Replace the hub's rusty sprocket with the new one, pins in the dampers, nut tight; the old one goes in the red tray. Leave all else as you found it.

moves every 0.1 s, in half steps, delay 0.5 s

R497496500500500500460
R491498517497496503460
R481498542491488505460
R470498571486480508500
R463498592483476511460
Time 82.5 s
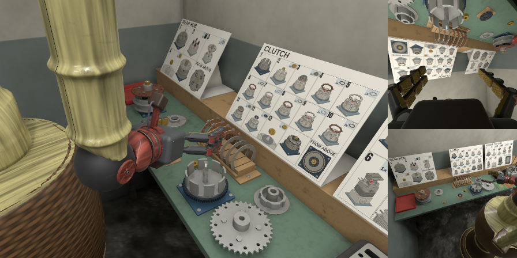C533 R503582376544532584411500546132e467455319

R458500602481472515460
R456498603481470515460
R457498603478472512460
R458498602476472509460
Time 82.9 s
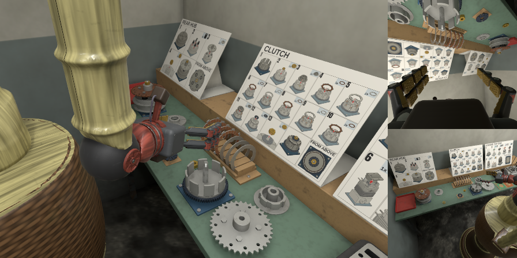C533 R500582384536538585408499540120e466451327

R458500602474472508461
R458500602473472503500
R459500600472474502500
R462500598472474502500
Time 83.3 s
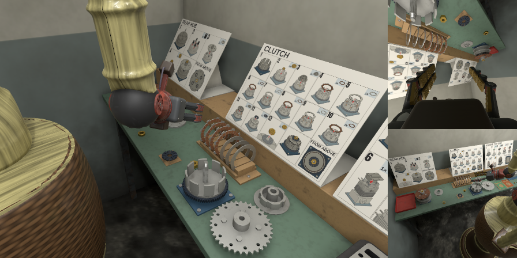C533 R492582406515553584403493521084e461443346

R462500598472474499500
R464500599473476492500
R462500598474476489500
R465500595475474488500
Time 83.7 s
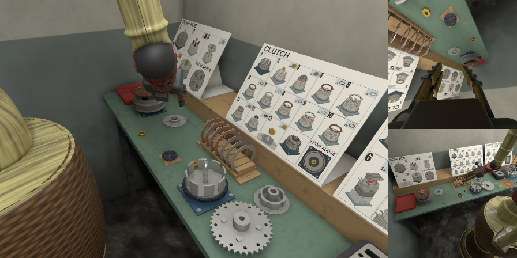C533 R483583428497569573400492503047e452437362

R467500594478474485500
R467500596482474484500
R467500596485472481500
R467502594488470481500
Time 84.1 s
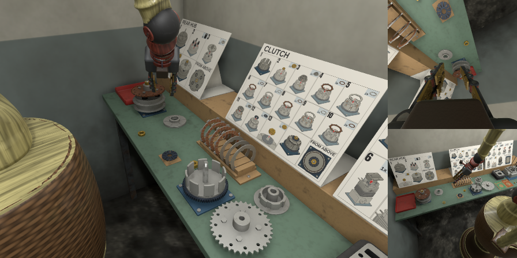C533 R475584449488583555401495487045e446435377

R467502591489468483500
R468502589492466486500
R470504588493464487500
R470506585493464493500
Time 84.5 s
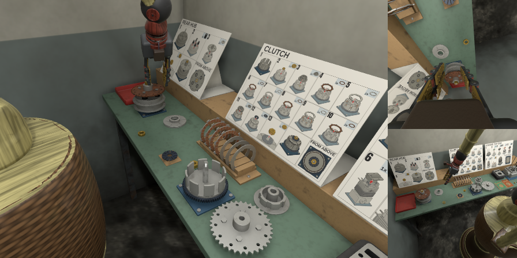C533 R468585470489591540405503468045e440436391

R471506584490464493500
R471506581486464494500
R472508578483468494500
R475512573481470491500
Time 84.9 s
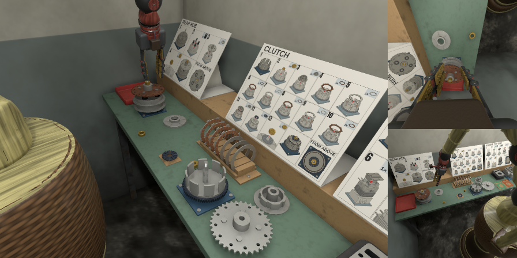C533 R461587490491595530417510445045e436442405

R478514567479472486500
R479516560479476484500
R484516545485482484500
R491516525490490490500
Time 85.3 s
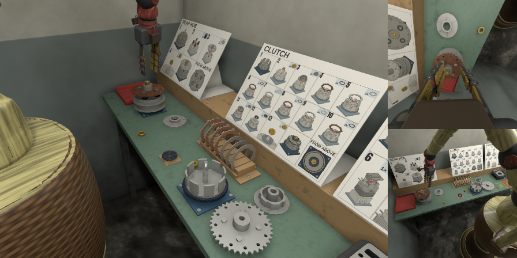C533 R455589508489598517434506425045e434452419

R495512510
R500506500
R500502497503500500500
hold
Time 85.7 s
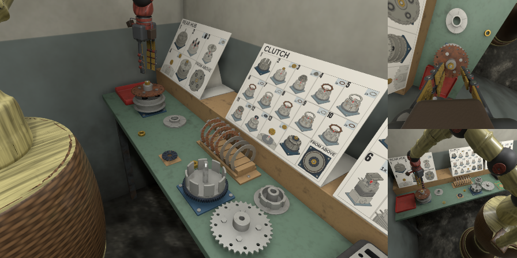C533 R450593521498600501448500414045e429467432

hold
hold
hold
hold
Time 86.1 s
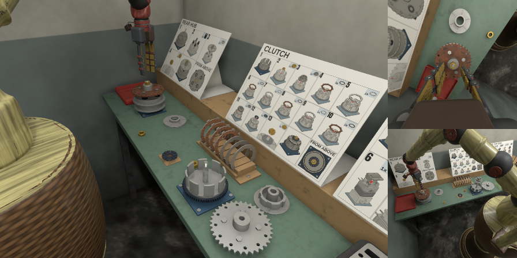C533 R450596522500600500450500414045e428470434

hold
R502492493
hold
R500492494
hold
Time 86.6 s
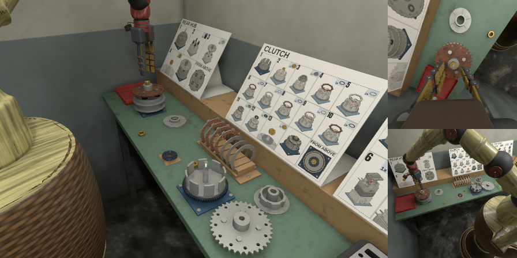C533 R450596522500600500450500413045e428470434

hold
R500500497500500500491
R499518496
R497536494500498500500
R496544496
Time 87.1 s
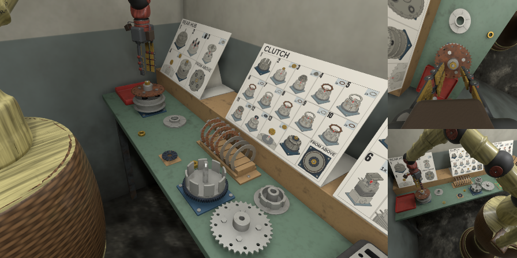C533 R450595522500600500450500414045e428469434

R497540497
R499530496
R500522494
R500508497
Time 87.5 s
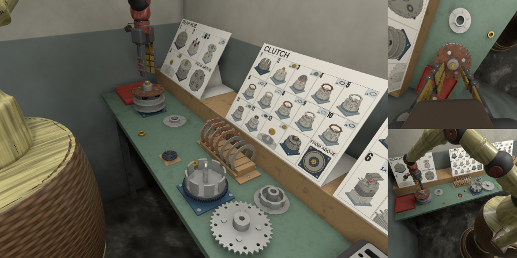C533 R449599522500600500450500413045e428471435

hold
hold
R500494497500500500476
hold
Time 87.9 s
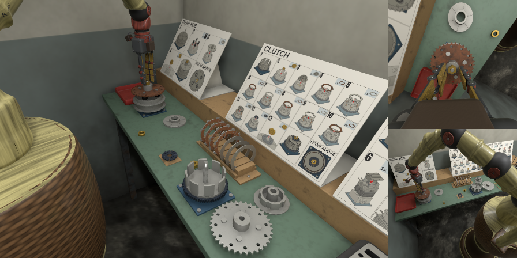C533 R449607522500600500451500413036e429475437

hold
hold
hold
hold
hold
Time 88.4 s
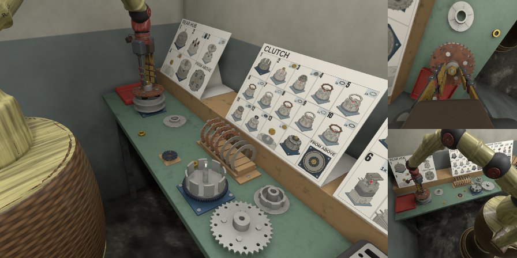C533 R449607522500600500451500413036e429475438

hold
hold
hold
hold
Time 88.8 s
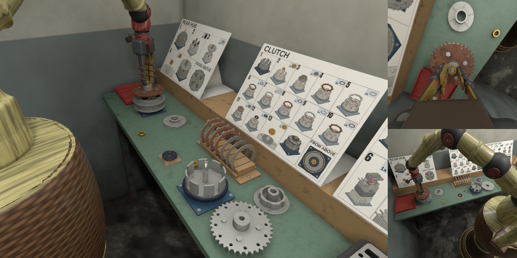C533 R449607522500600500451500413022e429476438

hold
R499496496500494500500
R499496496500486500500
R500496497500474500500
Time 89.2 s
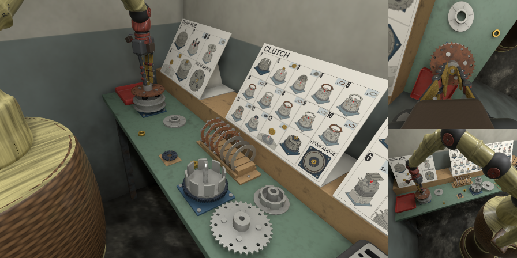C533 R449607522500600500451500413021e429476438

R500496497500460500500
R500496497500432500500
R500496497500406500500
R500496497500392500500
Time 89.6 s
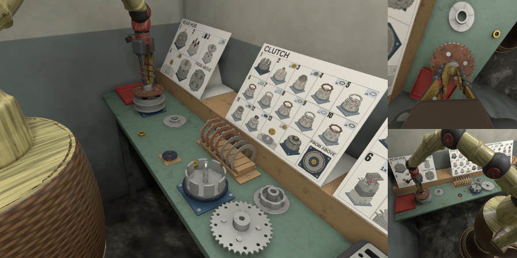C533 R449607522500600500455500411021e429475437

R500496497500388500500
R500496497500386500500
R500496497500386500500
R500496497500388500500
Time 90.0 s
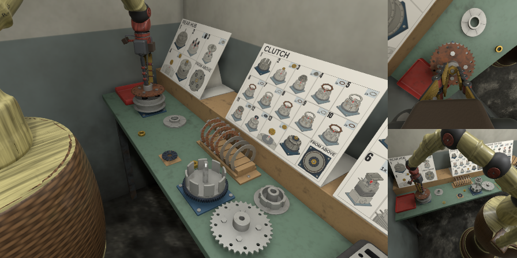C533 R449607522500600500499500400021e429475437

R500496497500388500500
R499496496500388500500
R499496496500388500500
R499496496499388499500
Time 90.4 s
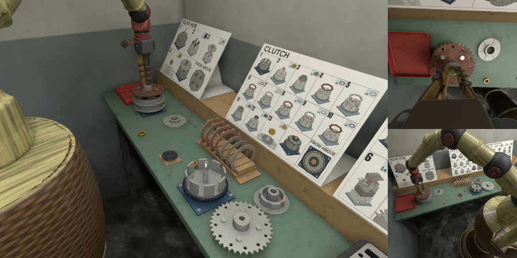C533 R449607522500600500572500431021e429475437

R499496496499386499500
R499496496500386500500
R499496496500388500500
R499496496500388500500
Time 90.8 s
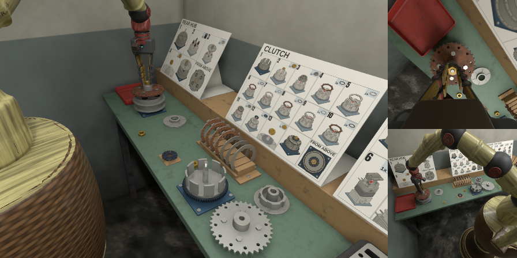C533 R449607522500600501600500504021e429475437

R499496496500388500500
R499496496499386499500
R499496496499386499500
R499496496500388500500
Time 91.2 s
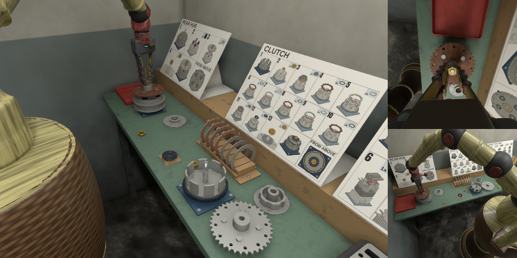C533 R449607522500600501566500575021e429475437

R499496496499388501500
R500496497499388501500
R500496497500394500511
R500496497500432500500
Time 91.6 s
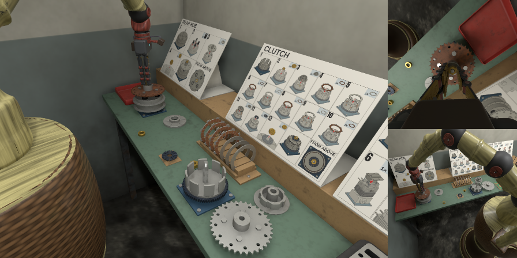C533 R449607522500600500490500599021e428475437

R500496497500474500500
hold
hold
hold
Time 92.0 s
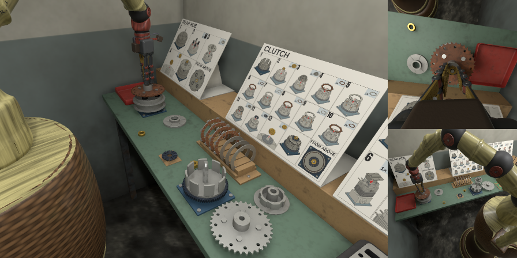C533 R449607522500600500422500563021e429476437

R502496496500508500500
R502496496500544500500
R500496497500586500500
R500496497501608499500
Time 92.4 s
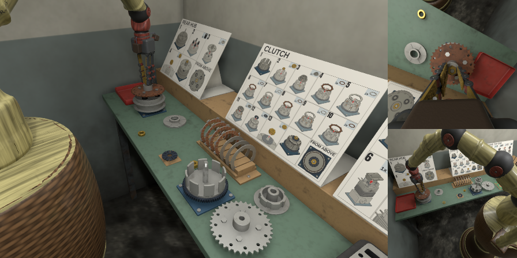C533 R449607522500600500415500553033e428476437

R499496496501610499500
R499496496500610500500
R500496497501612501500
R501496499500612500500
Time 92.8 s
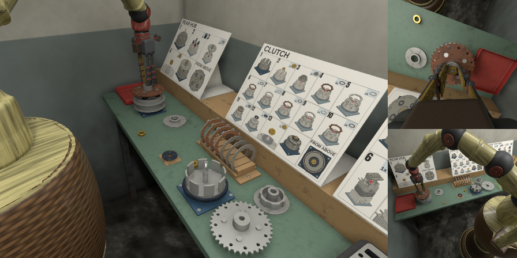C533 R449607522500600499436500576032e429476437

R500494497500612500500
R500494497501612499500
R500496497501612499500
R500496497500612500500
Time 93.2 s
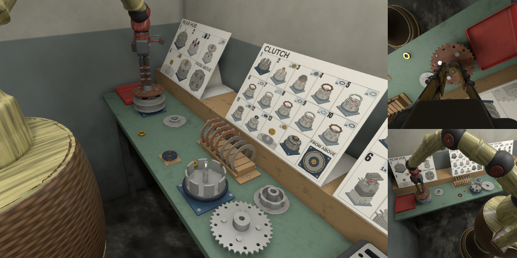C533 R449607522500600500510500599032e429476437

R500496497500612500500
R500496497500610500500
R500496497500610500500
R500496497501612499500
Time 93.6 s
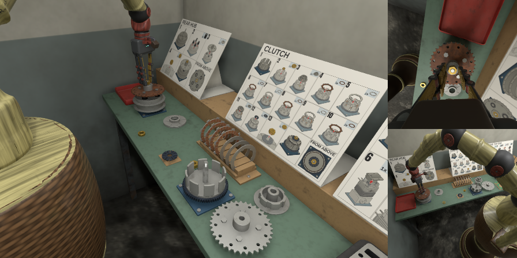C533 R449607522500600500579500561032e428476437

R502496496501612499500
R499496496500612500500
R500496497501612501500
R500496497500612500500
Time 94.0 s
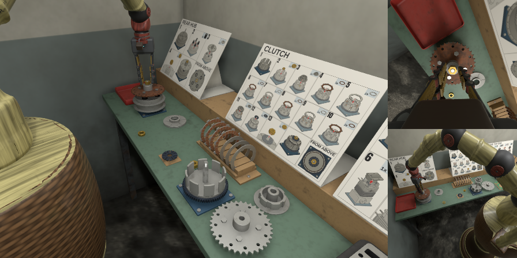C533 R449607522500600500599500486032e428476437

R502496496500612500500
R500496497501610499500
R500496497501610499500
R499496496500612500500
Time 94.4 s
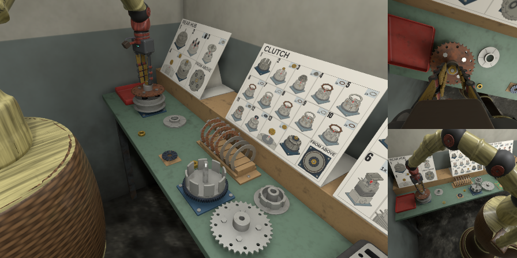C533 R449607522500600500558500419032e428476437

R500496497500612500500
R500496497501612499500
R500496497501604499500
R499496496501566501500
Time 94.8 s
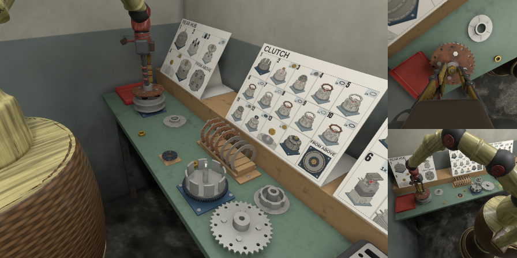C533 R449607522500600500482500402032e428476437

R500494497501526501500
hold
R500496497501500499484
R500496497e501508516
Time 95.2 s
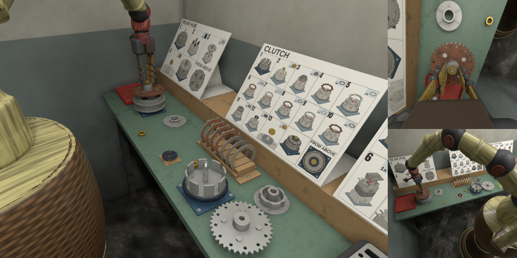C533 R449607522500600499417500444032e428477437

Re502508517
Re505508517
Re505508517
Re505508517
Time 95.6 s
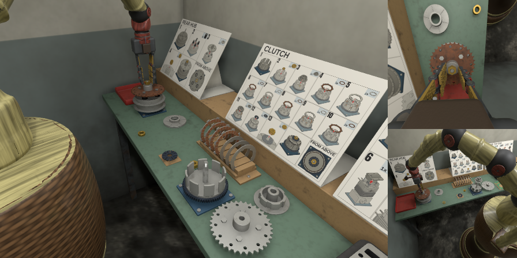C533 R449607522500600500411500454032e428476437

Re505510517
R500496497499500501493
Re504508516
Re505506514
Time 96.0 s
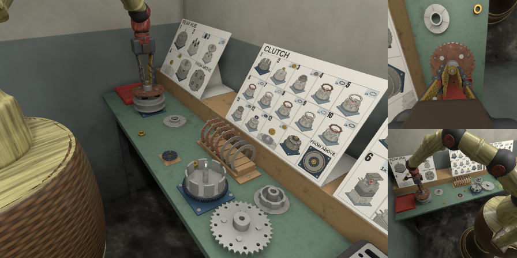C533 R449607522500600500411500454022e428476436

Re502504514
Re502504514
R499496496500500500504
hold
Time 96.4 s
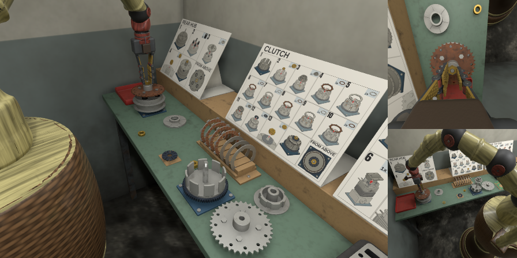C533 R449607522500600500411500454022e428477437

hold
R499494496500456500500
R500494494500410500500
R502494496500388500500
R502494496500388500500
R502494496500388500500
R502494496500388500500
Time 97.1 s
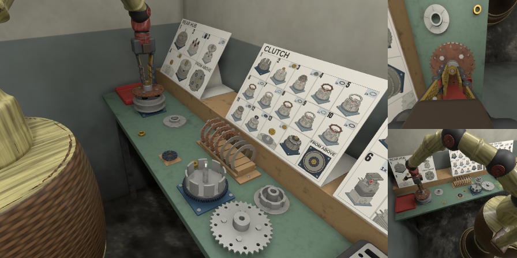C533 R449607522500600500417500444021e428476437

R502494496499388501500
R502494496499388501500
R502494496500388500500
R503494497500388500500
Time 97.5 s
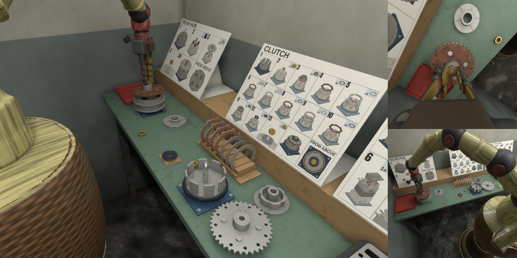C533 R449607522500600500482500402021e428476436

R503494497500388500500
R501494499500388500500
R501494499500388500500
R501494499500388500500
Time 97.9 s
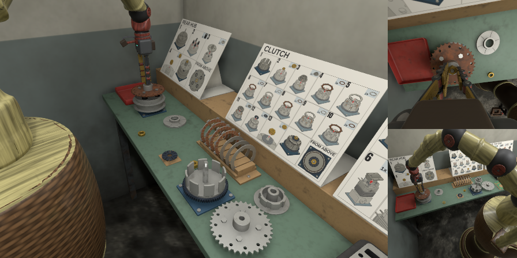C533 R449607522500600500559500419021e429476436

R501494499500388500500
R501494499500388500500
R501494499500388500500
R501494499500390500500
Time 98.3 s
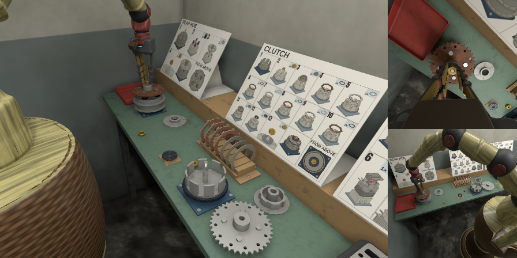C533 R449607522500600500599500487021e429477436

R501494499500390500500
R500494500500388500500
R500494500500388500500
R499494499500388500500
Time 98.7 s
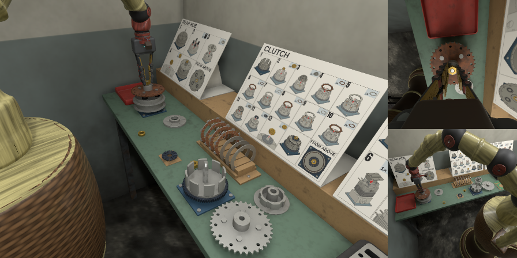C533 R449607522500600500578500562021e429477436

R499494499500388500500
R499494499500388500500
R500494497500388500500
R500494497500396500510
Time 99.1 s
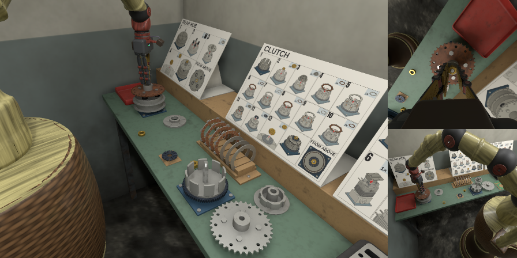C533 R449607522500600500510500600021e429477436

R500494497500432500500
hold
hold
R499494499500500500500
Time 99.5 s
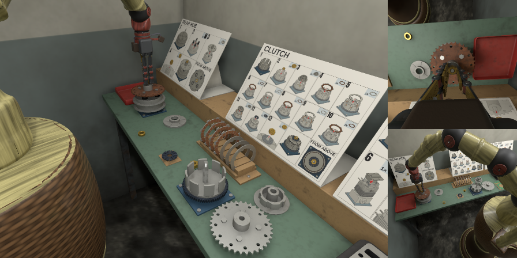C533 R449607522500600500435500576021e428477436

hold
R499498496500508500500
R500498494501544501500
R502498496501586501500
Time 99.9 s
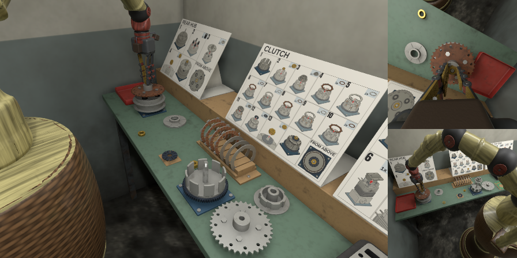C533 R449607522500600500415500553025e428477436

R502496496500608500500
R500496497500612500500
R500496497500610500500
R500496497500610500500
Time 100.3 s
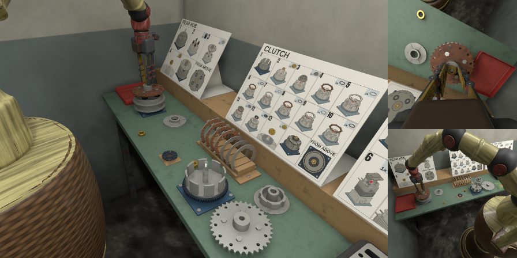C533 R449607522500600500422500563032e428477436

R500494497500612500500
R500496497501612499500
R500496497501612499500
R499496496500612500500
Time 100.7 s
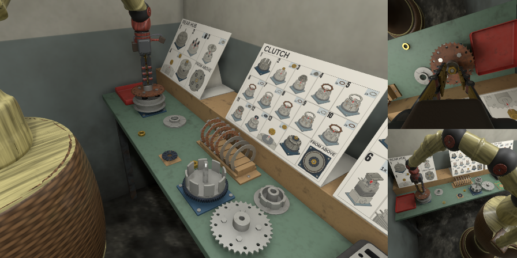C533 R449607522500600500490500599032e429477436

R500494497500612500500
R502496496500612500500
R502496496500612500500
R500496497500612500500
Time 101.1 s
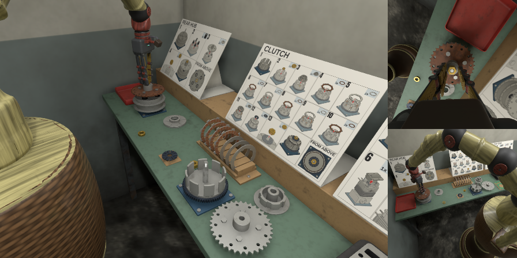C533 R449607522500600500565500576032e428477436

R500496497500610500500
R499496496500610500500
R500496497501612499500
R500494497501612499500
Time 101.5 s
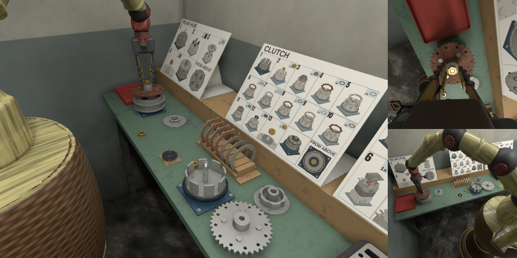C533 R449607522500600500600500506032e428477436

R500496497500612500500
R500496497501612501500
R502496496500612500500
R502496496501612499500
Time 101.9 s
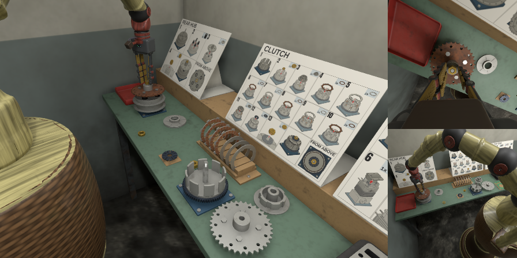C533 R449607522500600500574500432032e428477436

R500496497501610499500
R499496496500610500500
R499496496500612500500
R500496497500604500500
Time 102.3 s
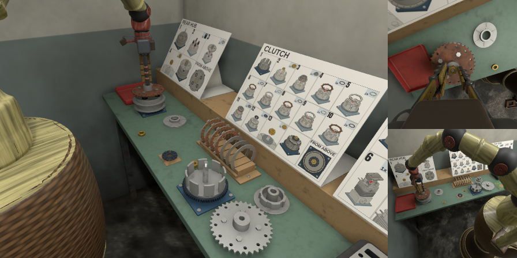C533 R449607522500600499502499400032e428478436

R500496497501566499500
R500496497501526499500
hold
R499496496500500500484
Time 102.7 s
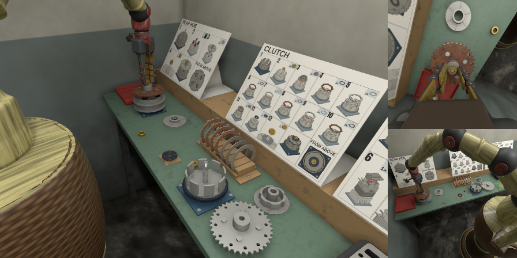C533 R449607522500600499429499429032e428478436

hold
R502496496
hold
hold
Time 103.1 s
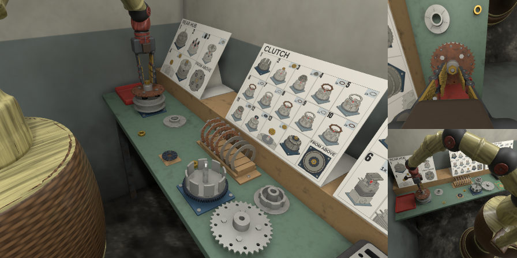C533 R449607522500600500412500453032e428478436

hold
hold
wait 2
R500496497501500501493
hold
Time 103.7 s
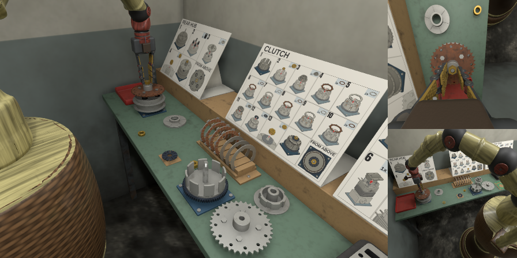C533 R449607522500600499412500453022e428478436

hold
R500496497500500500504
hold
hold
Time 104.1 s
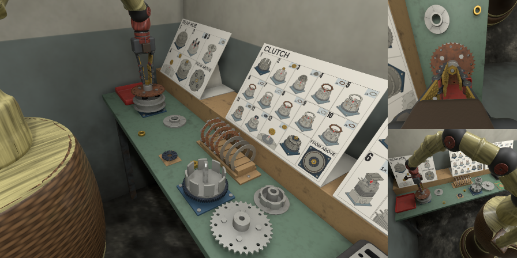C533 R449607522500600499412500453021e428478436

R500496497500456500500
R500496497500410500500
R500496497500390500500
R500496497500390500500
R500496497500388500500
R500496497500388500500
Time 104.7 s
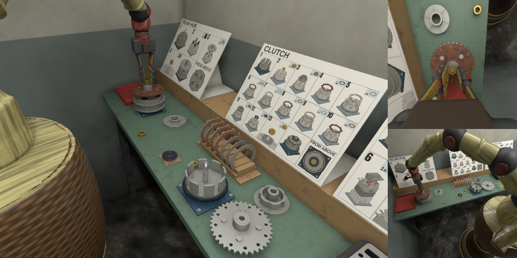C533 R449607522500600500413500451021e428478436

R500496497500388500500
R500496497500388500500
R500496497499388501500
R500496497499388501500
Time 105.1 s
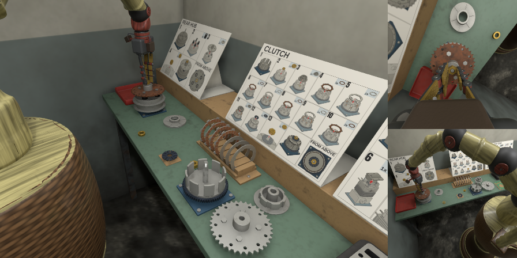C533 R449607522500600500472500404021e428477436

R500496497500388500500
R500496497500388500500
R500496497500388500500
R500496497500390500500
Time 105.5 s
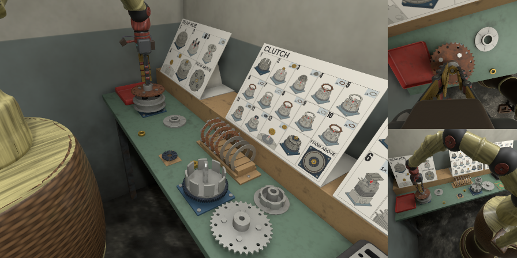C533 R449607522500600500551500414021e428477436

R500496497500390500500
R500496497500388500500
R502496496500388500500
R502496496500388500500
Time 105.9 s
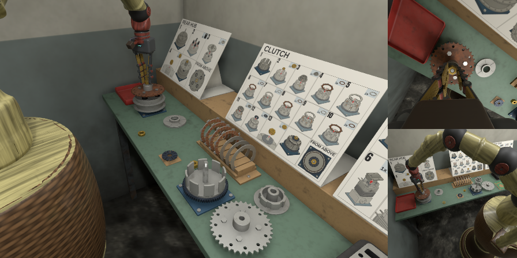C533 R449607522500600500597500477021e428478436

R502496496500388500500
R502496496500388500500
R500496497500388500500
R500496497500388500500
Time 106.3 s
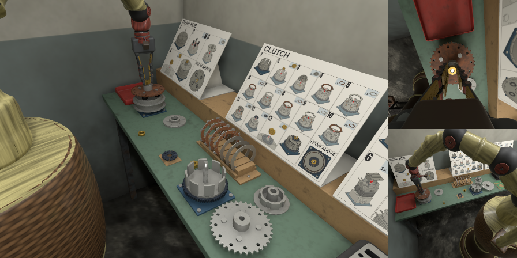C533 R449606522500600500584500554021e428478436

R500496497500388500500
R500496497500388500500
R500496497500390500500
R500496497500396500510
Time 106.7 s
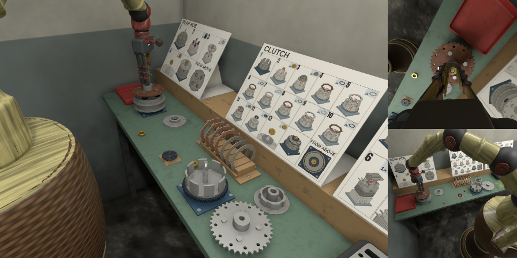C533 R449606522500600500519500598021e428477435

R500496497500432500500
hold
hold
hold
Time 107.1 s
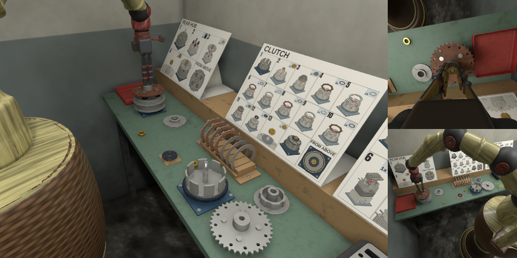C533 R449606522500600500443500582021e428478435

hold
R502496496500508500500
R502496496500544500500
R500496497500584500500
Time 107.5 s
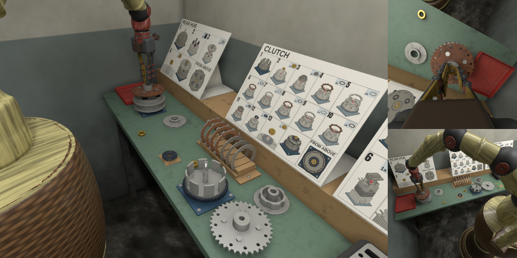C533 R449606522500600500415500553023e428478435

R500496497501606499500
R500496497501612499500
R499496496500612500500
R500494497500612500500
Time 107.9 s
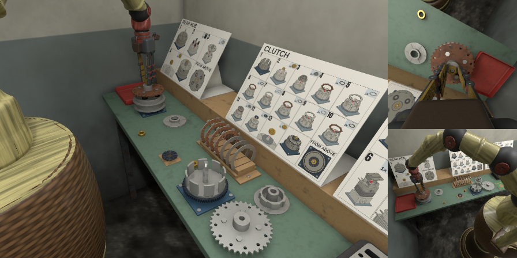C533 R449606522500600500418500558032e428478435

R500496497500612500500
R500496497500612500500
R500496497500612500500
R500496497501612499500
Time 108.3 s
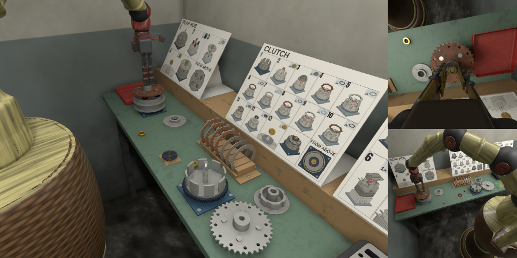C533 R449606522500600500480500598032e428478435

R500496497501612499500
R499496496500610500500
R500494497500610500500
R502496496500612500500
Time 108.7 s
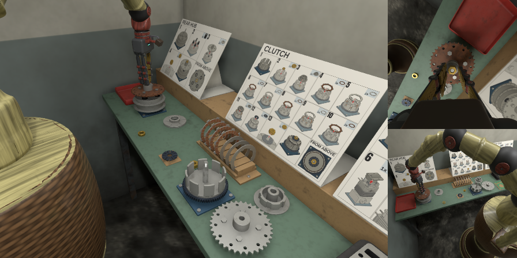C533 R449606522500600500557500582032e428478435

R500496497501612499500
R500496497501612499500
R500496497501612501500
R502496496501612501500
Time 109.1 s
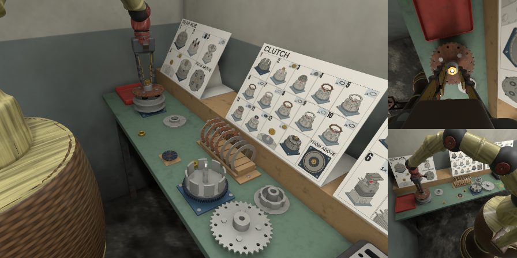C533 R449606522500600500599500516032e428478435

R502496496500612500500
R499496496500610500500
R497496497501610499500
R500496497501612499500
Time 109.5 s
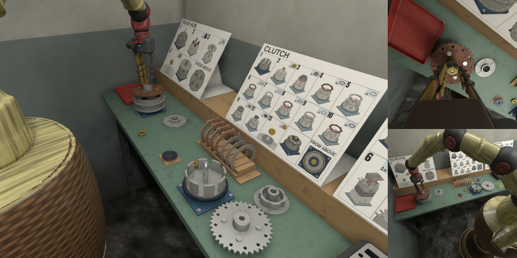C533 R449606522501600500580499440032e428478435

R500494497500612500500
R502496496500612500500
R500496497501612499500
R500496497501604499500
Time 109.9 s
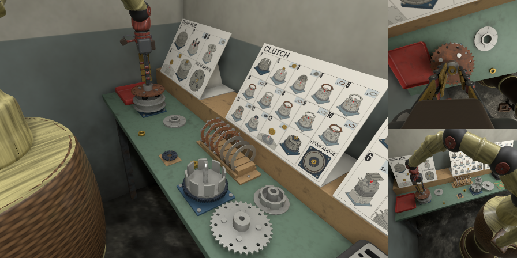C533 R449606522500600500512500401032e428478435

R499496496501566501500
R500496497501526501500
hold
R500496497500500500484
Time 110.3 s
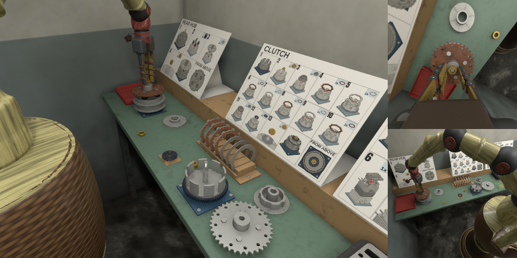C533 R449606522500600499436500423032e428478435

hold
hold
hold
hold
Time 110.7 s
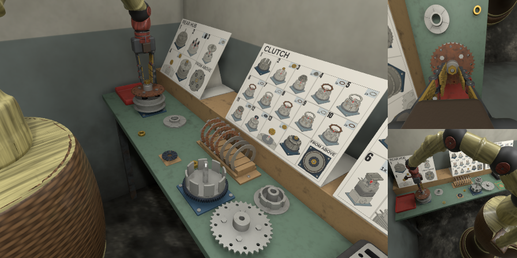C533 R449606522500600500411500454032e428478435

hold
hold
R500496497500500500493
Re502498517
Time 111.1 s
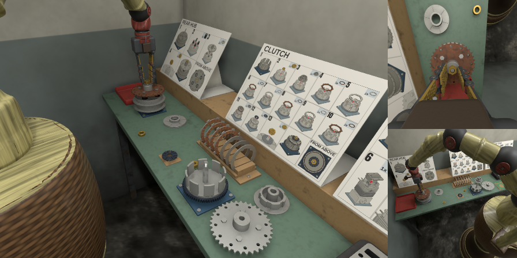C533 R449606522500600500411500454022e428478435

Re502498517
R500496497500500500504e502498517
Re502498517
Re504498516
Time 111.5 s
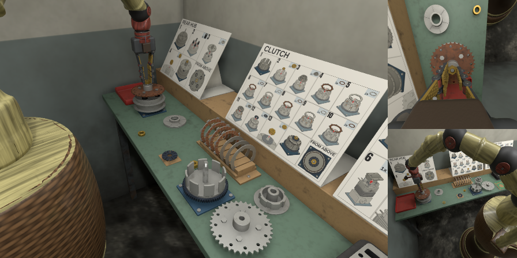C533 R449606522500600500411500454021e428478435

Re504498516
Re504498516
Re504498516
Re504498516
Re504498516
Re504498516
Re504498516
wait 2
R500496497500456500500
R500496497500410500500
R500496497500390500500
R500496497500388500500
R502496496500388500500
R502496496500388500500
R500496497500388500500
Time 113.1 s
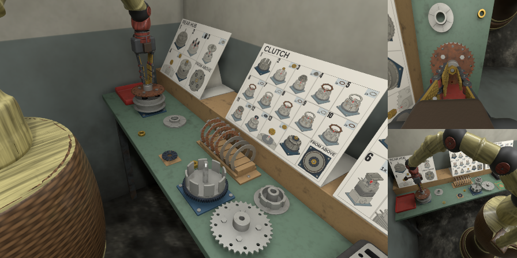C533 R449606522500600500430500429021e428478435

R500496497500388500500
R500496497500388500500
R501496499499388501500
R501496499499388501500
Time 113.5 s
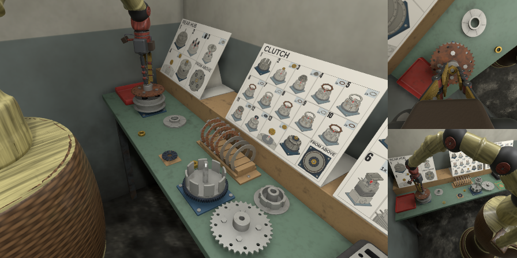C533 R449606522500600500502500400021e428478435

R501496499500388500500
R500496497500390500500
R500496497500390500500
R500496497500388500500
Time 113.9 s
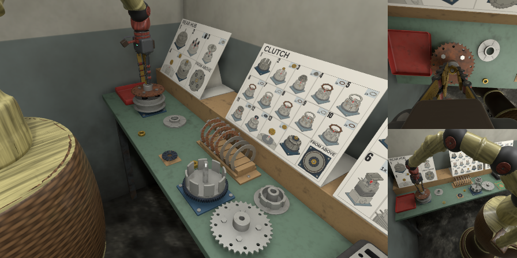C533 R449606522500600500574500433021e428478435

R500496497500388500500
R500496497500388500500
R500496497500388500500
R500496497500388500500
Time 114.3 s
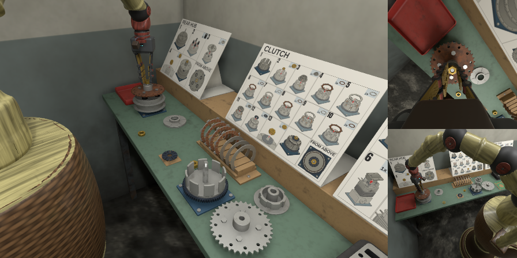C533 R449606522500600500600500506021e428478435

R500496497500388500500
R500496497500388500500
R500496497500388500500
R500496497499388501500
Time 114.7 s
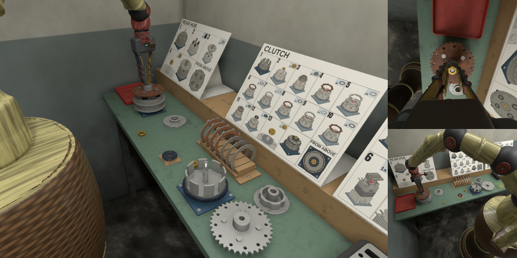C533 R449606522500600500565500576021e428478435

R500496497499388501500
R500496497500388500500
R500496497500396500510
R500496497500434500500
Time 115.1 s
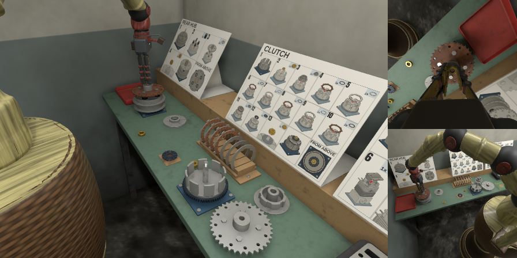C533 R449606522500600500490500599021e428478435

R500496497500474500500
hold
hold
hold
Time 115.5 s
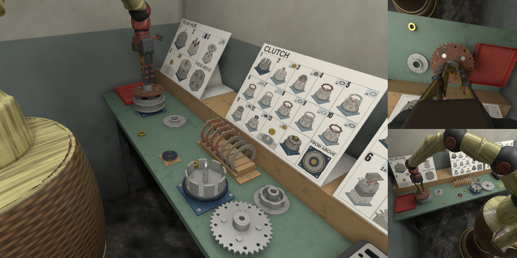C533 R449606522500600500422500563021e428478435

R500496497501508501500
R500496497501544501500
R502496496501586499500
R502496496501608499500
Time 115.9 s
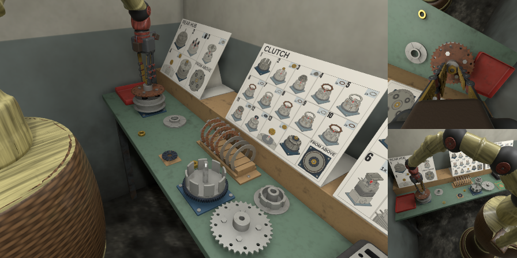C533 R449606522500600499415500553032e428478435

R499494496500612500500
R500494497500612500500
R500496497500612500500
R500498497500610500500
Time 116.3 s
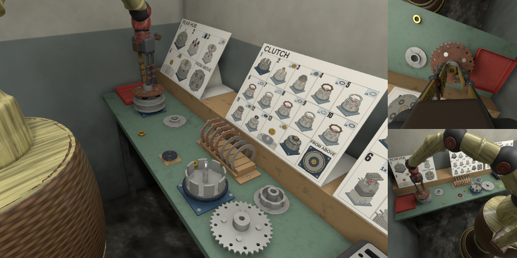C533 R449606522500600500436500576032e428478435

R500496497500610500500
R500494497500612500500
R500496497501612499500
R500496497501612499500
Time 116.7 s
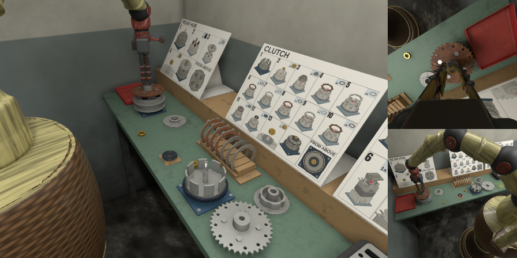C533 R449606522500600500511500599032e428478435

R499496496500612500500
R500496497500612500500
R502496496500612500500
R500496497500610500500
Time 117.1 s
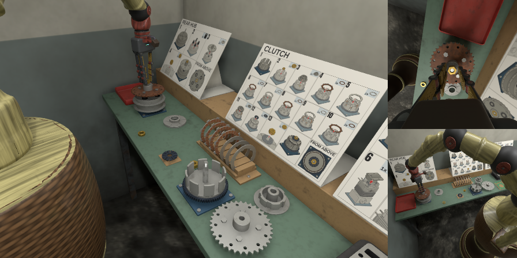C533 R449606522500600500579500561032e428478435

R500496497500610500500
R499496496501612499500
R499496496501612499500
R500496497503612500500
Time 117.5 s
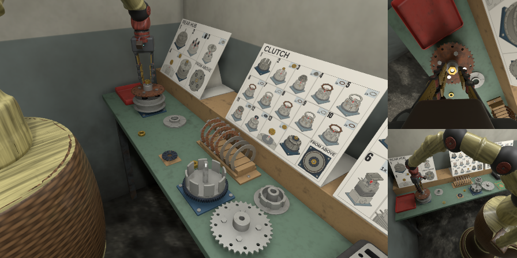C533 R449606522500600500599500485032e428478435

R502496496501612501500
R502496496500612500500
R500496497500612500500
R499496499500612500500
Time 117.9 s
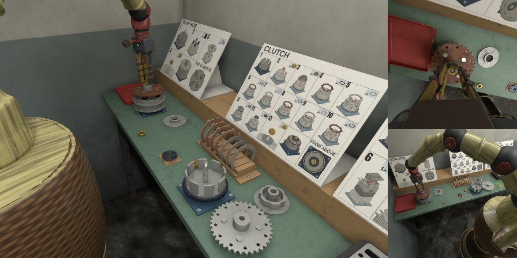C533 R449606522501600500558499419032e428478435

R500496497500610500500
R500496497501610499500
R500496494501604499500
R499494496500568500500
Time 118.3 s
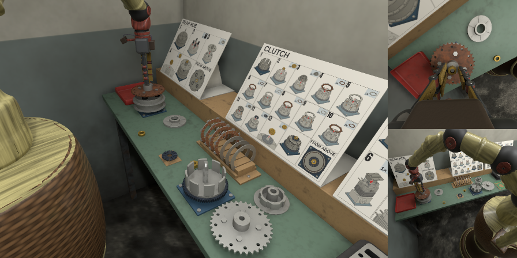C533 R449606522500600500481500402032e428478435

hold
hold
R500498497501500499484
hold
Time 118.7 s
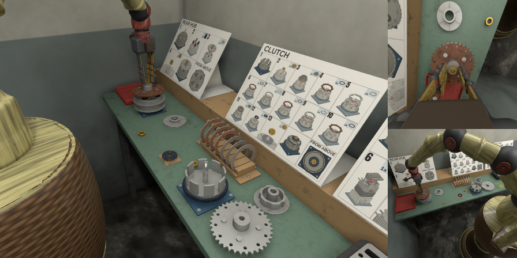C533 R449606522500600500417500443032e428478435

hold
hold
hold
hold
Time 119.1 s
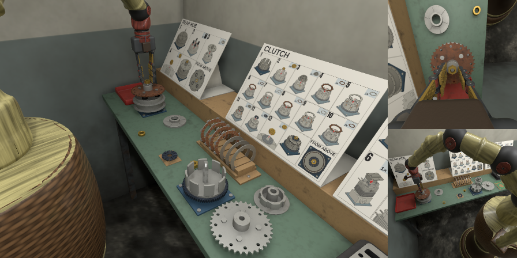C533 R449606522500600500411500454032e428479435

hold
hold
R502496496501500501493
hold
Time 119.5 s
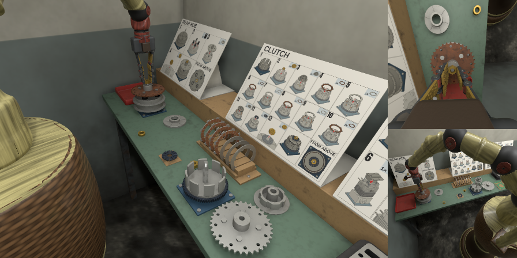C533 R449606522500600500411500454022e428478435

R502496496500500500500
hold
R500496497500500500504
hold
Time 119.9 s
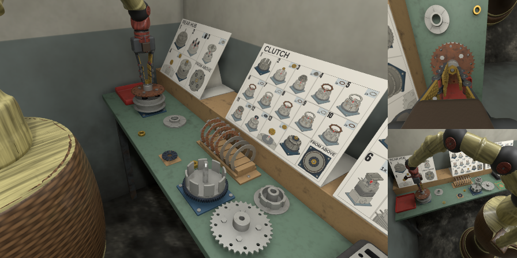C533 R449606522500600500411500454021e428478435

hold
R502496496500456500500
R502496496500410500500
R502496496500388500500
R502496496500388500500
R502496496500388500500
R502496496500388500500
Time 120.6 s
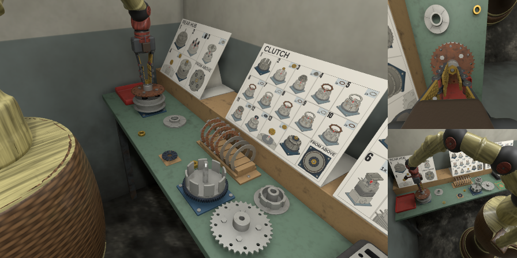C533 R449606522500600500413500451021e428478435

R502496496500388500500
R501496499499386499500
R501496499499386499500
R501496499500388500500
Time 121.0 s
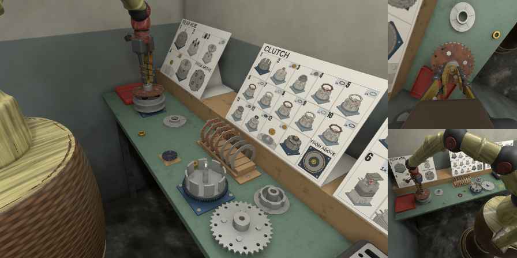C533 R449606522500600500472500404021e428478435

R501494499500388500500
R501494499500388500500
R501494499500386500500
R501496499500386500500
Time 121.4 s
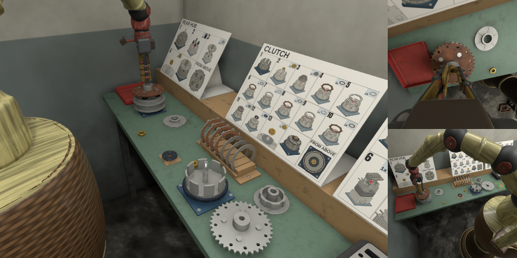C533 R449606522500600500550500413021e428478435

R501496499500388500500
R501496499500388500500
R501496499500388500500
R500496497500386500500
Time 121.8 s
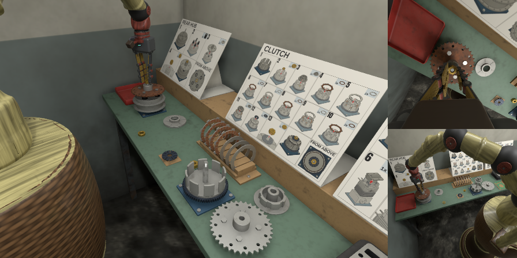C533 R449606522500600500597500476021e428478435

R500496497500386500500
R500496497500388500500
R500496497500390500500
R500496497500388500500
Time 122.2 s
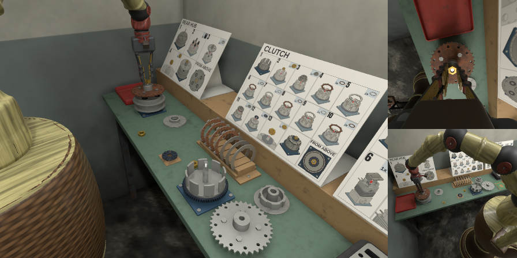C533 R449606522500600500585500553021e428478435

R500496497500388500500
R500494497500388500500
R500494497500388500500
R500494497500396500500
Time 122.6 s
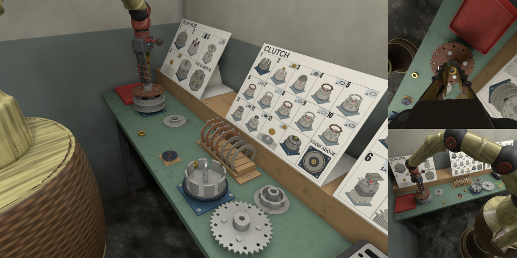C533 R449606522500600500520500598021e428478435

R500492497500432500500
R500490497
hold
R499494496
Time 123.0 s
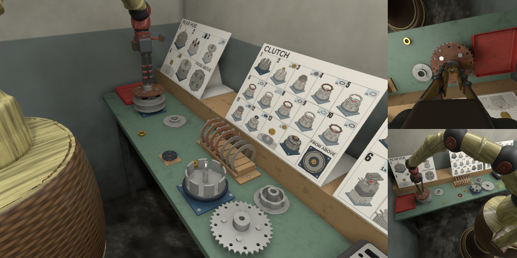C533 R449606522500600500443500582021e428478435

hold
hold
R502474493500510500500
R501454486500522500500
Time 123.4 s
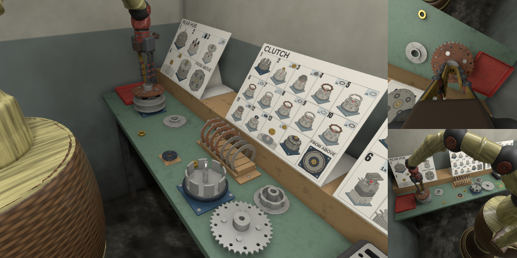C533 R449605522500600500415500553021e428478434

R501454466500530500500
R502474446500532500500
R504492434500536500500
R506502427500538500500
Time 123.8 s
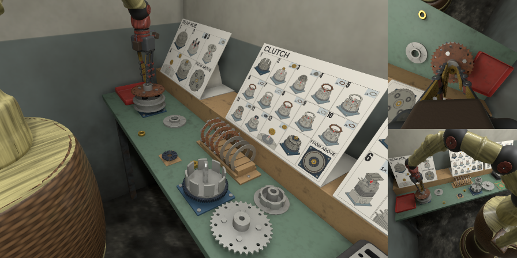C533 R449604522500600500417500555021e428477434

R504508419500538500500
R505508417499538501500
R503512421499540501500
R504522431499540499500
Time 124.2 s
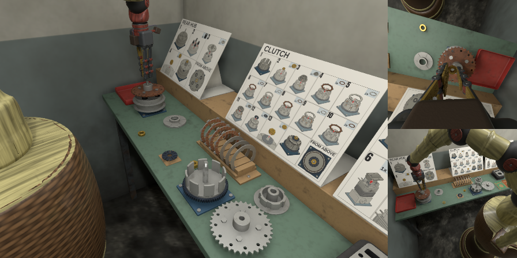C533 R449598513500600500432500573021e428468427

R502540446499538499500
R501556460500538500500
R501574477499538501500
R500586489500538500500
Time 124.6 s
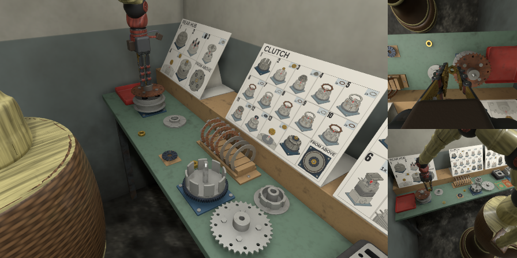C533 R450600497500600501455499589021e428460420

R500592497500538500500
R500592497501538499500
R500582497501534499500
R499572496501530499500
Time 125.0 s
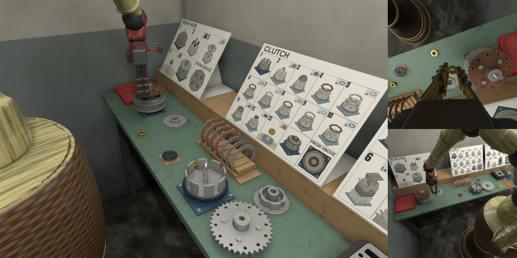C533 R451612488500600500482500598021e430464420

R500550497503522500500
R500534497503516500515
R501514499
hold
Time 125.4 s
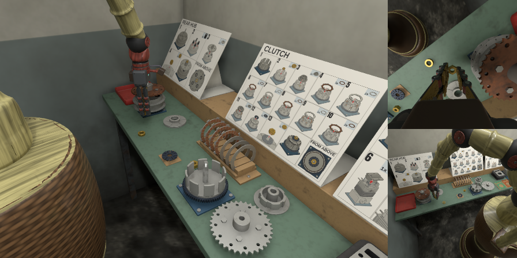C533 R451632488500600499509501600021e432477428

R500500497500500500500
hold
hold
R500498497
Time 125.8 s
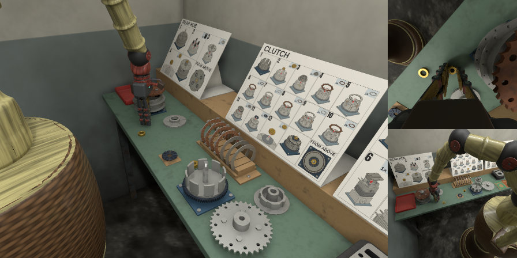C533 R451641488500600500521500598022e433483431

hold
hold
hold
hold
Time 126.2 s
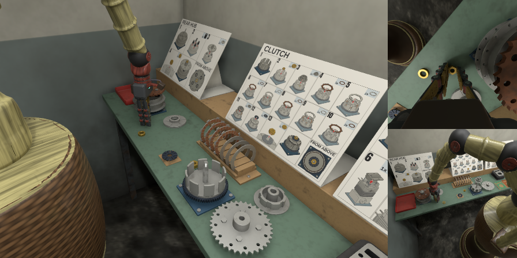C533 R451641488500600500521500598029e433484431

hold
hold
R499496499
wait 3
R501472499500510500500
R501444499501518501528
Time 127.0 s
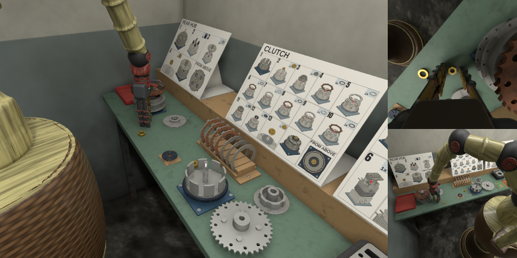C533 R451641488500600500521500598037e433484431

R500422503504524502500
R499420501506526503500
R500422508508530506500
R501426510511532509500
R501426510514532509500
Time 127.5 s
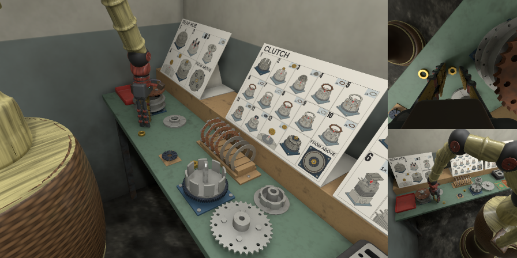C533 R451638488500600500526500597037e433480429

R500422511515532508500
R498422513514532509500
R499426517515530510500
R501436524515530510500
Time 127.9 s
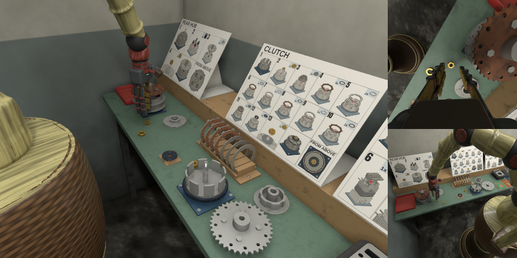C533 R451622490497600505544496590047e432468422

R500448530514532509500
R499460537511532512500
R498470545511532515500
R499484552511530515500
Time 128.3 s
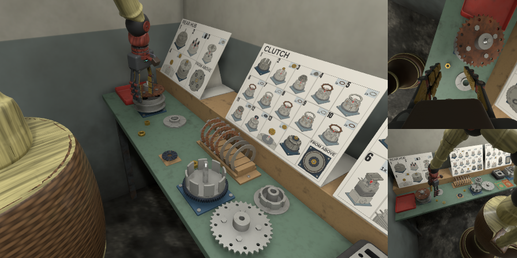C533 R450607493494598517564491576065e431458414

R499496558511530515500
R499502561511530515500
R499504558511530515500
R498504548509524513500
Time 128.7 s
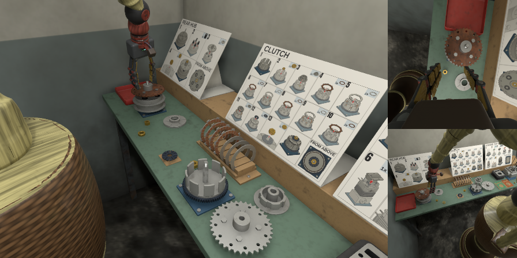C533 R450597500492596528581490558065e431455411

R500502535508518509500
R499502517504510504500
R500504503
R500502497
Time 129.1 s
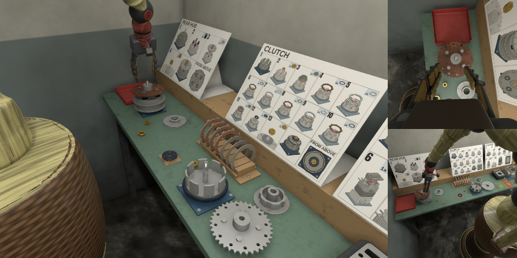C533 R450597513489592536592496539065e432460416

R500502497
R500500497
hold
hold
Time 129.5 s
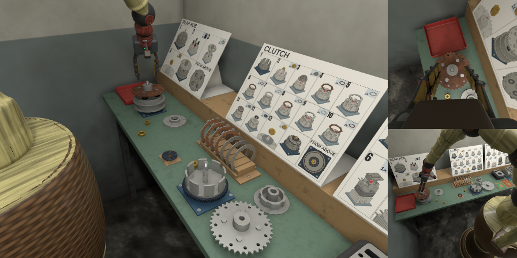C533 R450598520488590541596500528065e433463418

hold
R499514499500500500493
R499532501
R497546503501500501500
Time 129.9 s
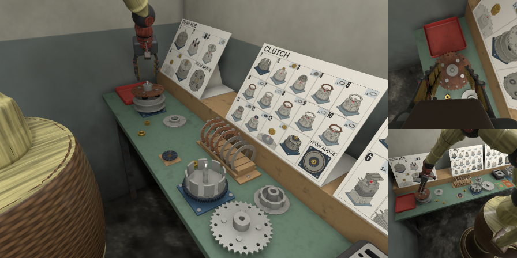C533 R450599520488590541596500528065e433464419

R498542507503500500500
R498534504
R499524501
R499510499
hold
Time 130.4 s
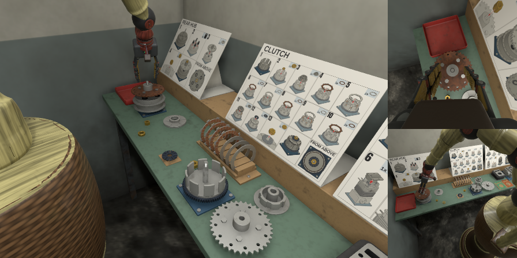C533 R450604521488591541596500528065e433468421

hold
R499496496500500500472
hold
R500496497
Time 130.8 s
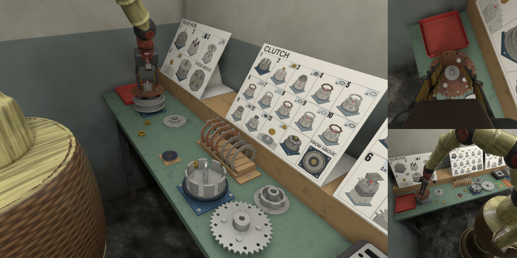C533 R449612522488590542596500528058e434473423

hold
hold
hold
hold
hold
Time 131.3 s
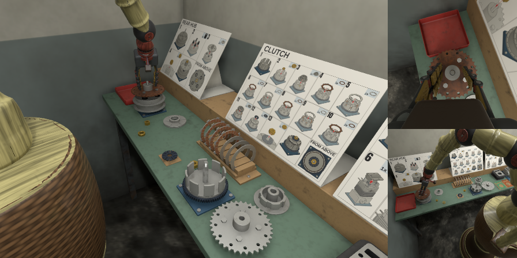C533 R449612522488590542596500528058e434472423

hold
hold
hold
hold
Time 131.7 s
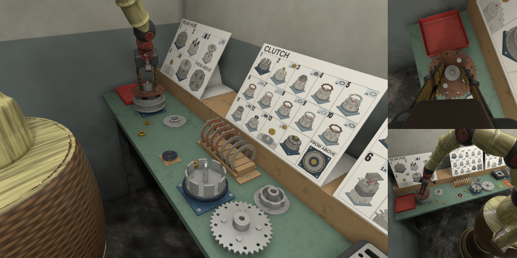C533 R449612522488590542596500528040e434472423

hold
R500492497
R500488497
R500480497
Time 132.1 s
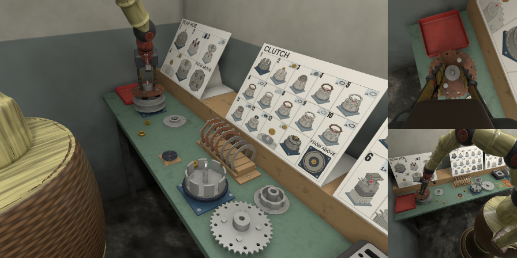C533 R449612522488590542596500528040e434472423

R502472496
R500462497
R502460496
R502454496
R502456496
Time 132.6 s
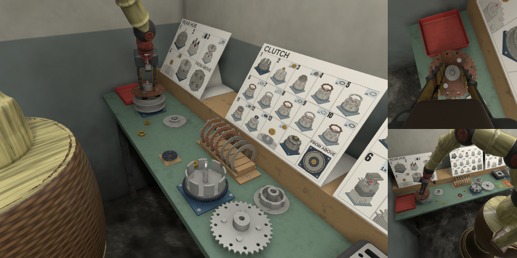C533 R449612522488590541596500528040e434472423

R502460496
R502466496
R500464497
R500468497
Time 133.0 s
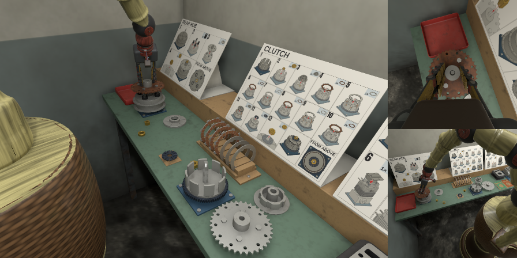C533 R449605522488590541596500528040e433468421

hold
hold
hold
hold
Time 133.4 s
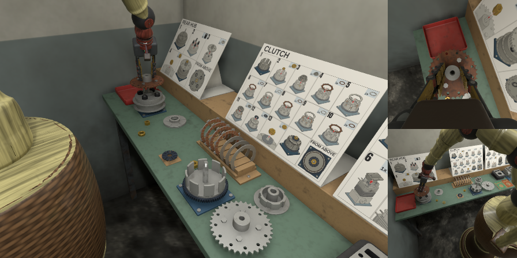C533 R449599522488590541596500528040e432464419

R500468494
R499446496
R492438512
R482450530500496500500
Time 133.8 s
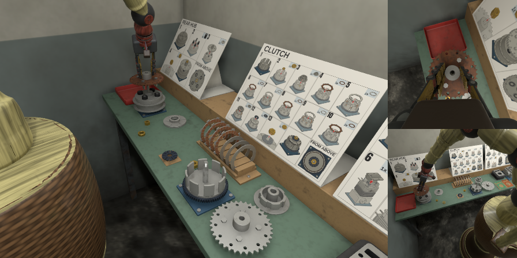C533 R449598522488590541596500528040e432463419

R470470558500494500500
R460484581503492500500
R453494590503490500500
R450494590503490500500
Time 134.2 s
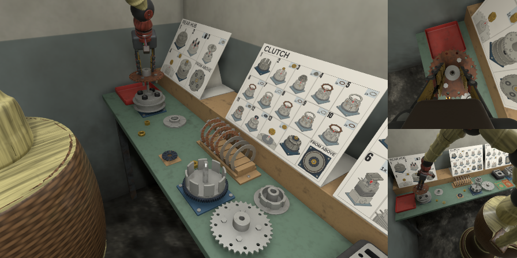C533 R449591523488590541596500528040e431459417

R450492590503492500500
R451494589503492500500
R454512583503492500500
R462536574504492502500
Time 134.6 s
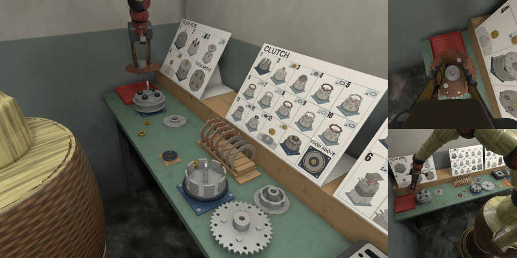C533 R441589538486591540594500533040e428466425

R476568544
R491584517503498500500
R500582497
R502566493
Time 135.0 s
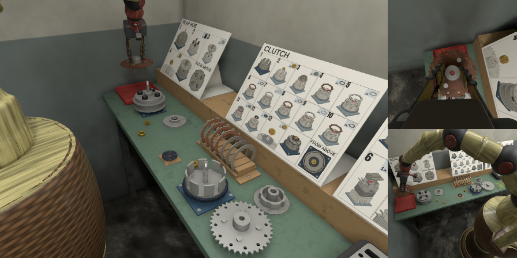C533 R430591558483591539592500539040e424480437

R502546493
R502532493
R500512494
hold
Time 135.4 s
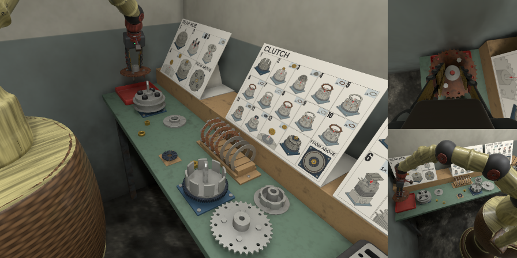C533 R427609564482590539591500542040e423496444

hold
R502488496
R502492496
R500506497
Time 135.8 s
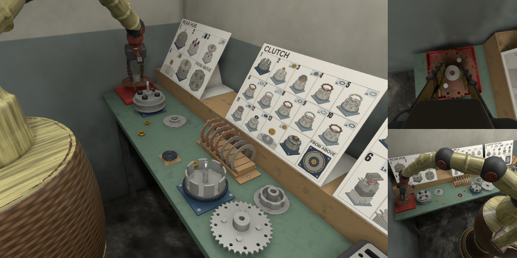C533 R427619564482590539591500542040e424502445

R499522499
R499530499
R500524500500500500500
R500514500
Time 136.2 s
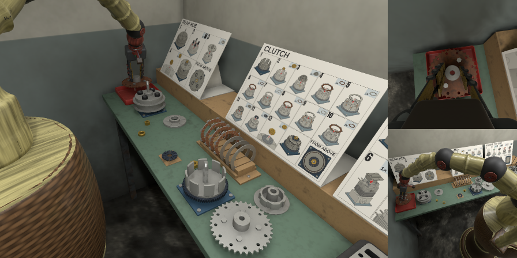C533 R427619564482590539591500542040e424502446

R500510497500500500500
R500508494
R500508497500500500522
hold
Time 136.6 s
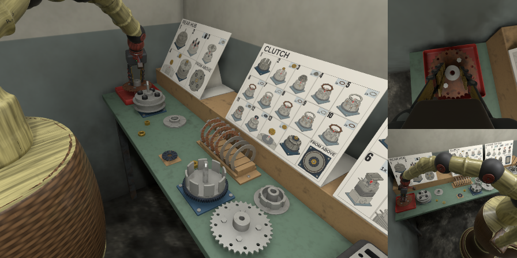C533 R427626565482590539591500542040e424508447

hold
hold
R499504493
hold
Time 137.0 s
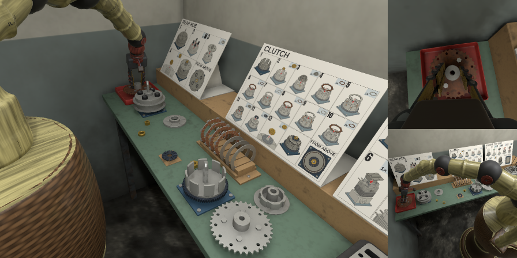C533 R427629566482591538591500542040e424512448

hold
hold
hold
hold
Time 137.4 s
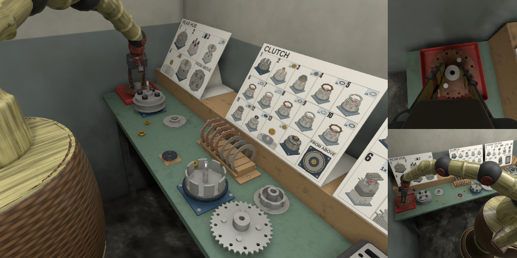C533 R427630565482591538591500542047e424513448

hold
hold
R500494494
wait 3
R500468492500500500503
R503436486
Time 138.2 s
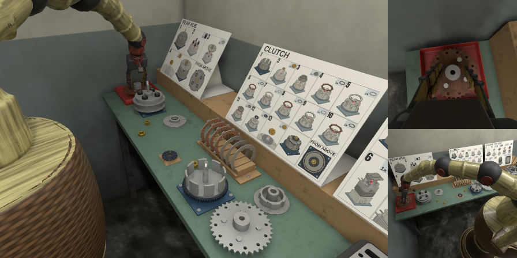C533 R427630565482591538591500542062e424513448

R506404483
R508392479
R512390469
R520398454
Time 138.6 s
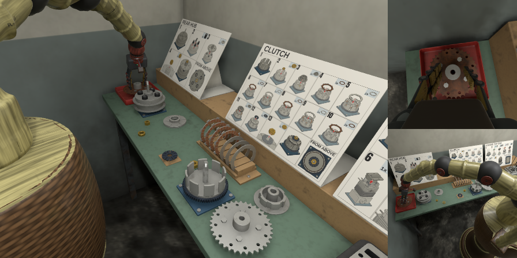C533 R427630565482591538591500542062e424511448

R531420433499504499500
R540440417499506499500
R545468401499506499500
R549484397500506497500
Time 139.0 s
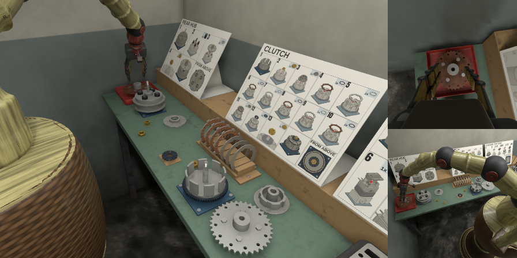C533 R428611562482590539591500541065e424493442

R551496396500508497500
R549498397499508496500
R551498396497506497500
R551498396499506499500
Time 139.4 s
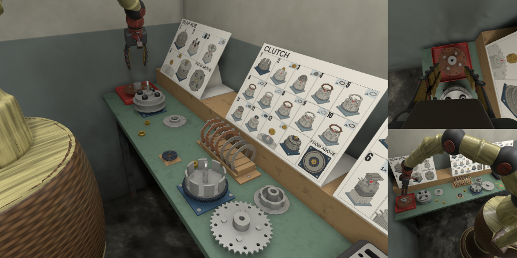C533 R435596548484591539592499539065e426474431

R551498396500508497500
R549498394500508497500
R548496396499506496500
R549498397499506496500
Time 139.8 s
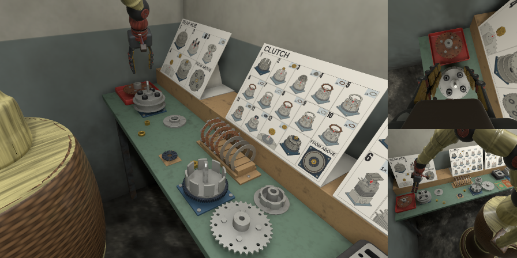C533 R445596527489591541594496534065e430463419

R549498397499508499500
R551498396499508499500e519482453
R551498396499506496500e517482454
R549498397499506496500
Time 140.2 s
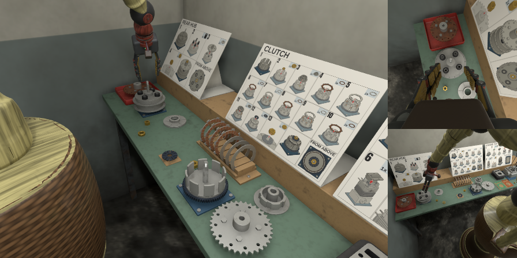C533 R456596506492590542596495529065e433456406

R549500397499508496500
R549498397496508496500
R551498396495508494500
R552498397493508493500
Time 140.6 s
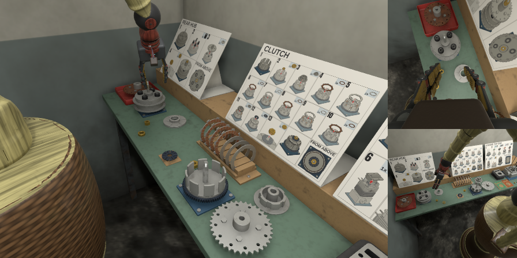C533 R466595485496591542597493524065e436451394

R551498396492508491500
R551498396490508493500
R551498396490510493500
R552500397492510491500
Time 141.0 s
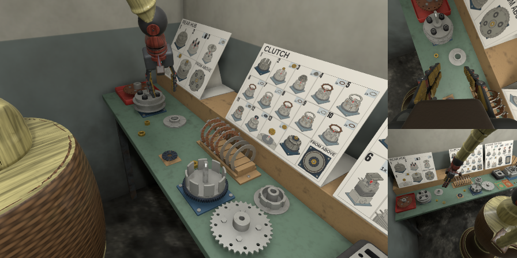C533 R476596463501591541598490519065e437449381

R551500396492508491500e514490468
R551498396493508493500e517490471
R552496397492508491500
R551500396490510493500
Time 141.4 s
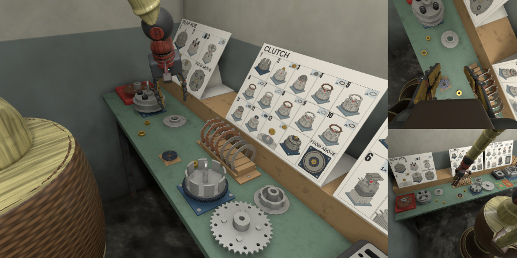C533 R487595442508593537598486514065e438446372

R552498397490510493500
R549498397490508493500
R549500397492508491500
R551500396492510491500
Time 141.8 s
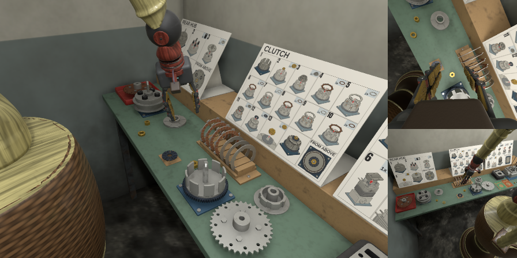C533 R498595421515593532598482509065e439444363

R551504396492510491500
R549514397489508494500
R548528401487506504500
R547538404483504513500
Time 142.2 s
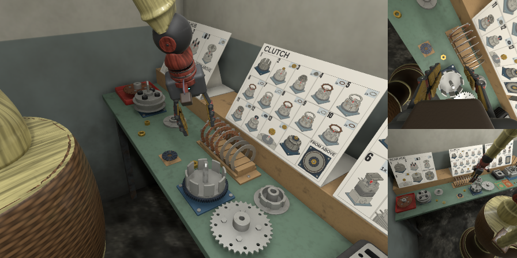C533 R508595400521594526597477505065e440444356

R546550408479502522500e615522492
R540558414479500525500
R534554422481502523500
R527546434484502521500
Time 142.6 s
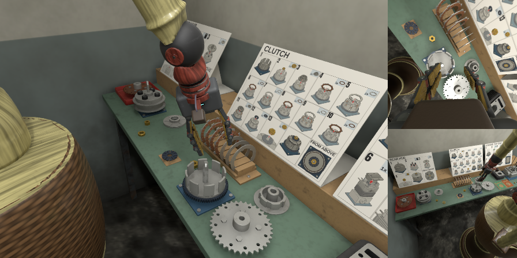C533 R518598379526594520596473500065e446446350

R520534451487500515500
R513524467490500510500
R506510483
R500502494
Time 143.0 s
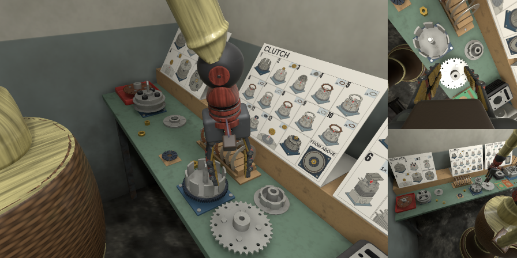C533 R527609361510599508599489502065e467452348

hold
hold
R500496500500500500500
R500500500500500500493
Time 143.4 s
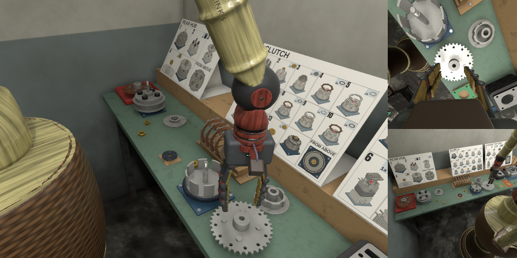C533 R531616351500600500600500502065e475458346

R501518501
R501538501
R501550501
R501550501500500500500
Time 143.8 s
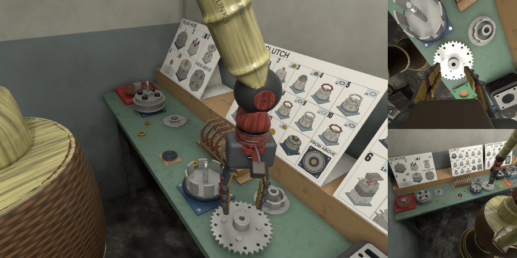C533 R531616351500600500600500502065e475458346

R501540501
R497528500
R496512498
hold
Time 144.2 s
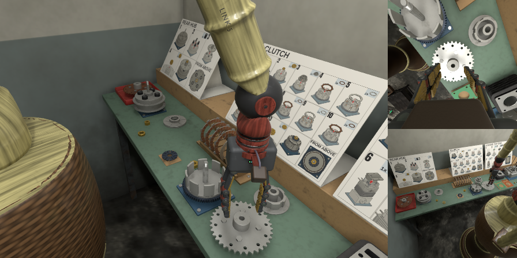C533 R532622351500600500600500502065e480463347

hold
R497496500500500500472
hold
hold
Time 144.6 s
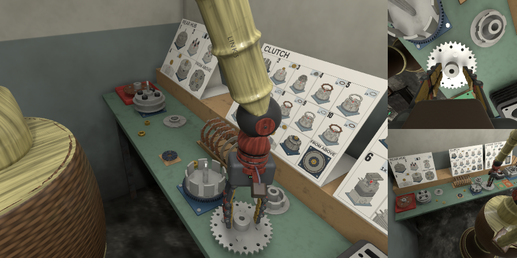C533 R533630352499600500600501502058e483468347

hold
hold
hold
hold
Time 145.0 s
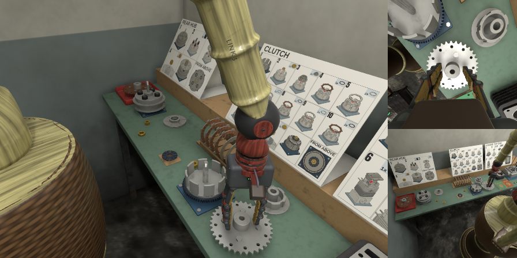C533 R532630351500600500600500502058e483468347

hold
hold
hold
hold
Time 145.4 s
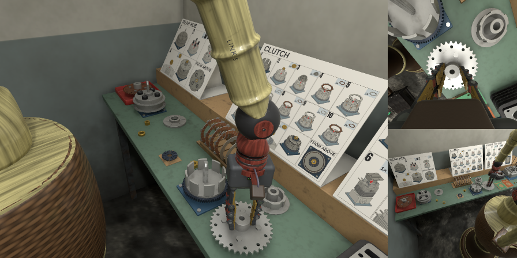C533 R533631352500600500600500502041e483468347

hold
hold
R497476500
R497452500
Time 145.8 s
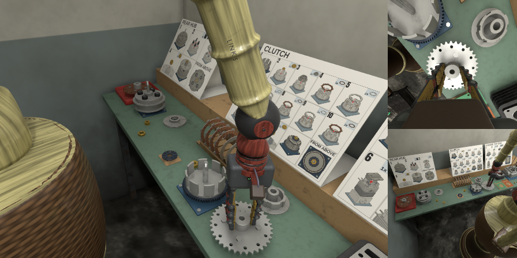C533 R533631352500600500600500502040e483468347

R503428500
R500412500
R497402506
R494394514
R486396526
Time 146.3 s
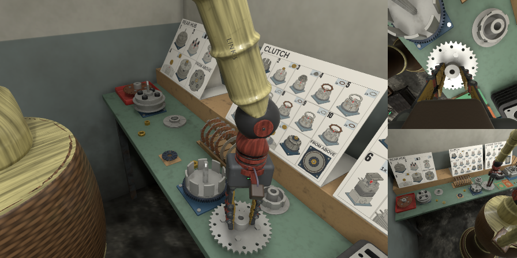C533 R532628351499600500600501502040e481466347

R480400540
R472412556
R466426567
R460446578
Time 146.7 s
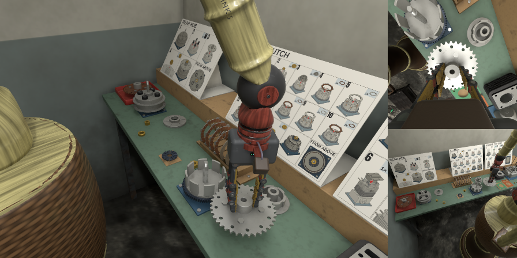C533 R532610353500600500600500502040e472454347

R457466586
R456480590
R457488592
R454492592
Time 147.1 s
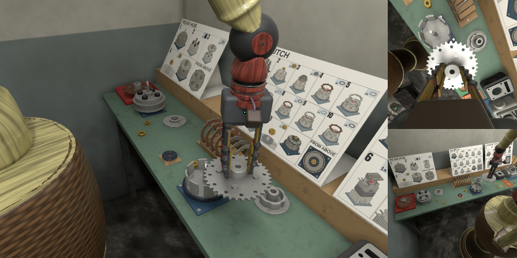C533 R527593363500600499600500502040e459443351

R454492592
R454490592
R454490595
R454490595
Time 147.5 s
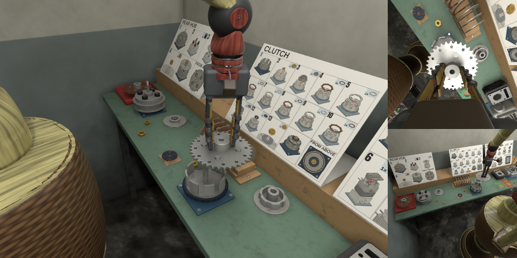C533 R518589382500600499600500502040e453440358

R455490593
R454490592
R454490592
R455490593
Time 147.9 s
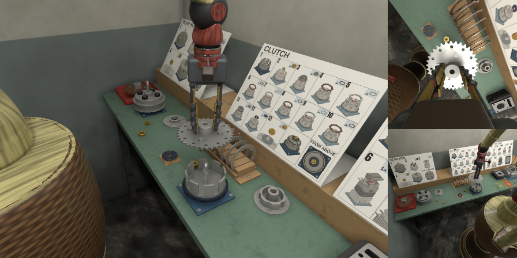C533 R508590401500600499600500502040e449440367

R455490593
R455492593
R455492593
R455490593
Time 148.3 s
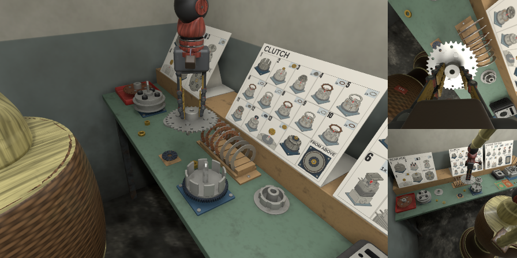C533 R499589420500600499600500502040e445441375

R454490592
R455490593
R455490593
R457492592
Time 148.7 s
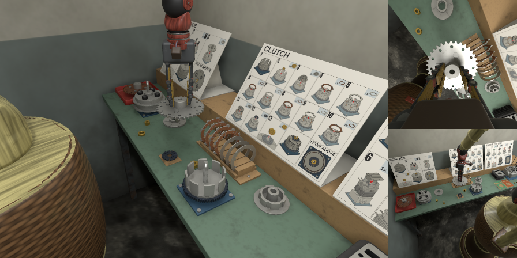C533 R490589439500600499600500502040e442443384

R457490592
R457490592
R457490592
R456490590
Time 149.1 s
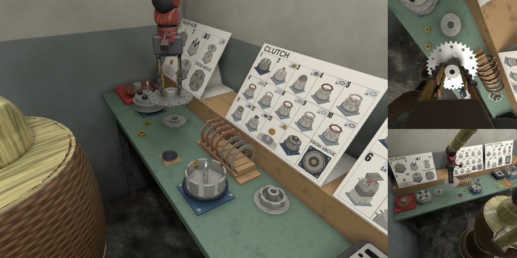C533 R480589459500600499600500502040e439447395

R456490590
R457490589
R457490589
R457488589
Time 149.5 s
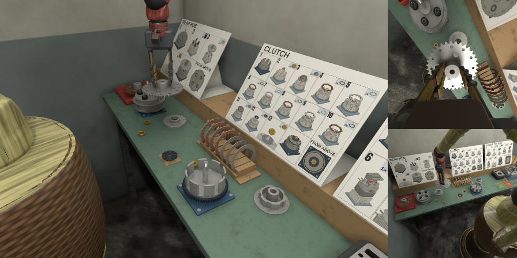C533 R471590478500600499600500502040e436452405

R456490590
R456492587
R459500582
R468516565
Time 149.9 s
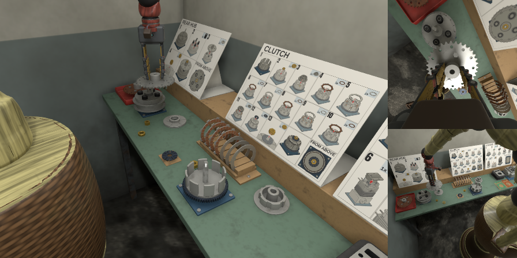C533 R461590497499600499600501502040e432459416

R479532542
R491536517
R500524503
R502508496
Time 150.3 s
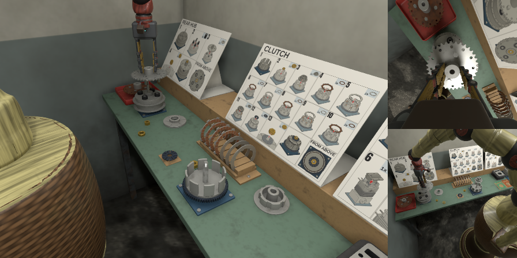C533 R452590516499600499600501502040e428468427

hold
R500492494501500499500
R500490497
hold
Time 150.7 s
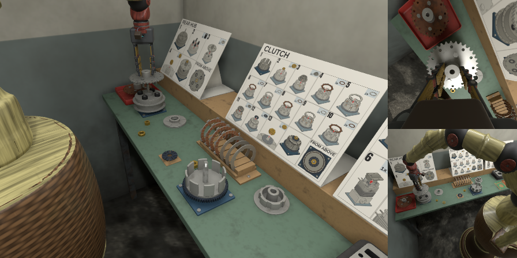C533 R449599523499600499600501502040e427476432

R500490497
hold
R502492496
hold
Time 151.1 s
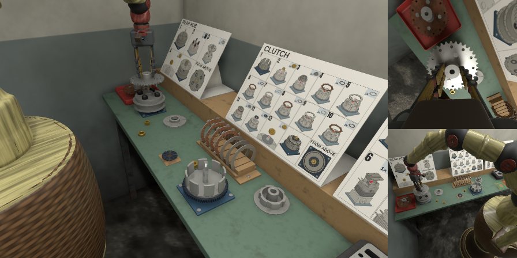C533 R449600522500600500600500502040e427476432

R502496493
R500498494
R502502496
R500502497
R500500497
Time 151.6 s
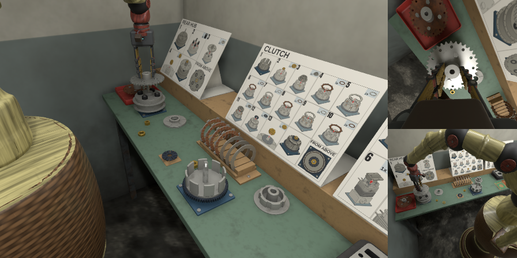C533 R449600522500600500600500502040e428476432

R500500497
R500500497
R500502497
R500502497
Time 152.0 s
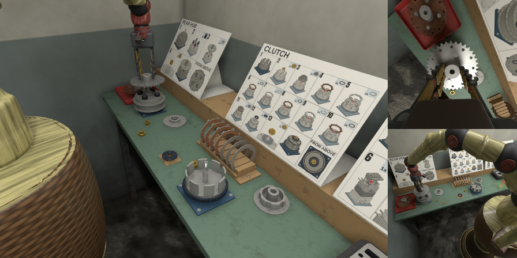C533 R449602522500600500600500502040e428477433

R500504497
R500502497
R502500496
R500500497
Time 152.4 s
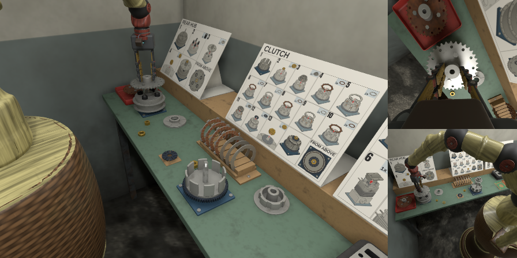C533 R449604522500600500600500502040e428478433

R500500497
R500500497
R500500497
R500502497
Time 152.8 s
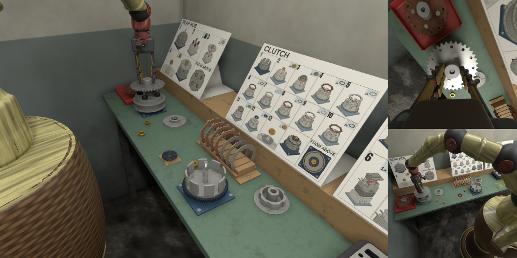C533 R449607522500600500600500502040e428480434

R500502497
R500502497
R500500497
R500502497
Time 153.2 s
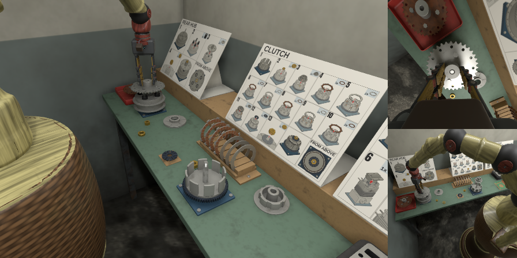C533 R449609522500600500600500502040e428481435

R500500497
R500502497
R500502497
R500506497
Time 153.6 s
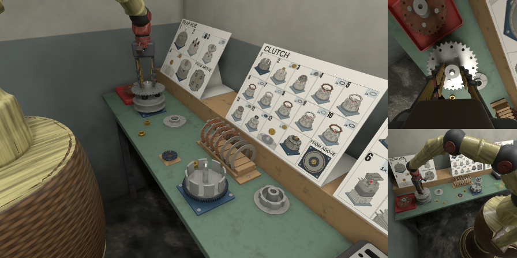C533 R449612522500600500600500502040e428483435

R500510497
R500514497
R500492497
hold
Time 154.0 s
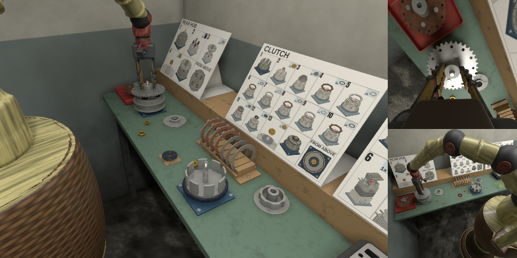C533 R449613522500600500600500502040e429484436

hold
hold
hold
hold
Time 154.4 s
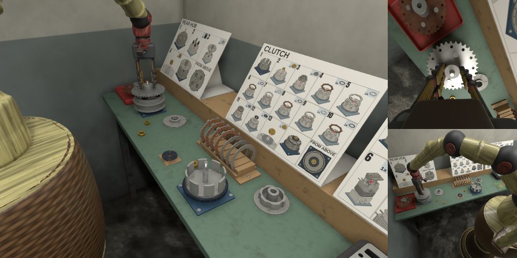C533 R449613522500600500600500502040e429484436

R499490496500500500500
hold
hold
hold
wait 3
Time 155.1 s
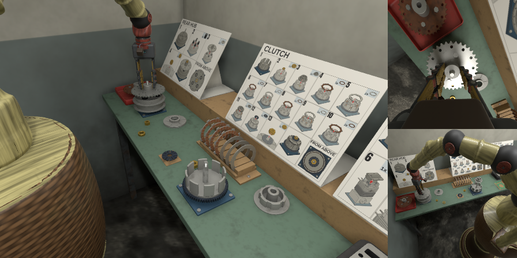C533 R449613522500600499600500502040e428484436

hold
R502494496500500500514
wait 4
R499498496
hold
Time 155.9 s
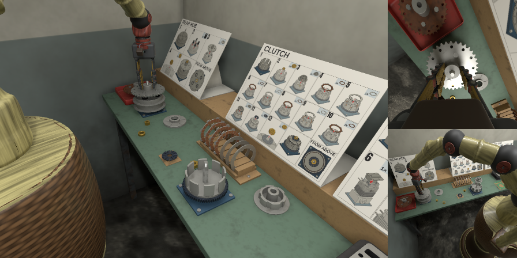C533 R449613522500600499600500502040e428484436

hold
hold
hold
R502472496503486500500
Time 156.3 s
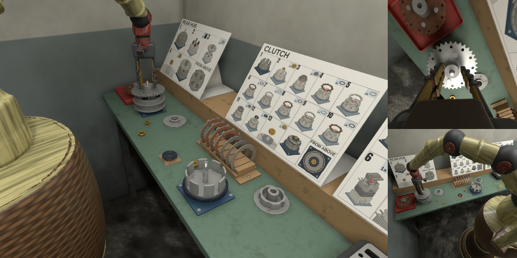C533 R449612522500600500600500502054e428484436

R503446494503474500491
R502438482501466499500
R501452463500462500500
R502474446500460500500
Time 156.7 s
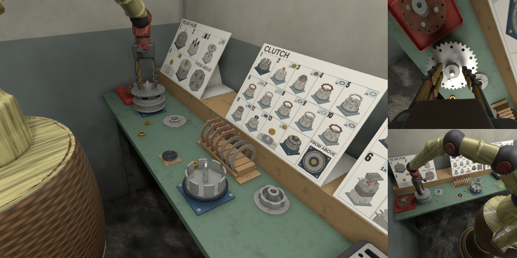C533 R449612522500600499600500502054e428484436

R504490436500462500500
R504504425499462501500
R504504422499462501500
R503504421500460500500
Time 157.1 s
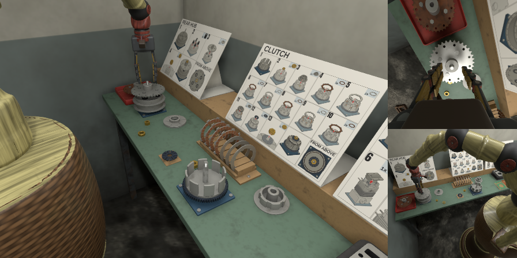C533 R449603518500600501597500525054e428475431

R501506422499460499500
R503514432499462499500
R503524445499462501500
R503538462499462501500
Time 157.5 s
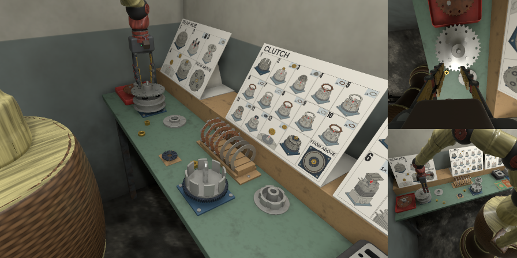C533 R450603505499600501586500551045e428467424

R501546477500462500500
R499556487499460499500
R500560494500460500500
R500560497500462500500
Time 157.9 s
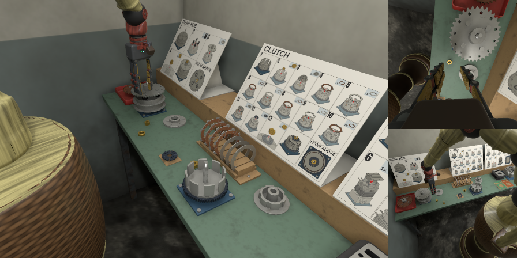C533 R451606491500600501568500573045e429462418

R500558497500464500500
R499550496500468500500
R500538497503474500500
R500518497503486500500
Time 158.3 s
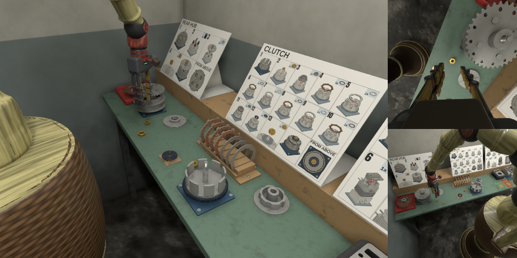C533 R451618488499600500545500589045e431469421

hold
hold
hold
hold
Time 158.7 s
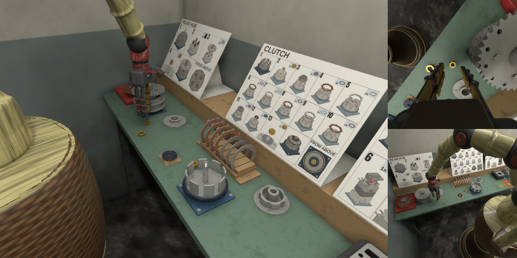C533 R451630488499600500523500597045e432477426

R500498500
R501498501
hold
hold
hold
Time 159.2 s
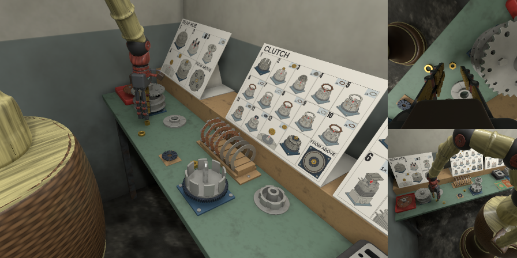C533 R451630488499600500521500598045e432477426

R500518497499502499491
R500542497
R499550496
R500536497501500499500
R500516497
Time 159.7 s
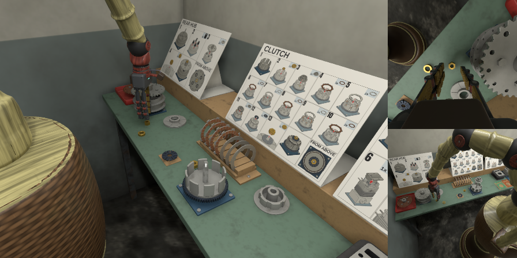C533 R451631488499600500521500598045e432477426

hold
hold
R500496497500500500480
hold
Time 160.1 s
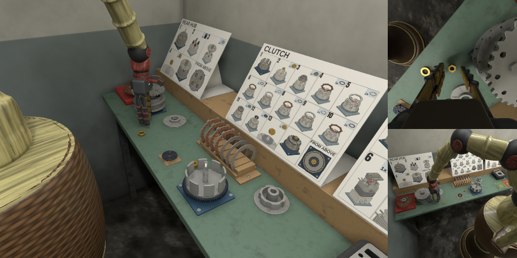C533 R451639488500600499522501598043e433484429

hold
hold
hold
hold
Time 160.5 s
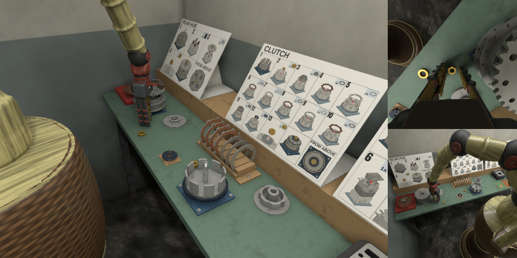C533 R451640488500600500522500598035e433485430

R500496497500500500493
hold
hold
hold
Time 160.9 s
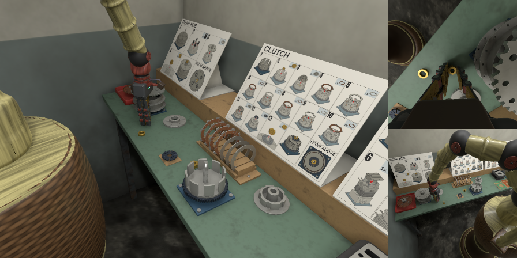C533 R451641488500600499522500598022e433485430

hold
R500496497503500500504
hold
R500496497500500500500
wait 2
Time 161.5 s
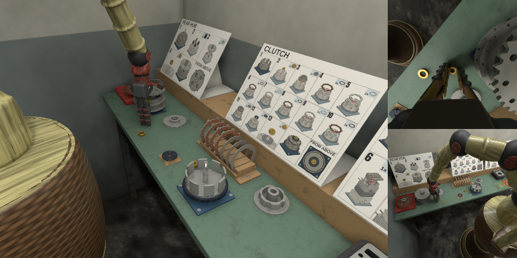C533 R451641488500600499522501598021e433485430

R500470497500492500500
R500440497500482500500
R501410499501472501500
R500400494500466500500
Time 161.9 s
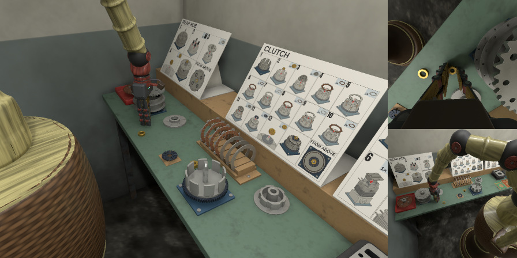C533 R451641488500600500522500598021e433485429

R500392497500462500500
R499392499499462501500
R500396503499462501500
R500402508499462501500
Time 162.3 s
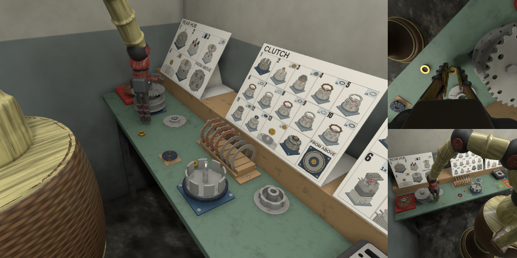C533 R451631488500600500511500599021e432477426

R498422521499462501500
R497442535500462500500
R498464551500464500500
R498478562500464500500
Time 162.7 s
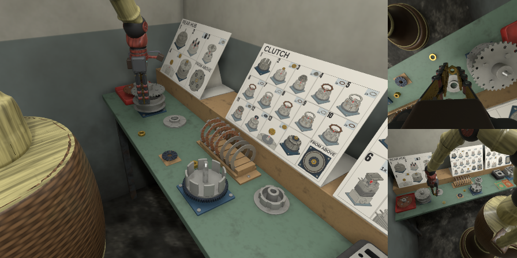C533 R451609489500600501483499599021e429463418

R496490569500462500500
R496494572500462500500
R496496569503464500500
R496498564503464500500
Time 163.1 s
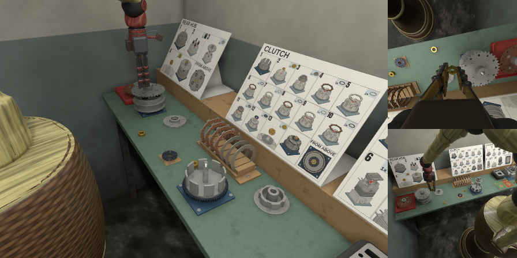C533 R450596496500600500457500590021e428459417

R497502555503470500500
R497508547501478499500
R499516528503488500500
R498524510
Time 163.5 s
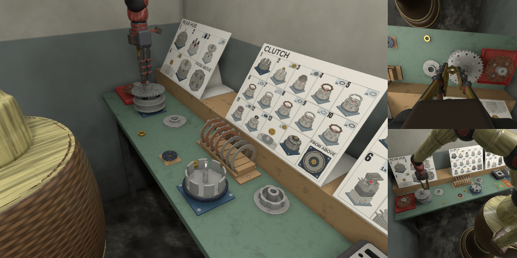C533 R450596511500600499435501576021e427467426

R500518500
R500510497500500500500
R500504497
R500504497
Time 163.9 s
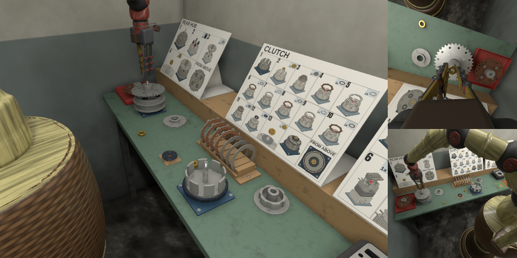C533 R449598521500600499423500563021e427475432

R500502497
hold
R502498496
hold
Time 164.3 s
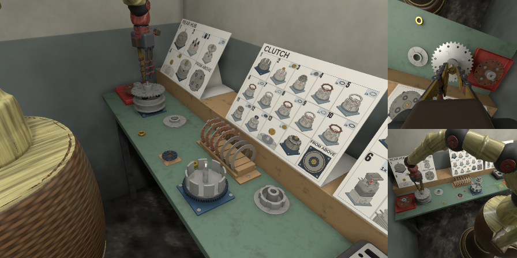C533 R449602522500600500422500563021e428477433

hold
hold
hold
R499498496
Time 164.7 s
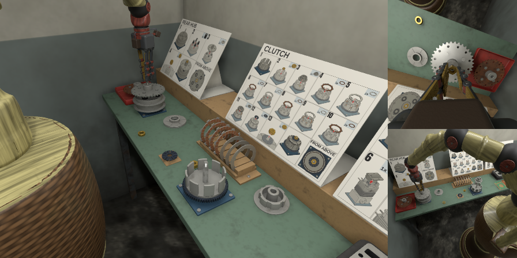C533 R449603522500600500422500563021e428478433

hold
R500502494
R502504496
R502506496
R500504497
R500504497
R500502497
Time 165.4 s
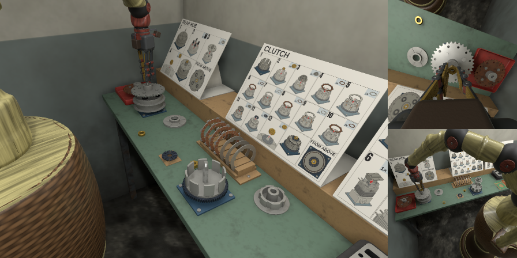C533 R449603522500600500422500563021e428478433

R500502497
R499504496
R499506496
R499508496
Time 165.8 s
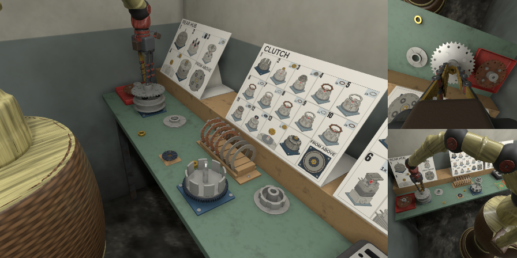C533 R449605522500600500422500563021e428479434

R500496497
hold
hold
hold
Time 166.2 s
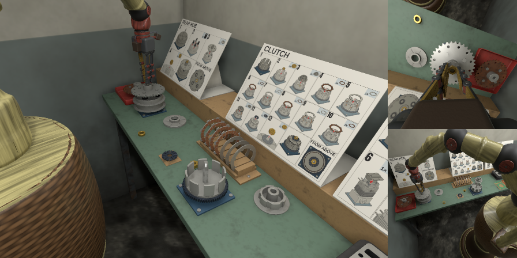C533 R449606522500600500422500563021e428480434

hold
hold
R499496496500544500500
R499498496501588499500
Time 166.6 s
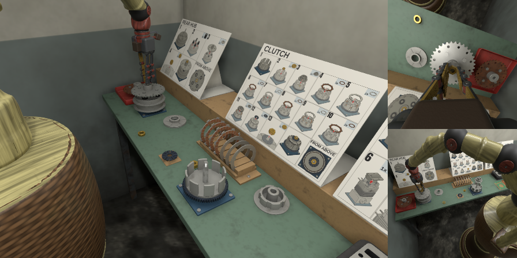C533 R449606522500600500423500563021e428480434

R499498496501608499500
R499498496500608500500
R499498496500610500500
R499498496500610500500
R499498496501610501500
R499498496501608501500
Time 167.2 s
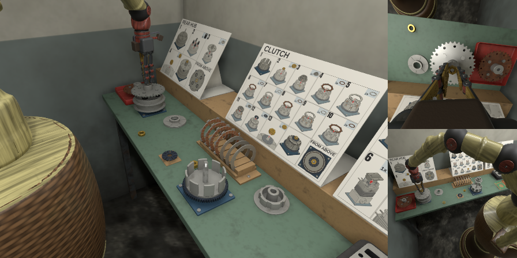C533 R449606522500600500453500588021e428479434

R499498496500608500500
R499498496500610500500
R497498497500610500500
R497498497500610500500
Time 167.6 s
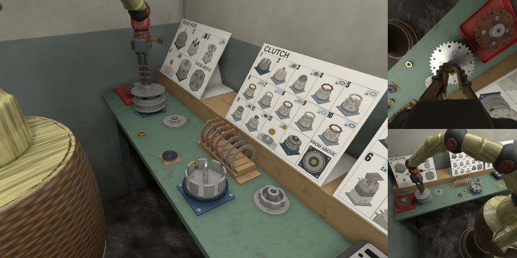C533 R449606522500600500530500595021e428479434

R497498497501610499500
R497498497501610499500
R499498499501608499500
R499498499501608501500
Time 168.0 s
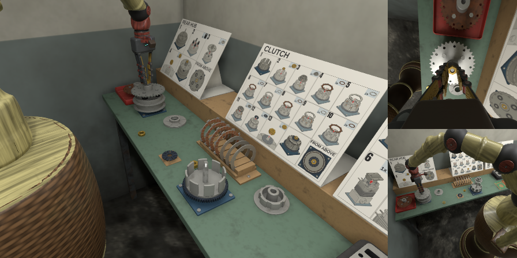C533 R449606522500600500589500546021e428479434

R499498499501610501500
R499498499501610499500
R499498499501608499500
R499498499503608500500
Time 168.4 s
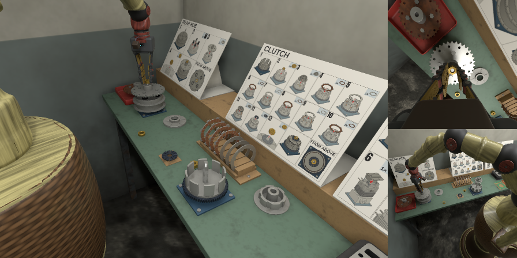C533 R449606522501600500595499469021e428480434

R500498497501610501500
R500498497501610501500
R500498497501610499500
R500498497501610499500
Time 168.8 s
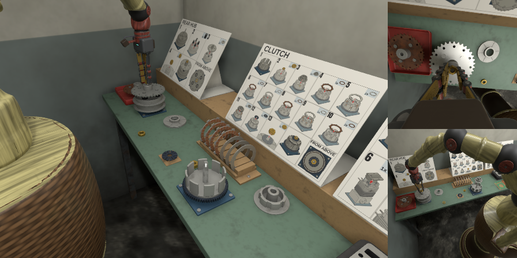C533 R449606522501600499546499411021e428480434

R500498497501610499500
R500498497503608500500
R500500497503608500500
R500500497500602500510
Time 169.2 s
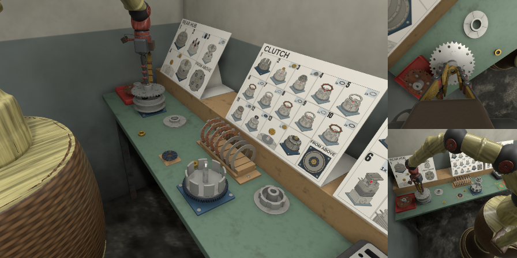C533 R449606522500600499469499405021e428480434

R500500497500566500500
R500500497500526500500
hold
R500496497
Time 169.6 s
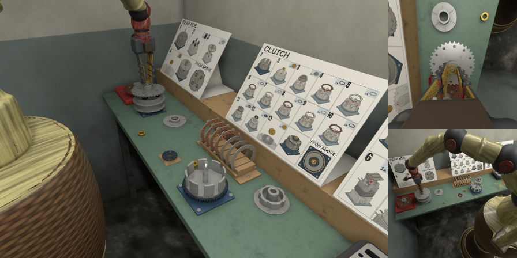C533 R449606522500600500411500454021e428480434

hold
R502494496501492499500
R500496497500456500500
R500496497500414500500
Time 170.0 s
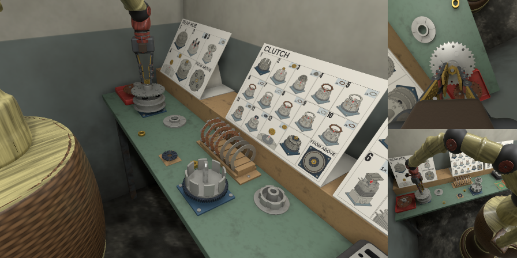C533 R449607522500600499400500492027e428480435

R500496497500392500500
R500494497500390500500
R499494496500390500500
R500494497500388500500
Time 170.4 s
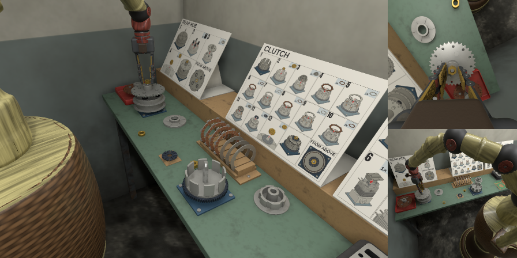C533 R449607522500600500401500487032e428480434

R502496496499388501500
R500496497499388501500
R500496497500388500500
R499496496500388500500
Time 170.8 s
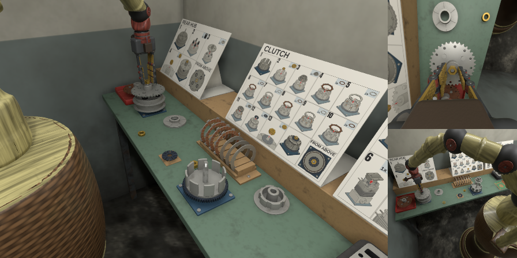C533 R449607522500600500436500423032e428480434

R500494494500388500500
R500496497500388500500
R501496499500388500500
R500496497499390501500
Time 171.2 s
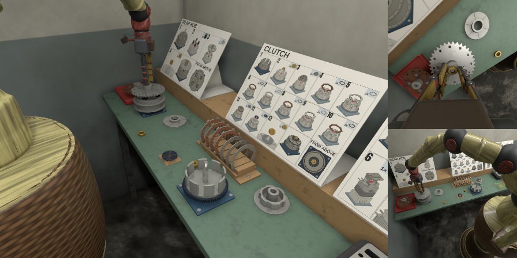C533 R449606522500600499512499401032e428480434

R500494497499390501500
R500496497500388500500
R499496496500388500500
R499496496500388500500
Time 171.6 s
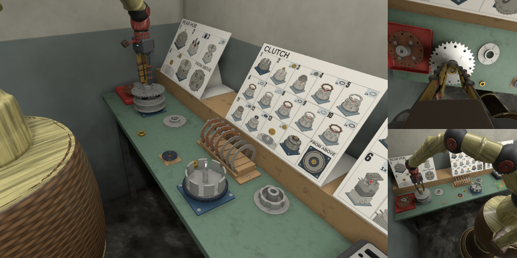C533 R449606522501600500580500440032e428479434

R500494497500388500500
R502496496500388500500
R502496496500390500500
R500496497500390500500
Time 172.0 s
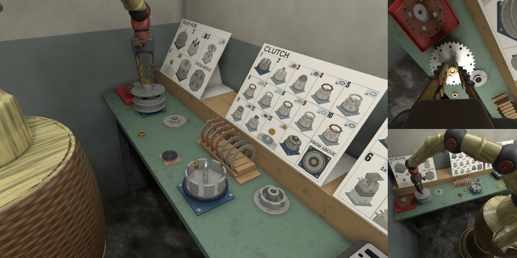C533 R449606522500600500599500516032e428479434

R500494497500388500500
R500494497500388500500
R500496497500388500500
R500496497500396500500
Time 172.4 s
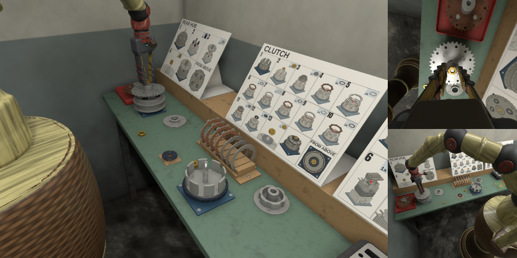C533 R449606522500600500557500582032e428479434

R499496496500432500500
hold
hold
R500496497500500500484
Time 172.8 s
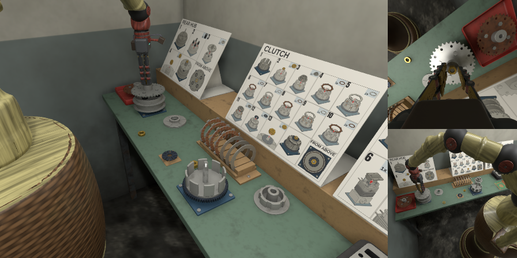C533 R449606522500600500480500598032e428479434

hold
hold
R500496497
hold
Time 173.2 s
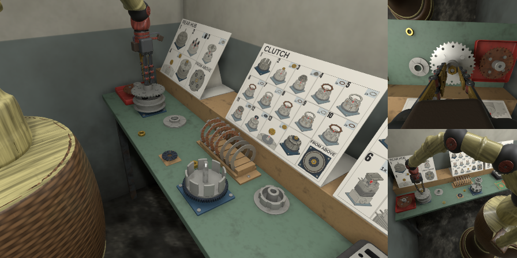C533 R449606522500600500443500582032e428479434

hold
hold
hold
hold
R500496497501500501493
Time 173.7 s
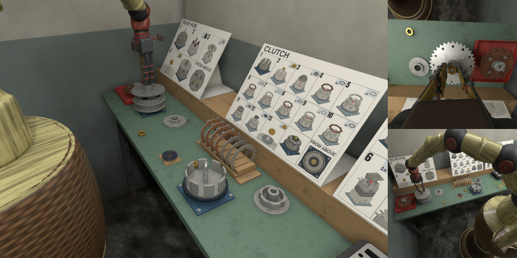C533 R449606522500600500443500582025e428479434

hold
hold
hold
R500496497500500500504
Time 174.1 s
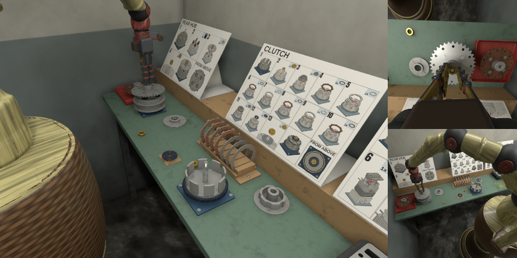C533 R449606522500600500443500582022e428479434

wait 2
R500496497500546500500
R500496497500590500500
R500496497500610500500
R500496497501610499500
R500496497501612499500
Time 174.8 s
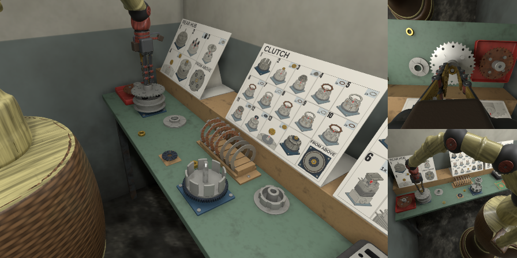C533 R449606522500600500443500582021e428479434

R500496497500612500500
R500496497501612501500
R500496497501612499500
R500496497501612499500
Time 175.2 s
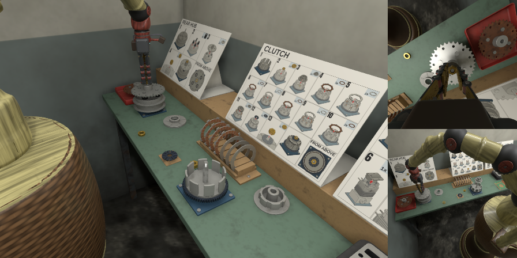C533 R449606522500600500510500599021e428479434

R500496497501612499500
R499496496501612499500
R499496496501612499500
R499496496500612500500
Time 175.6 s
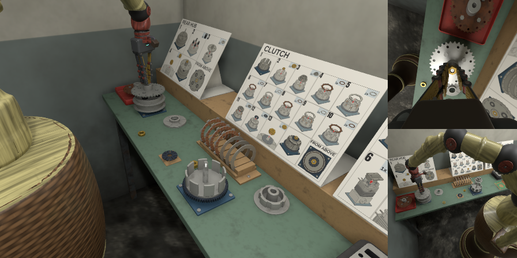C533 R449606522500600500579500561021e428479434

R499496496500612500500
R499496496501612499500
R499496496501610499500
R499496496500610500500
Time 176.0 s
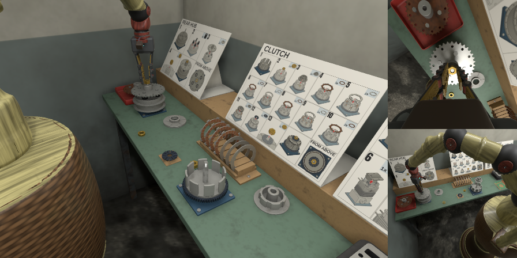C533 R449606522500600500599500485021e428479434

R499496496501612501500
R499496496501612501500
R499496496500612500500
R499496496500612500500
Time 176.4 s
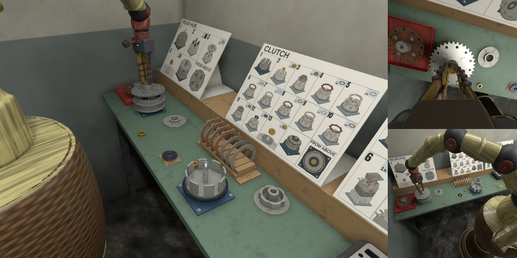C533 R449606522501600500558499419021e428479434

R497496497501612499500
R497496497501612499500
R497496497500612500500
R500496497501612501500
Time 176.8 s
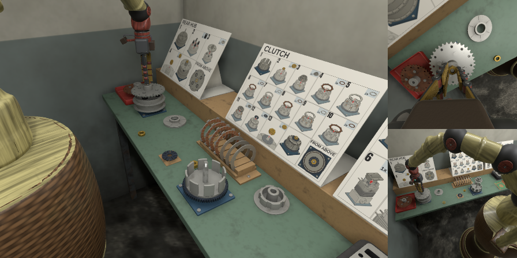C533 R449606522500600499482499402021e428479435

R500496497503604500510
R500496497501566499500
R499496499500526500500
hold
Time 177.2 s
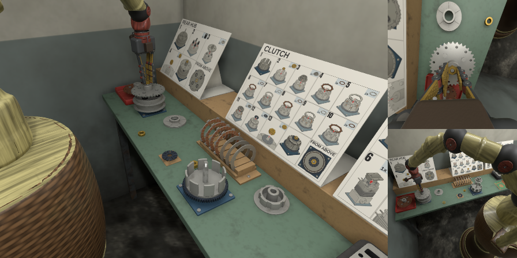C533 R449606522500600499416500445021e428480435

hold
R500496494
R500496494500492500500
R502496496500456500500
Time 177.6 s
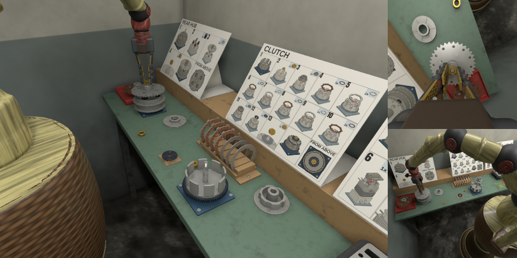C533 R449606522500600500400500492023e428479435

R500496497500414500500
R500496497500392500500
R500496497500390500500
R500496497500390500500
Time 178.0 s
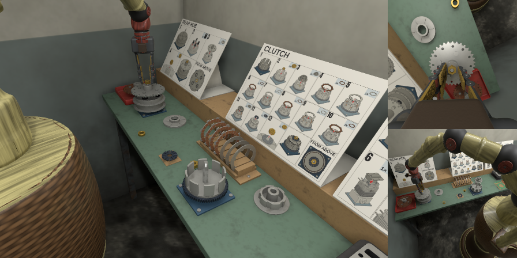C533 R449606522500600500400500490032e428479435

R500496497500388500500
R500496497499388501500
R502496496499388501500
R502496496500388500500
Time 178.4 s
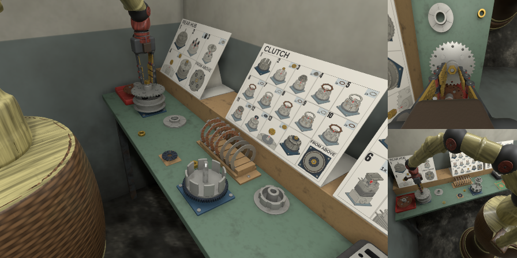C533 R449607522500600500429500429032e428479435

R499496496501388501500
R499494496500388500500
R500494497500388500500
R500496497500388500500
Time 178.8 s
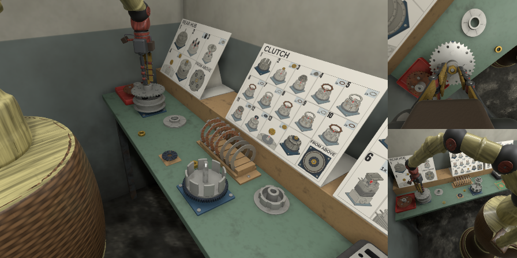C533 R449607522500600499502499400032e428480435

R500496497500390500500
R500496497500390500500
R500496497500388500500
R500496497500388500500
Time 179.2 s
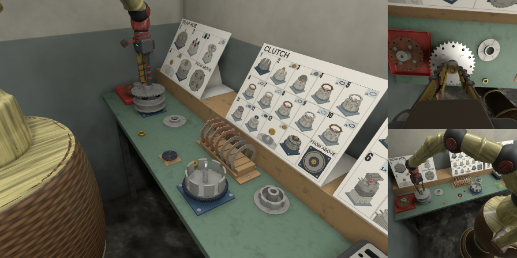C533 R449606522500600500574500432032e428479434

R500496497500388500500
R500496497500388500500
R500496497500388500500
R500496497500390500500
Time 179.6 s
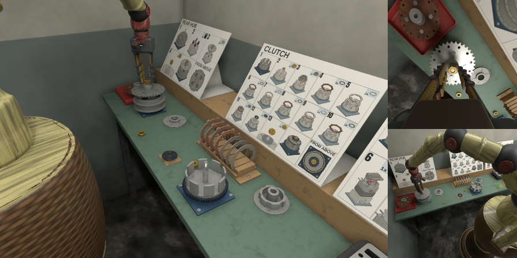C533 R449606522500600500600500506032e428479434

R500496497500390500500
R500496497500388500500
R500496497500388500500
R502496496500388500500
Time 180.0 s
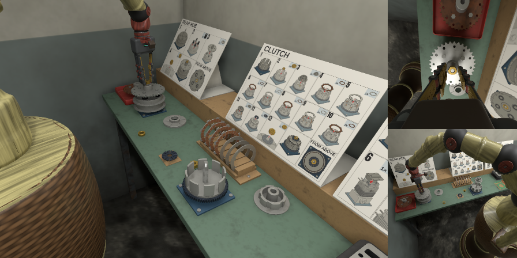C533 R449606522500600500565500576032e428479434

R502496496500396500500
R500496497500434500500
R499496496500474500500
R499496496
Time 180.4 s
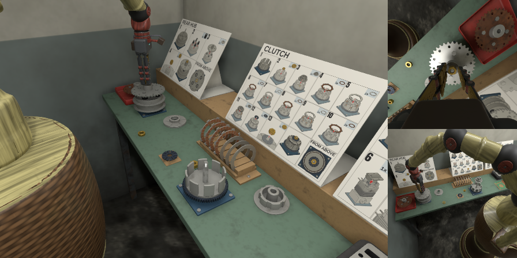C533 R449606522500600500490500599032e428479434

R500496497500500500484
hold
R500496497
hold
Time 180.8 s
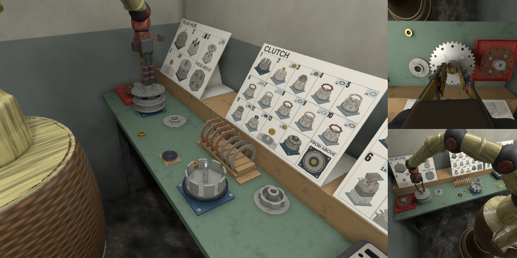C533 R449607522500600500443500582032e428479435

hold
hold
hold
hold
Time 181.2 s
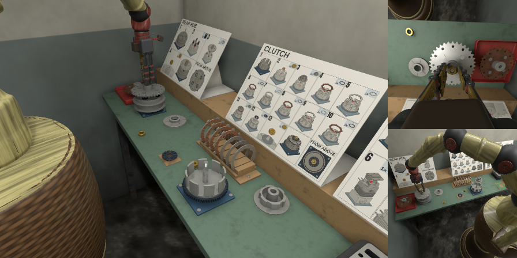C533 R449607522500600500443500582032e428479435

R500496497500500500493
hold
hold
hold
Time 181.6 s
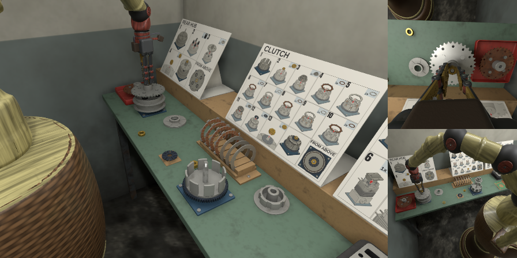C533 R449607522500600500443500582022e428479435

R500496497501500501504
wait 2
R500496497501544499500
R500496497501590499500
R500496497500610500500
R500496497500612500500
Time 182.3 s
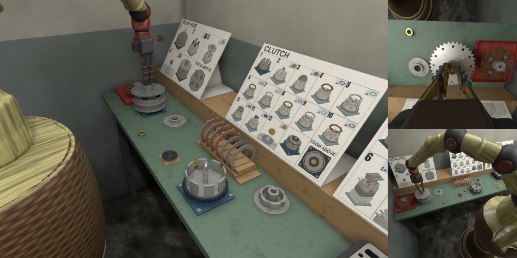C533 R449607522500600500443500582021e428479435

R500496497501612499500
R500496497501612499500
R500496497500612500500
R500496497500612500500
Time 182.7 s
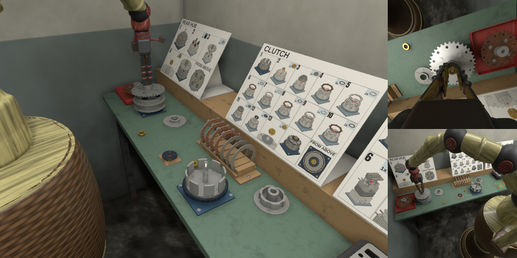C533 R449607522500600500491500600021e428479435

R500496497501612499500
R500496497501610499500
R499496496501610499500
R499496496501612499500
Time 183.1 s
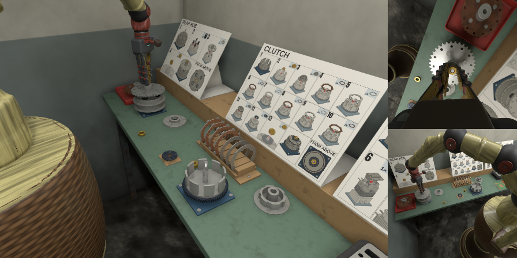C533 R449607522500600500565500576021e428479435

R499496496501612499500
R499496496500612500500
R499496496500612500500
R499496496500612500500
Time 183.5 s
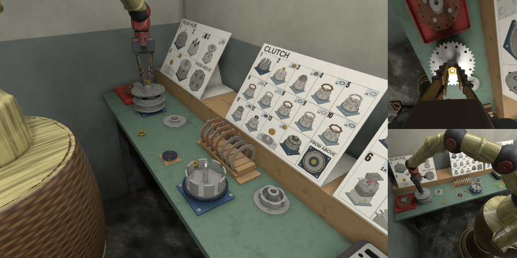C533 R449607522500600500600500506021e428479435

R499496496501612499500
R499496496501612499500
R499496496500612500500
R499496496501612501500
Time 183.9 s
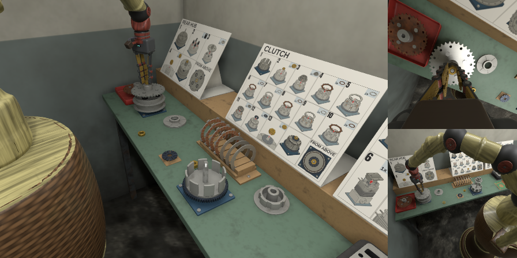C533 R449607522500600500573500432021e428479435

R499496496500612500500
R499496496500612500500
R499496496500612500500
R499496496500612500500
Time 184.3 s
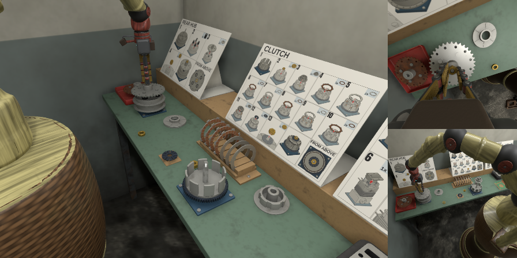C533 R449607522500600500501500400021e428479435

R499496496501612499500
R497496497501604499510
R499496499500566500500
R499496499500526500500
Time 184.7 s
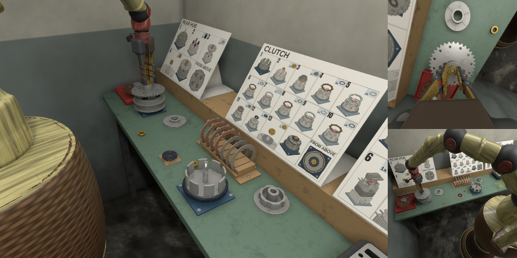C533 R449607522500600499429500430021e428479435

R500496497
hold
hold
R502496496500492500500
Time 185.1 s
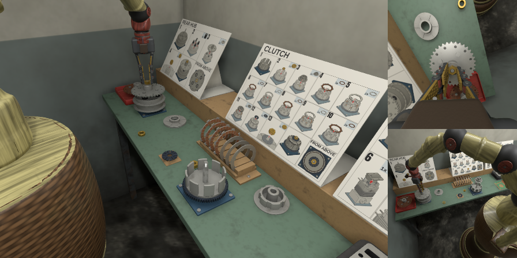C533 R449607522500600500400500490023e428480435

R500496497500456500500
R500496497501414501500
R500494497501392501500
R502494496500388500500
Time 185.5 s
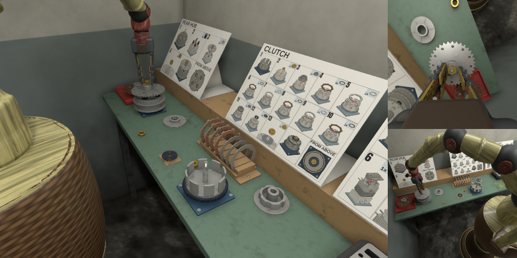C533 R449607522500600500400500492032e428480435

R499496496500388500500
R499498496500388500500
R500496497500390500500
R500494497500390500500
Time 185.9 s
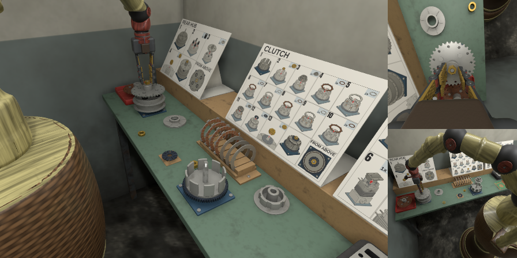C533 R449607522500600500417500445032e428479435

R500496497500388500500
R500496497500388500500
R500496497500388500500
R500496497500388500500
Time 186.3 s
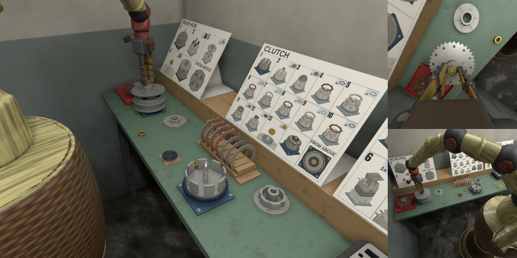C533 R449607522500600500482500402032e428479435

R500496497500388500500
R500496497500388500500
R502496496500388500500
R502496496500390500500
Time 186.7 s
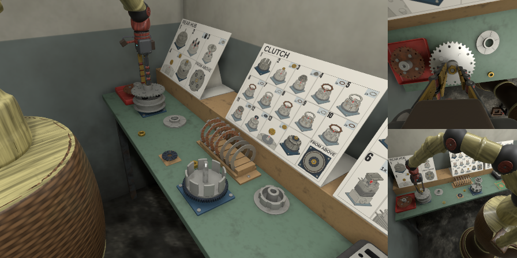C533 R449607522500600500558500419032e428479435

R500496497500390500500
R500496497500388500500
R500496497500388500500
R500496497500388500500
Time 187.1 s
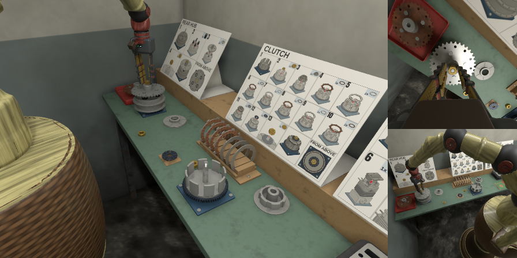C533 R449607522500600500599500486032e428479435

R499496496500388500500
R499496496500388500500
R500496497500390500500
R500496497500390500500
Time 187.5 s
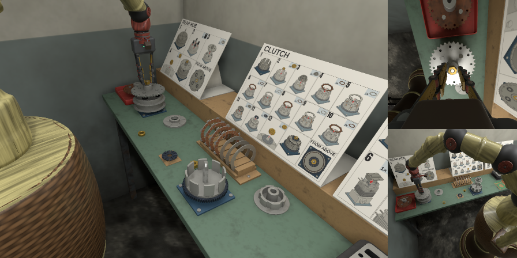C533 R449607522500600500579500562032e428479435

R500496497500388500500
R500494497500394500500
R500494497500432500500
hold
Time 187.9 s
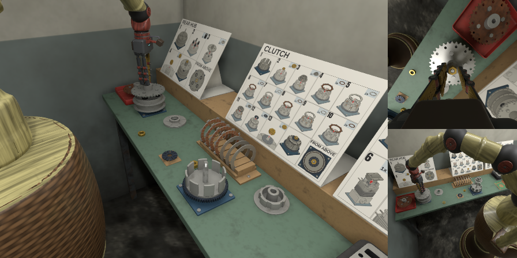C533 R449607522500600500510500599032e428479435

hold
R500496497500500500484
hold
hold
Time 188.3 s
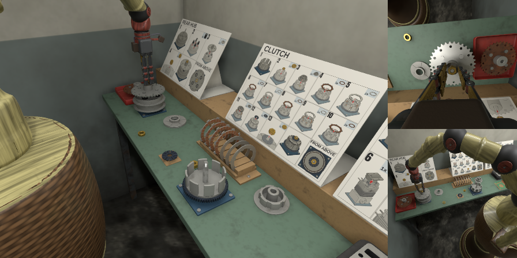C533 R449607522500600500445500583032e428479435

hold
hold
R500496497
hold
R500496497503500500493
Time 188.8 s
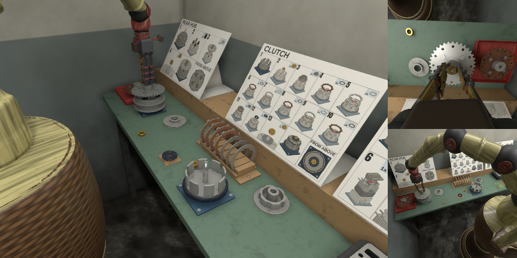C533 R449607522500600499443500582028e428480435

hold
hold
hold
hold
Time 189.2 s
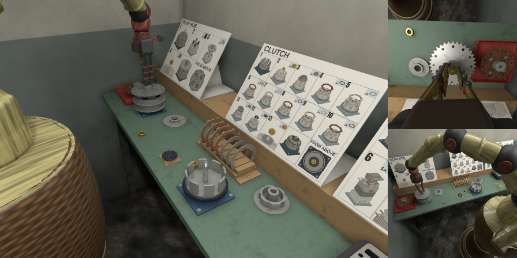C533 R449607522500600499443500582022e428480435

R500496497500500500500
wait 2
R500496497500546500500
R500496497500590500500
R500496497500610500500
R500496497500610500500
R500496497501612499500
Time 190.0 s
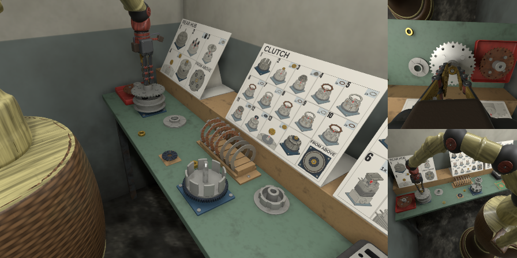C533 R449607522500600500443500582021e428479435

R500496497501612499500
R500496497501612499500
R500496497500612500500
R500496497500612500500
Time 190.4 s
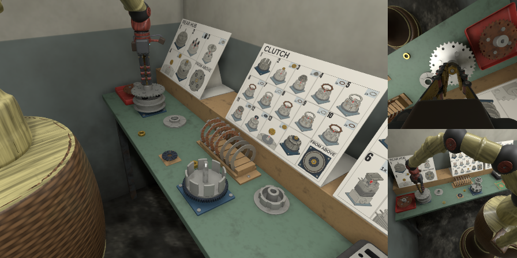C533 R449607522500600500511500599021e428479435

R500496497501612499500
R499496496501612499500
R499496496501610499500
R499496496501610499500
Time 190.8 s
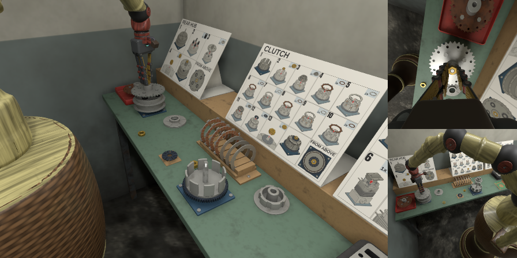C533 R449607522500600500579500561021e428480435

R499496496501612499500
R499496496500612500500
R499496496500612500500
R499496496500612500500
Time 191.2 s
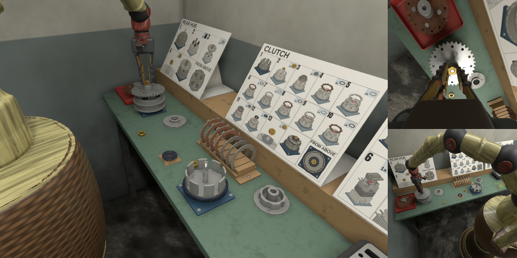C533 R449607522500600500599500485021e428479435

R499496496500612500500
R499496496501612499500
R499496496501612499500
R499496496500612500500
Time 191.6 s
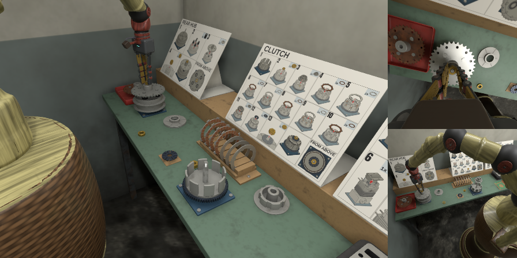C533 R449607522500600500558499419021e428479435

R499496496501612501500
R497496497501612501500
R497496497500612500500
R497496497500610500500
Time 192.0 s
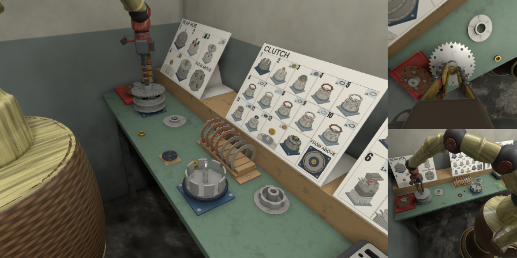C533 R449607522500600500481500402021e428479435

R499496499500604500510
R499496499500568500500
hold
hold
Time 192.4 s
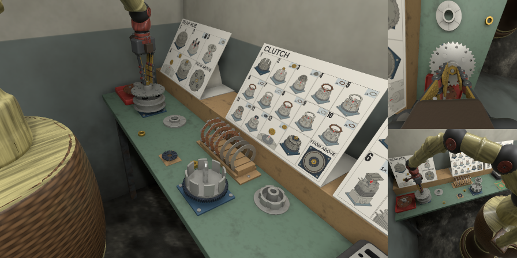C533 R449607522500600500416500446021e428480435

hold
hold
R502496496501494499500
R502496496501456499500
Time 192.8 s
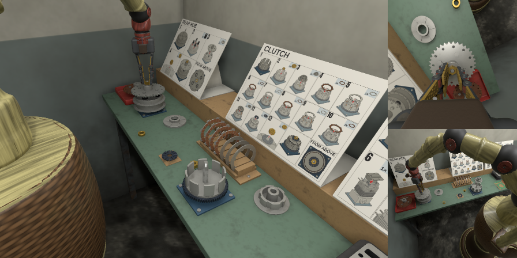C533 R449607522500600499400500492024e428480435

R499496496500414500500
R500496497499392501500
R500496497499388501500
R502496496501388501500
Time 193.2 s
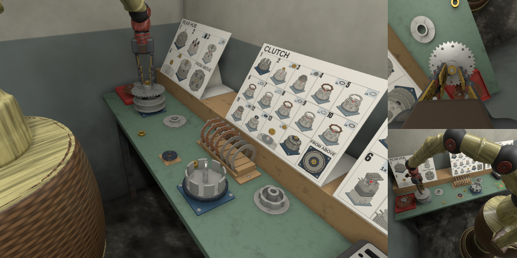C533 R449607522500600500400500491032e428480435

R502494496501388501500
R502494496500390500500
R500496497500390500500
R499498499500388500500
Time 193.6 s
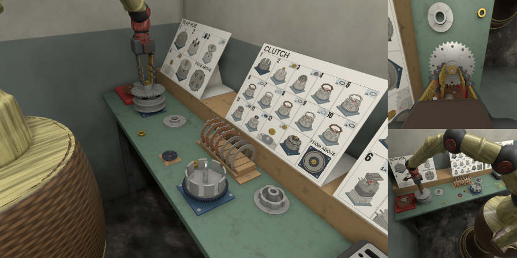C533 R449607522500600499429499429032e428480435

R500496497500388500500
R500496497500388500500
R500496497500388500500
R500496497500388500500
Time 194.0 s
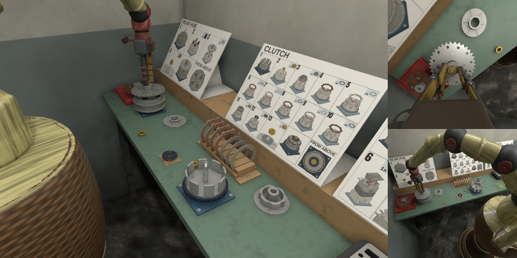C533 R449607522500600500502500400032e428480435

R500496497500388500500
R500496497500388500500
R502496496500390500500
R502496496500390500500
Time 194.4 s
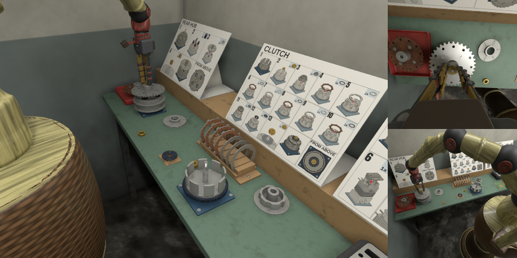C533 R449607522500600500574500432032e428480435

R500494497500388500500
R500496497500388500500
R500496497500388500500
R500496497500388500500
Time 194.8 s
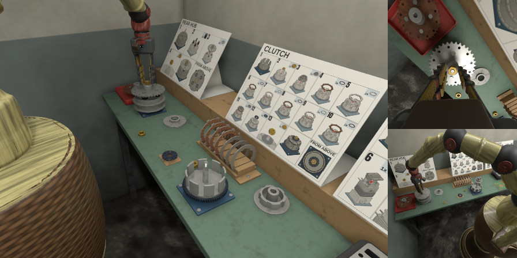C533 R449607522500600500600500506032e428479435

R500496497500388500500
R500496497500388500500
R500496497500388500500
R500494497500390500500
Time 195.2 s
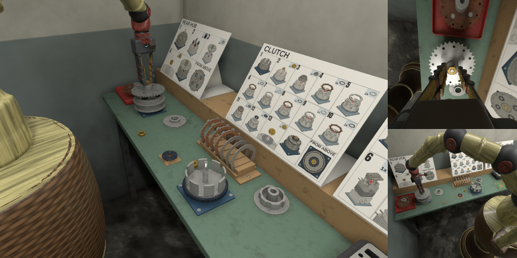C533 R449607522500600500565500576032e428479435

R500496497500396500500
R500496497500434500500
R500496497500474500500
hold
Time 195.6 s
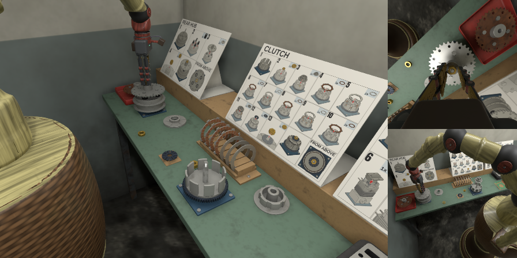C533 R449607522500600500489500599032e428480435

R500494497500500500481
hold
hold
hold
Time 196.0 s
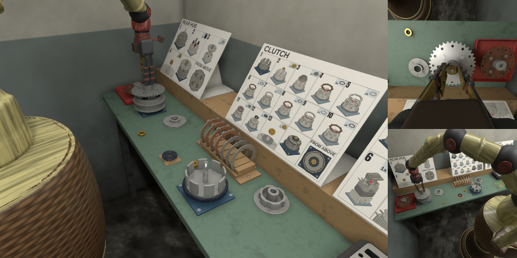C533 R449607522500600500443500582032e428480435

hold
hold
R500496497
hold
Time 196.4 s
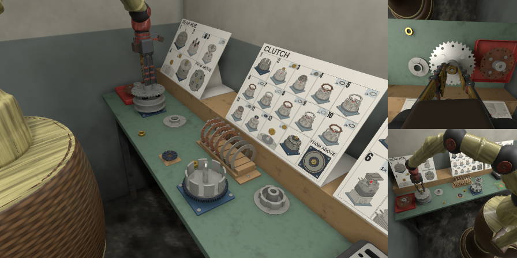C533 R449607522500600500443500582029e428480435

hold
hold
R500496497503544500500
R499496496503586500500
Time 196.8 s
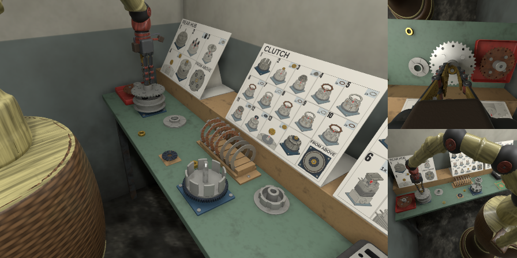C533 R449607522500600499443500582022e428480435

R499496496500606500500
R499496496500608500500
R499496496500610500500
R499496496500608500500
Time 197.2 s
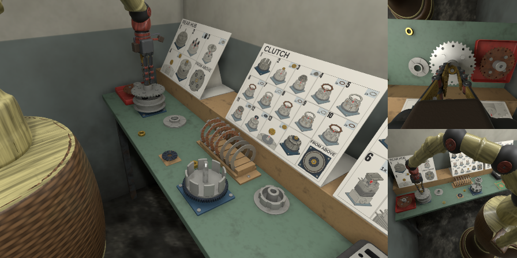C533 R449607522500600500453500588021e428480435

R499496496501608499500
R499496496501608499500
R499496496501608499500
R499496496501608501500
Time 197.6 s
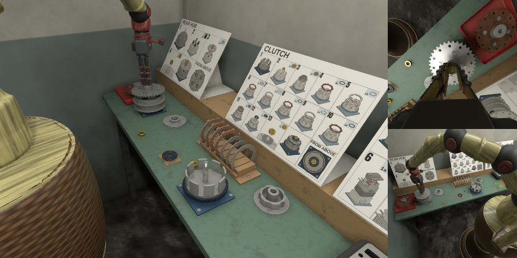C533 R449607522500600500528500596021e428479435

R499496496503610500500
R499496496501610499500
R497496497500608500500
R497496497500608500500
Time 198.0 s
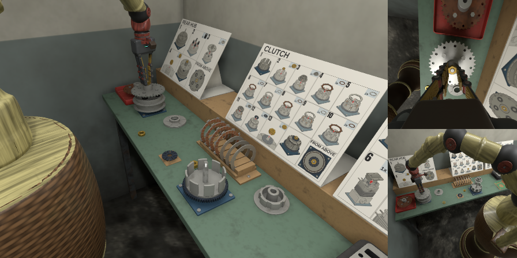C533 R449607522500600500587500549021e428479435

R497496497500608500500
R497496497500608500500
R497496497501608499500
R499496499501604499500
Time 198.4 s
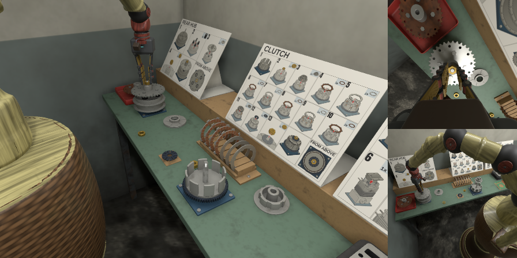C533 R449607522500600500596500473021e428479435

R499496499500574500500
R500496497501542501500
R499496496501526501500
R499496496500522500500
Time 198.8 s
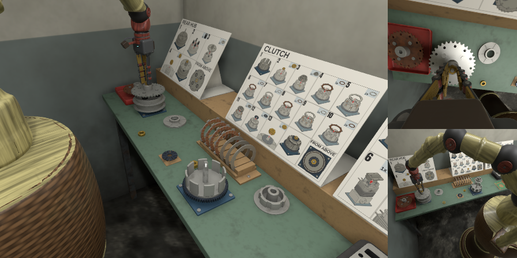C533 R449607522500600500549499413021e428479435

R499496496500522500500
R499496496500522500500
R499496496500522500500
R499496496500522500500
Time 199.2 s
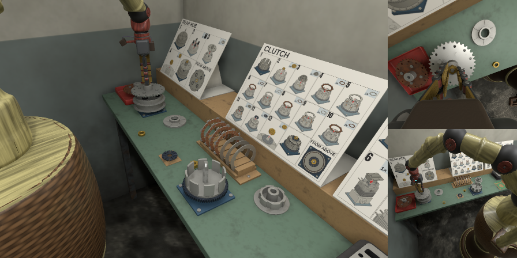C533 R449607522500600500512500401021e428480435

R499496496500522500500
R499496496500520500500
R499496496500520500500
R499496496500522500500
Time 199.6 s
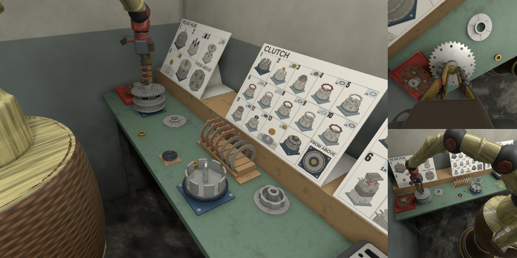C533 R449607522500600500496500400021e428480435

R499496496500522500500
R499496496500522500500
R500496497500496500500
hold
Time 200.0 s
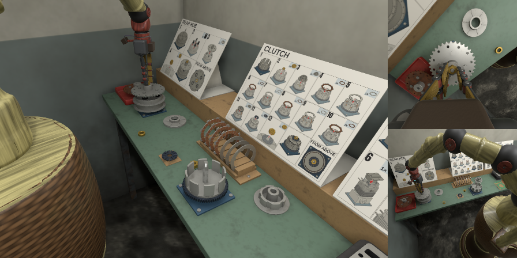C533 R449607522500600499480499402021e428480435

hold
hold
hold
R502496496500506500500
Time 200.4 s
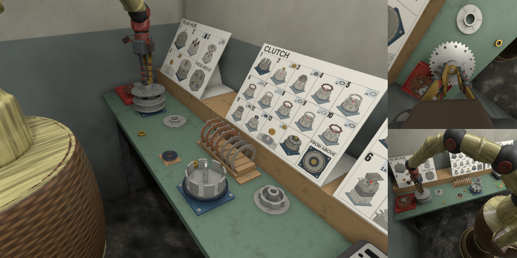C533 R449607522500600499471500404021e428480435

R502496496500516500500
R502496496500522500500
R500496497500522500500
R499496496500516500500
hold
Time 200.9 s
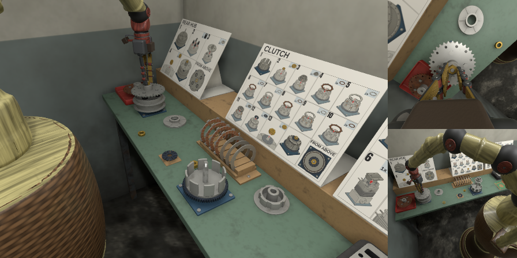C533 R449607522500600499473499404021e428480435

hold
R500496497500504500520
hold
hold
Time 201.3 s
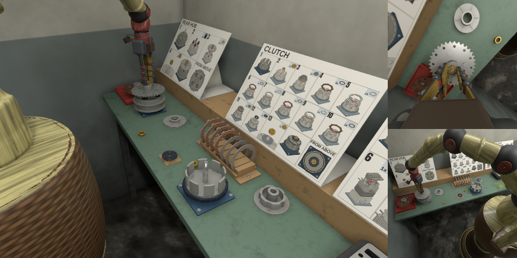C533 R449607522500600499462499408022e428480435

hold
hold
hold
hold
hold
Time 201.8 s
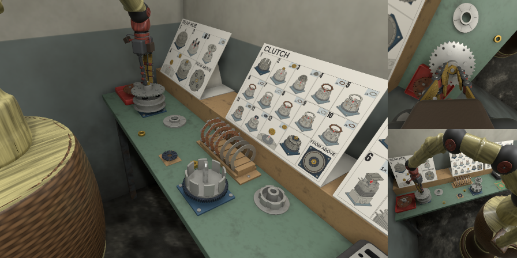C533 R449607522500600499461499408024e428480435

R500490494
R500468494
R499442493503500500518
R495426480508500503500
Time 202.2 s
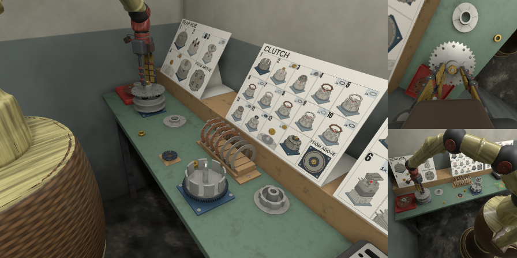C533 R449607522500600499460499408042e428480435

R490426460515500505500
R488430449524500508500
R485438443531500510500
R485442440535500511500
R484444439535500511500
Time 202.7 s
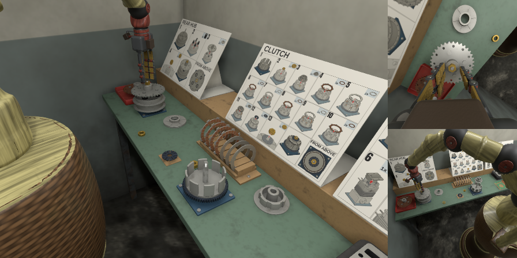C533 R448600521500600501460501408042e427472431

R487448444529500511500
R488460454521500508500
R494476476513500505500
R497492491
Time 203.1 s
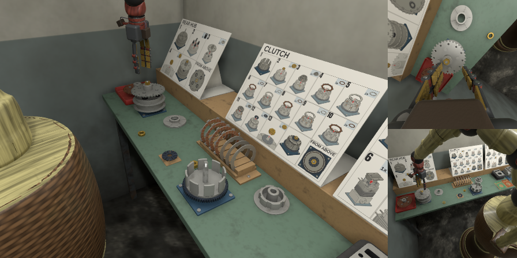C533 R446587511495598520459516410060e426453412

hold
hold
hold
hold
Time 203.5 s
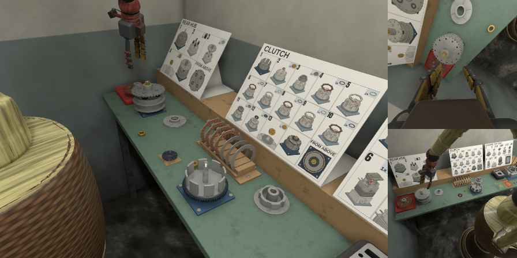C533 R443577501489592539458531415060e425444398

R500494494
hold
hold
hold
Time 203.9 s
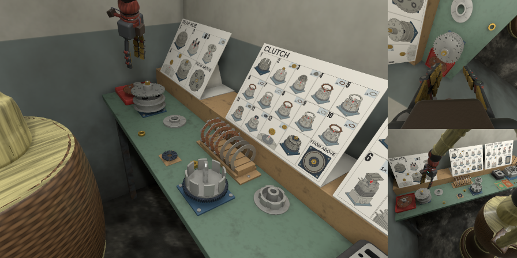C533 R443578501489591539458531415060e425445398

hold
hold
hold
hold
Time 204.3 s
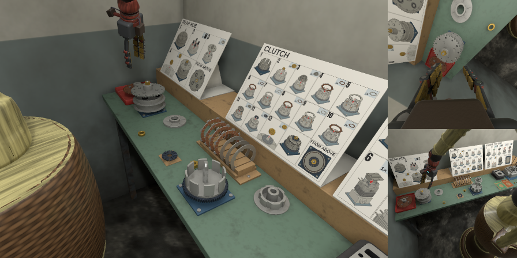C533 R443577501489591539458531415060e425444398

hold
hold
hold
hold
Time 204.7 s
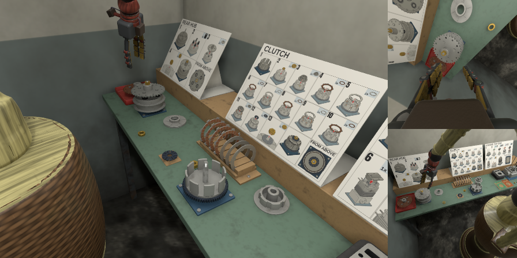C533 R443577501489591539458531415060e425444398

hold
hold
hold
hold
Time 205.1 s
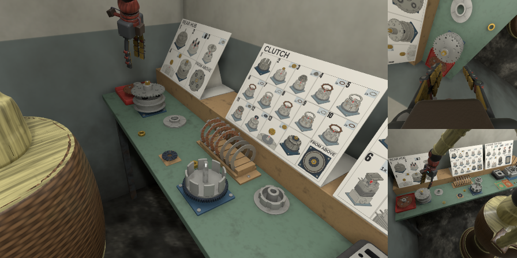C533 R443577501489591539458531415060e425444398

done
